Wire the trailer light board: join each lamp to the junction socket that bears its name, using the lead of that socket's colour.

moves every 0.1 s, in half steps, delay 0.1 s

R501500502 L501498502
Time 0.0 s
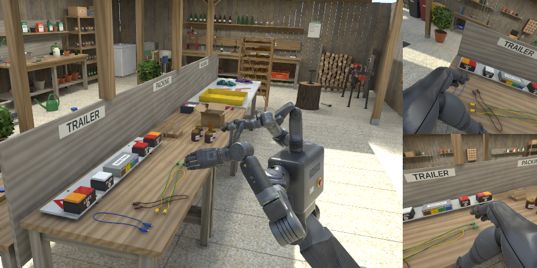C519 R545653696432568471442474577096t515488623i521606624m504606625r487607622l472604602e632672743 L504636567480557580598503522096t515512623i521394624m504394625r487393622l472396602e577664493

R501494502 L501494502e504494499
R502484500e507480498 L502484500e513478497
R502468500e514464495 L502468499e520458495
R504456501e518450492 L504456499e521442491
R504446501500500502500e516444492 L504446501500500502500e517434490
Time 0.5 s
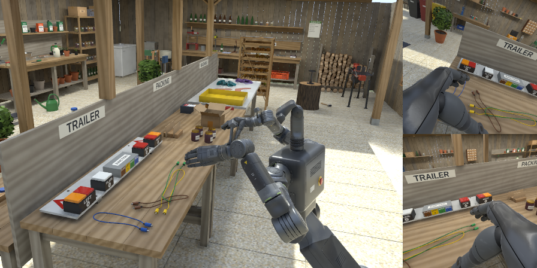C519 R545647696432568471442474577096t515488623i521606624m504606625r487607622l472604602e634665742 L504631567480557580598504522096t515512623i521394624m504394625r487393622l472396602e580657492

R502442500e513444491 L501442502e510434492
R500450502e510448492 L500448502500500500500e506440491
R499458504e512454493 L499456504e506448491
R499462504e514458493 L499462504e508452494
R499464504e512460493 L499464504e506454493
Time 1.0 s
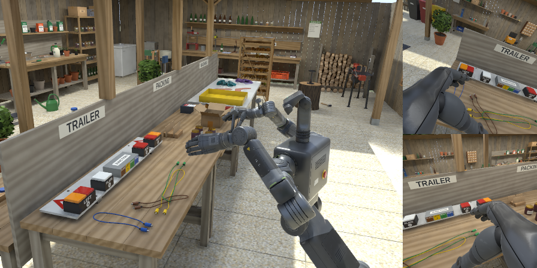C519 R545635696432567471442474577096t515488623i521606624m504606625r487607622l472604602e637653740 L504619567480557580598504521096t515512623i521394624m504394625r487393622l472396602e582642490

R499460504e510456492 L499458504e506448493
R499458504e510454492 L499454504e506446493
R499456504e508454494 L499454504e503444495
R499458504e508454494 L499454504e503446495
R499460504e508456494 L499458506e505446495
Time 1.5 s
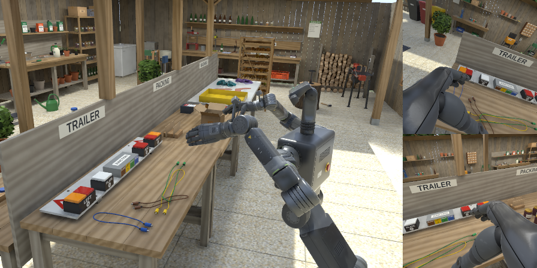C519 R545625696432567471442474577096t515488623i521606624m504606625r487607622l472604602e640642738 L504608567480557580598504522096t515512623i521394624m504394625r487393622l472396602e583629488

R499458506e507454496 L497456505e505446495
R499462506e505456495 L497460505e505450497
R499468504500500498500e505462497 L499464504e505456497
R499466504e503460497 L499464504e505452497
R497464503e505460495 L499464504e509448496
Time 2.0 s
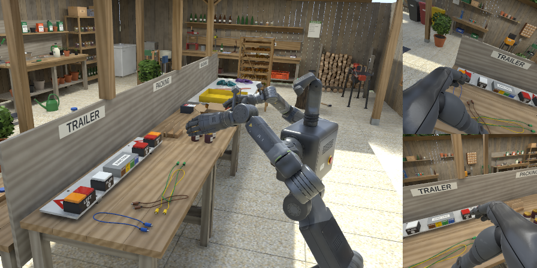C519 R545615696432568471442474577096t515488623i521606624m504606625r487607622l472604602e641631737 L504598567480557580598504521096t515512623i521394624m504394625r487393622l472396602e584617487

R497474503e507468498 L497474503e511454498
R499488504e506482499 L499486504e508472500
hold
hold
hold
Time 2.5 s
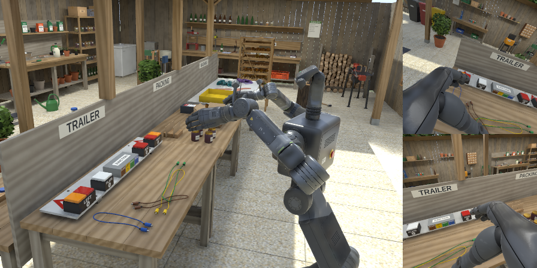C519 R545612696432568471442474577096t515488623i521606624m504606625r487607622l472604602e642627737 L504595567480557580598504522096t515512623i521394624m504394625r487393622l472396602e586611487

L499498504
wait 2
Ri501500500r500494501l500499500
Ri502500500m501500500r500467498l502482507
Rm502500500r502439474l505451500
Rm502500500r502446453l507438474
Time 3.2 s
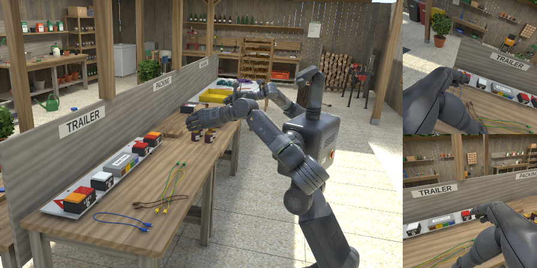C519 R545612696432568471442474577096t515488623i523605624m505606625r487582622l473592607e642627737 L504595567480557580598504522096t515512623i521394624m504394625r487393622l472396602e585611487

Ri501500500r504472453l505458452
Rl503486463
Rl500502483
Rl500501496
R500500502498500500500r500500498l500501497
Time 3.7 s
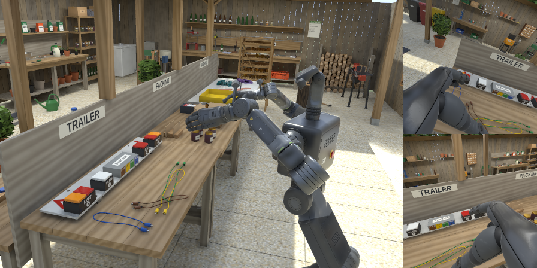C519 R545612696432568471442474577096t515488623i524605624m506606625r490539570l478539562e642627737 L504595567480557580598504521096t515512623i521394624m504394625r487393622l472396602e585611487

R498500500496498501500r500501496l501500498
R496500491489496502500r500501497
R494500482483492504500
R493500471473490508500
R491498463463486509500e500520498
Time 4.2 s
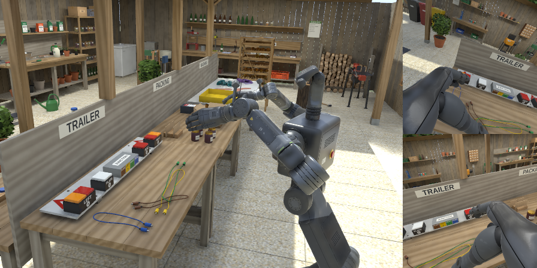C519 R544612693432564463439479577096t515488623i524605624m506606625r490540566l479539560e642630737 L504595567480557580598504521096t515512623i521394624m504394625r487393622l472396602e585611487

R490496454453482509500e499522496
R494488449444480509500e501526496
R497482446436478511500e501534494
R501474445425476511500e502540492
R506464448417476511500e502544490
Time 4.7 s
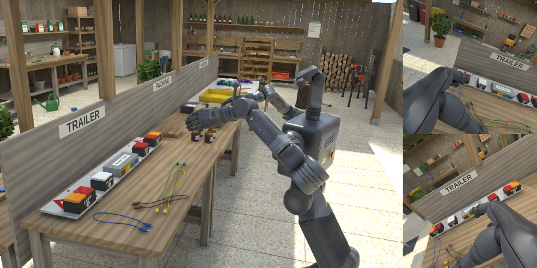C519 R543609679437533430428507569096t515488623i524605624m506606625r490540566l479539560e642637736 L504595567480557580598504521096t515512623i521394624m504394625r487393622l472396602e585611487

R513452456407474508500e505548489
R518444469400472507500e507552487
R522432487389470506500e506556483
R526428510384470505500e511558482
R532426537380468504500e515558479
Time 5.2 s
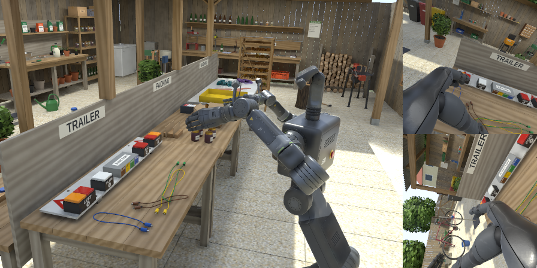C519 R547592669455462419415545526096t515488623i524605624m506606625r490540566l479539560e643650732 L504595567480557580598504521096t515512623i521394624m504394625r487393622l472396602e585611487

R534430564373466504500e518560476
R535438593369464505500e521560474
R536456622365464506500e524562471
R537478647364464510500e524562467
R539504664362466516500e527562463
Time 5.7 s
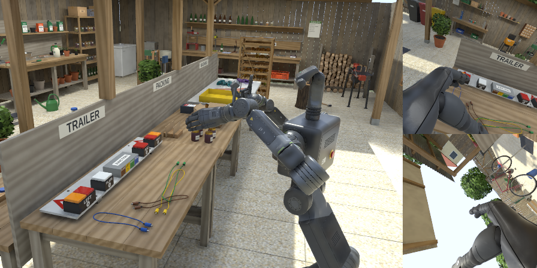C519 R556575693472404491417529452096t515488623i524605624m506606625r490540566l479539560e649664726 L504595567480557580598504521096t515512623i521394624m504394625r487393622l472396602e585611487

R541534679361468520500e530560460
R542568685364472525500e533556459
R547598680367478532500e535552457
R554626669370484536500e535550457
R561650657373490539500e538546454
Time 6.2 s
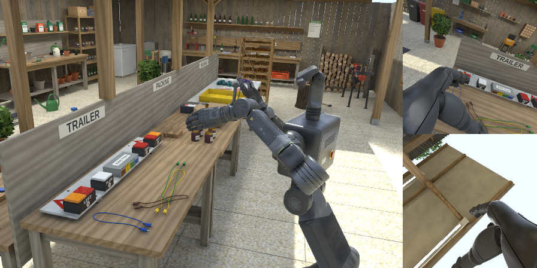C519 R568591739480446581435445447096t515488623i524605624m506606625r490540566l479539560e658677716 L504595567480557580598504521096t515512623i521394624m504394625r487393622l472396602e585611487

R567670638380498545500e538542454
R577680615385508548500e538538452
R585686591391516552500e537536451 L499500504499500498500
R593686568399524554500e537532449
R596678544409532554500e535528451
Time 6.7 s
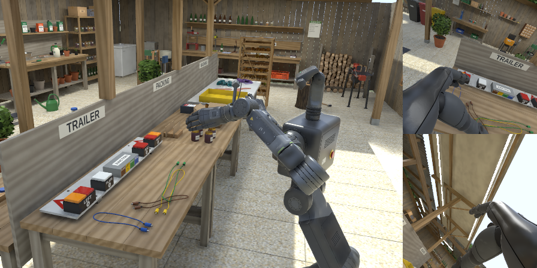C519 R587637769485532593469409527096t515488623i524605624m506606625r490540566l479539560e668687704 L504595567481557580598503521096t515512623i521394624m504394625r487393622l472396602e585611487

R601670524415540552500e535524451
R599654508427544548500e534520455
R594634494439544541500e531516458
R586618486448544535500e527514463 L498498501
R579600480456542528500e524510467
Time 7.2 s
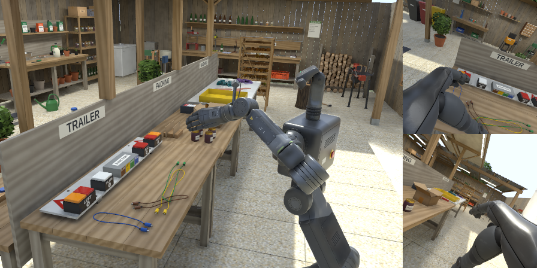C519 R611677770487578561522442578096t515488623i524605624m506606625r490540566l479539560e677691693 L504595567481558579598503521096t515512623i521394624m504394625r487393622l472396602e585611487

R567582477464538522500e521506472
R557564477471532516500e518504478
R544548480477526511500e514504483
R532534487484520508500e509502488
R518520492491512504500e506500493
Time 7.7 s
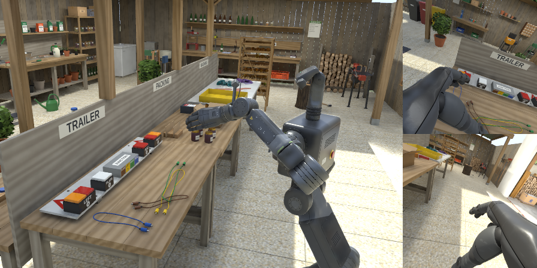C519 R626695764487590542552469580096t515488623i524605624m506606625r490540566l479539560e682692687 L504595567481558579598503521096t515512623i521394624m504394625r487393622l472396602e585611487

hold
hold
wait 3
R499500504
hold
R497500503
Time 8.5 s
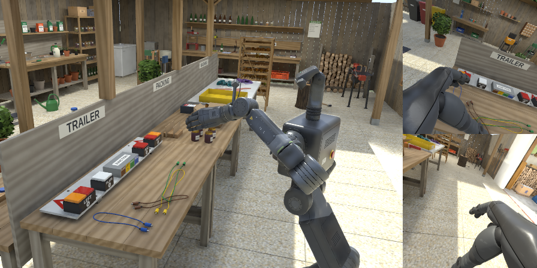C519 R628697763488591541555472578096t515488623i524605624m506606625r490540566l479539560e682692687 L504595567481558579598503521096t515512623i521394624m504394625r487393622l472396602e585611487

hold
hold
R500500502
B501501502
B503506508
B507514517
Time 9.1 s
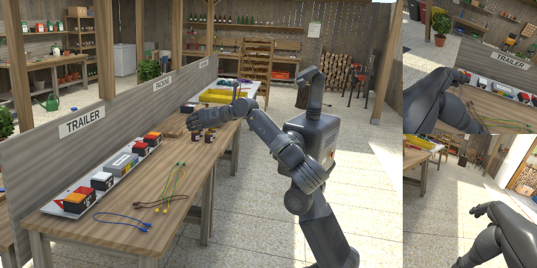C519 R626697763488591541555472579096t515488623i524605624m506606625r490540566l479539560e680692687 L504595566480558579597503522096t515512623i521394624m504394625r487393622l472396602e585611486

B511523528
B515531537
L489504495 B518539546
B520545554
B522552562
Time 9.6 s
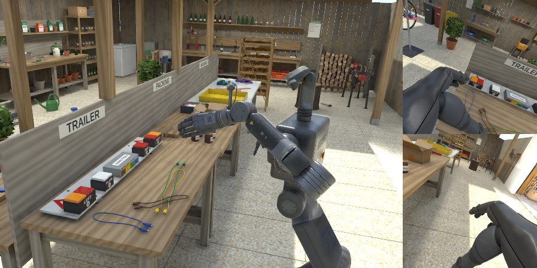C519 R587698753482591538543472586096t515488623i524605624m506606625r490540566l479539560e652693686 L494595541469558576593503536096t515512623i521394624m504394625r487393622l472396602e586610473

B524556568
B526561573
B527563577
B528567580
B529568582
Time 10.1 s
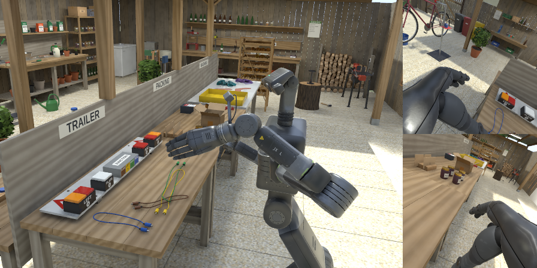C519 R522698720473591532519472594096t515488623i524605624m506606625r490540566l479539560e603692672 L489595490450558565580503559096t515512623i521394624m504394625r487393622l472396602e595611450

B528567580
B528567580
B527564577
B526560573
B524556568
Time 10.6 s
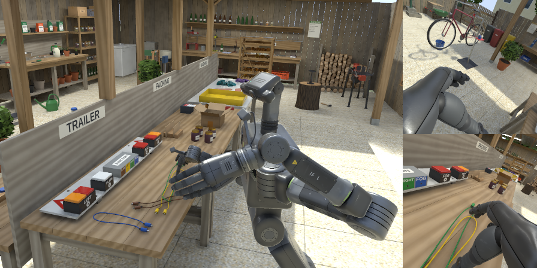C519 R465697666465591524491472596096t515488623i524605624m506606625r490540566l479539560e556692643 L497596436434558548561503579096t515512623i521394624m504394625r487393622l472396602e611611428

B523552562
B521546555
B518538547
B514531538
B511524529
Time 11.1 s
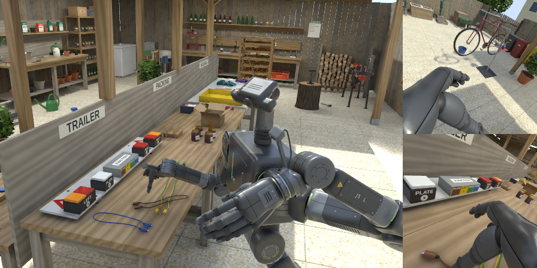C519 R436697622461591517473472592096t515488623i524605624m506606625r490540566l479539560e530692617 L511595402426557535545503589096t515512623i521394624m504394625r487393622l472396602e625611416

B507515519
B503507509
hold
hold
hold
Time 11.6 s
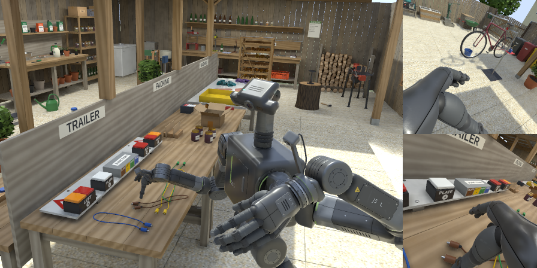C519 R432697614460591515470472591096t515488623i524605624m506606625r490540566l479539560e526692612 L515595398425558532541503591096t515512623i521394624m504394625r487393622l472396602e627611414

hold
hold
hold
hold
hold
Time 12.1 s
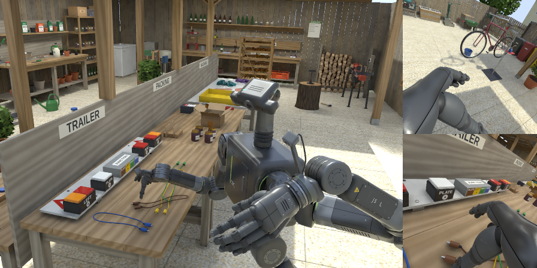C519 R432697614460591515470472591096t515488623i524605624m506606625r490540566l479539560e525692612 L515595397425558532541503591096t515512623i521394624m504394625r487393622l472396602e627611414

R498508501496500491500t500502500i500496501m500498500
R496516501492500482500t500507501i500490501m500493500
R494524501489500470500t500512501i500486501m500488500
R493530502486500466500t500514501i500488500m500488500
R494532501486500466500t500512500i500489500m500488500
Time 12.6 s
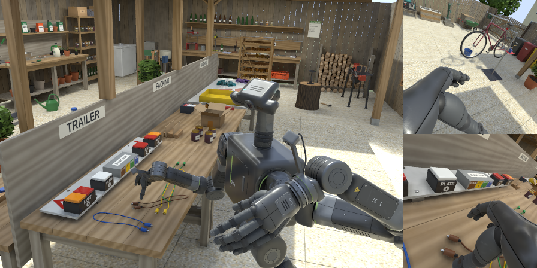C519 R432702614476597509467484593078t515500624i524591626m506595625r490540566l479539560e520692611 L515595397425558532541503591096t515512623i521394624m504394625r487393622l472396602e627611414

R494532501487500470500t500511500i500489500m500488500
R496534501488500474500t500513500i500489500m500488500
R496534501491500479500t500512500i500489500m500488500
R498534501494498484500t500510500i500488500m500488500
R498530501496498491500t500509500i500494500m500488500
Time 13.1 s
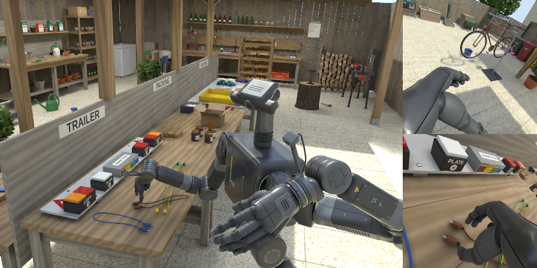C519 R432710614497600499464499593041t515518624i524573626m506575625r490540566l479539560e514692609 L515595397425558532541503591096t515512623i521394624m504394625r487393622l472396602e627611414

R498528501t500508500i500495500m500495500
R498522500t500503500m500496500e505500503
R498514500t500499500m500499500
R498504501t500505499i500496499m500496499r500500499l500500499
Rt500502500i500499500m500499500
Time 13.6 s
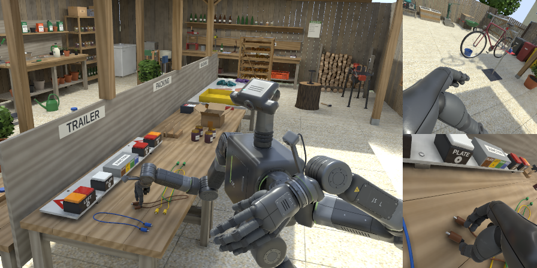C519 R432715614498600499464501593028t515524624i524567625m506568625r490540566l479539560e515692609 L515595397425558532541503591096t515512623i521394624m504394625r487393622l472396602e627611414

Rt500504499i500498499m500498499
Rt500499500i500502500m500501500
R498504500l500500501
R497510495500496498500
R498518493500492498500
R498522493500492498500
R499522496498494500500r500500501
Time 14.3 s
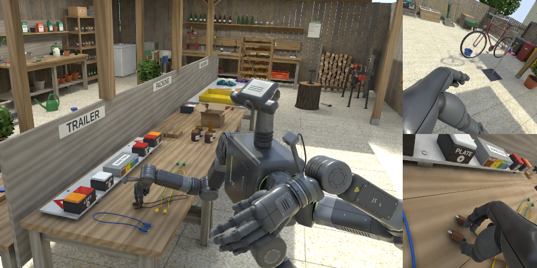C519 R432717613499600499461501592027t515526624i524568625m506567625r490540566l479539560e516692609 L515595397425558532541503591096t515512623i521394624m504394625r487393622l472396602e627611414

R497520497
R498518500
R498516501
R498512501
R498508501
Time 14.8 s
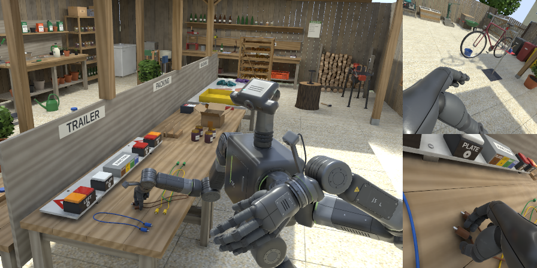C519 R432722612499600498459502591027t515526624i524568625m506567625r490540566l479539560e517693608 L515595397425558532541503591096t515512623i521394624m504394625r487393622l472396602e627611414

R498508500
hold
Rm501501501
hold
Rt500505499i500499500m500499500r500500499l500500499
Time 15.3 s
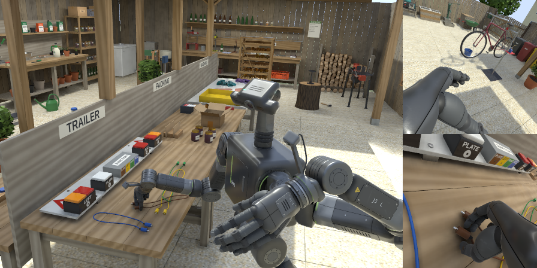C519 R432722612498600498459501591026t515526624i524567625m506567625r490540566l479539560e517693608 L515595397425557532541503591096t515512623i521394624m504394625r487393622l472396602e627611414

Rt501509498i500496499m500497499r500500497l501500497
Rt501511498i499495499m500496499
R498506500t501514496i499492498m500493498r500500497l501500497
Rt501512496i499492498m500494498r500500497l501500497
R500504498t501509497i499492498m499495498r500500497
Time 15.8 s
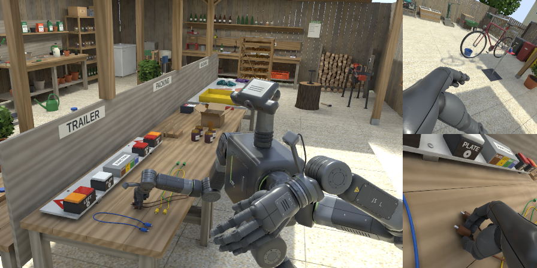C519 R432722613498600498459501591010t516538622i523564624m506562623r490540563l479539557e517693608 L515595397425558532541503591096t515512623i521394624m504394625r487393622l472396602e627611414

Rm499495499r500500497l500500498
Rt501509498i499492499r500500497l500500498
R498500501500500500500t501510497m500495499l500500498
Rt501511496i499491498m500495498r500501498l500501498
Rt501512496i499490498m500494498
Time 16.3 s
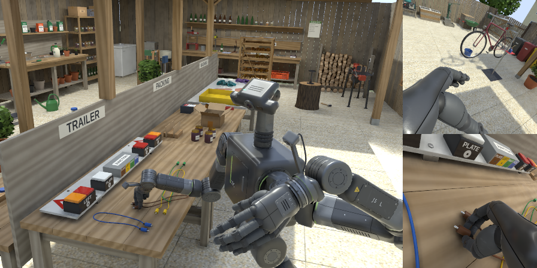C519 R432722612498600498459501591009t516538622i523563625m506560624r490540558l479540553e517693608 L515595397425558532541503591096t515512623i521394624m504394625r487393622l472396602e627611414

Rr500501499l500501499
Rt501513496m500494498r500501499l500501499
R498498500
R498488500t501514495i499490497m500493497r499501499l500501499
R498474500
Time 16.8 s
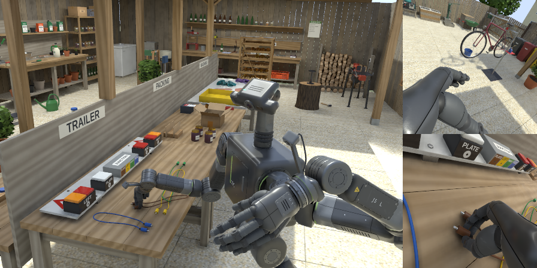C519 R432721612498600498459501591009t516537623i523562625m506559624r490541557l478541551e517693608 L515595397425558532541503591096t515512623i521394624m504394625r487393622l472396602e627611414

R500456502501504504500
R503446505503510513500t501515495r500502499
R507442506504520526500
R510448509504530536500
R514460512502540542500
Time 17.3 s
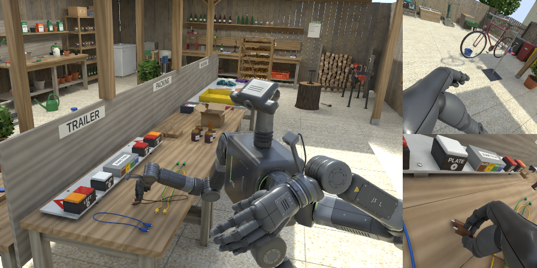C519 R433709614483598502471493596009t515537623i523562625m506559624r490543556l478542551e518694607 L515595397425558532541503591096t515512623i521394624m504394625r487393622l472396602e627611414

R515472514498544541500e529518472
R515480516492548535500e517518465
R512482517483548529500e503516462
R511482515479544520500e489512462
R509482514476536513500
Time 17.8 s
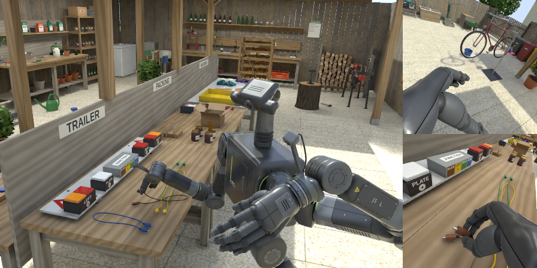C519 R436703618458590505512500599009t515537623i523562625m506559624r490543556l478542551e521698599 L515595397425558532541503591096t515512623i521394624m504394625r487393622l472396602e627611414

R505484512477526509500
R503486511480520507500
R504488509484516506500
R502490507486514505500
R501492504491510504500
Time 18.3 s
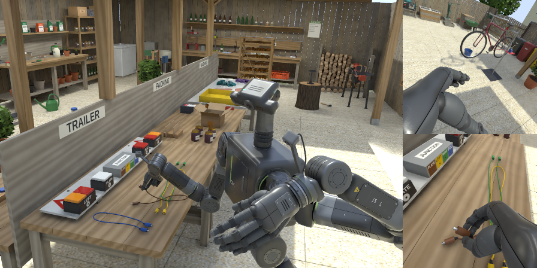C519 R437699620452588499529517594009t515537623i523562625m506559624r490543556l478542551e517698594 L515595397425558532541503591096t515512623i521394624m504394625r487393622l472396602e627611414

R499494504493506502500
R500496502496504501500
hold
hold
R498500501
B498496503
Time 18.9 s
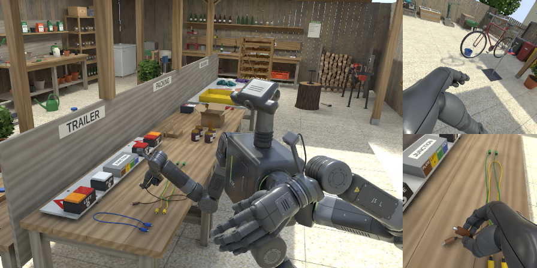C519 R437698620451587497532521593009t515537623i523562625m506559624r490543556l478542551e516698593 L515595397425558532541503591096t515512623i521394624m504394625r487393622l472396602e627611414

B494486511
B489472521
B485459529
B481449536
B478443541
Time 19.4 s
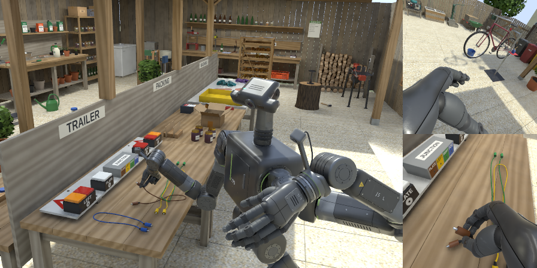C519 R432698625451587495525520595009t515537623i523562625m506559624r490543556l478542551e512698607 L524596408423557528536503593096t515512623i521394624m504394625r487393622l472396602e637610437

B478440544
B479442542
B480446539
B483454534
B487465527
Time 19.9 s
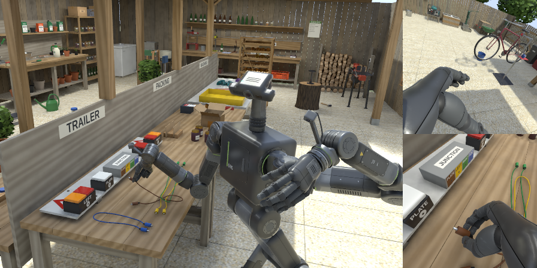C519 R419698639452587487511521597009t515537623i523562625m506559624r490543556l478542551e501698630 L542595438420558515521503598096t515512623i521394624m504394625r487393622l472396602e650610481

B491478517
B496490507
hold
hold
hold
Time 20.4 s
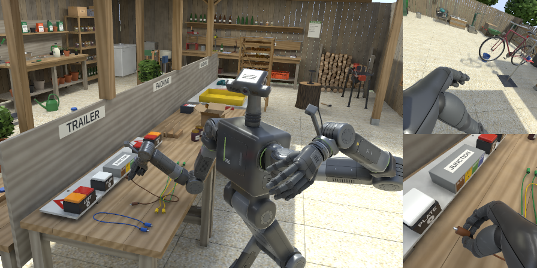C519 R415698641453587485507520598009t515537623i523562625m506559624r490543556l478542551e498698634 L547595445419558512517503599096t515512623i521394624m504394625r487393622l472396602e651611490

hold
hold
hold
hold
hold
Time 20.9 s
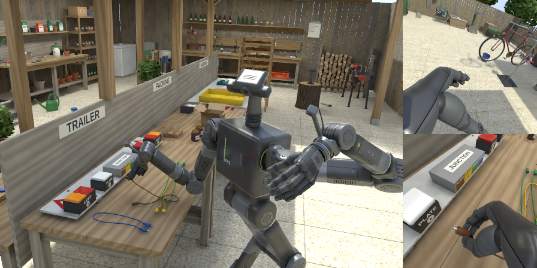C519 R416698642453587485507521598009t515537623i523562625m506559624r490543556l478542551e498698635 L547595446419558512517503598096t515512623i521394624m504394625r487393622l472396602e652611490

R492504500492504492500
R483512504484508482500e461492466
R473518510474512471500e430484397 L498498501
R467526508467512465500e410466353
R467532502466512463500e401448365
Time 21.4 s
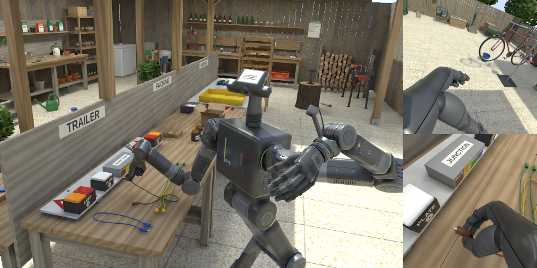C519 R413701643463590476516531594009t515537623i523562625m506559624r490543556l478542551e486695618 L547595446419557512517503598096t515512623i521394624m504394625r487393622l472396602e652611490

R464534504469512466500e405436415
R461532507474510471500e421442469
R458528510481508477500e437452503
R460526511489504485500e455468516
R465522510494502492500
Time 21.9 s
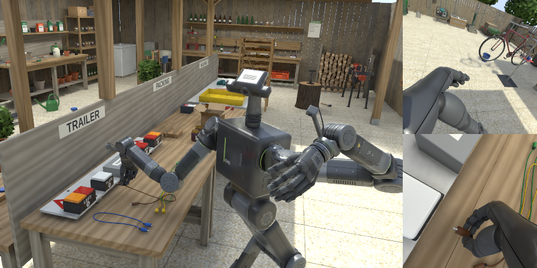C519 R404709643484589457533546583009t515537623i523562625m506559624r490543556l478542551e468682610 L547595445419557512517503599096t515512623i521394624m504394625r487393622l472396602e652611491

R469516507
R476510506
R485506503
R493502502
hold
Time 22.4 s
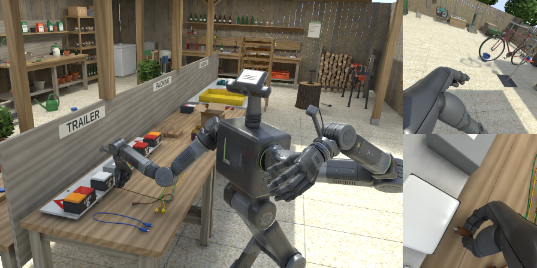C519 R399712644485588456534547582009t515537623i523562625m506559624r490543556l478542551e465680611 L547595445419558512517503598096t515512623i521394624m504394625r487393622l472396602e652611491

hold
hold
R491500502500504500500
R484500506500506500500
R482500508
R485500504500502498500
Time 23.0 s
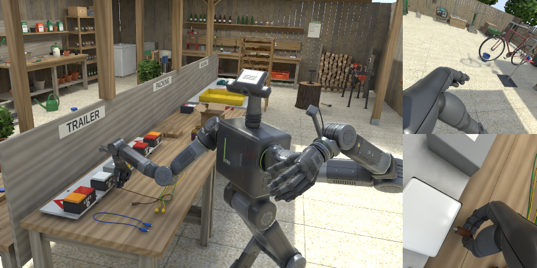C519 R397712645484588456536547581009t515537623i523562625m506559624r490543556l478542551e463678612 L547595445419558512517503598096t515512623i521394624m504394625r487393622l472396602e652611491

R485500503500502498500
R485498503500504498500
R483498502499508496500
R483498502499510496500
R485498503499508498500
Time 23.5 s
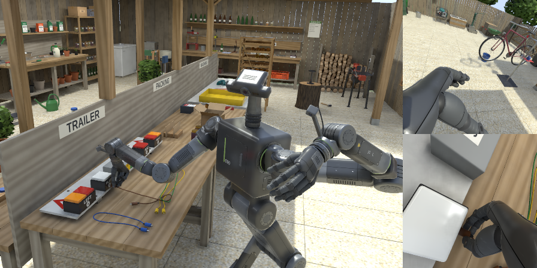C519 R394712646485589456541546579008t514537623i523561625m506560624r490543556l478542551e460675614 L547595445419557512517503598096t515512623i521394624m504394625r487393622l472396602e652611491

hold
R493500502500502500500
hold
hold
R487500503500504498500
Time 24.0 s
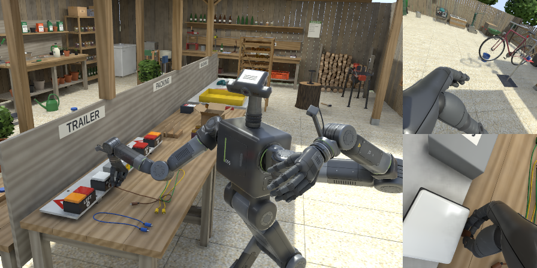C519 R393711646484589456543546578008t513537623i523561625m506560624r490543556l478542551e459674614 L547595445419557512517503598096t515512623i521394624m504394625r487393622l472396602e652611490

R483500504499508496500
R478498505499508498500
R478498505
R478500505500506498500
R478498505500508498500
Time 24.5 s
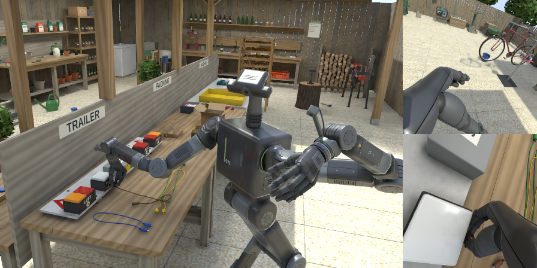C519 R392712646485589456548545575008t511538623i523561625m506561625r490543556l478542551e456670616 L547595445419557512517503598096t515512623i521394624m504394625r487393622l472396602e652611490

R479498503500506500500
R483500502
R492500500502490509500
R500502498503480513500
R504502499503476513500
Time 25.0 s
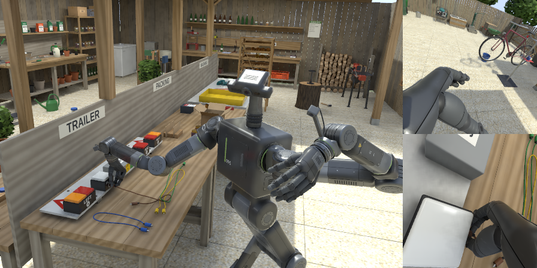C519 R392711647485589457548545575008t511539623i523562625m506562625r490543556l478542551e457672615 L547595445419557512517503598096t515512623i521394624m504394625r487393622l472396602e651610490

R507502498502480511500
R505502497
hold
R500502498500498500500
hold
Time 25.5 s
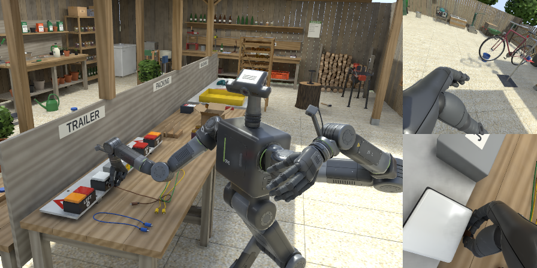C519 R392711646484588456537547580008t514538623i523562625m506560624r490543556l478542551e460675614 L547595446419558512517503599096t515512623i521394624m504394625r487393622l472396602e652611491

hold
Rt503513495i499491497m499492497r500500501l500500501
Rt502503498i500497498m500498499r500498504
Rt501493501i500504500m500505501r500498507l501498504
Rt501489501i500506500m500508501r500498508l501497507
Rt501489502i500506501m500508501
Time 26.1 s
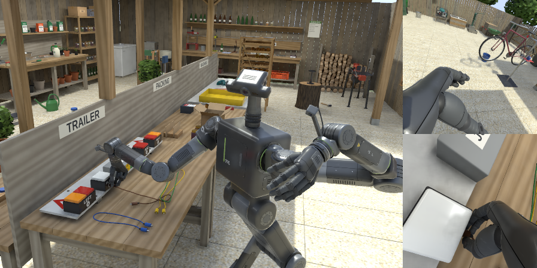C519 R393712646484588456536547581015t515534623i524564625m506563625r490541561l478540554e461675614 L547595446419558512517503598096t515512623i521394624m504394625r487393622l472396602e652611491

R500500500t500494501i500503500m500503500r500499503
Rr500500502l500500502
Rr500500501
Rt500501500
hold
R503488503
R514468510e498496491
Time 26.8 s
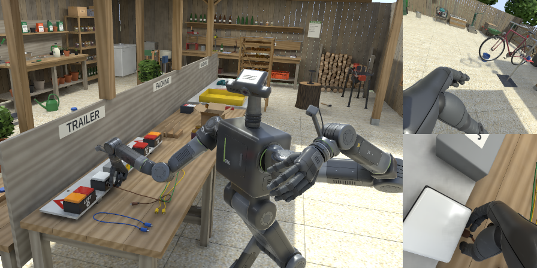C519 R393712646484588456536547581027t515526625i524568625m506568625r490540566l478539559e461676614 L547595446419558512517503598096t515512623i521394624m504394625r487393622l472396602e652611491

R532446512503498503500e503500478
R550432506507494506500e513508464
R543440502516486512500e524518461
R511464505528474521500e533528473
R487486509539464526500
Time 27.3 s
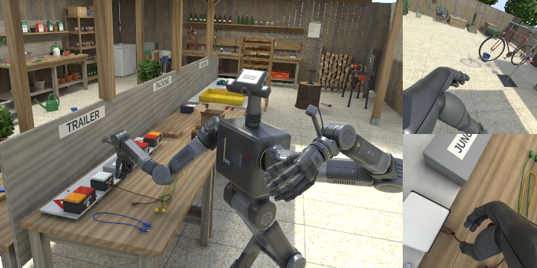C519 R401699648481590461528543586027t515526625i524568625m506568625r490540566l478539559e465679607 L547595446419558512517503598096t515512623i521394624m504394625r487393622l472396602e652611491

R486496509545460527500
R503498505545460525500e583566514
R523500499546460523500
R538498497544462521500e609568535
R547498493539468518500e612560554
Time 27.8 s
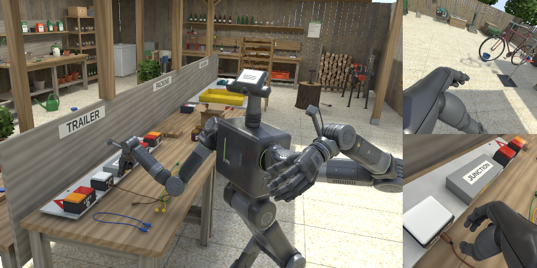C519 R402698651469594489490509599027t515526625i524568625m506568625r490540566l478539559e485694610 L547595446419558512517503598096t515512623i521394624m504394625r487393622l472396602e652611491

R549498491534472512500e606548573
R546500490527478509500e591532574
R537502492521482507500e575520565
R530502495517486504500e561510554
R526500496514488503500e549504545
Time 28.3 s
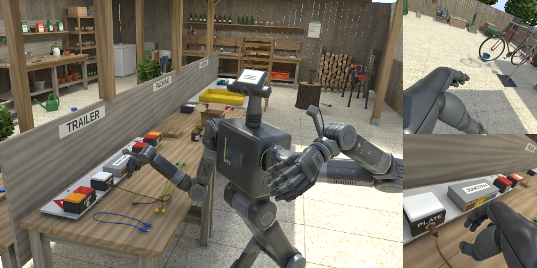C519 R413697649461592505470482594027t515526625i524568625m506568625r490540566l478539559e507702626 L547595446419558512517503598096t515512623i521394624m504394625r487393622l472396602e652611490

R520500495512490503500e538502538
R513502497508494502500e526500527
hold
hold
R498500500
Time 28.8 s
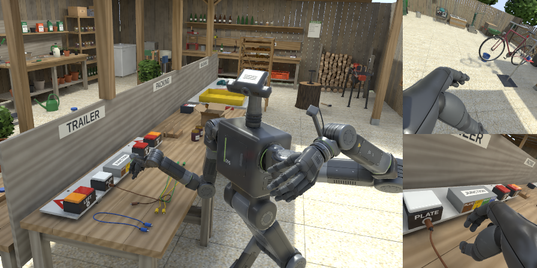C519 R417697649459591510466474590027t515526625i524568625m506568625r490540566l478539559e512702632 L547595445419558512517503598096t515512623i521394624m504394625r487393622l472396602e652611490

R498500500
B500501500
B502508500
B505522500
B509536501
B511545501
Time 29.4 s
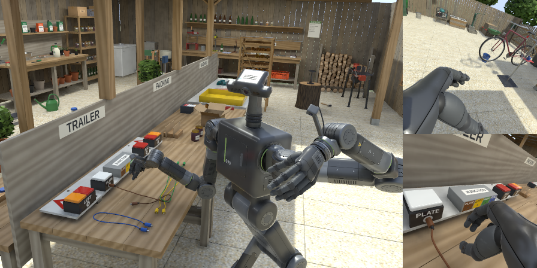C519 R419698645459591509466476591026t515526625i524568625m506568625r490540566l478539559e515702624 L548594443419558511517504598096t515512623i521394624m504394625r487393622l472396602e654611483

B511546501
B509540500
B506527500
hold
hold
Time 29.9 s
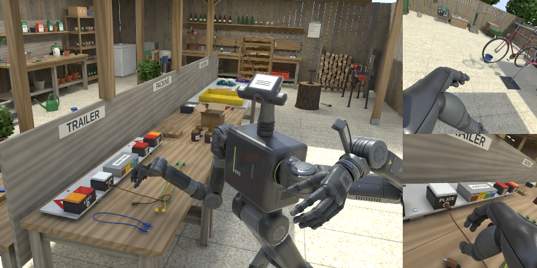C519 R425696622459590510466474590026t515526625i524568625m506568625r490540566l478539559e520702607 L555596419419557512517503599096t515512623i521394624m504394625r487393622l472396602e659610466

hold
hold
hold
hold
hold
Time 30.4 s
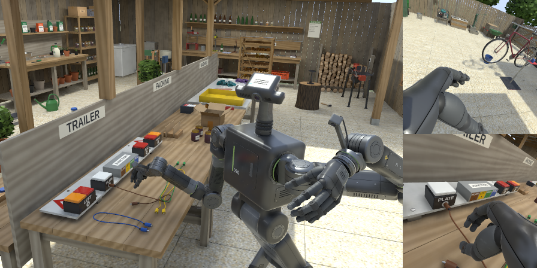C519 R424697625459591510465475590026t515526625i524568625m506568625r490540566l478539559e519702608 L554595422419558512517503599096t515512623i521394624m504394625r487393622l472396602e659611467

hold
hold
hold
hold
R499506496498500491500e488496516
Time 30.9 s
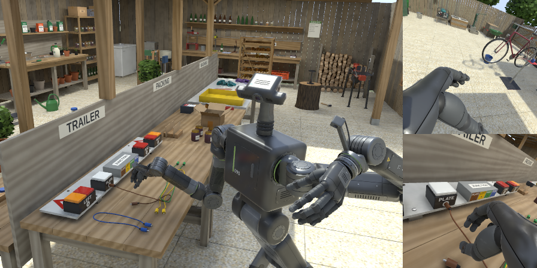C519 R424697625459591510465475590026t515526625i524568625m506568625r490540566l478539559e519702607 L554595422419558512517503599096t515512623i521394624m504394625r487393622l472396602e659611467

R501514494495500480500e475492529
R501524494491500469500e462490522
R501528496490500465500e458492502
R501530494490500465500e462496480
R502532492492500467500e468496478
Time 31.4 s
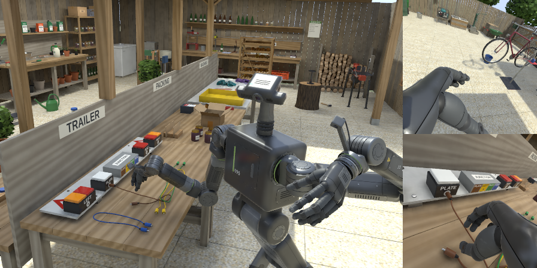C519 R426702623478597504462487591026t515526625i524568625m506568625r490540566l478539559e511700610 L554595422419558512517503599096t515512623i521394624m504394625r487393622l472396602e659611467

R502534492492500473500e477498484
R501536496493500478500
R500534498496500485500
R500530500497500489500
R498526500e509500506
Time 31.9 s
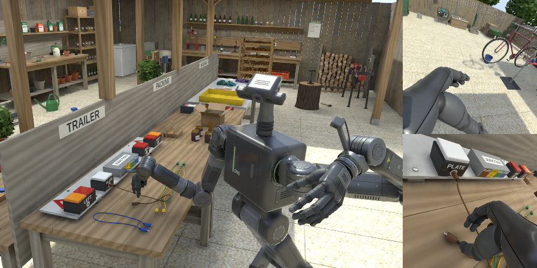C519 R428711622497600499460500592026t515526625i524568625m506568625r490540566l478539559e508700607 L554595422419558512517503599096t515512623i521394624m504394625r487393622l472396602e659611467

R498522500e511500515
R498514500
hold
hold
hold
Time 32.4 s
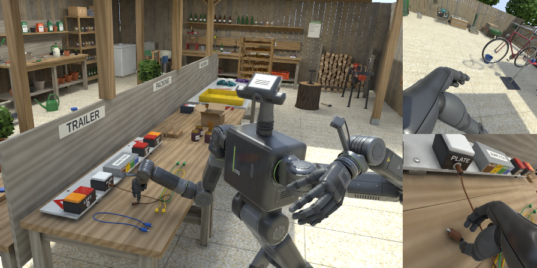C519 R428714622499600498460501592026t515526625i524568625m506568625r490540566l478539559e509700609 L554595422419558512517503599096t515512623i521394624m504394625r487393622l472396602e659611467

R496506499500502500500
R493514496500506500500
R493522496502508500500
R493524496502508500500
R496522499
R496520499
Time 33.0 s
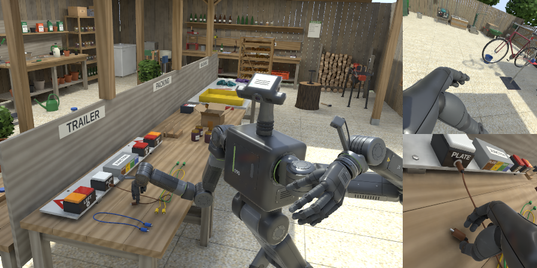C519 R427719621498600499465500594026t515526625i524568625m506568625r490540566l478539559e509700606 L554595422419558512517503599096t515512623i521394624m504394625r487393622l472396602e659611467

R498516501
R498514501
R500510502
R498508500
R498508500
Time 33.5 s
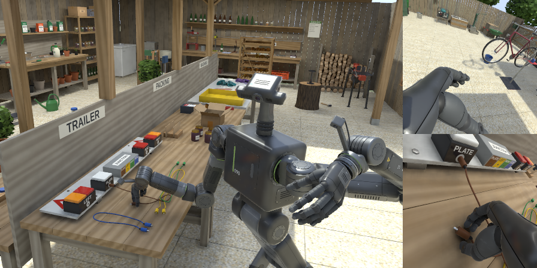C519 R427722621498600499465500594027t515526625i524568625m506568625r490540566l478539559e510700606 L555595422419558512517503599096t515512623i521394624m504394625r487393622l472396602e659611467

hold
hold
hold
Rt500505500i500496500m500495500
R498506500
Rt500506500i500495500m500495500
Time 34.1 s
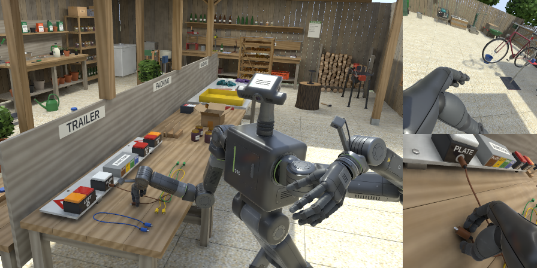C519 R427722621498600499465501594022t515528625i524565625m506564625r490540566l478539559e510700606 L555595421419557512517503599096t515512623i521394624m504394625r487393622l472396602e659611467

Rt500507499i500495500m500495500
Rt500507499i500495500m500495500
Rt500508499i500495500m500495500
Ri500495500m500495500
Rt501501500i499500500m500495500
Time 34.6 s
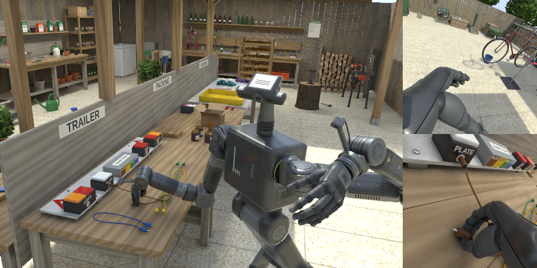C519 R427722621498600499465501594012t515531625i524559626m506557626r490540566l478539559e510700606 L555595421419558512517503599096t515512623i521394624m504394625r487393622l472396602e659611467

Rt501507498i499498499m500498499
Rt501515496i499494498m500496498r500500498l501500498
Rt502522493i499491497m499494496r500500497
R500506502t502522492i498491497m499492496r500500497l501501497
Rt502522492i498490496m499491495r500500497
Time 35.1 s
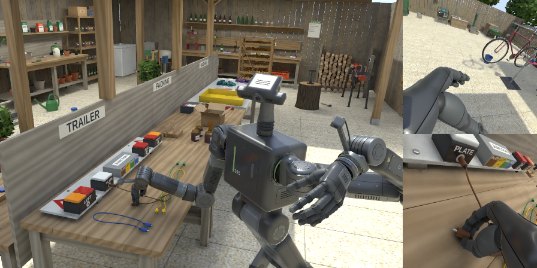C519 R427722621498600499465500594009t515533625i524558625m506556625r490540563l479539557e510700606 L555595421419557512517503599096t515512623i521394624m504394625r487393622l472396602e659611467

Rm500491496r500500497l501500498
Rr500500497l500500498
Rr500500497l500500498
R498500501
R498488501r500501497l500501498
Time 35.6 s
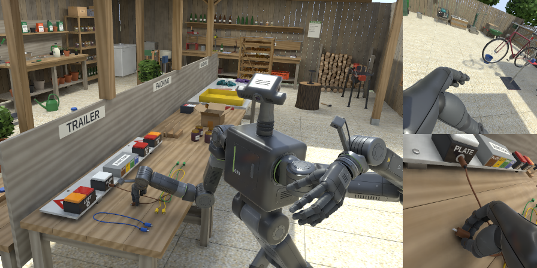C519 R427722621498600499465501594008t515534625i524558625m507556625r490540559l479540554e510700606 L555595421419557512517503599096t515512623i521394624m504394625r487393622l472396602e659611467

R495470503501502504500
R492452506501504513500
R487446511503508523500r500501499l500501499
R481446518505514538500
R474454523509518549500e526502521
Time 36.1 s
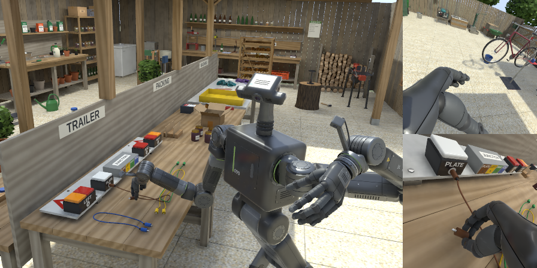C519 R424711623483599501471494595008t514534624i524558625m507556625r490542557l478541552e510700606 L554595422419558512517503599096t515512623i521394624m504394625r487393622l472396602e659611467

R471464528509522556500r499501499l500500499e533502535
R465474533507526557500e526500529
R463482541503530556500e517500525
R470488546494538544500e495498511
R483490553480544524500
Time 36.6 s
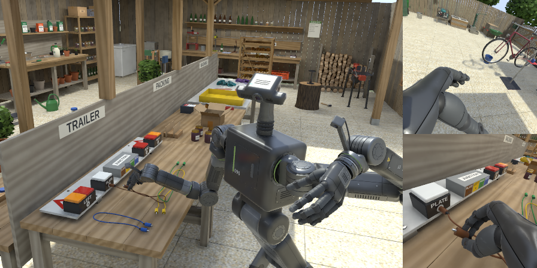C519 R415704632444582514500483599008t514534624i524558625m507556625r490543556l478541551e514700612 L555595422419558512517503599096t515512623i521394624m504394625r487393622l472396602e659611467

R498488549467542508500
R514486536462532495500
R523486524464522489500
R523484516469514491500e468492478
R520488511475510494500
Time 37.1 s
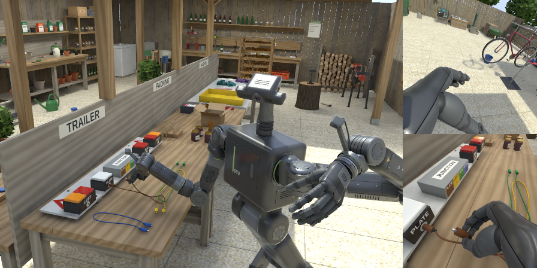C519 R418701641447585505526511596008t514534624i524558625m507556625r490543556l478541551e504699606 L554595422419558512517503599096t515512623i521394624m504394625r487393622l472396602e659611467

R515490508479508495500
R511492505483506496500
R509494504486504497500
R505496503490504498500
hold
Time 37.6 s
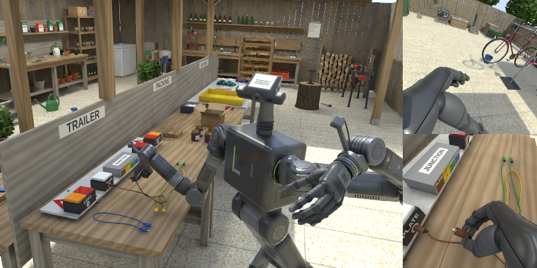C519 R422699642450586495531524592008t514534624i524558625m507556625r490543556l478541551e501697604 L554595422419558512517503599096t515512623i521394624m504394625r487393622l472396602e659611467

hold
hold
R498500500 B498499501
B492494505
B482487510
B473479516
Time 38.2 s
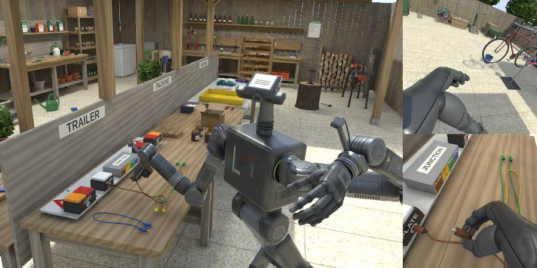C519 R422699642450586495531523592008t514534624i524558625m507556625r490543556l478541551e501697607 L556596422419558512516503599096t515512623i521394624m504394625r487393622l472396602e662611472

B464472521
B457466526
B452463528
B449460531
B447458532
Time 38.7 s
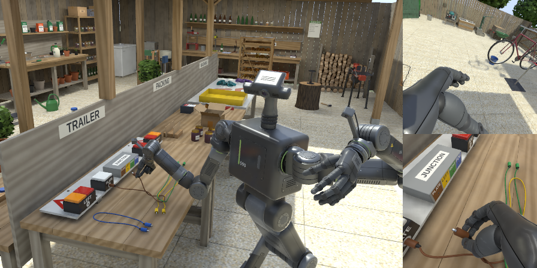C519 R424699656451586490523524594008t514534624i524558625m507556625r490543556l478541551e506697628 L577595449418558504508503600096t515512623i521394624m504394625r487393622l472396602e679611508

B446457533
B447458532
B450460531
B455464527
B461469523
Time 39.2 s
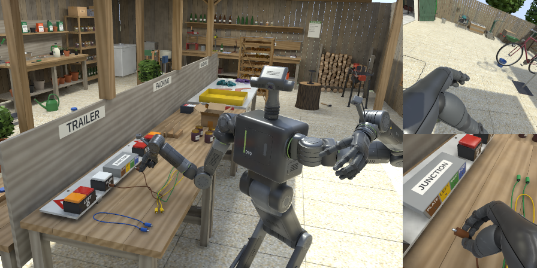C519 R425699672452586484512524596008t514534624i524558625m507556625r490543556l478541551e509697653 L600595485418557495496503600096t515512623i521394624m504394625r487393622l472396602e694610553

B468476519
B476482514
B485489509
hold
hold
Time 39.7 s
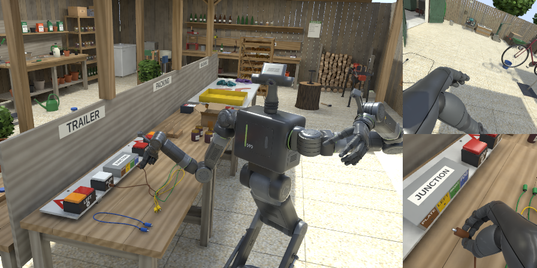C519 R424699680453586482506524597008t514534624i524558625m507556625r490543556l478541551e510697664 L609595502419558490490503599096t515512623i521394624m504394625r487393622l472396602e699610572

hold
hold
hold
hold
hold
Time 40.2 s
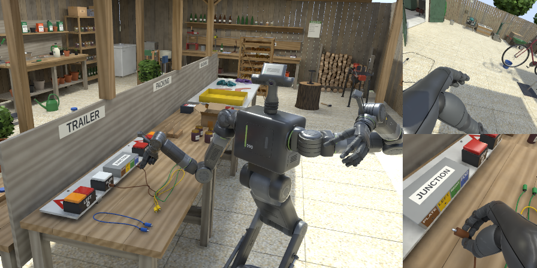C519 R425699679453586482507524597008t514534624i524558625m507556625r490543556l478541551e510697664 L610595501419557490491503600096t515512623i521394624m504394625r487393622l472396602e699611572

hold
hold
hold
hold
R493504502492502492500
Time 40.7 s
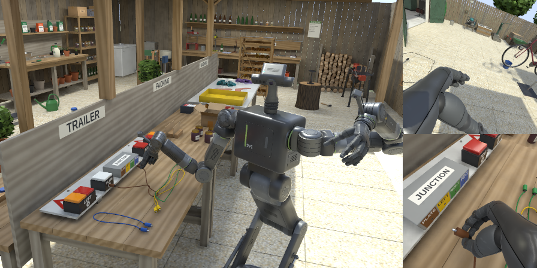C519 R424699679453586482506524597008t514534624i524558625m507556625r490543556l478541551e510697664 L609595501419558491491503600096t515512623i521394624m504394625r487393622l472396602e699611572

R487512503484506482500
R478520505476510472500e438470468
R471526507472512464500e423458451
R468528507470512464500e416448447
R467526508473510467500e420442458
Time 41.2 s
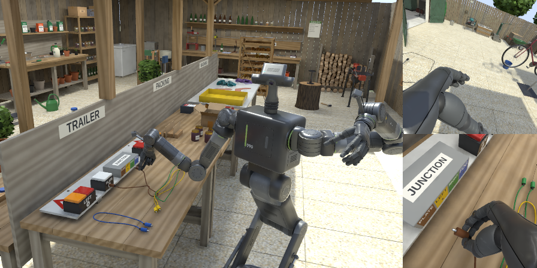C519 R421704680469590469519538591008t514534624i524558625m507556625r490543556l478541551e495689655 L610595501419558490491503600096t515512623i521394624m504394625r487393622l472396602e699611572

R465526510478508472500e430442473
R463526509483506477500e438446485
R463524509489506485500e451454490
R467520508e465464492
R472516506499502498500e478474497
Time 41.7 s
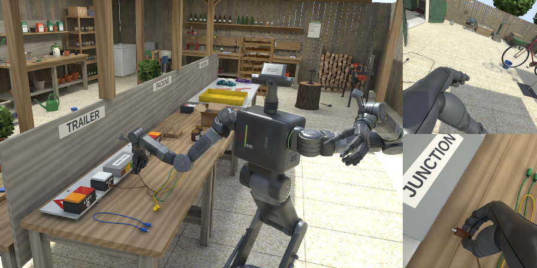C519 R413710682485588456533547582008t514534624i524558625m507556625r490543556l478541551e481677651 L609595502419558490491503599096t515512623i521394624m504394625r487393622l472396602e699611572

R476512505500500500500
hold
hold
hold
R499500498
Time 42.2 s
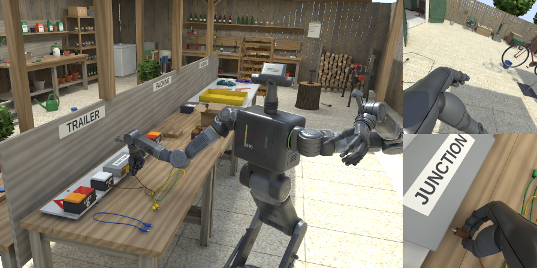C519 R409712683485588456533547582008t514534624i524558625m507556625r490543556l478541551e479675652 L609595501419558490491503600096t515512623i521394624m504394625r487393622l472396602e699611572

hold
R494500499
R487498501500504498500
R481498504
R481498504
R483500502500502500500
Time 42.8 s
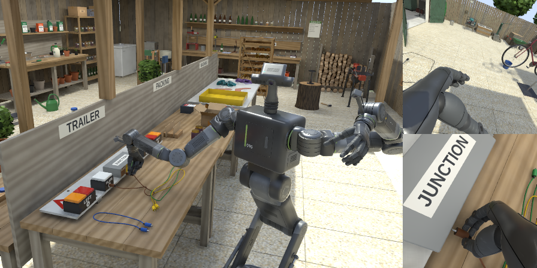C519 R407712683485589456535546581008t514534624i524558625m507556625r490543556l478541551e476672653 L609595501419558490491503600096t515512623i521394624m504394625r487393622l472396602e699611572

R485500501499502498500
R485498501499506498500
R485496503499510496500
R485496503499510496500
R487498501
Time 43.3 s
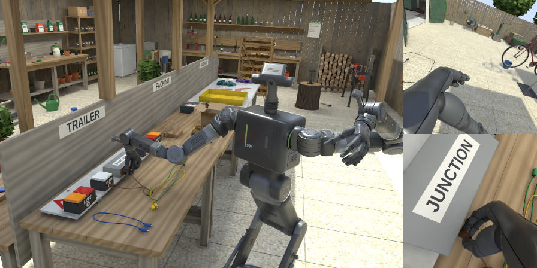C519 R404712684485589456540546579008t512534624i524558625m507556625r490543556l478541551e473668655 L610595501419557490491503600096t515512623i521394624m504394625r487393622l472396602e699611572

hold
hold
hold
R487498503500506500500
R483498504499510498500
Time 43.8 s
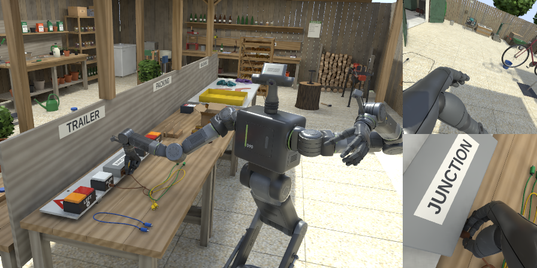C519 R404712684485589456543546578008t512535624i524558625m507556626r490543556l478541551e472667655 L610595501419557490491503600096t515512623i521394624m504394625r487393622l472396602e699611572

R480498505499508498500
R476498505500506500500
R476498505500506498500
R476498505500508498500
R479498503500506500500
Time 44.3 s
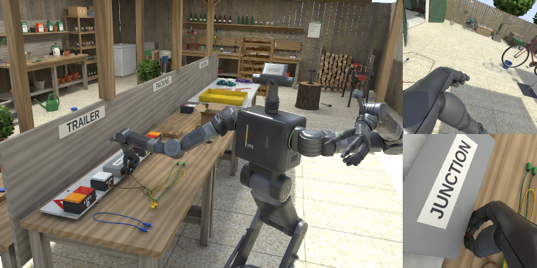C519 R402712684487589456550544575007t509537623i524558625m506559626r490543556l478541551e469663658 L610595501419557491491503600096t515512623i521394624m504394625r487393622l472396602e699610572

R481500502
R489502502502490509500
R498502500503480515500
R502504499503478515500
R505504497502482511500
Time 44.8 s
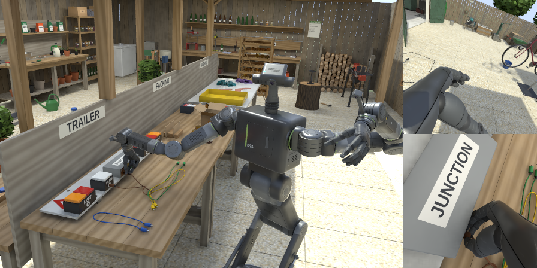C519 R403712684485589456540546579007t511536624i524559625m507558626r490543556l478541551e472667656 L609595501419558491491503600096t515512623i521394624m504394625r487393622l472396602e699610572

hold
R500502498501494502500
hold
hold
hold
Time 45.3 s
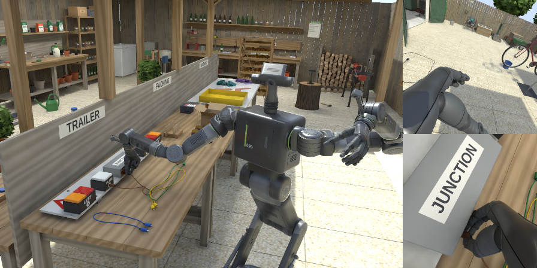C519 R403712684485589456535546581007t512536624i524559625m507557626r490543556l478541551e474669655 L609595501419558490491503599096t515512623i521394624m504394625r487393622l472396602e699611572

Rt504517494i498491497m499492495l500500501
Rt504506498i499498499m499499498r500499502l501499503
R500502498t503495500i500506500m500507499r500498507l501498507
Rt503491501i500508500m500510500r500498508l501499505
Rt502490501i500508500m500509501r500499506
Rt501494500i499504500r500499503l500500502
Rt500498500m500501500r500500502
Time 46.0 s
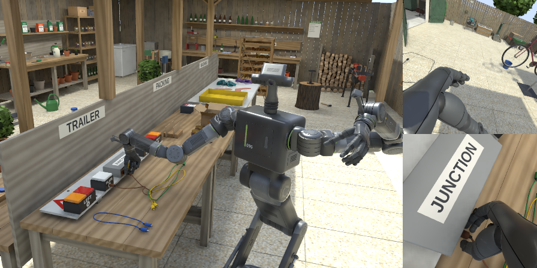C519 R403712684485588456535546581026t515526625i524567625m506567625r490540565l479540557e474670655 L609595501419558490491503599096t515512623i521394624m504394625r487393622l472396602e699611572

hold
Rt500501500l501500501
hold
R504488501
R515470508l500499501
R534450506501498502500e511512478
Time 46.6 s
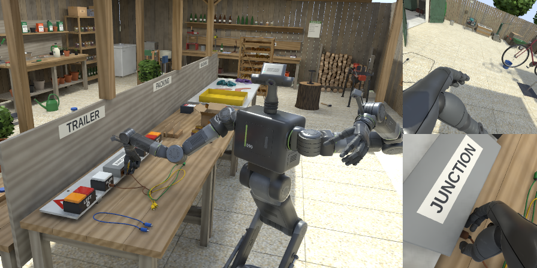C519 R405710685485589456535546581027t515526624i523568625m506567625r490540566l479539559e474670655 L609595501419558490491503600096t515512623i521394624m504394625r487393622l472396602e699611572

R557436495505494505500e522514444
R564444472512482511500e537518408
R557466452520468519500e561532400
R544490439527456525500e584552417
R534500436531452526500
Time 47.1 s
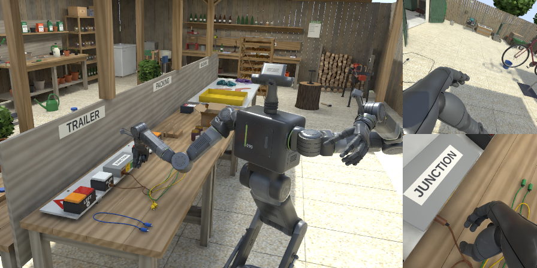C519 R417700678481591464513539591027t515526624i523568625m506567625r490540566l479539560e486677636 L610595501419558490490503599096t515512623i521394624m504394625r487393622l472396602e699611572

R530504437529452525500e604568472
R528504437527450525500e606566495
R527502439527448525500e604568529
R526500436525446523500e597566557
R526502434524446518500e586558576
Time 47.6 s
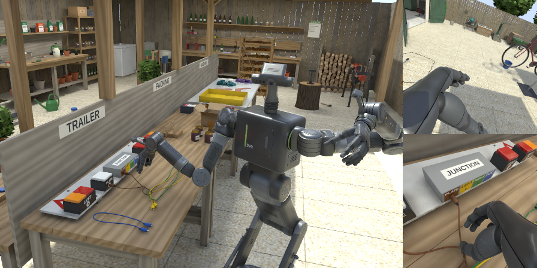C519 R425700664474594477466513593027t515526624i523568625m506567625r490540566l479539560e511694638 L610595501419558490491503600096t515512623i521394624m504394625r487393622l472396602e699611572

R526502434521444515500e570546595
R526502434519442513500e553534614
R526500436520442509500e533522627
R526500436521442507500e513506633
R526500436519440505500e501496615
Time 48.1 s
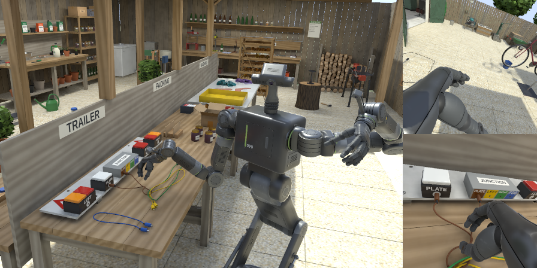C519 R432700647474595482426492566027t515526624i523568625m506567625r490540566l479539560e523701665 L610595501419557490491503600096t515512623i521394624m504394625r487393622l472396602e699611572

R524502434518440502500e498492584
R524502434516440500500e495492554
R522504435517440498500
R524506436518440494500
R521508437517440490500
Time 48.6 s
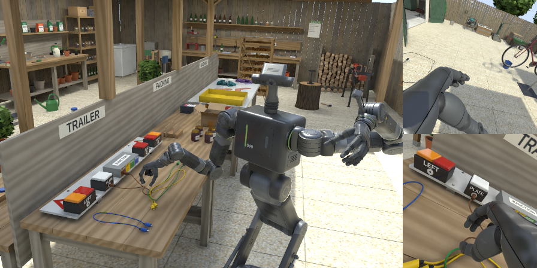C519 R440701631483598486403486519027t515526624i523568625m506567625r490540566l479539560e521699679 L610595501419558491491503600096t515512623i521394624m504394625r487393622l472396602e699611572

R521512439517442488500
R519518445515448487500
R516520450513454489500
R512522458511462490500
R510526465508468492500
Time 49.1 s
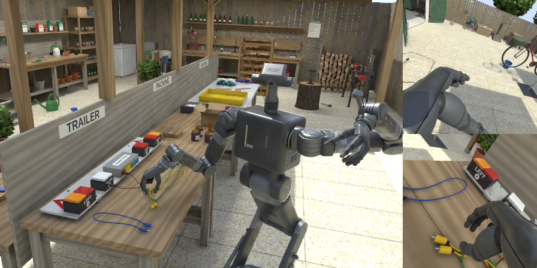C519 R445706618497600495403496475027t515526624i523568625m506567625r490540566l479539560e513696681 L610595501419558490491503600096t515512623i521394624m504394625r487393622l472396602e699611572

R508532475506476493500
R504534484505484495500
R502532492503492497500
R499528496
R499522498
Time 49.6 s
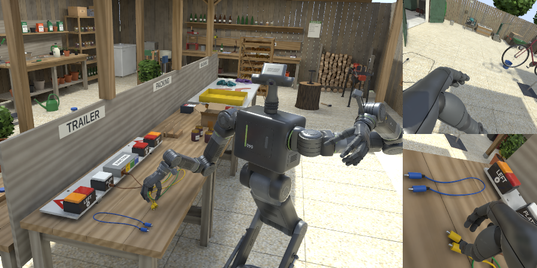C519 R447713615501600498407501463027t515526624i523568625m506567625r490540566l479539560e513696682 L610595501419558490491503600096t515512623i521394624m504394625r487393622l472396602e699611572

hold
hold
hold
R492502498
R486506497500502500500
R484510496
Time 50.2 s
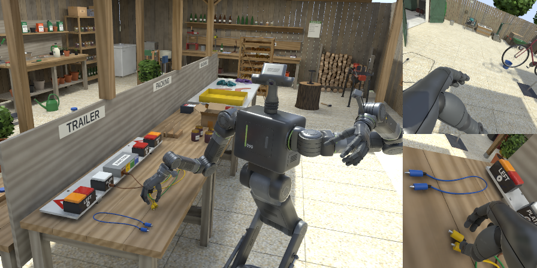C519 R447715614501600498407500463027t515526624i523568625m506567625r490540566l479539560e513696682 L610595501419558490491503600096t515512623i521394624m504394625r487393622l472396602e699611572

R486512497
R490514498500502500500
R494514499
R498514500
R500512500
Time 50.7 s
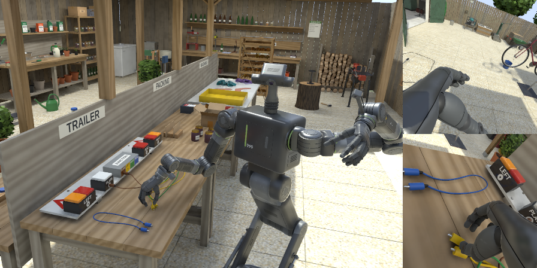C519 R445718614501600498406500465027t515526624i523568625m506567625r490540566l479539560e513697681 L610595501419558491491503600096t515512623i521394624m504394625r487393622l472396602e699611572

R502510500
R504510501
R505510503
R505510503t499498500
R503508503
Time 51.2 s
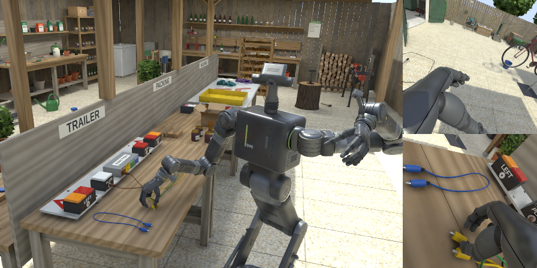C519 R446720614501600498406500465026t515526624i523568625m506567625r490540566l479539560e515697682 L610595501419557490491503600096t515512623i521394624m504394625r487393622l472396602e699611572

R504508501
R502506500
R502506500t500501500
R500506502
R500506502
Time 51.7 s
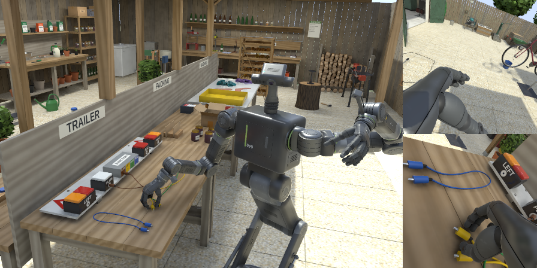C519 R447722615501600498406500465027t515526624i523568625m506568625r490540566l479539560e516697682 L610595501419558491491503600096t515512623i521394624m504394625r487393622l472396602e699611572

R500506502
hold
Rt500499500
hold
hold
Rt500504500i500495500m500495500
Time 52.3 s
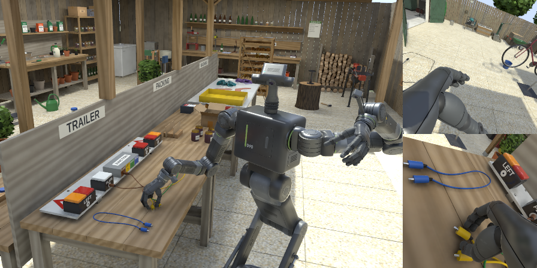C519 R447722615501600498406500465026t515526624i523568625m506568625r490540566l479539560e516697683 L610595501419558490491503600096t515512623i521394624m504394625r487393622l472396602e699611572

hold
Ri500495500
Rt500504500i500495500m500495500
Rt500504500i500495500
Rt500505500i500494500m500495500
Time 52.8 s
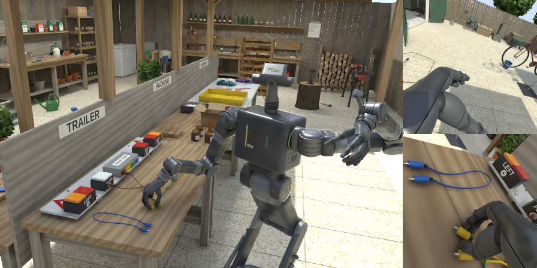C519 R447722615501600498406500465017t515529625i523560626m506560625r490540566l479539560e516697682 L610595501419557490491503600096t515512623i521394624m504394625r487393622l472396602e699610572

Rt500506500i500494500m500495500
R498508501t500506500i500494500m500495500
Rt500502499i500499499m500495500
Rt500506499i500497499m500499500
Rt501513497i499493498m499497498r500500499l500501499
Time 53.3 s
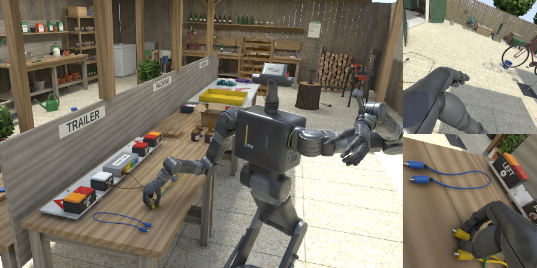C519 R447722615501600498406500465012t515529625i524557626m507555626r490540566l479539560e516697682 L610595501419557490491503600096t515512623i521394624m504394625r487393622l472396602e699610572

Rt502521494i498490497m499495497r500500497l501500497
Rt502524492i497488496m499492496l501501497
Ri497488495r500500497
Rt503523492m500492496r500500497l501500497
R498508501l500500498
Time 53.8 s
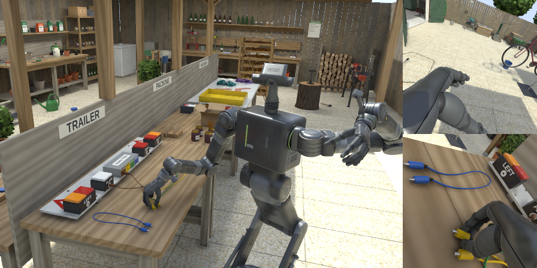C519 R447722615501600498406500465008t514532625i524556626m506554625r490540562l479540556e516697682 L610595501419557490491503600096t515512623i521394624m504394625r487393622l472396602e699610572

Rr500500497l500500498
Rr500501497l500501498
R498502501
R498490501r500501497l500501498
R497472505500504500500
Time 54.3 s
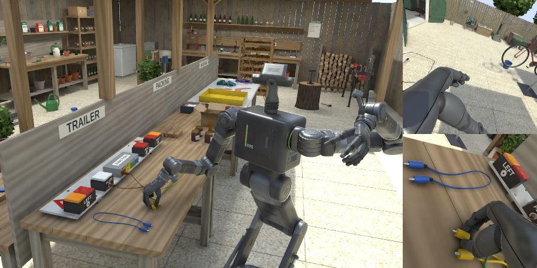C519 R447721615501600498406501465008t514532625i524556626m507555625r490541558l478541553e516697682 L610595501419558491491503600096t515512623i521394624m504394625r487393622l472396602e699610572

R493452513497510503500
R491446527491520510500r500501499l500501499
R487448544486534517500e529504515
R486456558483546521500
R480460567480554522500r499501499
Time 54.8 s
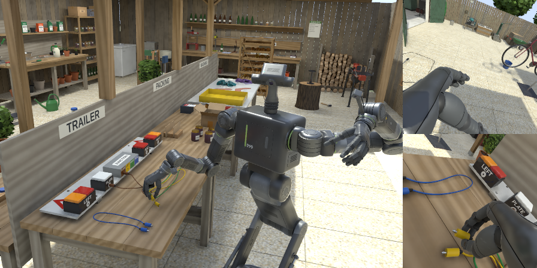C519 R445709622490599491402489486008t514532625i524556626m507555625r490542556l478542551e520698684 L610595501419557490491503600096t515512623i521394624m504394625r487393622l472396602e699611572

R479470569480556522500
R479478571481558520500
R478486573480558516500e543506494
R478490575478560513500e528504496
R475494576479560509500e523508475
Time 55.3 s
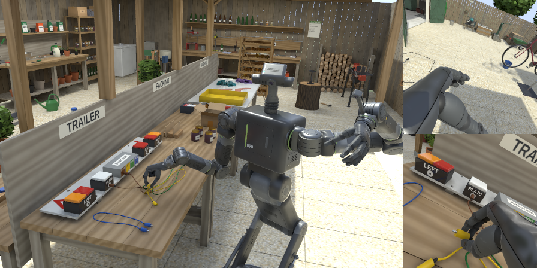C519 R439703640468593484410476537008t514532625i524556626m507555625r489542556l478542551e532700683 L610595501419557490491503600096t515512623i521394624m504394625r487393622l472396602e699610572

R475498576479560503500
R473500576480560497500
R473500578479560493500
R471502575478560490500
R471502577474558488500e451496455
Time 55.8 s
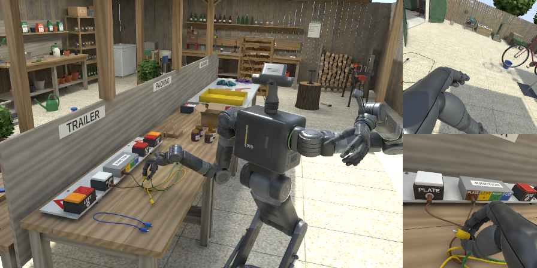C519 R433703659461591485441488580008t514532625i524556626m507555625r489542556l478542551e531702670 L610595501419558491491503600096t515512623i521394624m504394625r487393622l472396602e699611572

R471502575473556483500e437492462
R473502576472554479500e425486470
R472504572471552475500
R473506570470548472500
R473508570468546470500
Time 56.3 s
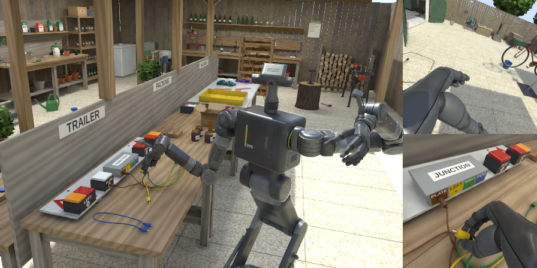C519 R427704677470593477483518597008t514532625i524556626m507555625r489542556l478542551e512698662 L610595501419558490491503600096t515512623i521394624m504394625r487393622l472396602e699611572

R475510568466544469500
R475512562468540470500e408452490
R474514555472534473500e413446479
R471516544477526478500e421444479
R466520537482520481500e432446490
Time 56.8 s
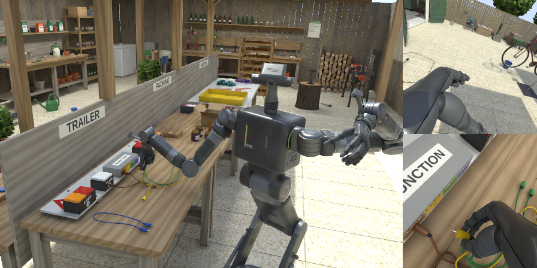C519 R422707691483590460521543588008t514532625i524556626m507555625r489542556l478542551e490686658 L609595501419558490491503600096t515512623i521394624m504394625r487393622l472396602e699611572

R464520530489514487500e443452497
R464518520e459464500
R469516511499502498500
R474514506
R481508504
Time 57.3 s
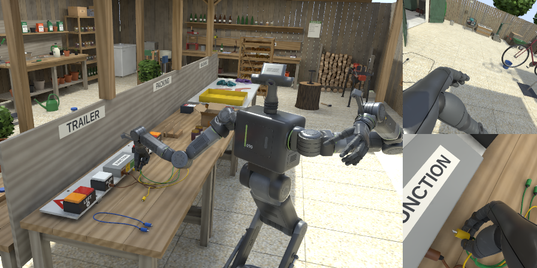C519 R414712696486589456529547584008t514532625i524556626m507555625r489542556l478542551e480677659 L609595501419558490491503600096t515512623i521394624m504394625r487393622l472396602e699611572

hold
R496500499
hold
hold
hold
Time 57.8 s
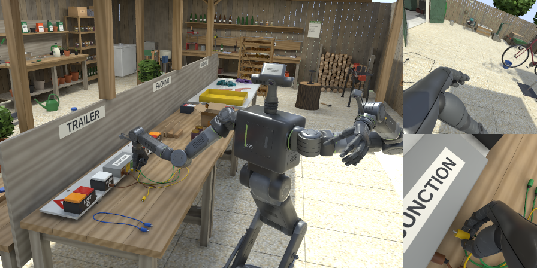C519 R413713696486589456529546584008t514532625i524556626m507555625r489542556l478542551e480677659 L609595501419558490491503599096t515512623i521394624m504394625r487393622l472396602e699611572

hold
hold
R491498502499512496500
R485496504499520494500
R482494506499518494500
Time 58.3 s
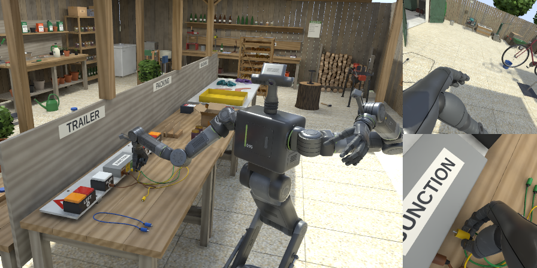C519 R411712697484589457535546581008t514532625i524556626m507555625r489542556l478542551e478675660 L609595501419558490491503600096t515512623i521394624m504394625r487393622l472396602e699611572

R485498504
R485498503
R485498501498502500500
R485496501499508498500
R483496502499512496500
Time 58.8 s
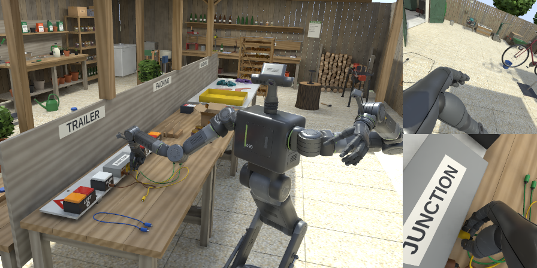C519 R408712698484589456541546579008t513532625i524556626m507555625r489542556l478542551e474671662 L610595501419558490491503600096t515512623i521394624m504394625r487393622l472396602e699611572

R485498503
R489498502500504498500
hold
hold
R491500502
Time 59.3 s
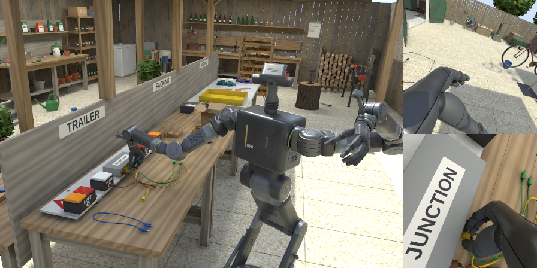C519 R408712698485589457546545577008t512533624i524556626m506556625r489542556l478542551e473668663 L610595501419557490491503600096t515512623i521394624m504394625r487393622l472396602e699611572

R489498503500502502500
R485498504500506500500
R479498503499508498500
R476498505
R476498506500506500500
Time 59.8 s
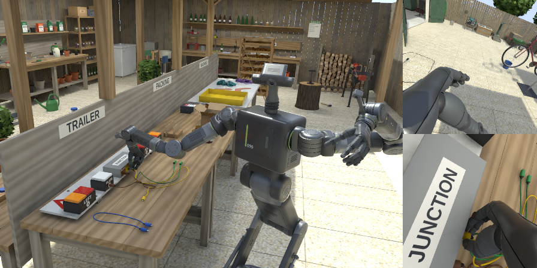C519 R406712698485589457549545575008t511534624i524557626m506557626r489542556l478542551e471665665 L610595501419557491491503600096t515512623i521394624m504394625r487393622l472396602e699611572

R478498505500508498500
R479498503500508500500
R479498503
R483500502501496506500
R491500502503484511500
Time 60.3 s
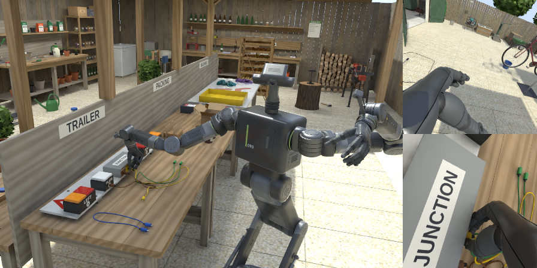C519 R406712698486589457553544573008t510535624i524557626m506559626r489542556l478542551e469663666 L610595501419557491491503600096t515512623i521394624m504394625r487393622l472396602e699610572

R500502502504478515500
R502502500503480513500
R502502499502486509500
hold
hold
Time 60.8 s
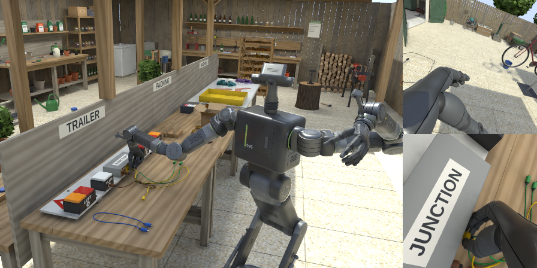C519 R407712698484589457539546580008t513534624i524557626m507556626r489542556l478542551e474670663 L609595501419558490491503599096t515512623i521394624m504394625r487393622l472396602e699611572

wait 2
Rr500501500
Rt503514495i498492497m499495497r500500502l500499501
Rt502502499i499503499m500504499r501498506l501499503
Rt502494500i500509499m500510500l501498507
R500500500t502493500i500510499m500511500r500499507l501498506
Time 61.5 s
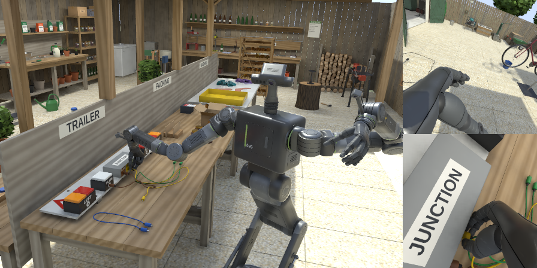C519 R407712698484589457539546580011t513532624i524559626m506559625r490541560l478541553e474670663 L609595501419558490491503600096t515512623i521394624m504394625r487393622l472396602e699611572

Rt502493501i500508500
Rt500497500i500503500m500503500r500500502l500500502
Rr500500502
Rl500500501
hold
R500496498
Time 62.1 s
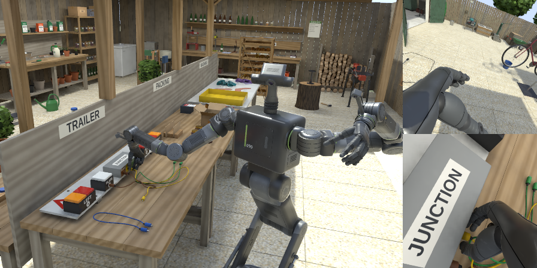C519 R407712699484589457539546580027t515526624i524568625m506568625r490540566l478539560e474670663 L609595501419558490491503599096t515512623i521394624m504394625r487393622l472396602e699611572

R511478505
R522458510
R543440502505496505500e517520473
R555436485514490512500
R543454465526482521500
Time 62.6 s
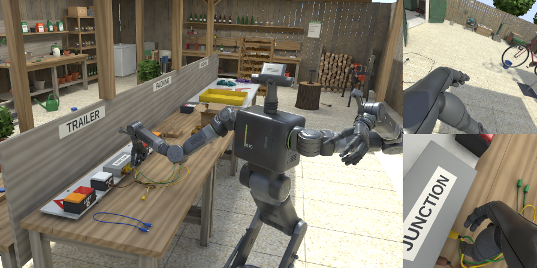C519 R414702699482590460535544583027t515526624i524568625m506568625r490540566l478539560e477674658 L609595502419558490491503599096t515512623i521394624m504394625r487393622l472396602e699611572

R517480455537474527500
R498498448541470533500
R490504446543466535500
R489504444541464535500
R491502442541464533500e596556496
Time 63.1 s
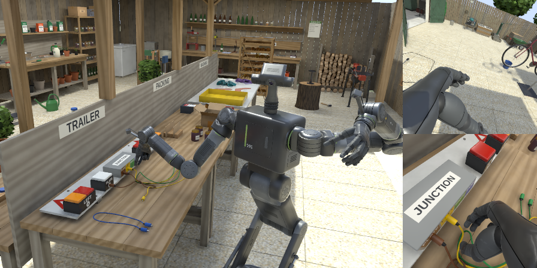C519 R415700688464592484502518598027t515526624i524568625m506568625r490540566l478539560e497689648 L609595501419558490491503600096t515512623i521394624m504394625r487393622l472396602e699611572

R494500439540460530500e596554536
R498502434539456528500e590550579
R501502428534450521500e576536611
R506504423532446514500e555520620
R513502421529444507500e542506599
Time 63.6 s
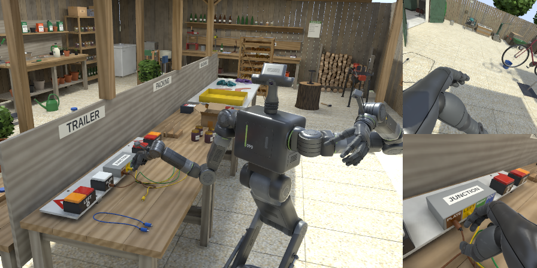C519 R414700672449586495464484592027t515526624i524568625m506568625r490540566l478539560e517699666 L610595501419557490491503600096t515512623i521394624m504394625r487393622l472396602e699611572

R517504420527442500500e533502570
R521500423524442494500e520498552
R525502424524442487500
R529502431522444478500
R532506436519446472500
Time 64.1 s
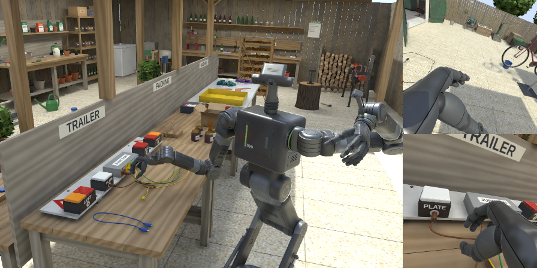C519 R421701653459591490424472559027t515526624i524568625m506568625r490540566l478539560e521699680 L610595501419558491491503600096t515512623i521394624m504394625r487393622l472396602e699611572

R533510442518448467500
R532516444517450465500e463482524
R528518451516456467500
R526520461513464470500
R520524468510470474500
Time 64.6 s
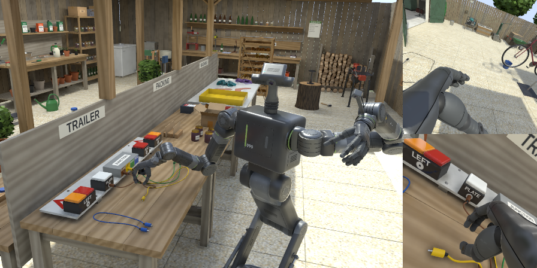C519 R430705640488599494403490521027t515526624i524568625m506568625r490540566l478539560e513695684 L610595501419558490491503600096t515512623i521394624m504394625r487393622l472396602e699611572

R516528475509476480500
R511534482506484485500
R507534489504490491500
R501532494
R499526498500498498500
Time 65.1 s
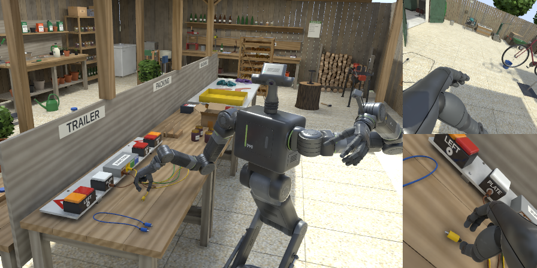C519 R434712636500600498400500507027t515526624i524568625m506568625r490540566l478539560e511695684 L610595501419558490491503600096t515512623i521394624m504394625r487393622l472396602e699611572

R498516500
hold
hold
hold
R497508497
R497514497
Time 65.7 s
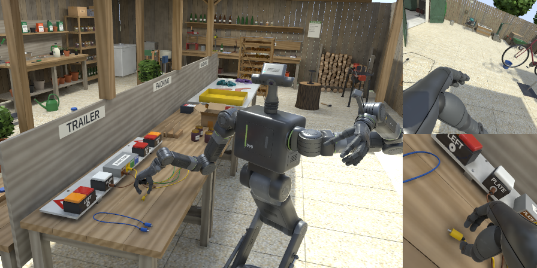C519 R434715636501600498400501507027t515526624i524568625m506568625r490540566l478539560e512695684 L610595501419558490491503600096t515512623i521394624m504394625r487393622l472396602e699611572

R497522497500498500500
R497522497
R497522497
R496520499
R498518500
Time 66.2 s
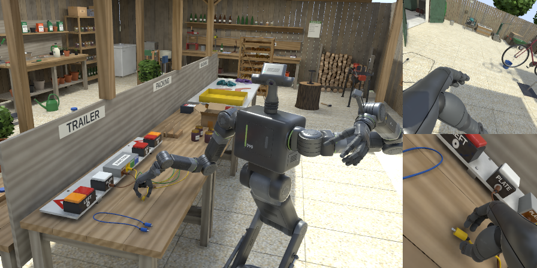C519 R434720635501600498400501506027t515526624i524568625m506568625r490540566l478539560e514696684 L610595501419558490491503600096t515512623i521394624m504394625r487393622l472396602e699611572

R498514500
R498510500
R498508500
hold
hold
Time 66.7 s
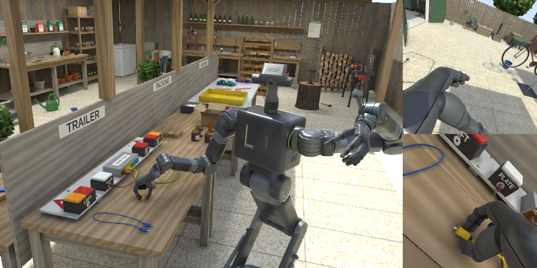C519 R433722635500600498400500506027t515526624i524568625m506568625r490540566l478539560e515696684 L610595501419557490491503600096t515512623i521394624m504394625r487393622l472396602e699611572

hold
Rt500502500i500498500m500498500
Rt500504500i500496500m500496500
Ri500496500
Rt500505500i500496500m500496500
Ri500496500m500496500
Rt501505500i500496500m500496500
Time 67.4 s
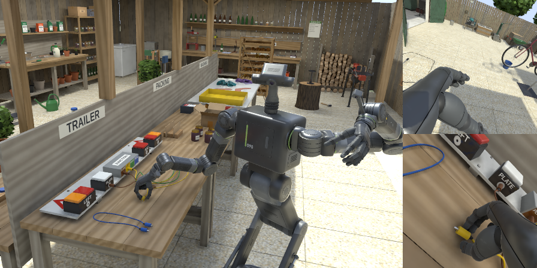C519 R434722635501600498400501506020t514527625i524562625m506562625r490540566l478539560e515696684 L610595501419557490491503600096t515512623i521394624m504394625r487393622l472396602e699610572

Rt501506500i500495500m500496500
Rt501507499i500495500m500496500
Rt501508499i500495500m500496500
Rt500506499i500498500m500496500
Rt500503499i500500499m500495500
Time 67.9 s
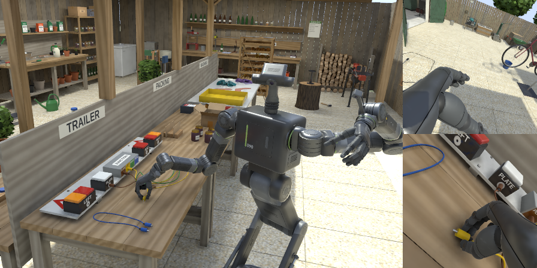C519 R434722635501600498400501506012t515530625i524557626m506556625r490540566l478539560e515696684 L610595501419557490491503600096t515512623i521394624m504394625r487393622l472396602e699610572

Rt500504499i500498499m500499500
R498508501t501511497i499494498m500498498r500500499l501500499
Rt502519495i498491498m499495497r500500497l501500497
Rt503524492i497490497m499492496
Rr500500497l501500497
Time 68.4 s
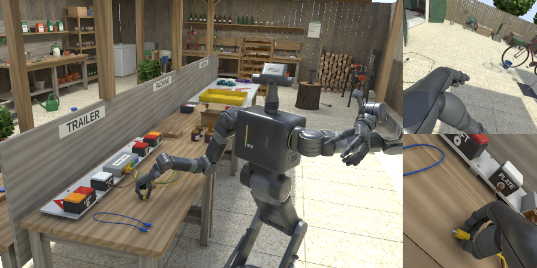C519 R434722635500600498400501506009t514531625i524556626m506555625r490540564l479539557e515696684 L610595501419557491491503600096t515512623i521394624m504394625r487393622l472396602e699610572

Ri498490496r500500497
Rt503522493r500500497l500500498
R498506501r500500497l500500498
R498494501
R498480501i498489496m500492496r500501497l500501498
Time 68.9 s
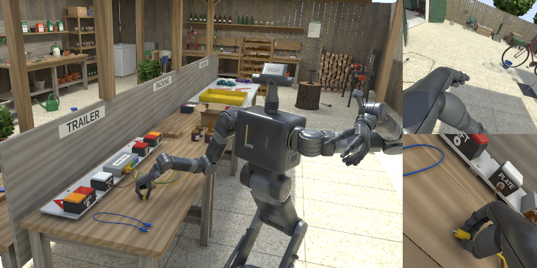C519 R434722635501600498400501506008t514532625i524556626m506555625r490540560l479539554e515696684 L610595501419558490491503600096t515512623i521394624m504394625r487393622l472396602e699610572

R497462503498506508500
R499448506494512515500
R500448510490522526500r500501498l500501498e527506507
R499452514485528536500e546512505
R500460518483536543500e565518495
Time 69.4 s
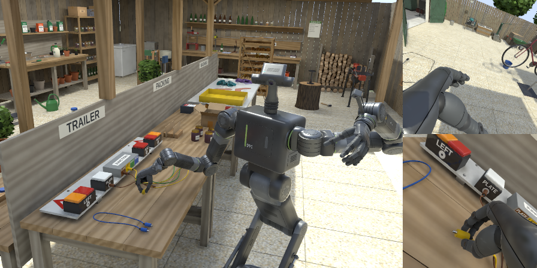C519 R433710637484598492403485520008t514532625i525556626m507555625r490542557l478541551e519697685 L610595501419558490491503600096t515512623i521394624m504394625r487393622l472396602e699611572

R497466520481540545500m499491496r499501499l500501500
R497476522477542544500e572518476
R495484521474544539500e549510491
R494492525472548532500e522502503
R490494526470550524500e498500500
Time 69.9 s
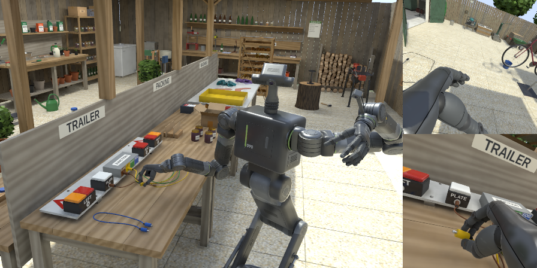C519 R431704642448584487427463557008t514532625i525556626m507555625r490542556l478542551e532700682 L610595501419558490491503600096t515512623i521394624m504394625r487393622l472396602e699611572

R487498530468552513500e483502484
R485500529464554504500e469502476
R485498529462554495500e462502462
R485496529462552487500e449496463
R485492529462548480500e447496454
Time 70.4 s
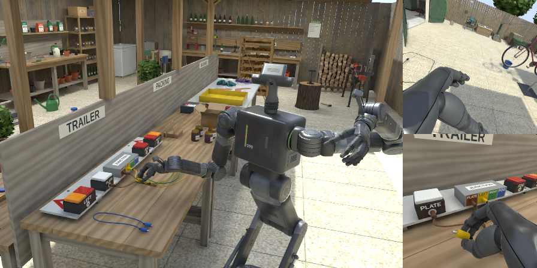C519 R428703650440579489462485591008t514532625i525556626m507555625r490542556l478542551e524701675 L610595501419558491491503600096t515512623i521394624m504394625r487393622l472396602e699611572

R483488529462544477500e447494446
R486488525464538477500
R487488519468532480500
R490490516473524485500
R492490515478520489500
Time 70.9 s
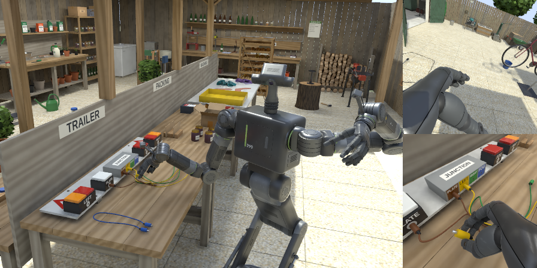C519 R426701655450584481492517598008t514532625i525556626m507555625r490542556l478542551e513699663 L610595501419558490491503600096t515512623i521394624m504394625r487393622l472396602e699611572

R493492513482516489500
R494494509486514490500
R494496507489510493500
R495496505493508496500
hold
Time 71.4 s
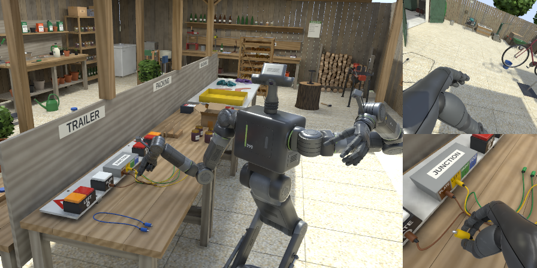C519 R425699658453585477504529596008t514532625i525556626m507555625r490542556l478542551e509697659 L610595501419558490491503600096t515512623i521394624m504394625r487393622l472396602e699611572

R498498501498502500500
hold
R498500500
hold
B502501500
B510506500
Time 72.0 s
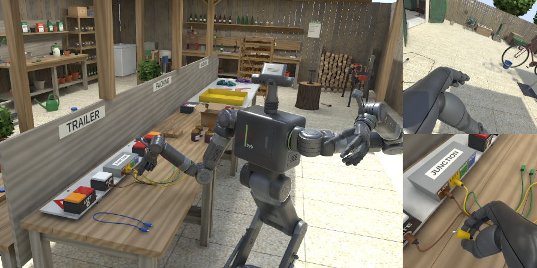C519 R425699658453585476505529595008t514532625i525556626m507555625r490542556l478542551e508697658 L610595501419558490491503600096t515512623i521394624m504394625r487393622l472396602e699611572

B521512500
B532518500
B541523499
B550528499
B555531499
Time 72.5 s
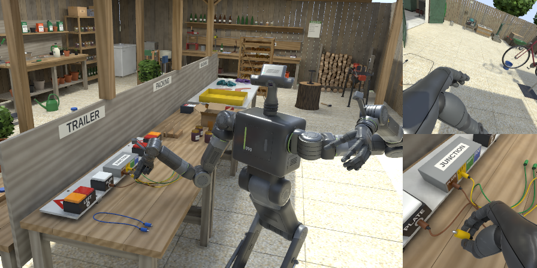C519 R420699642453585476505530595008t514532625i525556626m507555625r490542556l478542551e503696639 L604595485419558490491503600096t515512623i521394624m504394625r487393622l472396602e693610552

B558533499
B558534499
B557533500
B553530500
B546526499
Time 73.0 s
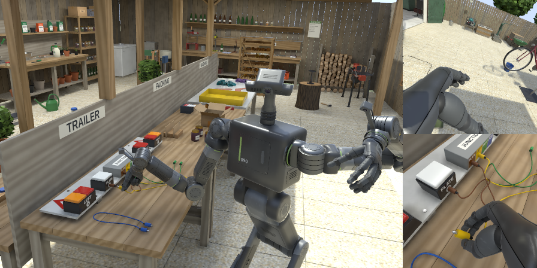C519 R411699609453585477505529596008t514532625i525556626m507555625r490542556l478542551e494697607 L596595452419558491491503600096t515512623i521394624m504394625r487393622l472396602e684611520

B538522499
R499500506498500500500 B529517500
B518510500
hold
hold
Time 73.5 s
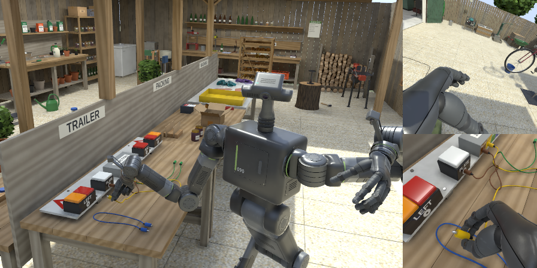C519 R406699591453585477505529595008t514532625i525556626m507555625r490542556l478542551e490697592 L590596433419558491491503600096t515512623i521394624m504394625r487393622l472396602e680611505

hold
hold
hold
hold
hold
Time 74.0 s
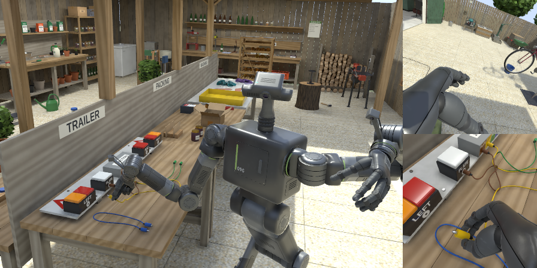C519 R407699592453585476505530595008t514532625i525556626m507555625r490542556l478542551e490697592 L591595435419558491491503600096t515512623i521394624m504394625r487393622l472396602e680611505

hold
hold
R489506503494504490500 L498498501
R476512505486510480500
R460518511479516468500e436462439
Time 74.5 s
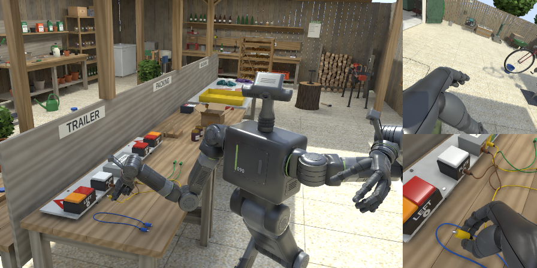C519 R406700592455586475508532594008t514532625i525556626m507555625r490542556l478542551e487695591 L591595435419557491491503600096t515512623i521394624m504394625r487393622l472396602e680611505

R455524514474520461500e423442409
R454530511471520458500e417428416
R454530511474518461500e415424451
R451530515479514468500e422428481
R451528517485512478500e431434496
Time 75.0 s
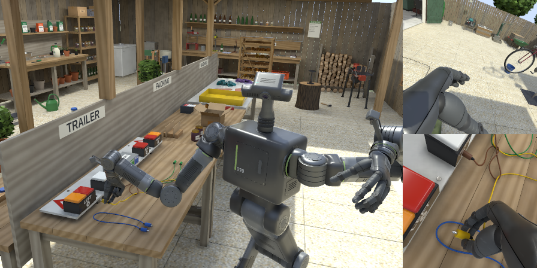C519 R396706595479590461534544583008t514532625i525556626m507555625r490542556l478542551e467679576 L590595434419558491491503600096t515512623i521394624m504394625r487393622l472396602e680611505

R455524514491508487500e449446500
R463520509496504493500e463458499
R470516505e474472504
R476512505e484482508
R485506503
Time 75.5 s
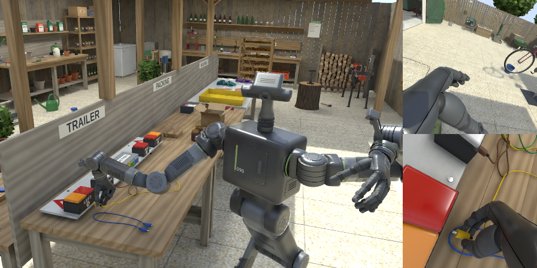C519 R387712598485588456542546578008t514532625i525556626m507555625r490542556l478542551e458669577 L590595435419558491491503600096t515512623i521394624m504394625r487393622l472396602e680611505

hold
hold
hold
hold
R492500500500502500500
R485500501
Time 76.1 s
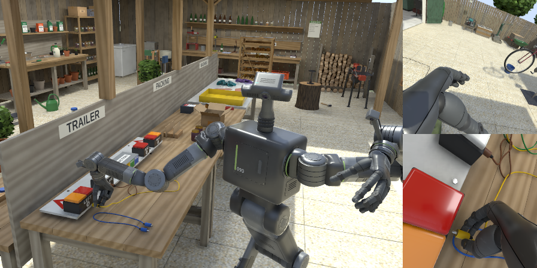C519 R386712598485588456542546578008t514532625i525556626m507555625r490542556l478542551e457668577 L590595435419558491491503600096t515512623i521394624m504394625r487393622l472396602e680611505

R483498502500502498500
R485500503500502498500
R485498503
R485498503499504498500
R485498501499508496500
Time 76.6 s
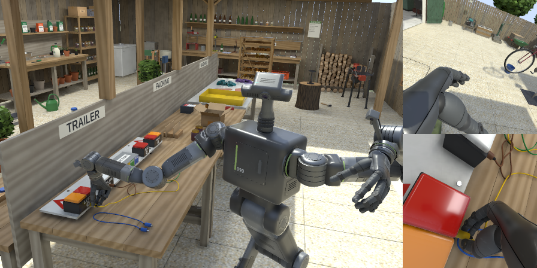C519 R382712599485589456544546577008t514532625i525556626m507555625r490542556l478542551e454664580 L590595435419558491491503600096t515512623i521394624m504394625r487393622l472396602e680611505

R485498503499512496500
R487498501
R489498503
R491500502500502500500
hold
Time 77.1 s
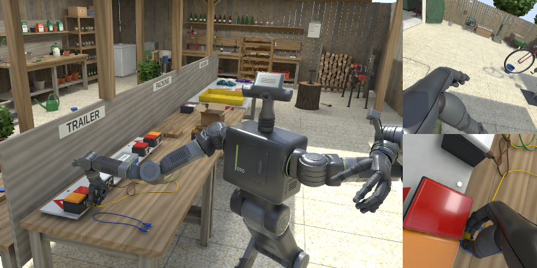C519 R381712599485589456549545574008t512533624i525556626m507556625r490542556l478542551e451661582 L591595435419557491491503600096t515512623i521394624m504394625r487393622l472396602e680611505

hold
hold
R487498503500504500500
R482498506499508498500
R478498507499508498500
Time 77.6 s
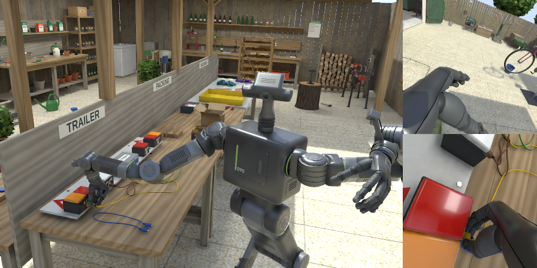C519 R380712599486589456552545573008t512533624i525556626m507557626r490542556l478542551e450659583 L591595435419557491491503600096t515512623i521394624m504394625r487393622l472396602e680611505

R475498508500506500500
R476496506500508500500
R478498505500510498500
R480498505
R482498506501502504500 L492498500
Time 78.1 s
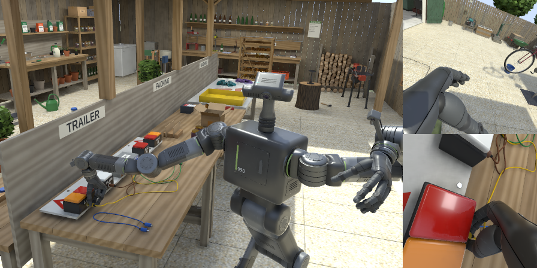C519 R379712599487589456558543569007t509535624i525556626m507559626r490542556l478542551e446653588 L591595435419557491491503600096t515512623i521394624m504394625r487393622l472396602e680610505

R489500503502490509500
R498502501503480513500
R502502499503478515500
R506502499503482511500
R504502499502490507500
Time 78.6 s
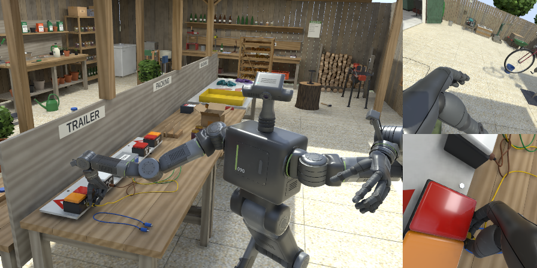C519 R379712599485588456547546576008t512534624i525557626m507558626r490542556l478542551e452661582 L590595435419558491491503600096t515512623i521394624m504394625r487393622l472396602e680611505

hold
Rt504519493r500501500
Rt504521493i496488496m499489495
R500502498
Rt504519493i497490496m499491495
Rt503509497i498498498m499499498r500498504l500500502
Rt502497499i500508499m500508499r500497508l501497505
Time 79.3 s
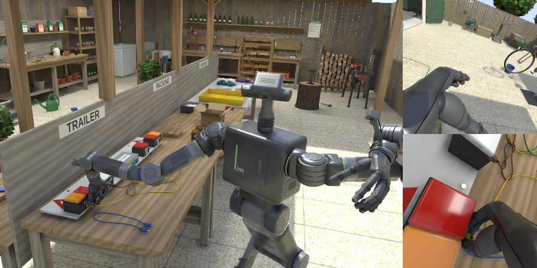C519 R380712599484589456543546577008t513533624i525556626m507556626r490543556l478542551e453663581 L590595435419558491491503600096t515512623i521394624m504394625r487393622l472396602e680611505

Rt502493500i500511500m500511500r500498505l501497507
Rt502493501i500511500m500510501r500500503
Rt501494501i499505500m500505501r500500502l500500504
Rt500498500m500501500r500500502l500500502
Rr500500502
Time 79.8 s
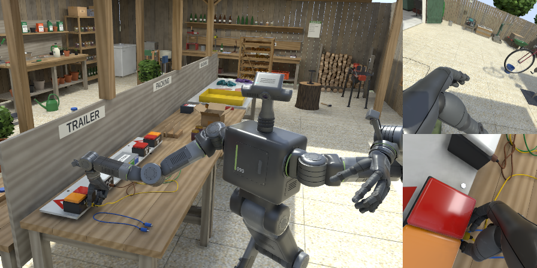C519 R380712599484589456544546577028t515525625i524568625m507568626r490540564l478539559e453663581 L590595435419558491491503600096t515512623i521394624m504394625r487393622l472396602e680611505

Rt500501500r500500502
hold
R505488503
R516468510
R535448508501496502500e518514469
R556436499505488505500e533520440
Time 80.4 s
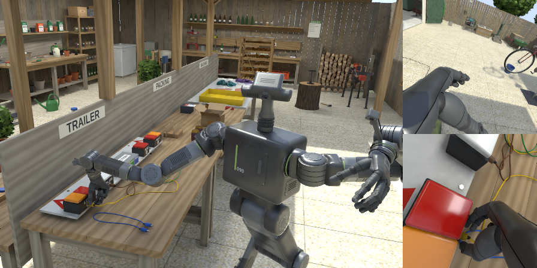C519 R382708601484589456543546577027t515526625i524568625m507568625r490540566l478539560e454665579 L590595435419558491491503600096t515512623i521394624m504394625r487393622l472396602e680611505

R560446490512476511500e549536436
R545468482518462519500
R527490482523452526500
R517500481524448528500
R512504482526446527500
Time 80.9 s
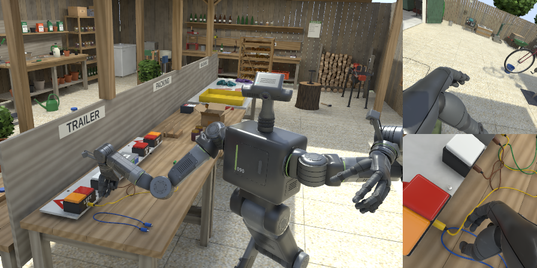C519 R393699598482591463513540591027t515526625i524568625m507568625r490540566l478539560e469677568 L591595435419558491491503600096t515512623i521394624m504394625r487393622l472396602e680611505

R513504481526446527500
R515502481525446525500
R515500481523446524500
R516500483523444522500e570552533
R518500484524444520500e567556570
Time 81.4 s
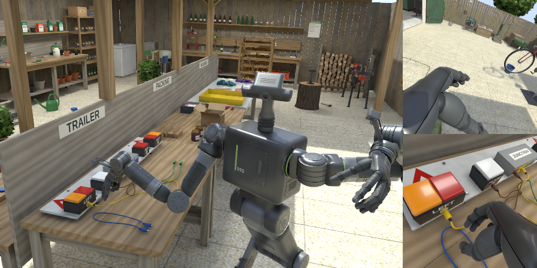C519 R397700594476593473463517591027t515526625i524568625m507568625r490540566l478539560e487690571 L591595435419558491491503600096t515512623i521394624m504394625r487393622l472396602e680611505

R521500482524442518500e564554610
R523500483522442518500e557546639
R525500483521442515500e547528653
R527502482519440513500e543514646
R529502480520440511500e540502617
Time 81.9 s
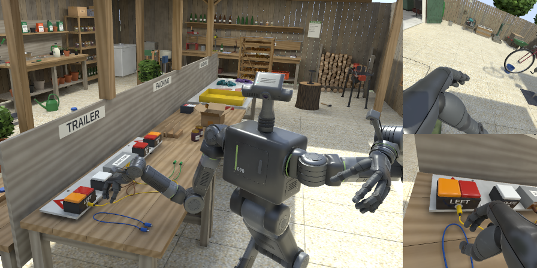C519 R403700590473594480423492563027t515526625i524568625m507568625r490540566l478539560e500700603 L591595435419557491491503600096t515512623i521394624m504394625r487393622l472396602e680611505

R531502481520440509500
R531500481520440509500
R533498481521438507500
R535500484519438507500
R537500484517438504500
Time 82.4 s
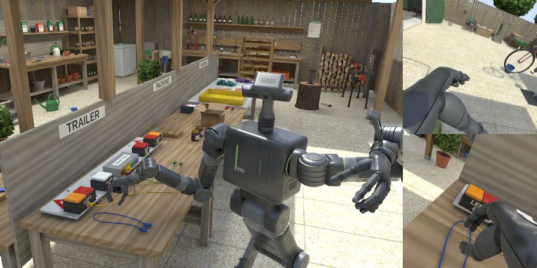C519 R412700585476596484403478513027t515526625i524568625m507568625r490540566l478539560e508697624 L591595435419558491491503600096t515512623i521394624m504394625r487393622l472396602e680611505

R539502485518438502500
R543502484518438500500
R545502484517438498500
R547504485515438496500
R547506485514438493500
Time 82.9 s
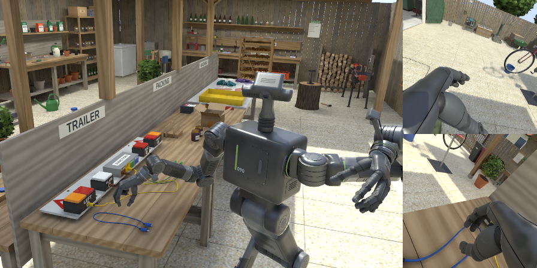C519 R423700582482598488412479459027t515526625i524568625m507568625r490540566l478539560e508686645 L590595435419558491491503600096t515512623i521394624m504394625r487393622l472396602e680611505

R549508485514438493500
R548512487514438491500
R550514487513438489500
R546516487511442488500
R542518488511450488500
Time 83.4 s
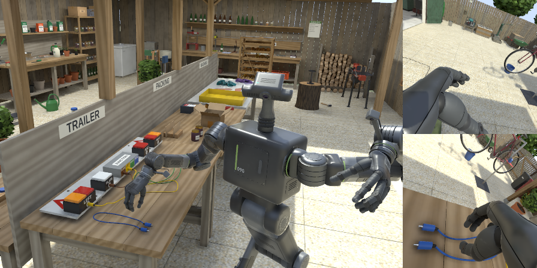C519 R436703579494600494444491417027t515526625i524568625m507568625r490540566l478539560e501672658 L590595435419558491491503600096t515512623i521394624m504394625r487393622l472396602e680610505

R535520490509458490500
R529522493506464491500
R522526495504472493500
R515532496505482497500
R509532496502490499500
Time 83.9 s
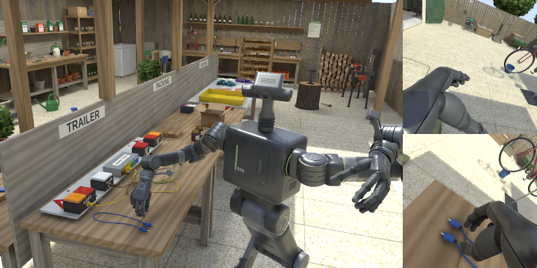C519 R444709577502600499473500404027t515526625i524568625m507568625r490540566l478539560e496668660 L590595435419558491491503600096t515512623i521394624m504394625r487393622l472396602e680610505

R503530497500494498500
R499520498
R499510498500500500500
R498502500
hold
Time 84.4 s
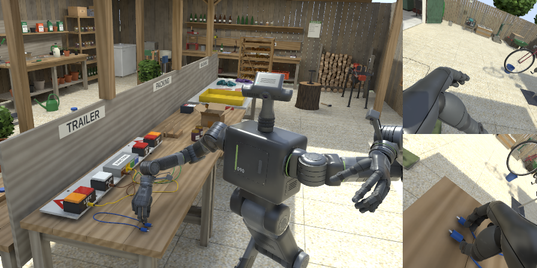C519 R445714577502600500476501403027t515526625i524568625m507568625r490540566l478539560e497669659 L590595435419558491491503600096t515512623i521394624m504394625r487393622l472396602e680611505

hold
R498506500500502500500
R498514500500506500500
R498522500
R499524498502506500500
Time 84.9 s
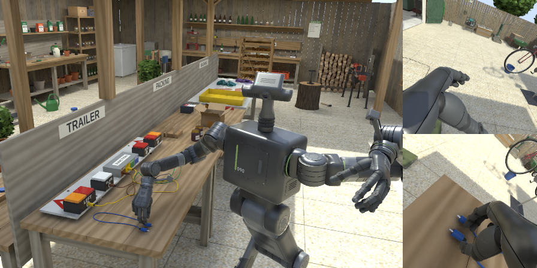C519 R445717577502600500474501404027t515526625i524568625m507568625r490540566l478539560e498670659 L590595435419558491491503600096t515512623i521394624m504394625r487393622l472396602e680611505

R499522498
R499520498500502500500
R500516500
R498514500
R498510500
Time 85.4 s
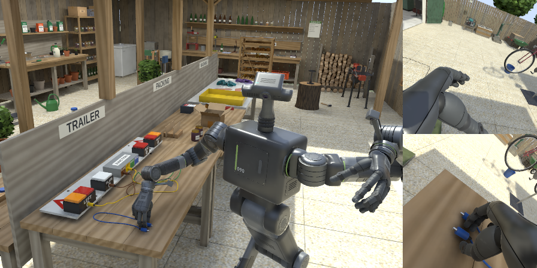C519 R445721577502600500472501404027t515526625i524568625m507568625r490540566l478539560e499671658 L590595435419558491491503600096t515512623i521394624m504394625r487393622l472396602e680610505

R499508498
hold
hold
hold
Rt500506500i500495500m500495500
hold
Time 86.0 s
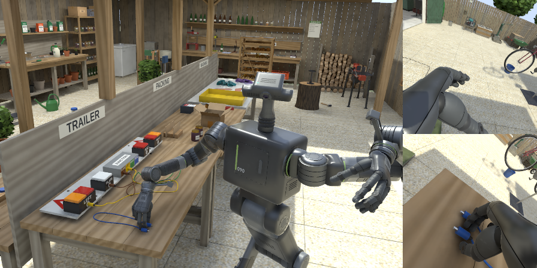C519 R445722577502600500472501404026t515525625i524567625m507566625r490540566l478539560e499672658 L591595435419558491491503600096t515512623i521394624m504394625r487393622l472396602e680610505

Rt500507500i500495500m500495500
Rt500508499i500495500m500495500
R498506500t500509499i500495500m500495500
Rt500509499i500494500m500495500
Rt500508499i500494500m500495500
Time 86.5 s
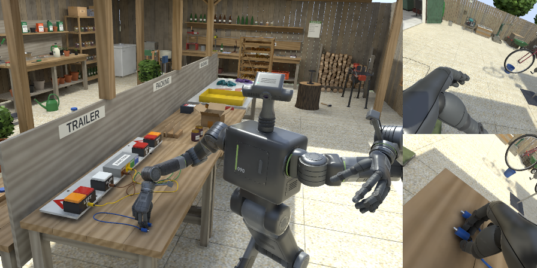C519 R445722577502600501472501404013t515530625i524559626m507558625r490540566l478539560e499671658 L591595435419558491491503600096t515512623i521394624m504394625r487393622l472396602e680610505

Rt500503499i500499500m500495500
Rm500495500
Rt500509498i499495499m500498499
Rt501517495i499491497m499496497r500500498l501500498
Rt502524492i498488496m499494496r500500497
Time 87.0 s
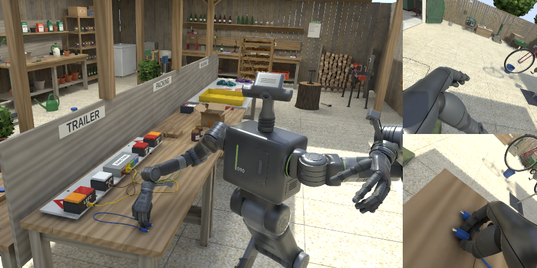C519 R445722577502600500472500404009t515531625i524557626m507555625r490540566l479539559e499672658 L591595435419558491491503600096t515512623i521394624m504394625r487393622l472396602e680610505

Rt503524492m499491495r500500497l501500497
Rt503523492r500500497
Rr500500497l501500497
Rr500500497
R500500502
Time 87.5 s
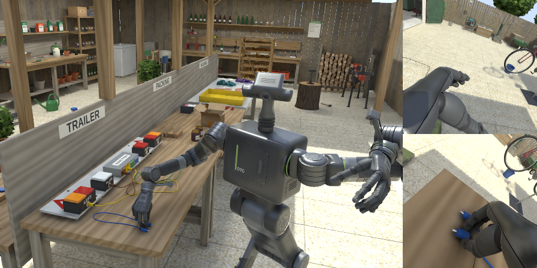C519 R445722577502600500472500404008t514533625i525557626m506555625r490540561l479539555e499672658 L591595435419558491491503600096t515512623i521394624m504394625r487393622l472396602e680610505

R500488502r500501497l500500498
R497472503500504502500
R492454506498510508500
R488450514494522515500r500501498l500501499
R480452522492536525500
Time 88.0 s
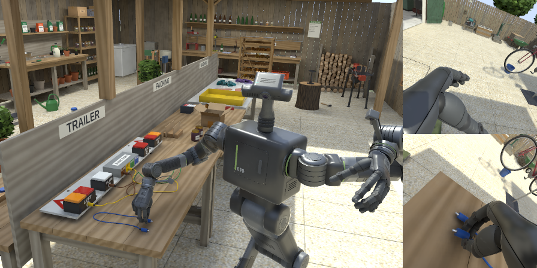C519 R443714578497600498465497406008t514533625i525557626m506555625r490541558l479539553e502671659 L590595435419558491491503600096t515512623i521394624m504394625r487393622l472396602e680611505

R475458529489546530500
R471462534486552534500r499501499l500501499
R471470536484554533500
R468478538482554531500
R468484538483554529500e603562416
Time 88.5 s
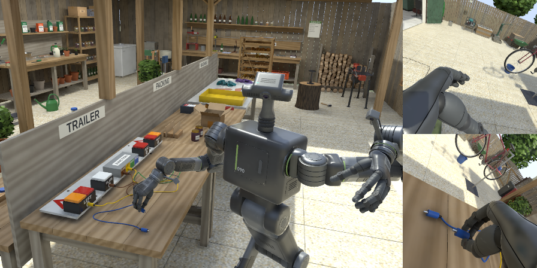C519 R436706587469595493433473431008t514533625i525557626m506555625r490542556l478541551e526681653 L591595435419558491491503600096t515512623i521394624m504394625r487393622l472396602e680610505

R469490542481556526500e593554412
R471494544480558524500e579538420
R472496547477558519500e560526430
R474496547475558517500e546526429
R478500550474558512500e535528424
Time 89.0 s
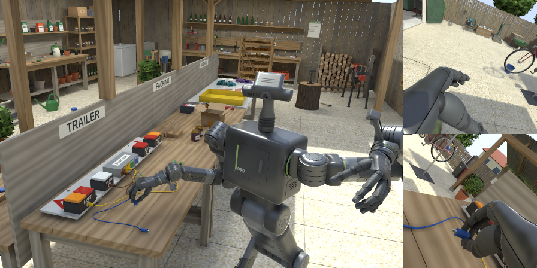C519 R429703598449586497417450476008t514533625i525557626m506555625r490542556l478541551e543691633 L591595435419558491491503600096t515512623i521394624m504394625r487393622l472396602e680610505

R480502551473558508500e522526425
R481502551472558504500e509524428
R486500550471560501500e499520438
R488500551471558501500e487518452
R490498551469558499500e476516470
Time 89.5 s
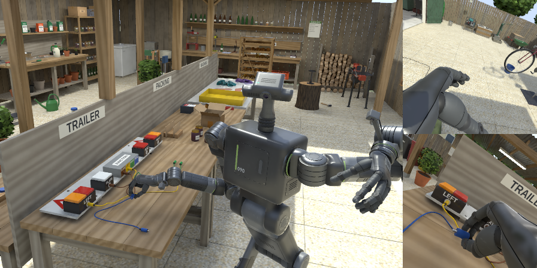C519 R425703611446584502420447530008t514533625i525557626m506555625r490542556l478541551e545697617 L591595434419558491491503600096t515512623i521394624m504394625r487393622l472396602e680610505

R494498550468558496500e466514488
R497494547467556492500e455510506
R501492546465554492500e448506520
R504490544464554489500e441502531
R506488543462552489500e437496540
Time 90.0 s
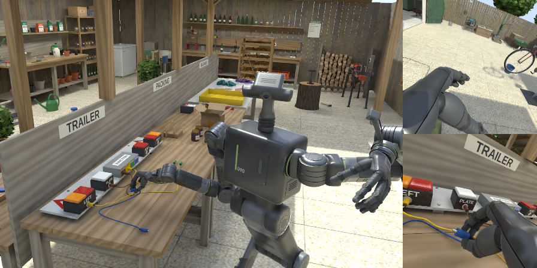C519 R426702623452588502444468576008t514533625i525557626m506555625r490542556l478541551e534699619 L591595435419558491491503600096t515512623i521394624m504394625r487393622l472396602e680611505

R506488536464548487500e436492542
R505490532468542488500e443490542
R504492526474536490500e452492528
R505494522477528492500e466498506
R504494517483522494500
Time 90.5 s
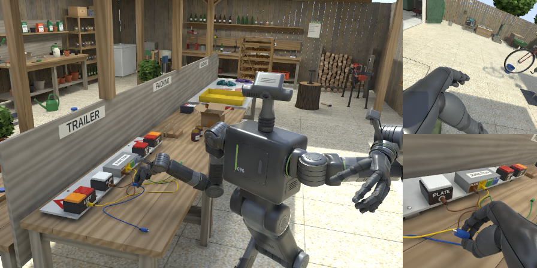C519 R428700630458591494472494596008t514533625i525557626m506555625r490542556l478541551e521697626 L590595435419558491491503600096t515512623i521394624m504394625r487393622l472396602e680610505

R503496513485518494500
R502496509489516495500
R501498506491512496500
R501498506495508497500
hold
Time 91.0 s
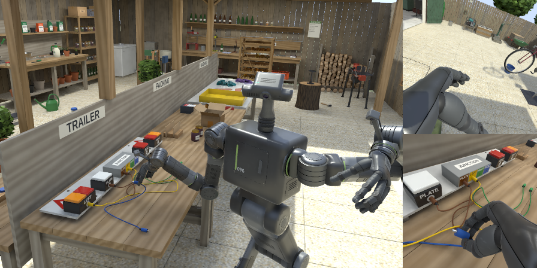C519 R429699632460591490484504599008t514533625i525557626m506555625r490542556l478541551e516699623 L590595435419558491491503600096t515512623i521394624m504394625r487393622l472396602e680610505

hold
hold
hold
B497493495
B491482486
B484469476
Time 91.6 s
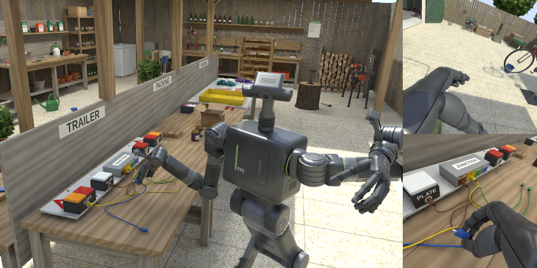C519 R429698636460591491486504599008t514533625i525557626m506555625r490542556l478541551e516699627 L588596435418557493493502600096t515512623i521394624m504394625r487393622l472396602e678610506

B479458468
B474450462
B471444458
B470443457
B472446458
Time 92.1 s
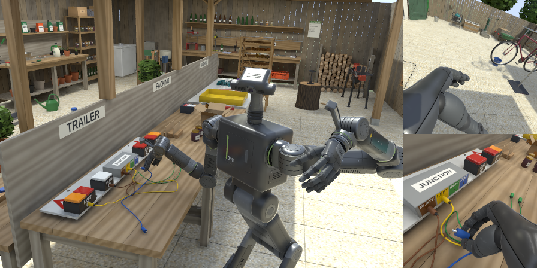C519 R433699684459591496500505600008t514533625i525557626m506555625r490542556l478541551e518698660 L563595464418558503506503600096t515512623i521394624m504394625r487393622l472396602e662611519

B474451461
B478459467
B483468475
B490481485
hold
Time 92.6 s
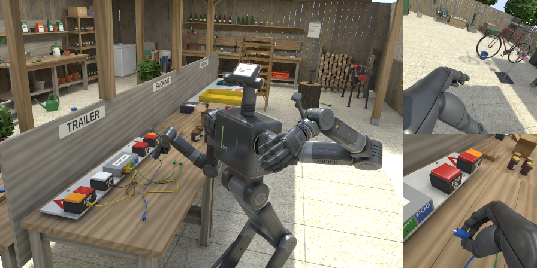C519 R441700719459591500511505599008t514533625i525557626m506555625r490542556l478541551e523699686 L546595486419558512517504598096t515512623i521394624m504394625r487393622l472396602e651610529

hold
hold
hold
hold
hold
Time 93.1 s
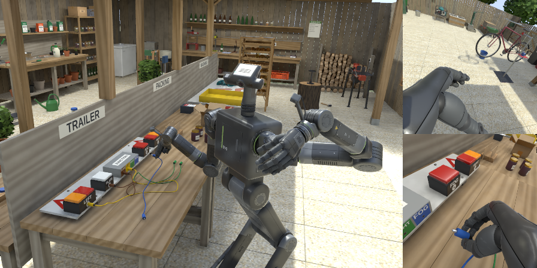C519 R441699717459591500511504599008t514533625i525557626m506555625r490542556l478541551e523699686 L546595484419557512517503598096t515512623i521394624m504394625r487393622l472396602e651610529

hold
hold
hold
hold
R491504502491502494500
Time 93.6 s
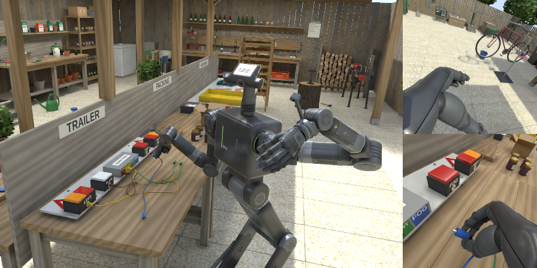C519 R441699718459591500511504599008t514533625i525557626m506555625r490542556l478541551e523699686 L546595485419558512517503598096t515512623i521394624m504394625r487393622l472396602e651610530

R484508508482506489500 L498498501
R472514514471510483500
R466518514466512479500e412490499
R468514515467512482500e385498439
R475514510473508483500e378498400
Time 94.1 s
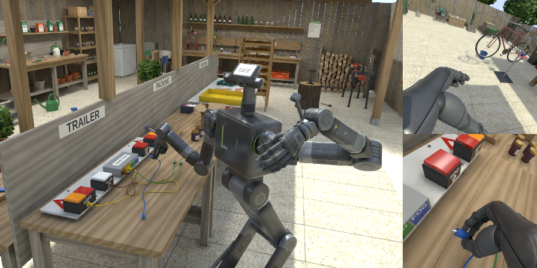C519 R436702720470594482520524595008t514533625i525557626m506555625r490542556l478541551e504697683 L546595485419558512517503598096t515512623i521394624m504394625r487393622l472396602e651610530

R481516504477506484500e390488403
R481514504479506485500e404474436
R473516510477508484500e409462459
R466522512475508484500e411454476
R459524515477508486500e420452491 L498498501
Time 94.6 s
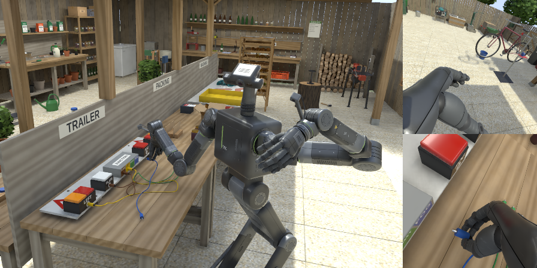C519 R430706721481591464530541586008t514533625i525557626m506555625r490542556l478541551e479691668 L546595485419557512517503598096t515512623i521394624m504394625r487393622l472396602e651610530

R458524512482506489500e435456497
R462520511489504493500e450464496
R467516508e461470491
R474512506e472478489
R479510503e482482491
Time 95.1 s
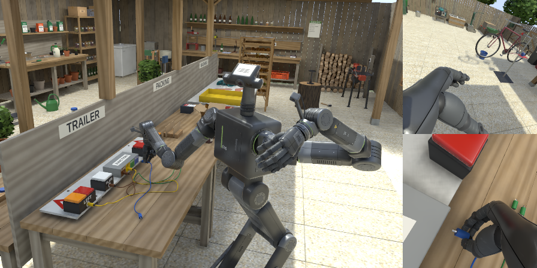C519 R422711724484588455534547581008t514533625i525557626m506555625r490542556l478541551e467682666 L546595485419558512517503598096t515512623i521394624m504394625r487393622l472396602e651611530

R487506503e491490496
R492502500
hold
hold
hold
hold
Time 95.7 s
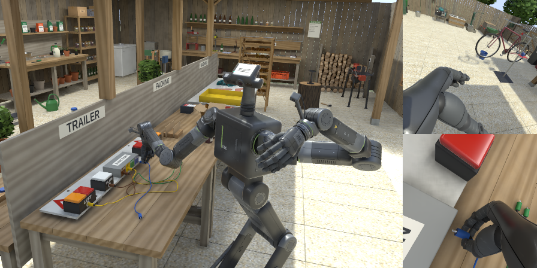C519 R420712724484588456534547582008t514533625i525557626m506555625r490542556l478541551e465680665 L546595485419558512517503598096t515512623i521394624m504394625r487393622l472396602e651611530

R493500502500502498500
R486500505499502496500e483484502
R482500506499502498500e478478499
R483498504e481480495
R485498503500502500500
R487498501500504498500
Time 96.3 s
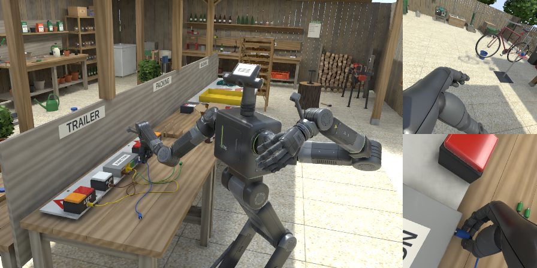C519 R417712725485588456536547581008t514533625i525557626m506555625r490542556l478541551e461676665 L546595485419558512517503598096t515512623i521394624m504394625r487393622l472396602e651610530

R485498501499508496500
R484498500499510494500
R485498501501508496500
hold
hold
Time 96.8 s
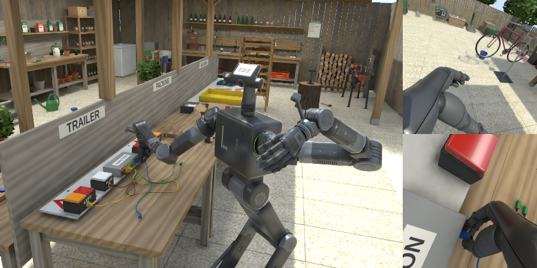C519 R416712725486589456543545578008t512533624i524556626m506556625r490542556l478541551e460674667 L547595485419557512517503598096t515512623i521394624m504394625r487393622l472396602e651610530

hold
hold
R485500501499504498500
R481500502499508498500
R477498503499508498500
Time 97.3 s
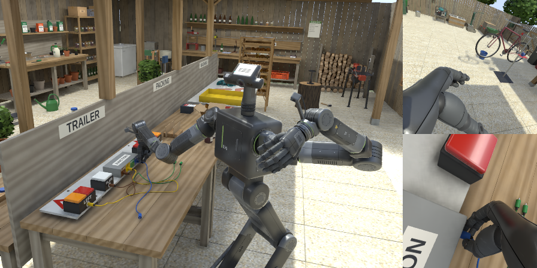C519 R415712725486589456546545577008t511534624i524557626m506557626r490542556l478541551e459673667 L547595485419557512517503598096t515512623i521394624m504394625r487393622l472396602e651610530

R476498505500506500500
R474498504500506498500
R477500503499508498500
R479498501
hold
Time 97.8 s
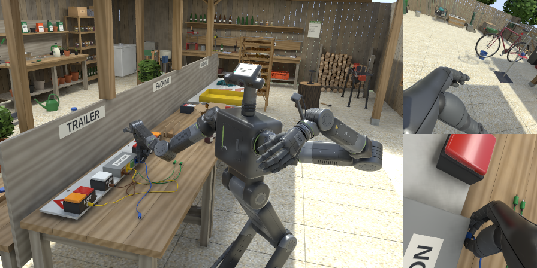C519 R413712726486589456551544573007t509536624i525557626m506559626r490542556l478541551e457670669 L547595485419557512517503598096t515512623i521394624m504394625r487393622l472396602e651610530

R489500502502490507500
R500502500503480513500
R504502499505476514500
R506502499503482511500
R504502499501490506500
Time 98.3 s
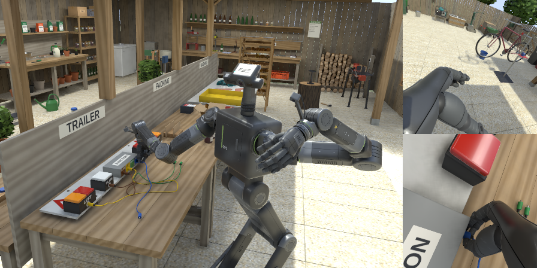C519 R414712726485589457538546580008t512534624i525558626m506557626r490542556l478541551e460675667 L546595485419558512517503598096t515512623i521394624m504394625r487393622l472396602e651610530

hold
R500502498500498500500
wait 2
Rt504519494i497489496m499491496
Rt503508497i498497498m500499498r500498502l500500503
Rt502496499i499507499m500508499r500498507l501498507
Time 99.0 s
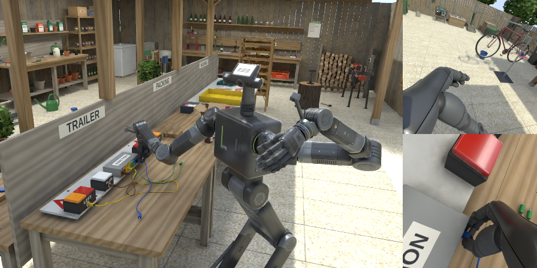C519 R414712726485589456536546581008t513534624i525558626m506556626r490542556l478541552e460675666 L546595485419558512517503598096t515512623i521394624m504394625r487393622l472396602e651611530

Rt502493500i500510499m500511500r500499508
Rt501492500i500510499m500510500r500500506l500500502
Ri499505500r500500502l500500502
Rt500498500i499501500m500501500r500500502
R498498500
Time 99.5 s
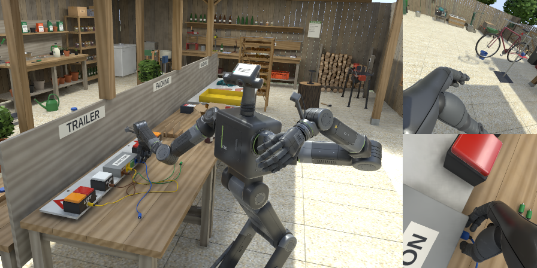C519 R415712726485589456536546581028t515525624i524569625m506568625r490540565l478539558e461675666 L546595485419558512517503598096t515512623i521394624m504394625r487393622l472396602e651611530

hold
hold
Re506506508
R498500500e518518521
Re527524533
Re532526539
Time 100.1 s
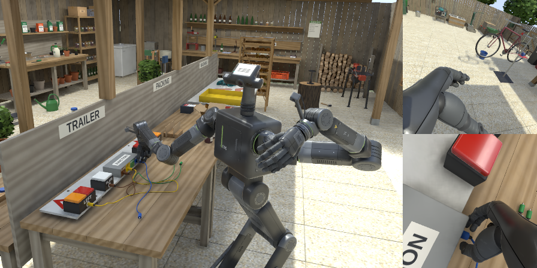C519 R415712726485589456536546581027t515525624i523568625m506568625r490540566l478539559e463678670 L546595485419558512517503598096t515512623i521394624m504394625r487393622l472396602e651611530

R503490503
R514470510
R532448506501498502500
R552436490509496506500e514516475
R558444465519490513500e524532434
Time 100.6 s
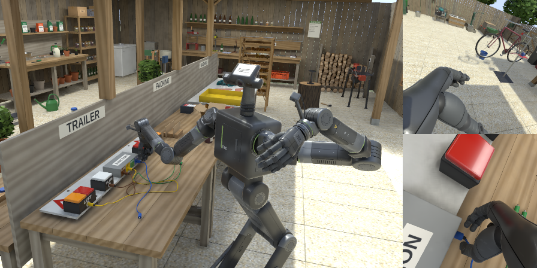C519 R419706727485589457535546582027t515525624i523568625m506568625r490540566l478539559e467681672 L546595485419558512517503598096t515512623i521394624m504394625r487393622l472396602e651611530

R544464439536484523500e551550401
R525488422547478528500e584564391
R513500413550476531500e614566394
R511504414550474533500e640562416
R509504414550474533500e669560457
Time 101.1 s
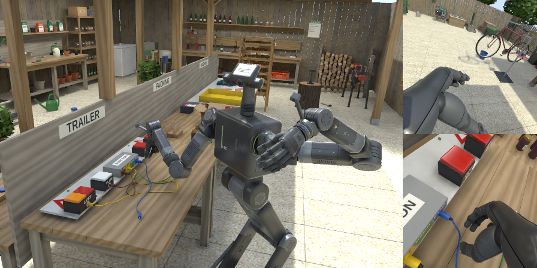C519 R427700712469594484514521597027t515525624i523568625m506568625r490540566l478539559e489695648 L546595485419558512517503598096t515512623i521394624m504394625r487393622l472396602e651610530

R510504408549470535500e690552499
R509504401545468534500e691534534
R509506395541464533500e679514560
R507506386540458530500e655496583
R507506376535452527500e621486603
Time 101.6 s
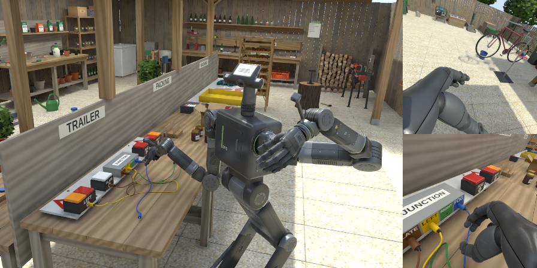C519 R429700689445583509487481597027t515525624i523568625m506568625r490540566l478539559e531702656 L547595485419557512517503598096t515512623i521394624m504394625r487393622l472396602e651610530

R509506370528448519500e574480627
R509504368522444511500e523476643
R507504370517442504500e476474642
R506504372515440497500e457480603
R504504371514440491500e451490556
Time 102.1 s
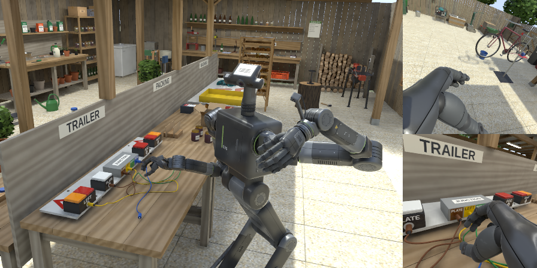C519 R432700657433574497451458577027t515525624i523568625m506568625r490540566l478539559e536697685 L547595485419558512517503598096t515512623i521394624m504394625r487393622l472396602e651610530

R504502371514440483500e446502520
R501500375516442475500e431508498
R497502384520446468500e416512482
R496506390523448464500e404510464
R494510396524450461500e399510449
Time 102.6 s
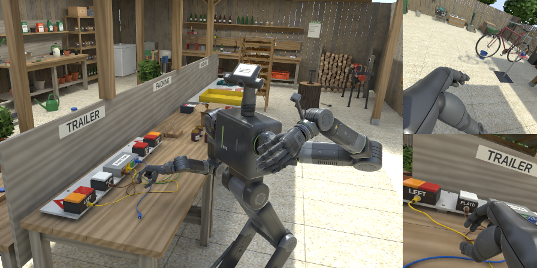C519 R434701626454587480415464539027t515525624i523568625m506568625r490540566l478539559e519699683 L547595485419557512517503598096t515512623i521394624m504394625r487393622l472396602e651610530

R497514401526454461500e401506435
R497514409525458463500e408500428
R497516419525462465500e420494431
R497516436522470470500
R496522448518476478500
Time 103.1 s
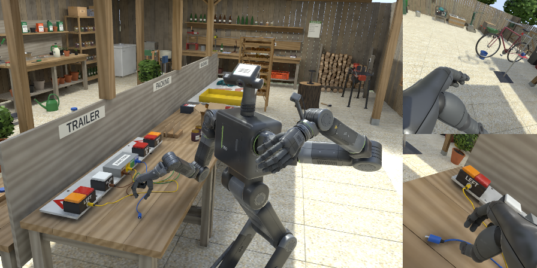C519 R435705603489599490401489500027t515525624i523568625m506568625r490540566l478539559e498699667 L546595485419558512517503598096t515512623i521394624m504394625r487393622l472396602e651611530

R497526460512482482500
R498532475507488487500
R497532485504492493500
R497532495
R498524500
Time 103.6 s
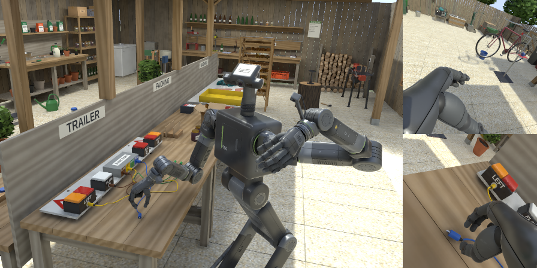C519 R436712596501600499401501487027t515525624i523568625m506568625r490540566l478539559e495698662 L547595485419558512517503598096t515512623i521394624m504394625r487393622l472396602e651611530

hold
hold
hold
R496506501
R494514501500502500500
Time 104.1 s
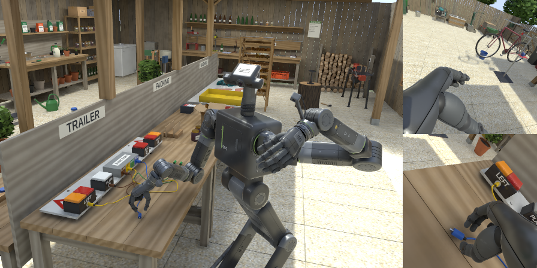C519 R436715596501600498401501487027t515525624i523568625m506568625r490540566l478539559e495699663 L547595485419558512517503598096t515512623i521394624m504394625r487393622l472396602e651611530

R492522500
R492522500
R494522501
R498520501
R498516500
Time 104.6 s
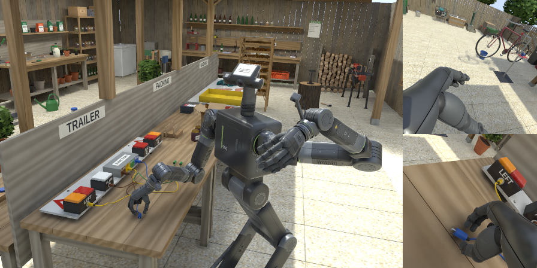C519 R435720596501600498401501488027t515525624i523568625m506568625r490540566l478539559e497699663 L547595485419558512517503598096t515512623i521394624m504394625r487393622l472396602e651611530

R498514500
R498510500
R498508501
R498506501
Rt500501500
hold
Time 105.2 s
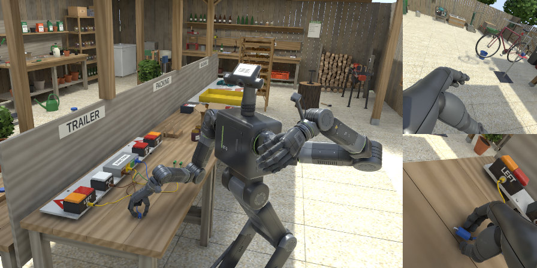C519 R435722596501600498401501488027t515525624i523568625m506567625r490540566l478539559e497699664 L547595485419557512517503598096t515512623i521394624m504394625r487393622l472396602e651611530

hold
Rt500505500i500496500m500496500
hold
Ri500496500m500496500
R498506501t500506500i500496500m500496500
Ri500496500m500496500
Rt500506499i500496500m500496500
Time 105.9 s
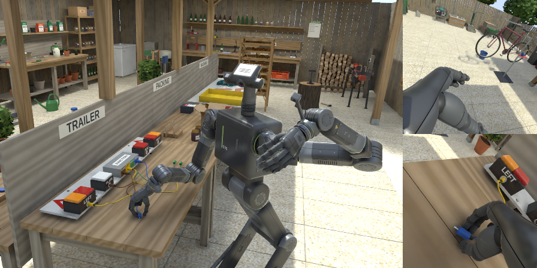C519 R435722596501600498401501488020t515527625i523562625m506562625r490540566l478539559e497699664 L547595485419557512517503598096t515512623i521394624m504394625r487393622l472396602e651610530

Rt500508499i500495500m500496500
Ri500495500m500496500
Ri500495500m500496500
Rt500502499i500500499m500495500
Rt501507498i500498499m500499499
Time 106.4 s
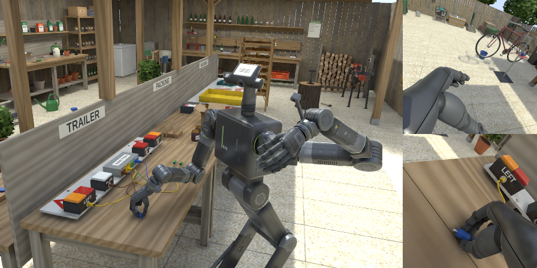C519 R435722596501600498401501488012t515530625i524557626m506556625r490540566l478539559e497699664 L547595485419558512517503598096t515512623i521394624m504394625r487393622l472396602e651610530

Rt502515496i499494498m500497498r500500498l501500498
Rt502523493i498491497m499494496r500500497
Rt502522493i498490497m499493497l501500497
Rm499492496r500500497
Ri498490496r500500497l501501498
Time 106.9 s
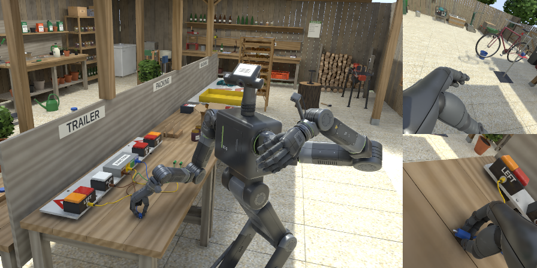C519 R435722596501600498401501488009t514532624i524557626m506556625r490540563l479539557e497699664 L547595485419557512517503598096t515512623i521394624m504394625r487393622l472396602e651610530

Rt503521493m500492496r500500497l501501498
hold
R498500501r500501497l500500498
R498488501
R496472507498502501500r500501497l500500498
R496454517494506507500
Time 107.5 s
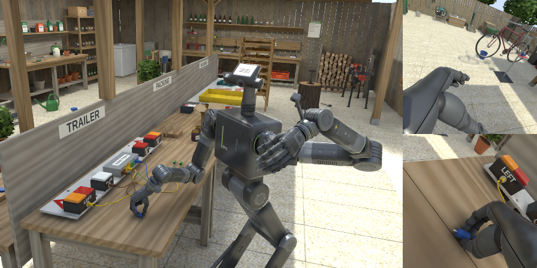C519 R435720596501600498401501488009t514532624i524557625m506555625r490541559l479540553e497699663 L546595485419558512517503598096t515512623i521394624m504394625r487393622l472396602e651611530

R494450542490516516500e511500531
R491454570482526524500r500501499l500501499
R488460594477536534500
R486466608474540539500
R486472616476542541500r499501499l500501499
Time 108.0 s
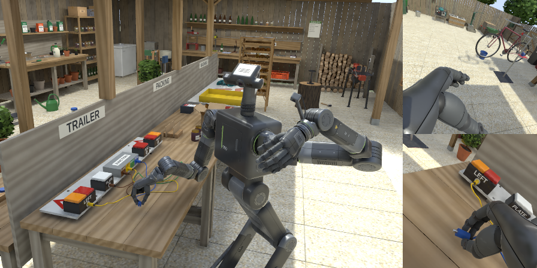C519 R433709610481597487402482508009t514532624i524557625m506555625r490542557l478541551e507700677 L547595485419557512517503598096t515512623i521394624m504394625r487393622l472396602e651611530

R484478624479544542500e590488577
R484484626484546539500e586484562
R485488628487546536500e581482546
R487494631491546531500e575484530
R489498631494546525500e563486519
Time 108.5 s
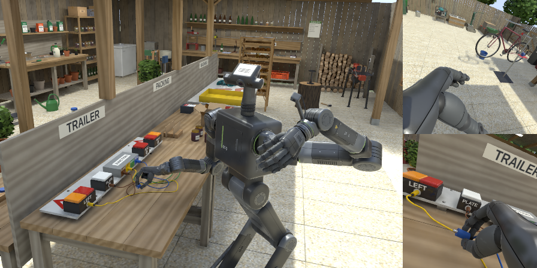C519 R428704641445582487423456547009t514532624i524557625m506555625r489543556l478542551e528696692 L547595485419557512517503598096t515512623i521394624m504394625r487393622l472396602e651611530

R493500630498544518500e551488510
R496500629499544512500e539490507
R500502630499544506500e530492505
R501502630497544503500e519494505
R504502629496542499500e513494505
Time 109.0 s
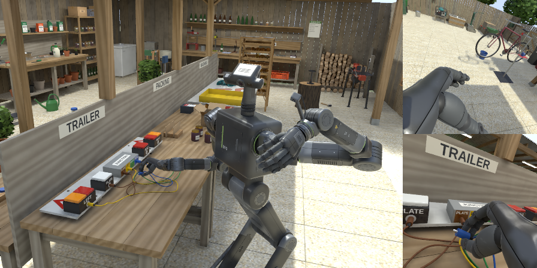C519 R427703674434574508452450572009t514532624i524557625m506555625r489543556l478542551e537693694 L547595485419557512517503598096t515512623i521394624m504394625r487393622l472396602e651610530

R503500630495542497500e505496505
R507500631489542493500e498496508
R509502632484542490500e489496510
R511500632475540484500e480496516
R514500631466540479500e468494521
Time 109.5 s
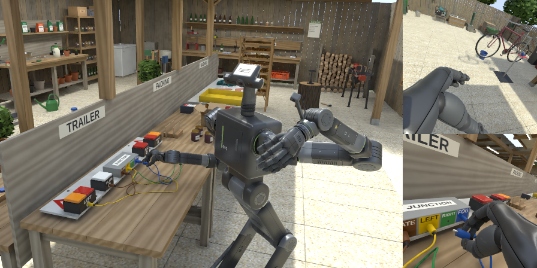C519 R430704707443579523478459589009t514532624i524557625m506555625r489543556l478542551e536692697 L547595485419558512517503598096t515512623i521394624m504394625r487393622l472396602e651610530

R517502626459536476500e458492527
R517504617453534474500e447490530
R517506607449530473500e441486533
R515506600447528473500
R514506594447526473500
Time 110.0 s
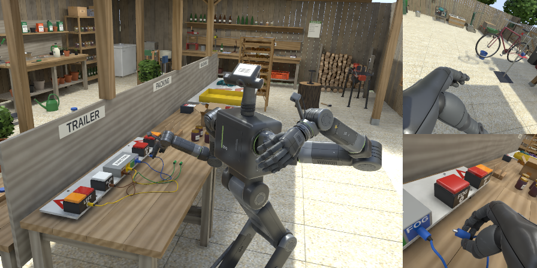C519 R435705736465594502501498600009t514532624i524557625m506555625r489543556l478542551e523689704 L546595485419558512517503598096t515512623i521394624m504394625r487393622l472396602e651610530

R512508587446524475500
R510508579450522478500
R506510569456518479500
R498512557463514483500
R486516548470512487500
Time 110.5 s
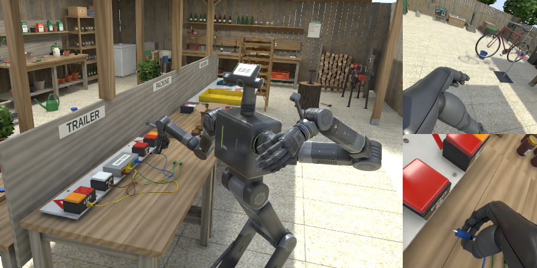C519 R438708754481592466522538590009t514532624i524557625m506555625r489543556l478542551e505680714 L546595485419558512517503598096t515512623i521394624m504394625r487393622l472396602e651610530

R477518536482508491500
R470518524491504494500
R470518511
R473512508
R481508504502502500500
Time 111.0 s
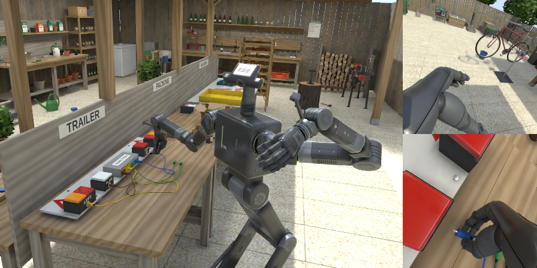C519 R433712761485588455529547583009t514532624i524557625m506555625r489543556l478542551e495674717 L546595485419558512517503598096t515512623i521394624m504394625r487393622l472396602e651610530

hold
hold
hold
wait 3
R499498496
hold
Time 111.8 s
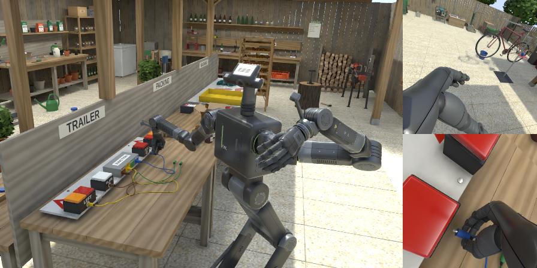C519 R431713762484588456529547583009t514532624i524557625m506555625r489543556l478542551e495673717 L546595485419558512517503598096t515512623i521394624m504394625r487393622l472396602e651610530

hold
hold
R487496501499508496500
R476492505498514491500
R476490505498512493500
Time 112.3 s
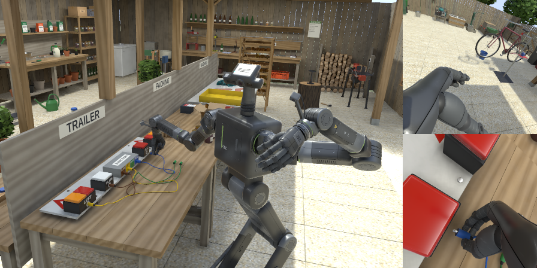C519 R430713761484588456533547582009t514532624i524557625m506555625r489543556l478542551e491671717 L546595485419558512517503598096t515512623i521394624m504394625r487393622l472396602e651610530

R483494504499506496500
R487498501
R485498501500504498500
R484496500499508498500
R482496500499510496500
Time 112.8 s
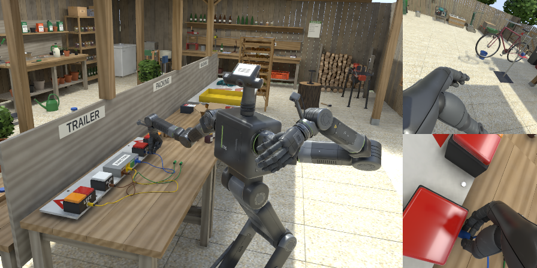C519 R426712763485588456539546579009t514533624i524557625m506556625r489543556l478542551e486667718 L546595485419558512517503598096t515512623i521394624m504394625r487393622l472396602e651610530

R485496501501508496500
hold
hold
hold
R485496501500504500500
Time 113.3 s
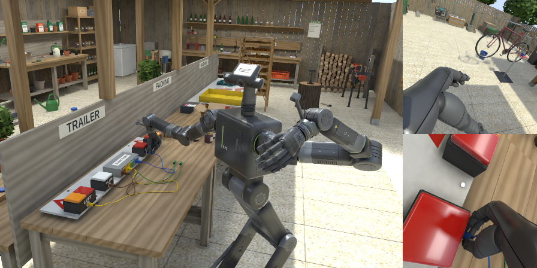C519 R425712763486589456544545578008t513533624i524557625m506556625r489543556l478542551e484665718 L546595485419558512517503598096t515512623i521394624m504394625r487393622l472396602e651610529

R479496501499508498500
R477496503499508498500
R477496503500506500500
R477496501500506500500
R475494500500508500500
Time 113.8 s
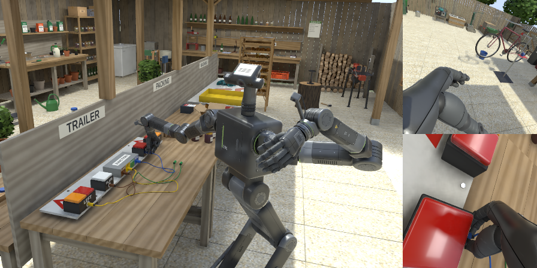C519 R424712763486589456550545574008t511535624i524557625m506559626r489543556l478542551e480661717 L547595485419557512517503598096t515512623i521394624m504394625r487393622l472396602e651610529

R475494500500506500500
R477496501501500502500
R487498501502490509500
R498500500504480515500
R502500500504478517500
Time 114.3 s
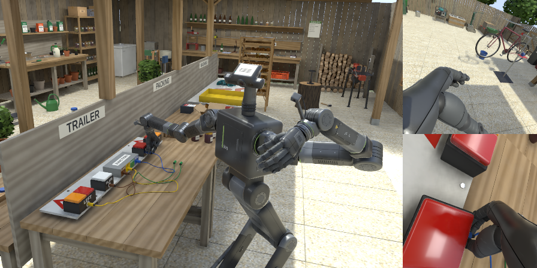C519 R423712763486589456547545576008t511536624i524558626m506559626r489543556l478542551e481663717 L547595485419558512517503598096t515512623i521394624m504394625r487393622l472396602e651610529

R504500499503480513500
R502500499
hold
hold
hold
Rt503512495i498493497m500495497r500499502l500499501
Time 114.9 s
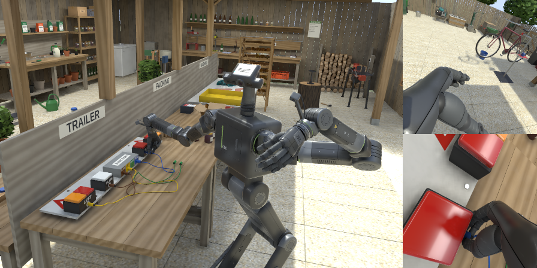C519 R424712763485589456537546580008t514534624i524558626m506557625r489543556l478542551e486667718 L546595485419558512517503598096t515512623i521394624m504394625r487393622l472396602e651610530

Rt502501499i499502499m500504499r500499504l501498505
Rt501493500i500508500m500510500r500498508l501498508
Rt501492501i500509500m500510501r500499505
Rt501492501i500507500m500507501
Rt500497500m500502500r500500502l500500502
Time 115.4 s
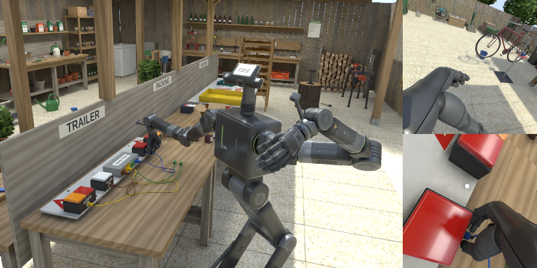C519 R424712763485589456537546580026t515526624i524567625m506567625r490541563l478540558e486667718 L546595485419558512517503598096t515512623i521394624m504394625r487393622l472396602e651610530

Ri500501500
Rr500500502
hold
R500494500r500500501e506496508
R511476507i500499500
R522456510
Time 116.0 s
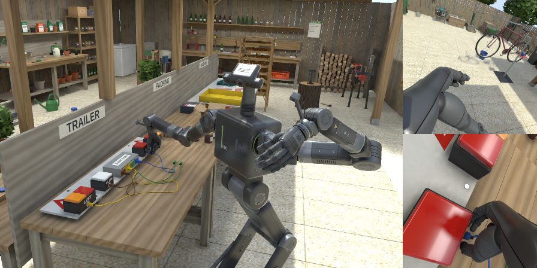C519 R424712763485589456537546580027t515526624i524568625m506568625r490540566l478539560e487666719 L546595485419558512517503598096t515512623i521394624m504394625r487393622l472396602e651611530

R540436497507496504500
R546432478518492511500
R529446458535488519500
R500464442546484523500
R477480433553480527500
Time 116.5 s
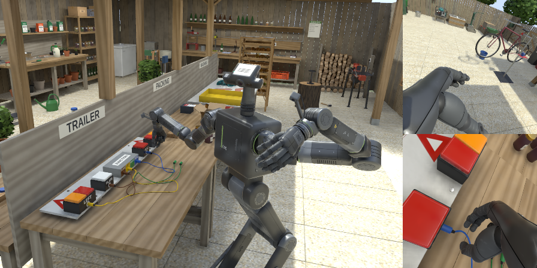C519 R432698760479593470529535589027t515526624i524567625m506568625r490540566l478539560e501676717 L547595485419558512517503598096t515512623i521394624m504394625r487393622l472396602e651610530

R467486430555478528500e566548467
R464488428555478528500e564538472
R463488425555476526500
R460490418554472525500
R458488412554470523500
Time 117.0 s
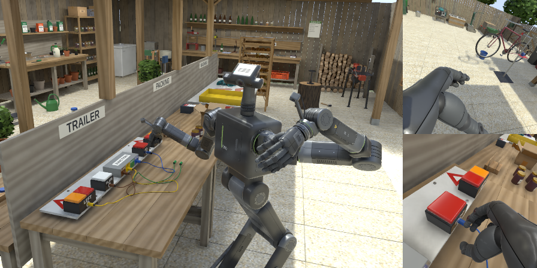C519 R424695745459591509507493600027t515526624i524567625m506568625r490540566l478539560e515685710 L546595485419558512517503598096t515512623i521394624m504394625r487393622l472396602e651610530

R452486400553466521500e529510491
R451484389550462516500e516502500
R451484381542458512500e503496505
R452482377534456506500e492494506
R456482376524454502500e481492510
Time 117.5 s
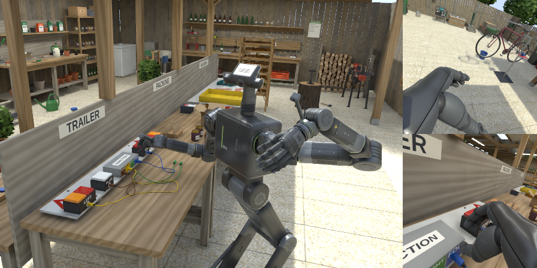C519 R412691719441576528481453586027t515526624i524567625m506568625r490540566l478539560e517686709 L546595485419558512517503598096t515512623i521394624m504394625r487393622l472396602e651610530

R458480375519452498500e474490512
R461482373515450496500e470488513
R465480374512450495500e464484512
R471480374510448494500e460480513
R475480373510448494500e458480512
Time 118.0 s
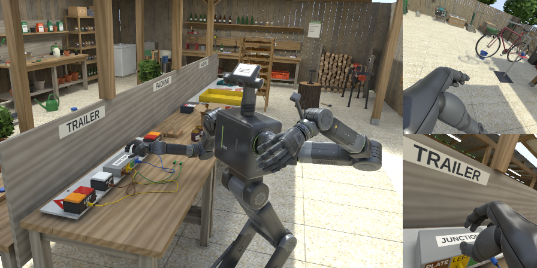C519 R402686687434574513448443564027t515526624i524567625m506568625r490540566l478539560e508683711 L546595485419558512517503598096t515512623i521394624m504394625r487393622l472396602e651610530

R480480372510446494500e454478511
R485478373511448497500e451478509
R491480385513452499500e453480505
R493482400516460502500e457484500
R493486418516468504500e462486495
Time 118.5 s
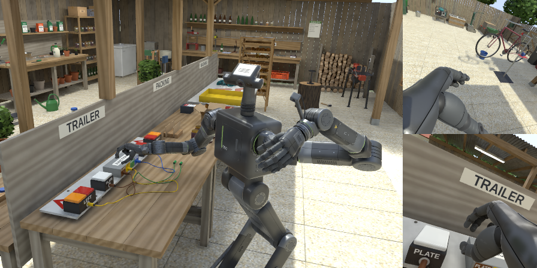C519 R399681656435575492426439530027t515526624i524567625m506568625r490540566l478539560e496679712 L546595485419558512517503598096t515512623i521394624m504394625r487393622l472396602e651611530

R494488431516474504500
R497492446512480503500
R498492456510482502500
R498494467507486504500
R496496474507490504500
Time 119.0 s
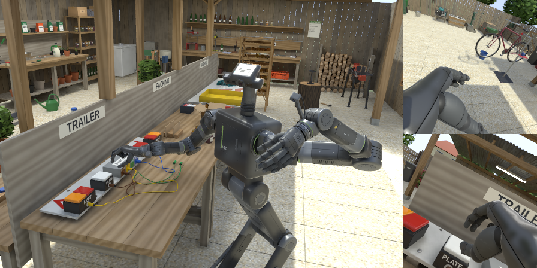C519 R399679641434574488425435508027t515526624i524567625m506568625r490540566l478539560e490677710 L546595485419558512517503598096t515512623i521394624m504394625r487393622l472396602e651611530

R497498485504494501500
hold
hold
hold
hold
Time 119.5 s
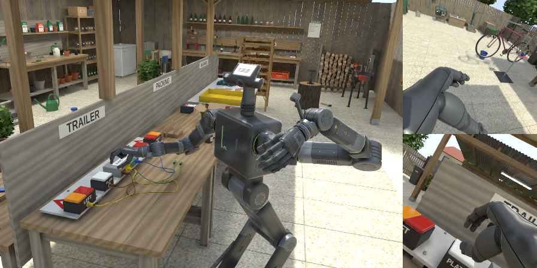C519 R399678638434574488425434504027t515526624i524567625m506568625r490540566l478539560e489677710 L546595485419558512517503598096t515512623i521394624m504394625r487393622l472396602e651611530

hold
R496502501
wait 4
Li501500500r500508501l500501501
Li502500500m501500500r500538496l502520507
Lm502500500r502562471l505552498
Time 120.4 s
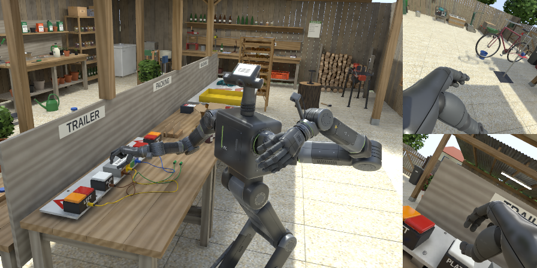C519 R398678639434574488425434504027t515526624i524567625m506568625r490540566l478539560e489677710 L546595485419558512517503598096t515512623i522395624m504394625r487400622l472397603e651611530

Li502500500r502552451l507561471
Lr503524452l505539452
Lr501504474l502512465
Ll500500484
Lr500500498l500499495
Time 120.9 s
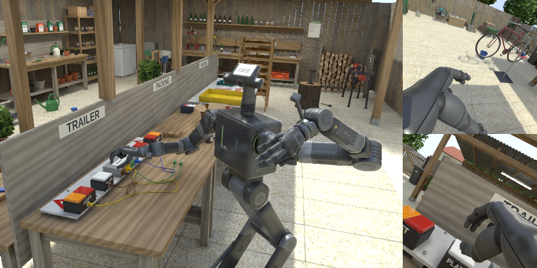C519 R398678639434574488425434504027t515526624i524567625m506568625r490540566l478539560e489677710 L546595485419558512517503598096t515512623i524395624m506394625r490460568l479462564e651611530

Lr500500499
L492498500499502498500
L485498503495504497500
L476498506493508494500
L467496510490512491500
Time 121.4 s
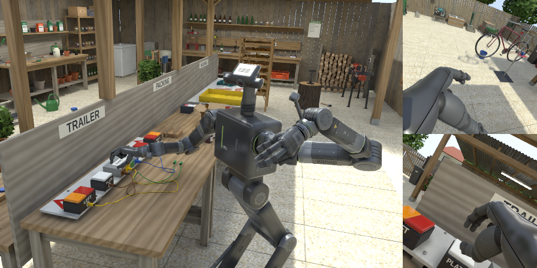C519 R398678639434574488425434504027t515526624i524567625m506568625r490540566l478539560e489677710 L545595485420559512519505598096t515512623i524395624m506394625r490460566l478461560e650610528

L457496514486516488500
L451498517485520486500e474480461
L443500521483522486500e468478455
L437500524481526485500e463480448
L431502529479530487500e455488440
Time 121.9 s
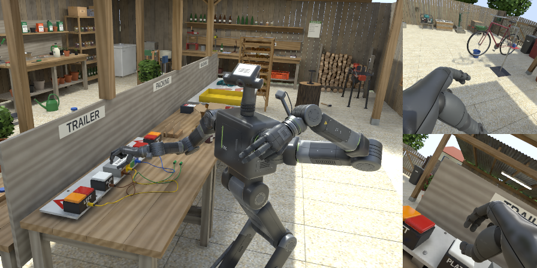C519 R398678639434574488425434504027t515526624i524567625m506568625r490540566l478539560e489677710 L534595490429569516535514593096t515512623i524395624m506394625r490460566l478461560e643605517

L431504531478532489500e449494438
L428508534478536490500e442502434
L427510538480538491500e436510431
L429512538479538495500
L433514537482538498500
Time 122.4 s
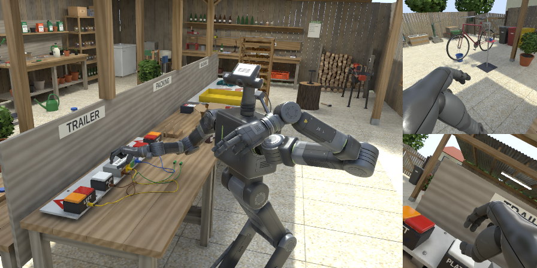C519 R398678639434574488425434504027t515526624i524567625m506568625r490540566l478539560e489677710 L518598498442579522562525574096t515512623i524395624m506394625r490460566l478461560e628606500

L439516532483536502500
L446518526488534507500e428564448
Re500502500 L454520520491532512500e436576460
L463520508492526515500e437590470
L475526492496520516500e443612480
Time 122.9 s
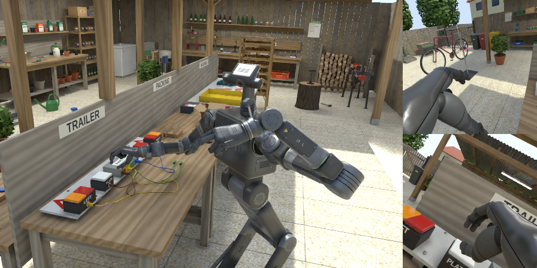C519 R398679639434574488425434504027t515526624i524567625m506568625r490540566l478539560e489677710 L505602505446579528579536550096t515512623i524395624m506394625r490460566l478461560e610623488

L485530478500514518500e450620496
L497542462504506519500e466630514
L511548445505496520500e480630532
L527564430506488516500e492632550
L543578418507480514500e506628567
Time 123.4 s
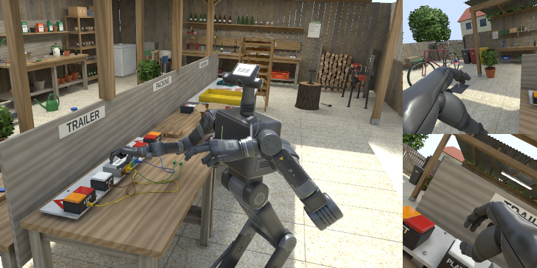C519 R398679639434574488425434504027t515526624i524567625m506568625r490540566l478539560e489677710 L504612497436569533575548546096t515512623i524395624m506394625r490460566l478461560e602655493

L559594409506472510500e519620585
L579610404507464504500e529610600
L599622405507456498500
L618632411505452489500
L636640424504450483500
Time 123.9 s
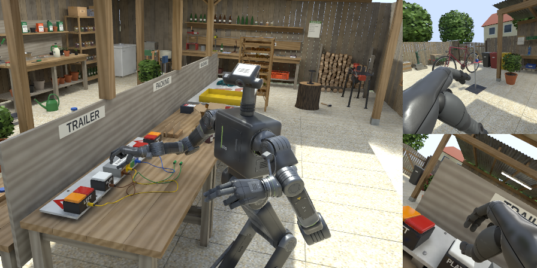C519 R398678639434574488425434504027t515526624i524567625m506568625r490540566l478539560e489677710 L523638473425564516556548568096t515512623i524395624m506394625r490460566l478461560e609681518

L652640440504448476500
L669642458505448470500
L682634478507450465500
L687622500507454461500e538508622
L689608519508456459500e531500617
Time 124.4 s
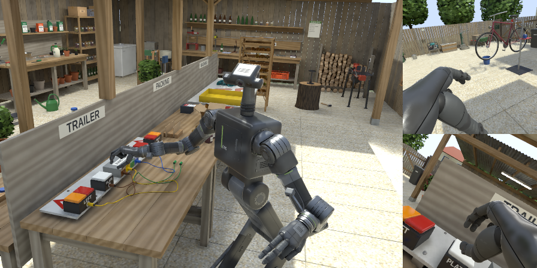C519 R398678639434574488425434504027t515526624i524567625m506568625r490540566l478539560e489677710 L565673461441580489531535589096t515512623i524395624m506394625r490460566l478461560e621689550

L685592535510460457500e528490612
L678574547510464457500e528480604
L667556557510468459500e523476594
L649542563511472464500e517476584
L633528563510474465500e513476573
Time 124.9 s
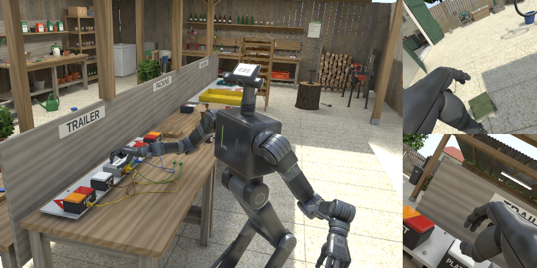C519 R398678639434574488425434504027t515526624i524567625m506568625r490540566l478539560e489677710 L612693473476596483510520597096t515512623i524395624m506394625r490460566l478461560e626685576

L613518558509478469500e512476562
L593508551508484475500e509478549
L572504542507488481500e505482538
L550502533506490485500
L528500519504494491500
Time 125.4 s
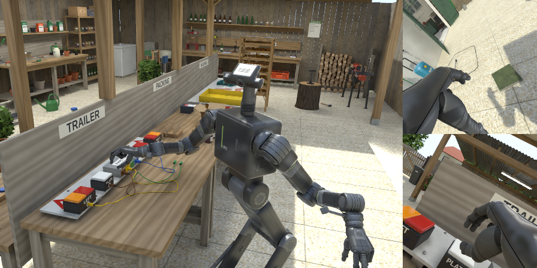C519 R398678639434574488425434504027t515526624i524567625m506568625r490540566l478539560e489677709 L638697486500599488498512599096t515512623i524395624m506394625r490460566l478461560e628680588

L511498507
hold
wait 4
L497498497
hold
L497498497
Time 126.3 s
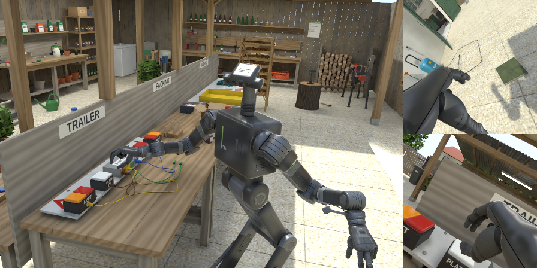C519 R398678639434574488425434504027t515526624i524567625m506568625r490540566l478539560e489677709 L640697488503599489497511599096t515512623i524395624m506394625r490460566l478461560e629679588

hold
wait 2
B499497496
B496492487
B492486475
B488481464
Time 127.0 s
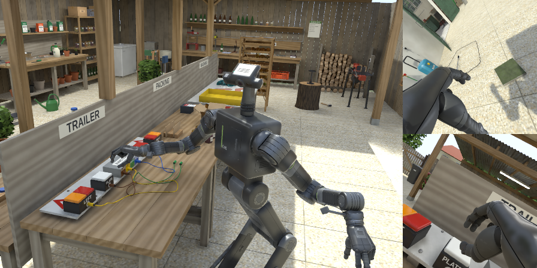C519 R399678646434574490425434506027t515526624i524567625m506568625r490540566l478539560e492677715 L636697487502599490500510599096t515512623i524395624m506394625r490460566l478461560e628679589

B485475455
B482470446
B480465438
B477462430
B475459425
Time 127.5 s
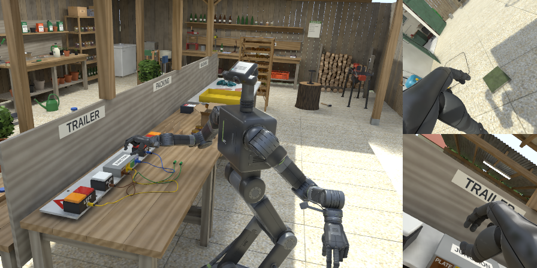C519 R410678695433574504428434521027t515526624i524567625m506568625r490540566l478539560e515677743 L610697492500599489520511597096t515512623i524395624m506394625r490460566l478461560e622679592

B473457420
B472455418
B471454416
B471455417
B472456418
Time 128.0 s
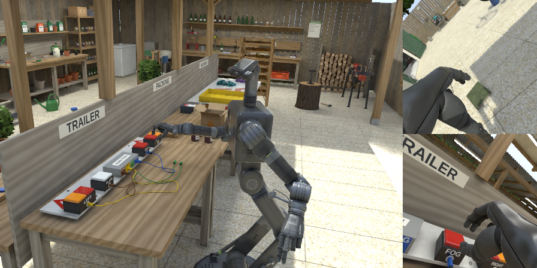C519 R444679761437574523437434542027t515526624i524567625m506568625r490540566l478539560e558677776 L575697508497599489548511587096t515512623i524395624m506394625r490460566l478461560e616679600

B473457421
B475459425
B476462430
B479466438
B482470446
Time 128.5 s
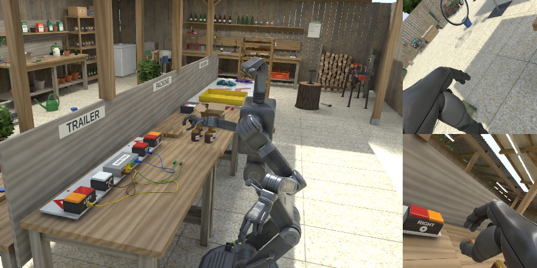C519 R489679808445574539451434556027t515526624i524567625m506568625r490540566l478539560e603677792 L550697530494599490569511572096t515512623i524395624m506394625r490460566l478461560e613679607

B486475456
B489481465
B493487475
B496492486
B499496494
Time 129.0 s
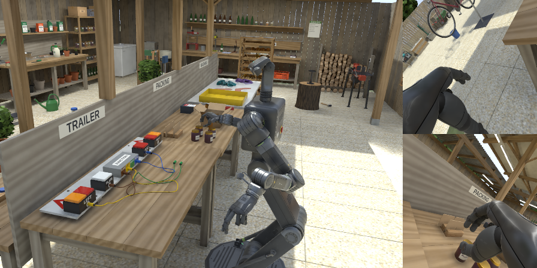C519 R512678825450574545457434562027t515526624i524567625m506568625r490540566l478539560e623677796 L540697541493599491577511563096t515512623i524395624m506394625r490460566l478461560e612679611

B502495492
B505490482
B508483470
B510476460
B512470450
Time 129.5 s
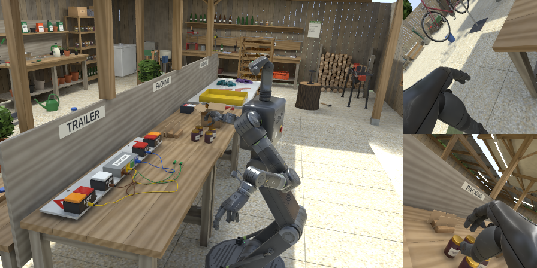C519 R523678836454574549462434565027t515526624i524567625m506568625r490540566l478539560e632677799 L528697551493599492582511557096t515512623i524395624m506394625r490460566l478461560e606679616

B514465442
B515461434
B516457428
B517454423
B519452419
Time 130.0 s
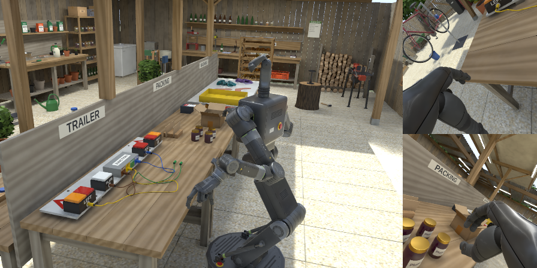C519 R563678869467574558479434572027t515526624i524567625m506568625r490540566l478539560e659677807 L500697591491599494593511536096t515512623i524395624m506394625r490460566l478461560e591679635

B519451417
B519451417
B518451417
B518452419
B518454422
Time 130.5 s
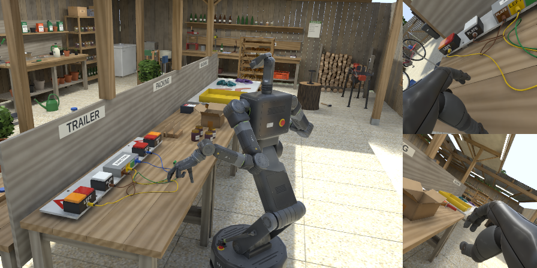C519 R621678895485574566501434575027t515526624i524567625m506568625r490540566l478539560e695677807 L478697648490599497599511507096t515512623i524395624m506394625r490460566l478461560e578679663

B517457427
B515460433
B514464440
B512470449
B510476459
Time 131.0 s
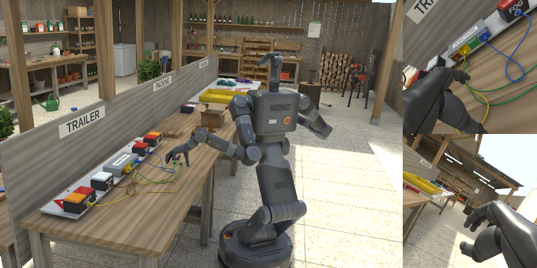C519 R670679902501574567519434573027t515526624i524567625m506568625r490540566l478539560e721677799 L474696695489599499598511484096t515512623i524395624m506394625r490460566l478461560e574679686

B508482468
B506488479
B503494489
hold
hold
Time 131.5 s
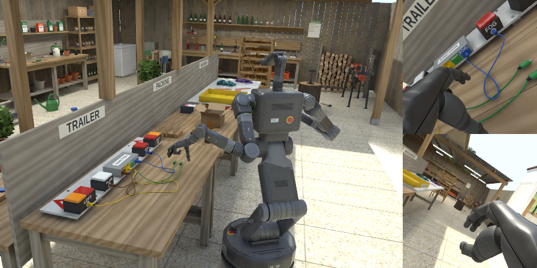C519 R684679902506574567524434571027t515526624i524567625m506568625r490540566l478539560e728677796 L475697709489599500597511477096t515512623i524395624m506394625r490460566l478461560e574679693

hold
hold
hold
hold
hold
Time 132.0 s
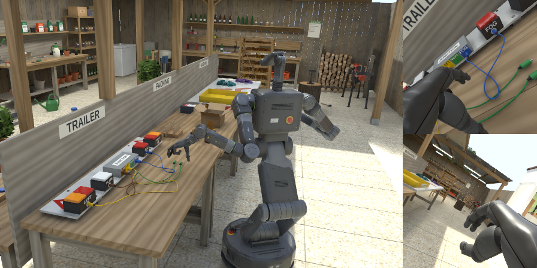C519 R684679902506574567523434571027t515526624i524567625m506568625r490540566l478539560e728677796 L474697709489599500597511477096t515512623i524395624m506394625r490460566l478461560e574679693

hold
L492504523500500498500t500499500i500503501m500501500
L486510548501500496500t500494501i500510501m500507500
L479514579500500492500t500489501i500514501m500512500
L475514597500500490500t500486501i500512500m500512500
L470510608500500490500t500487500i500510500m500512500
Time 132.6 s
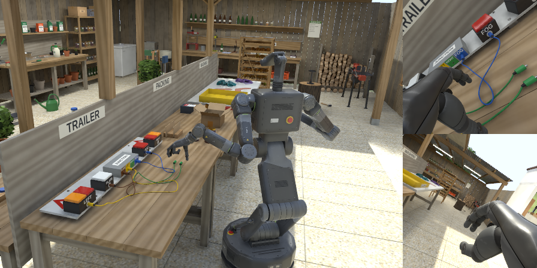C519 R684678902506574567524434571027t515526624i524567625m506568625r490540566l478539560e728677796 L472699719493600500597507477083t515503624i524407626m506403625r490460566l478461560e566683696

L469510610502500490500t500488500i500511500m500512500
L474516599502500492500t500487500i500511500m500512500
L478526581502500492500t500487500i500511500m500512500
L486536556t500489500i500512500m500512500
L491542537501502496500t500491500i500506500m500512500
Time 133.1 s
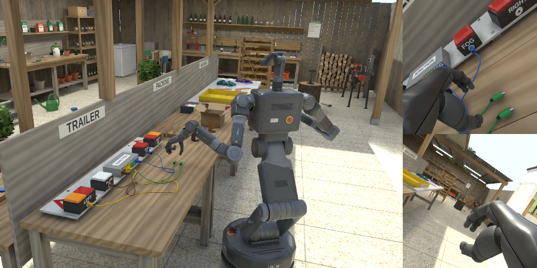C519 R684678902506574567523434571027t515526624i524567625m506568625r490540566l478539560e728677796 L466704742500600502597500477045t515483624i524424626m506422625r490460566l478461560e552688704

L497542520t500493500i500506500m500505500
L498536510t500497500m500504500
L499530506t500500499i500502500m500501500
L499522504t500495499i499504499m500504499r500500499l501500499
L500514502t500498500i500501500m500501500r500500499
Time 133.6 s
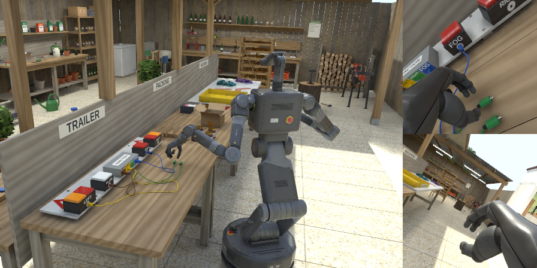C519 R684678902506574567523434571027t515526624i524567625m506568625r490540566l478539560e728677796 L465713746501600502597499476029t515476624i524432626m506432625r490460566l478461560e554690707

Lt500497500i500502500m500502500
Lt500501500i500499500m500499500r500500501
Lt500501500i500499500
hold
L500502502
L499508504498498500500
L499516506
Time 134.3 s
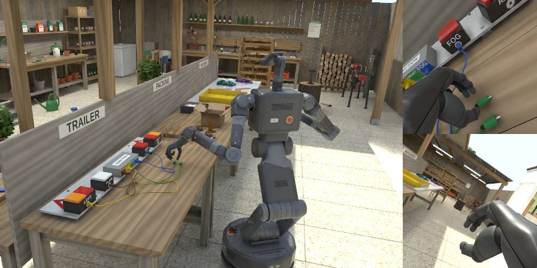C519 R684678902506574567523434571027t515526624i524567625m506568625r490540566l478539560e728677796 L465715746501600502597499476026t515474624i524433626m506432625r490460566l479461559e554690707

L497522505
L497522503
L500520502
L500516502
L500514502
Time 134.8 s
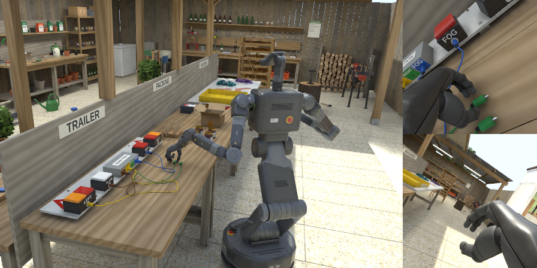C519 R684678902506574567523434571027t515526624i524567625m506568625r490540566l478539560e728677796 L465720747501600501597499477026t515474624i524433626m506432625r490460566l479461559e556691709

L500512502
L500510502
hold
hold
L500504500500498500500t500498500i500503500m501502500
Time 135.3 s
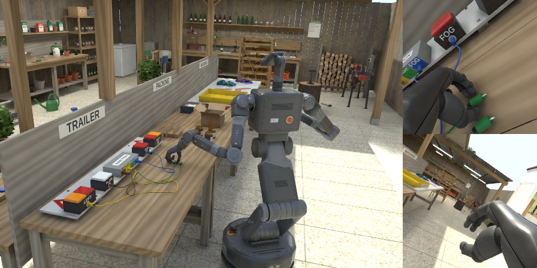C519 R684678902506574567523434571027t515526624i524567625m506568625r490540566l478539560e728677796 L465722747501600501597499477026t515474624i524433625m506432625r490460566l479461559e556692709

Lt500496500i500505500m500504500
L502504500500500500500
Lt500497501i500506500m500504501
Lt500497501i500506500m500504501
Lt500496500i500506499m500505500
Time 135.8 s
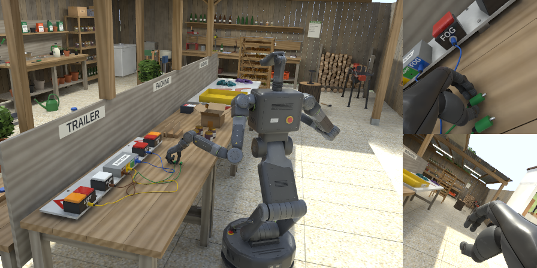C519 R684678902506574567524434571027t515526624i524567625m506568625r490540566l478539560e728677796 L465722747500600502597500477016t515469625i524439626m506438626r490460566l479461559e557692709

Lt500495500i500507500m500506500
L498506501t500499500i500501500m500506500
Lm500505500
Lm500506499
Lt500490497i499507498m500503498r500500499
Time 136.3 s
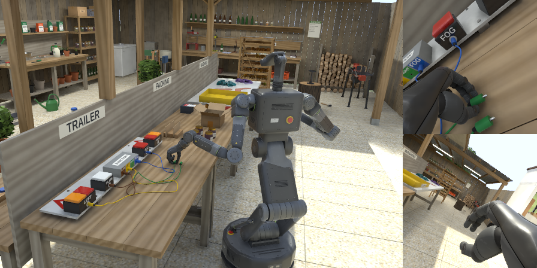C519 R684679902506574567524434571027t515526624i524567625m506568625r490540566l478539560e728677796 L464722747500600502597500477012t515470625i524441626m506445626r490460566l479461559e557692709

L500504500t501482495i498511497m500505497r500500497l500500498
L500494500t502476492i498512496m499507496
L498480501m499508496r500500497l501500497
L494462507501496502500i497512496r500500497
L491450512502490507500r500500497l501500498
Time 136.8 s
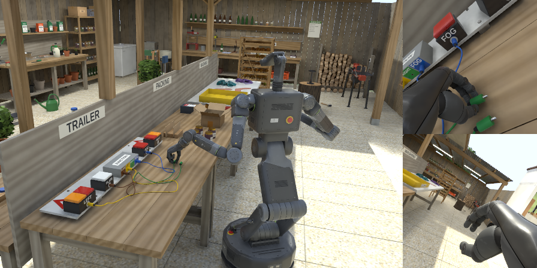C519 R684678902506574567523434571027t515526624i524567625m506568625r490540566l478539560e728677796 L464719747500600502598500478008t514467625i525443626m506445625r490460562l479461556e556691709

L483444527506480518500r500500497l500500498
L474446541510470527500
L468454554516462535500m500509495r500499497l500500498
L465462561520456538500
L463470567522454536500l500499498
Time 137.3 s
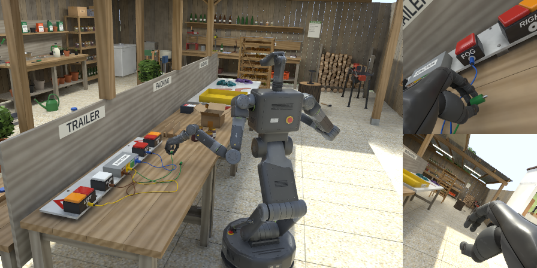C519 R684678902506574567523434571027t515526624i524567625m506568625r490540566l478539560e728677796 L457707757476597509597523505008t514468625i524443626m506445625r491460558l479461553e557699724

L465478570525454531500r499499498
L468488573528452521500
L471494577532450514500e503506641
L477496579534452502500m499509496r500498499l500499499e486494624
L481498578536452494500e479484620
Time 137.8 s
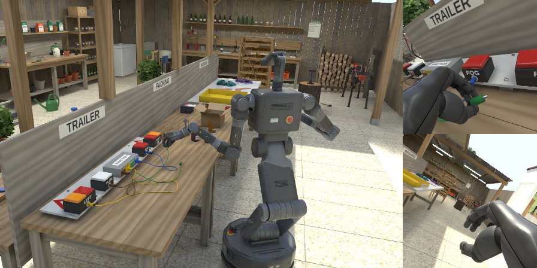C519 R684679902506574567524434571027t515526624i524567625m506568625r490540566l478539560e728677796 L449703775455588518581531550008t514468625i524443626m507445625r490458556l478459552e559702758

L486500573537454484500
L491502570535456475500
L497502563531460464500
L501502556528466460500
L503504548525468455500
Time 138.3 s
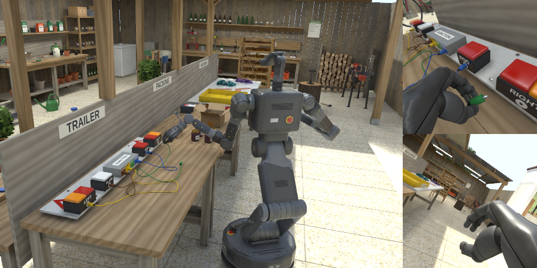C519 R684679902506574567523434571027t515526624i524567625m506568625r490540566l478539560e728677796 L448704792467590529560496580008t514468625i524443626m507445625r490457556l478459551e550693787

L505508540524470450500
L508508537520474449500
L506510534518476451500
L503512530515480456500
L498514526513482462500
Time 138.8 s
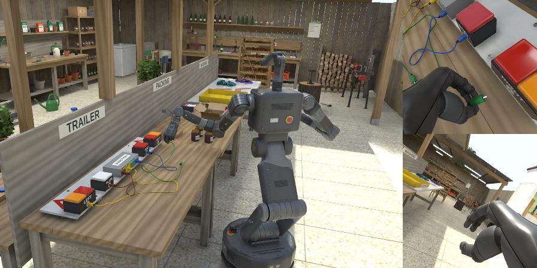C519 R684679902506574567523434571027t515526624i524567625m506568625r490540566l478539560e728677796 L450706802496591540532463587008t514467625i524443626m507445625r490457556l478459551e535678801

L489518522511486470500
L479520520508490475500
L471520516504494484500
L470516511
L473514508
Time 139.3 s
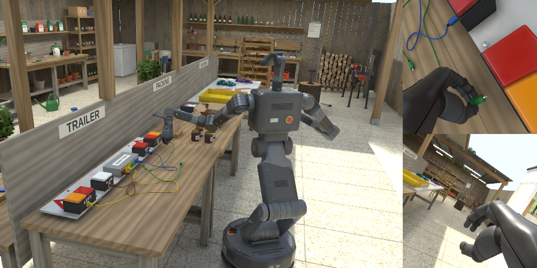C519 R684679902506574567523434571027t515526624i524567625m506568625r490540566l478539560e728677796 L446711807510589546516453587008t514467625i524443626m507445625r490457556l478459551e523670802

L478510505
hold
L496500501
L500498500502500500500
hold
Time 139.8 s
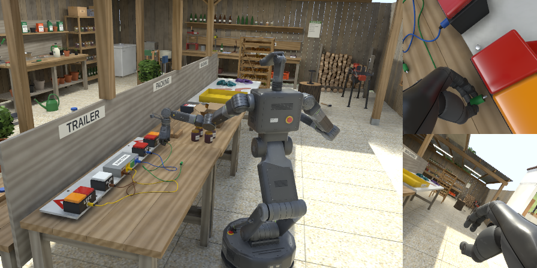C519 R684679902506574567523434571027t515526624i524567625m506568625r490540566l478539560e728677796 L443713808509588546517453587008t514467625i524443626m507445625r490457556l478459551e521669801

hold
L494494501499496498500
L487492503499492498500
L485492504499492498500
L487496503
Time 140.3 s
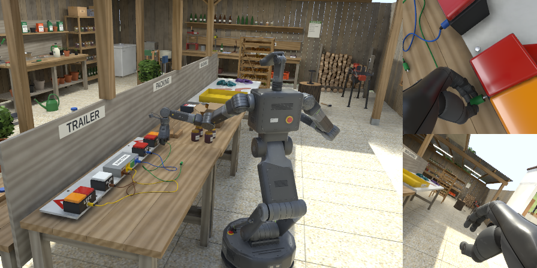C519 R684679902506574567523434571027t515526624i524567625m506568625r490540566l478539560e728677796 L441712808509588546513453587008t514467625i524443626m507445625r490457556l478459551e518667801

L489498503500498498500
L487498503500496498500
L486498505499492496500
L484496506499488496500
L486496505
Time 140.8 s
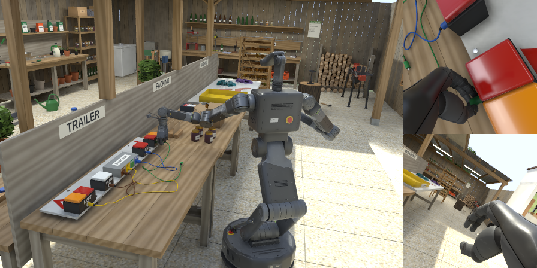C519 R684679902506574567524434571027t515526624i524567625m506568625r490540566l478539560e728677796 L438712809509589546507454588008t514467625i524443626m506445625r490457556l478459551e514663800

hold
hold
hold
L486496505500496500500
L482496506499492498500
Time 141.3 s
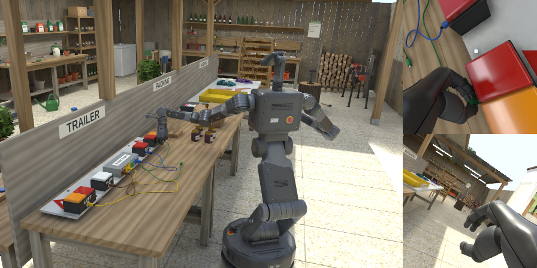C519 R684679902506574567524434571027t515526624i524567625m506568625r490540566l478539560e728677796 L438712809510588546504454589008t513467625i524443626m506445625r490457556l478459551e513662800

L478496507499492498500
L476496506500494500500
L478496507502492500500
L478494507500490500500
L478494507
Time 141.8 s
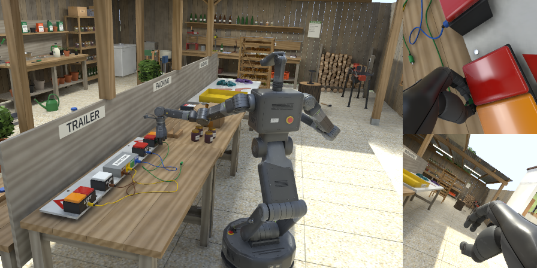C519 R684679902506574567524434571027t515526624i524567625m506568625r490540566l478539560e728677796 L437712810510589545496455589008t511465624i524442627m506441627r490457556l478459551e508658798

L480494507501498502500
L487496503504510509500
L496498501507520514500
L500498498506522516500
L502498499503518513500
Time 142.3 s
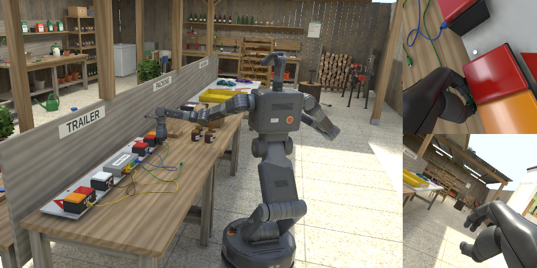C519 R684679902506574567524434571027t515526624i524567625m506568625r490540566l478539560e728677796 L437712809509588546507454588008t513465624i524442627m506442626r490457556l478459551e512662799

L502498500
hold
L500498502502502500500
hold
hold
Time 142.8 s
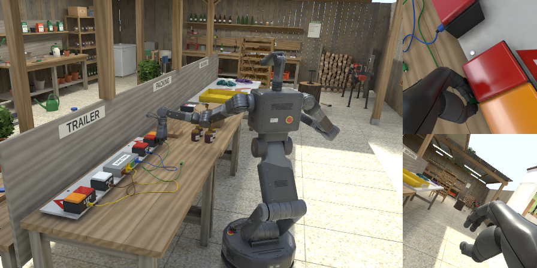C519 R684679902506574567523434571027t515526624i524567625m506568625r490540566l478539560e728677796 L437712809509588546512453588008t514466624i524442627m506443626r490457556l478459551e514664800

Lt503482494i498512495m499509495r500500501
Lt502492497i499504497m500501497r500502503l500500503
Lt501504500i500494499m500492499r500502505l501502507
Lt501508500i499491499m500490500r500502508
Lt501509500i500492499m500490500l500501502
L500498498i499495500m500495500r500500504l500500502
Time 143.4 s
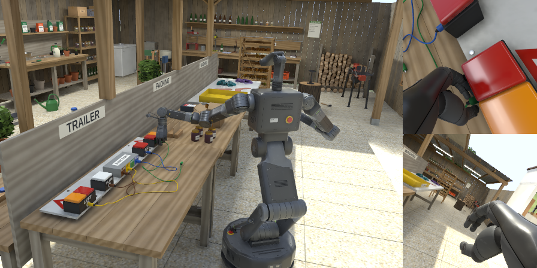C519 R684679902506574567523434571027t515526624i524567625m506568625r490540566l478539560e728677796 L437712810509588546512453587024t515472624i524433625m506433625r490460564l479461557e514664800

Lt500502500i500499500m500499500
Lr500500501
Li500501500l500500501
hold
L504486493
L511468482
L524446469499502506500e527508517
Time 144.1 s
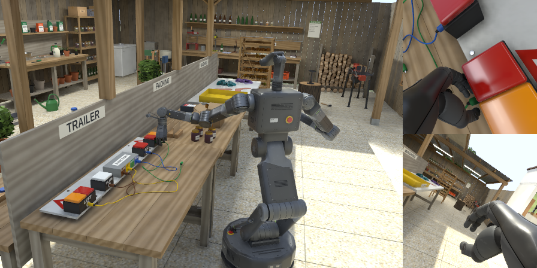C519 R684679902506574567523434571027t515526624i524567625m506568625r490540566l478539560e728677796 L437711808509588546512453587027t515474624i524433625m506432625r490460566l478461559e515664800

L542434463495506511500e550514531
L542442463492512525500e568524533
L519468465486518540500e571548511
L495490468481524551500e567572479
L481502467477528554500e564582458
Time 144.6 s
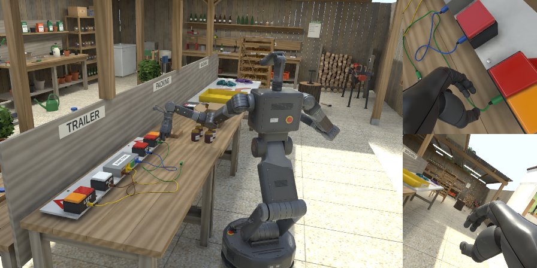C519 R684679902506574567524434571027t515526624i524567625m506568625r490540566l478539560e728677796 L443699800494591540529463588027t515474624i524433625m506432625r490460566l478461559e530673803

L480502464477528554500e562578447
L481502460475530554500
L489502454474532549500
L497500446469536544500
L508500434467540535500
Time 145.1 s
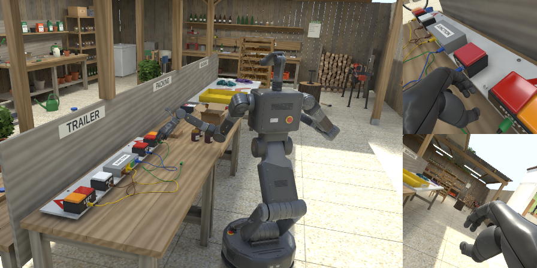C519 R684679902506574567523434571027t515526624i524567625m506568625r490540566l478539560e728677796 L438700789463589526560502580027t515474624i524433625m506432625r490460566l478461559e544691787

L521500423462546528500
L531500413463548518500e547552357
L543502406461550509500e543538340
L556502406464550495500e536522334
L569504410465550483500e532502335
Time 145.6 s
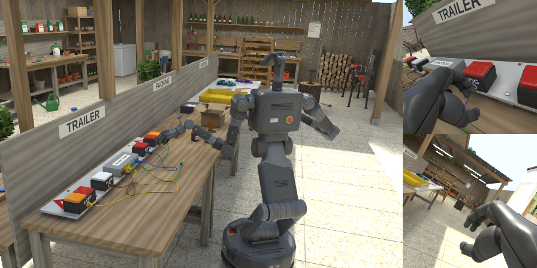C519 R684679902506574567523434571027t515526624i524567625m506568625r490540566l478539560e728677796 L445700769456588515583534544027t515474624i524433625m506432625r490460566l478461559e555703752

L579508418470550472500e526488342
L584514426473548467500e523474353
L581518435480544464500
L573520446484538465500
L559524459489532469500
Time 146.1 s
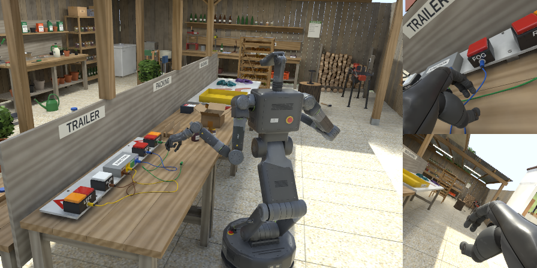C519 R684678902506574567523434571027t515526624i524567625m506568625r490540566l478539560e728677796 L465703749482598506598518501027t515474624i524433625m506432625r490460566l478461559e562697719

L549530469492526473500
L534534477495518480500
L522536487497510489500
L509532496498506493500
L504530501
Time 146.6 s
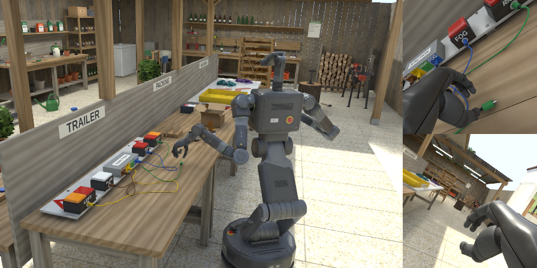C519 R684678902506574567523434571027t515526624i524567625m506568625r490540566l478539560e728677796 L476711742500600502599501483027t515474624i524433625m506432625r490460566l478461559e566693711

L500522500
hold
hold
hold
L497506505
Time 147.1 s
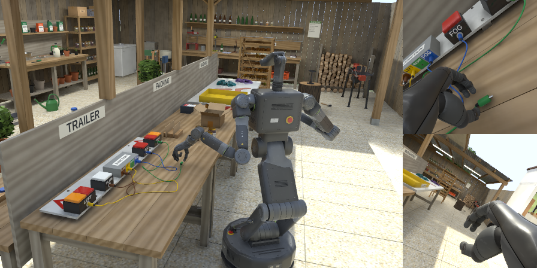C519 R684678902506574567524434571027t515526624i524567625m506568625r490540566l478539560e728677796 L476714742501600502598499482027t515474624i524433625m506432625r490460566l478461559e567693711

L496514507
L496522507
L497522505
L499522504
L500520502
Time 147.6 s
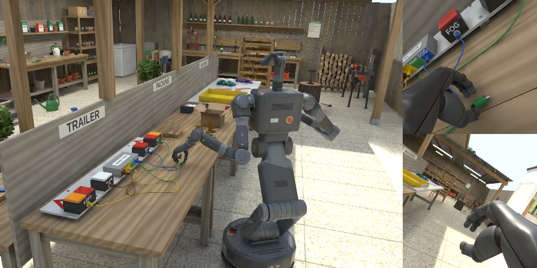C519 R684678902506574567523434571027t515526624i524567625m506568625r490540566l478539560e728677796 L475719743501600502598499482027t515474624i524433625m506432625r490460566l478461559e568694712

L500516502
L498512501
L498510501
L500508502
hold
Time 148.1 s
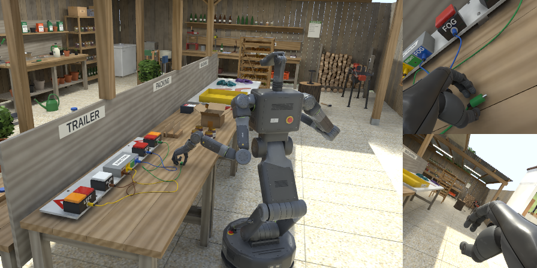C519 R684678902506574567524434571027t515526624i524567625m506568625r490540566l478539560e728677796 L475722743501600502598500482027t515474624i524433625m506433625r490460566l478461559e569694713

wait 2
Lt500496500i500504500m500504500
hold
Li500505500m500504500
Lt501495500i500505500m500504500
Li500505500m500504500
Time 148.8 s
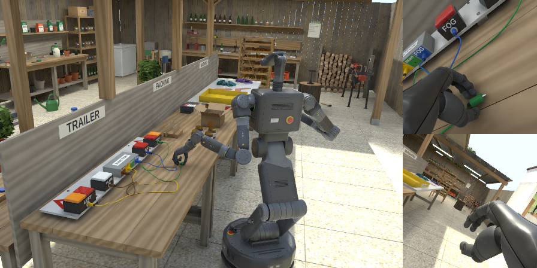C519 R684679902506574567524434571027t515526624i524567625m506568625r490540566l478539560e728677796 L476722743501600502598499482021t514473624i524437625m506437625r490460566l478461559e569694713

Lt501494500i500505500m500504500
Lt501493500i500505500m500504500
Lt501493499i500505500m500505500
Lt501496499i500501500m500505500
Lm500505500
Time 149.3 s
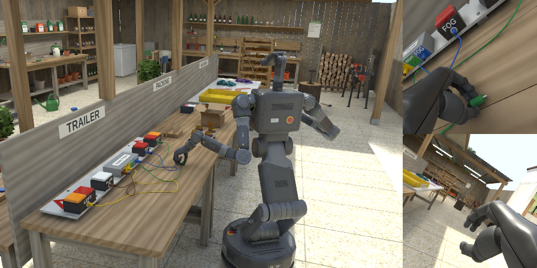C519 R684679902506574567524434571027t515526624i524567625m506568625r490540566l478539560e728677796 L476722743501600502598499482013t514471625i524443626m506444625r490460566l478461559e569694713

Lm500505500
Lt501492498i499504499m500501499
Lt502484496i498508498m500503498r500500498l501500498
Lt502477493i498510496m499506496r500500497
Lt502477493i498510496m499508496r500500497l501499497
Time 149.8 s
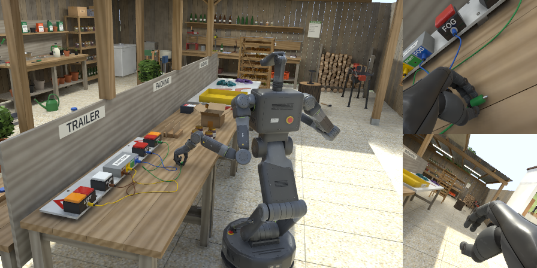C519 R684679902506574567524434571027t515526624i524567625m506568625r490540566l478539560e728677796 L475722743501600502598499482009t514470625i524444626m506446625r490460565l479461558e569694713

Li498511496r500500497
Lr500500497l500500498
Lr500500497l500500498
L498500500
L498488500500500500500t503477493m500509496r500499497l500499498
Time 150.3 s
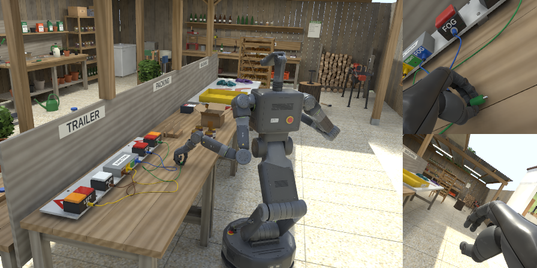C519 R684679902506574567524434571027t515526624i524567625m506568625r490540566l478539560e728677796 L475722743501600502598500482008t514469625i525445626m506446625r490460560l479460555e569694713

L494470501500498502500
L488450499500494508500
L476440498502484517500t503477492i497512495m498510495r500499498l500499498
L458438494503472530500
L442444492503462540500
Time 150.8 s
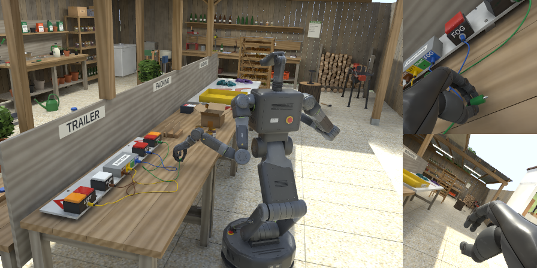C519 R684678902506574567523434571027t515526624i524567625m506568625r490540566l478539560e728677796 L472712742493600503599507490008t514468625i525445626m507446626r490459557l478459552e567695715

L434456490504456542500i496512496r499499499
L431472489509450539500e494524568
L431484489514448536500e486522577
L435492488518444529500e476522597
L441498488524444520500
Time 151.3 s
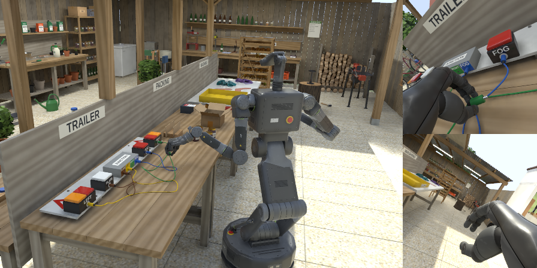C519 R684678902506574567523434571027t515526624i524567625m506568625r490540566l478539560e728677796 L455704739461592500588538530008t514468625i524444626m506446625r490458556l478458551e564701734

L451498488526442510500
L462496489528442503500
L475492492530446497500
L487488493528454494500
L495486495523462491500
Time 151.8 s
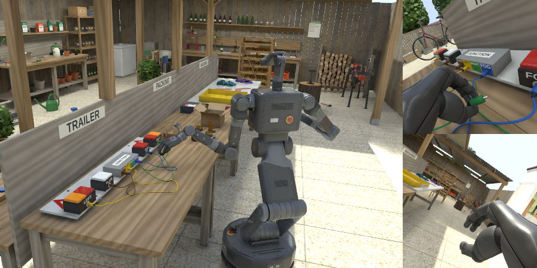C519 R684678902506574567523434571027t515526624i524567625m506568625r490540566l478539560e728677796 L445702736456590501561529574008t514468625i524444626m506446625r490458556l478458551e551701760

L499486496518470492500
L500488498516476494500
L502490499512480495500
L500492500509484496500
L500494500507488496500
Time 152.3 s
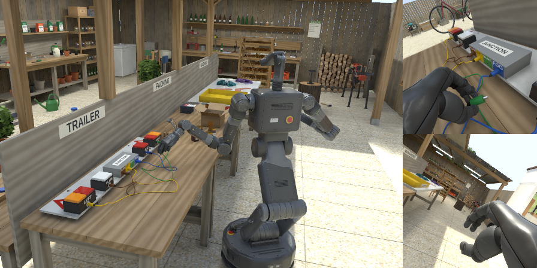C519 R684678902506574567523434571027t515526624i524567625m506568625r490540566l478539560e728677796 L445700735460591505543514589008t514468625i524444626m506446625r490458556l478458551e542698769

L500496500507492498500
hold
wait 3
L500498500
hold
hold
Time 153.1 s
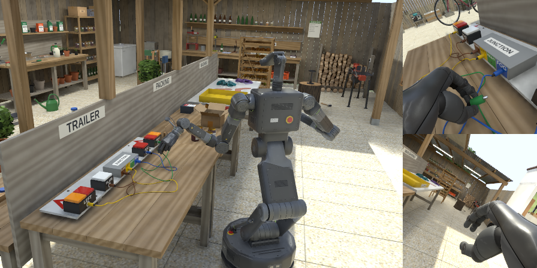C519 R684678902506574567523434571027t515526624i524567625m506568625r490540566l478539560e728677796 L445699735461592506539510592008t514468625i524444626m506446625r490458556l478458551e541697770

B496502500
B486508501
B472517502
L498502491 B461524503
B454527503
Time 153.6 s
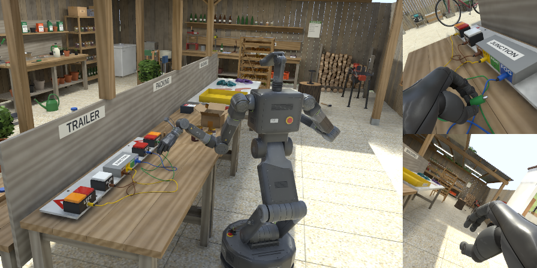C519 R680679893505574567523434572027t515526624i524567625m506568625r490540566l478539560e725677785 L442699725461592506538511592008t514468625i524444626m506446625r490458556l478458551e537697759

B454527503
B462523503
B474516502
B489506501
hold
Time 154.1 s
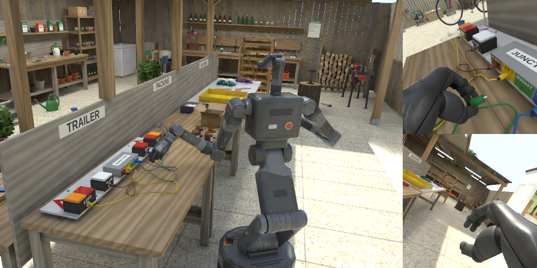C519 R673678872505574567522433571027t515526624i524567625m506568625r490540566l478539560e719677768 L436700702461592506538510592008t514468625i524444626m506446625r490458556l478458551e532697740

hold
hold
hold
hold
hold
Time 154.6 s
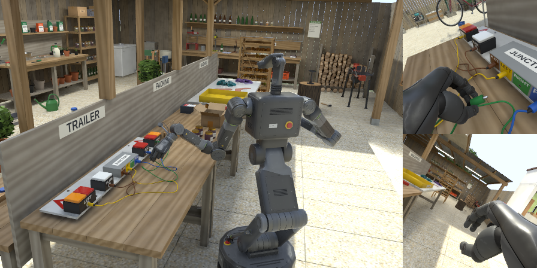C519 R674678874505574567523434571027t515526624i524567625m506568625r490540566l478539560e719677768 L437699704461592506538510592008t514468625i524444626m506446625r490458556l478458551e532697740

hold
hold
L490504506504494491500
L478510507509490480500
L463518508514484466500
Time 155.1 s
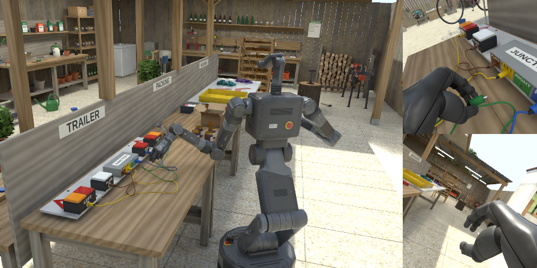C519 R674679874505574567523434572027t515526624i524567625m506568625r490540566l478539560e719677768 L436700704466594507535505594008t514468625i524444626m506446625r490458556l478458551e528695741

L454522510516480459500
L450524511519478457500
L452524511516480461500
L452526511514484468500
L452524513510488476500
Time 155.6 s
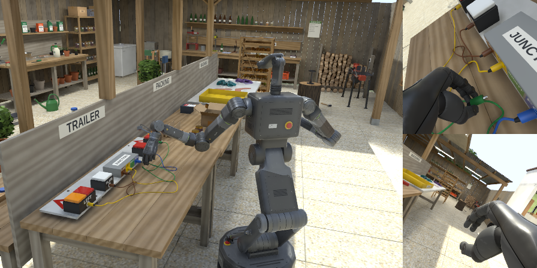C519 R673678874505574567522434572027t515526624i524567625m506568625r490540566l478539560e719677768 L425707707496598517517483597008t514468625i524444626m506446625r490458556l478458551e504681742

L458522512506492485500
L467516510
L473514510
L480510507502500500500
L486504505
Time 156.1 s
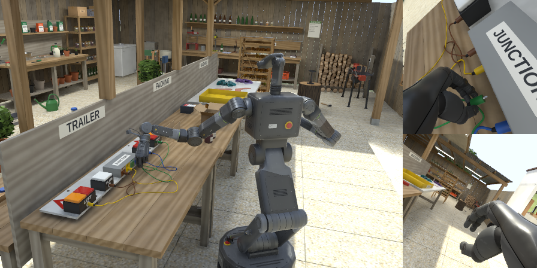C519 R673678874505574567522434572027t515526624i524567625m506568625r490540566l478539560e719677768 L417712709502598520512480597008t514468625i524444626m506446625r490458556l478458551e495673740

hold
hold
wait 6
L498498501
L491498502
L487498501
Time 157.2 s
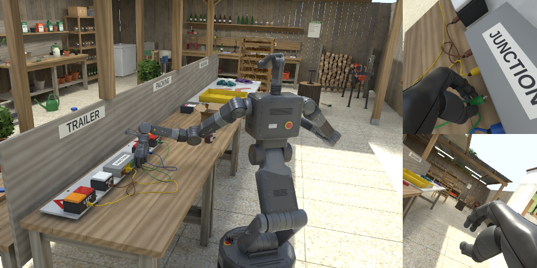C519 R673678874505574567522434572027t515526624i524567625m506568625r490540566l478539560e719677768 L416712709502598521512479597008t514468625i524444626m506446625r490458556l478458551e494672739

L487496503
L486498505498498500500
L488496505498494500500
L488496507499490498500
L488496507500488498500
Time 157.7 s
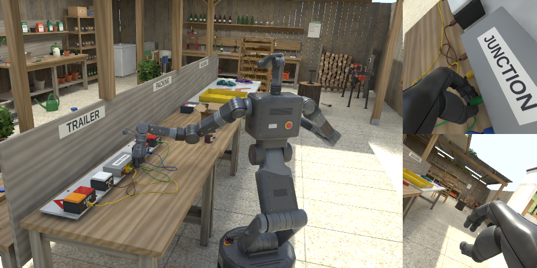C519 R673678874505574567522434571027t515526624i524567625m506568625r490540566l478539560e719677768 L412712710502598520510480597008t513468625i524444626m506446626r490458556l478458551e491669738

L490496508500492500500
L492498506
hold
hold
L490498506500494500500
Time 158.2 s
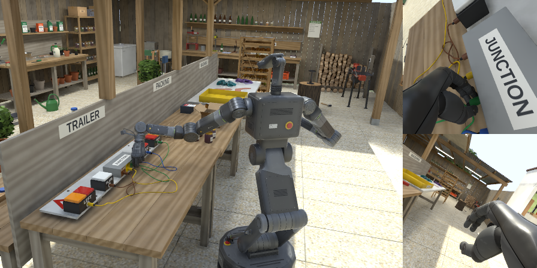C519 R674678874505574567523434571027t515526624i524567625m506568625r490540566l478539560e719677768 L412712710503598520505480598008t512468625i524444626m506446626r490458556l478458551e490667738

L486498509500490500500
L481498510500492500500
L479500509500496500500
L477498509500494500500
L477498511500492502500
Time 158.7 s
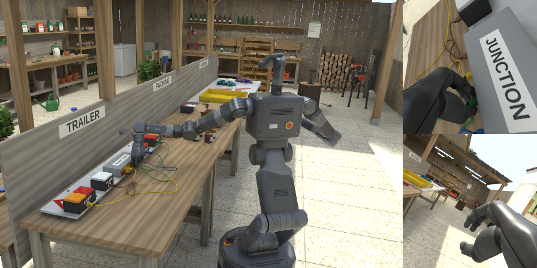C519 R674678873505574567523434571027t515526624i524567625m506568625r490540566l478539560e719677768 L410712711503598520499480598008t511467624i524444627m506444626r490458556l478458551e486662736

L481498510501494502500
hold
L493498504503512505500
L502498500502524509500
L506498499502526509500
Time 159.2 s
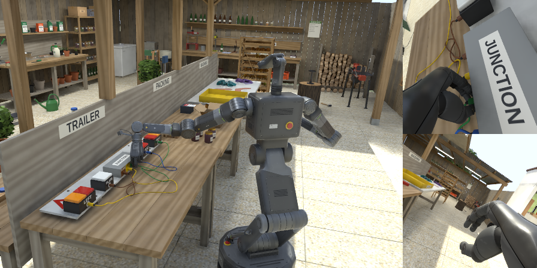C519 R674678873505574567523434571027t515526624i524567625m506568625r490540566l478539560e719677768 L410712711503598520500480598008t510465624i524443627m506442627r490458556l478458551e487664737

L509498498502520507500
L506498499501512502500
hold
hold
Lr500499500
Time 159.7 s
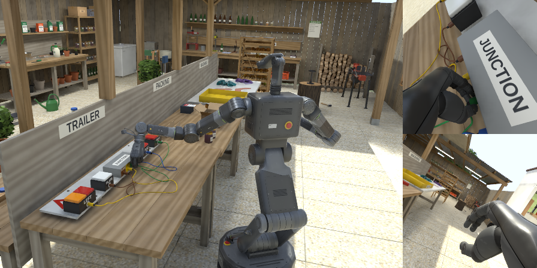C519 R673678874505574567523434571027t515526624i524567625m506568625r490540566l478539560e719677768 L410712710502598521512479597008t513466624i524442627m506444626r490458556l478458551e491668738

Lt503486495i498508496m500506496r500500502l500501501
L504498501t502500498i499497498m500495498r500502506l501503503
Lt502509500i501489499m500487499l501502507
Lt501510500i500488499m500486500r500501507
Lt500509501m500491501l500500504
Lt500504500i499497500m500497500r500500502
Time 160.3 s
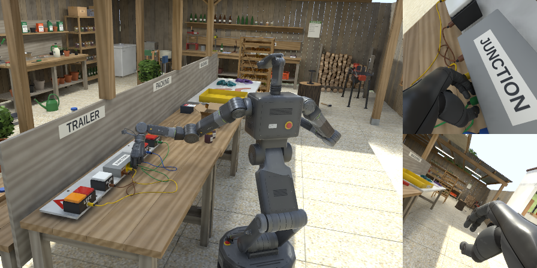C519 R673678874505574567522434572027t515526624i524567625m506568625r490540566l478539560e719677768 L411712710502598521512479597029t515475624i524431625m506431625r490460564l479461558e491668738

Lt500501500r500500501l500500501
Lr500500501
hold
L502494500
L509476496
L519454488
L540436481497502503500
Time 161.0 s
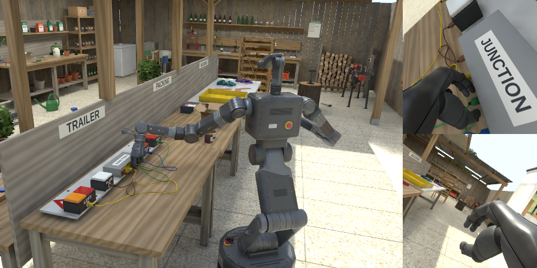C519 R673678874505574567522434571027t515526624i524567625m506568625r490540566l478539560e719677768 L412709709502598520512479597032t515477624i523430625m506430625r490460566l478461559e491669738

L559428475494506509500
L574434477485514521500
L576446477475520535500
L569460478469524544500
L563468478466526545500e616586481
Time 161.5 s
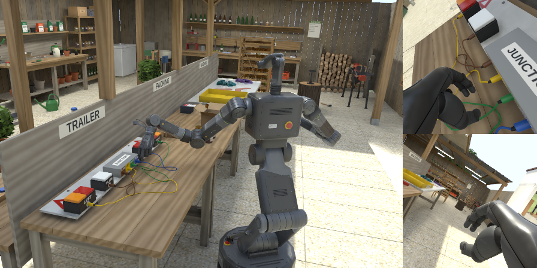C519 R673678874505574567523434572027t515526624i524567625m506568625r490540566l478539560e719677768 L426695703486599509524494597032t515477624i523430625m506430625r490460566l478461559e509685742

L559472479467528543500
L557474479469526544500
L552476480472524540500
L547478483475520537500
L538482487478518530500
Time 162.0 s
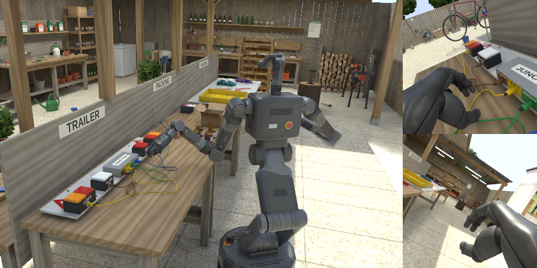C519 R674678874505574567523434571027t515526624i524567625m506568625r490540566l478539560e719677768 L438688697452587491540531586032t515477624i523430625m506430625r490460566l478461559e538700733

L531486489484514525500e583518456
L523490491487512519500e567510454
L516494492488508516500e554506455
L509496496493506511500
hold
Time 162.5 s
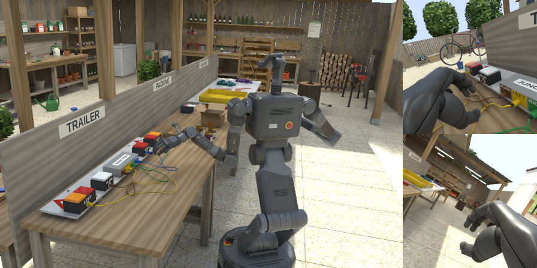C519 R674678874505574567523434571027t515526624i524567625m506568625r490540566l478539560e719677768 L444684694435575487541549576032t515477624i523430625m506430625r490460566l478461559e554703723

hold
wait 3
L498500501
hold
hold
L497500503
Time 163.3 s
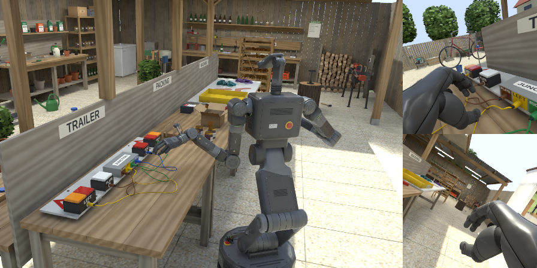C519 R674678874505574567523434571027t515526624i524567625m506568625r490540566l478539560e719677768 L445684694434574487541550576032t515477624i523430625m506430625r490460566l478461559e554703722

hold
hold
hold
hold
hold
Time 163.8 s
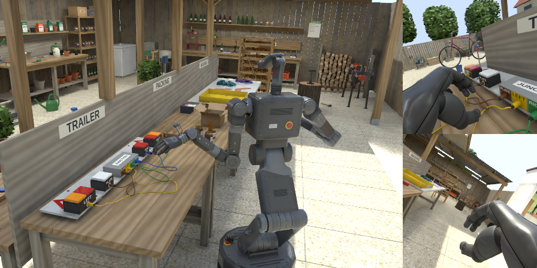C519 R674678874505574567523434571027t515526624i524567625m506568625r490540566l478539560e719677768 L444684694434574487541550576032t515477624i523430625m506430625r490460566l478461559e554703722

hold
hold
hold
hold
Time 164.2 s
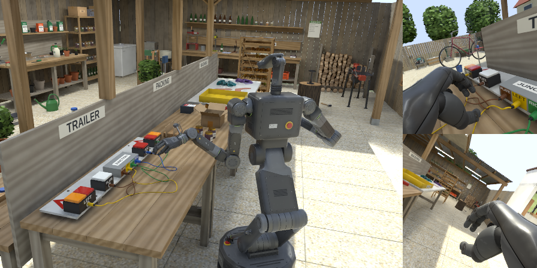C519 R674678874505574567523434571027t515526624i524567625m506568625r490540566l478539560e719677768 L444684694434574487541550576032t515477624i523430625m506430625r490460566l478461559e554703722

hold
L500500502
done
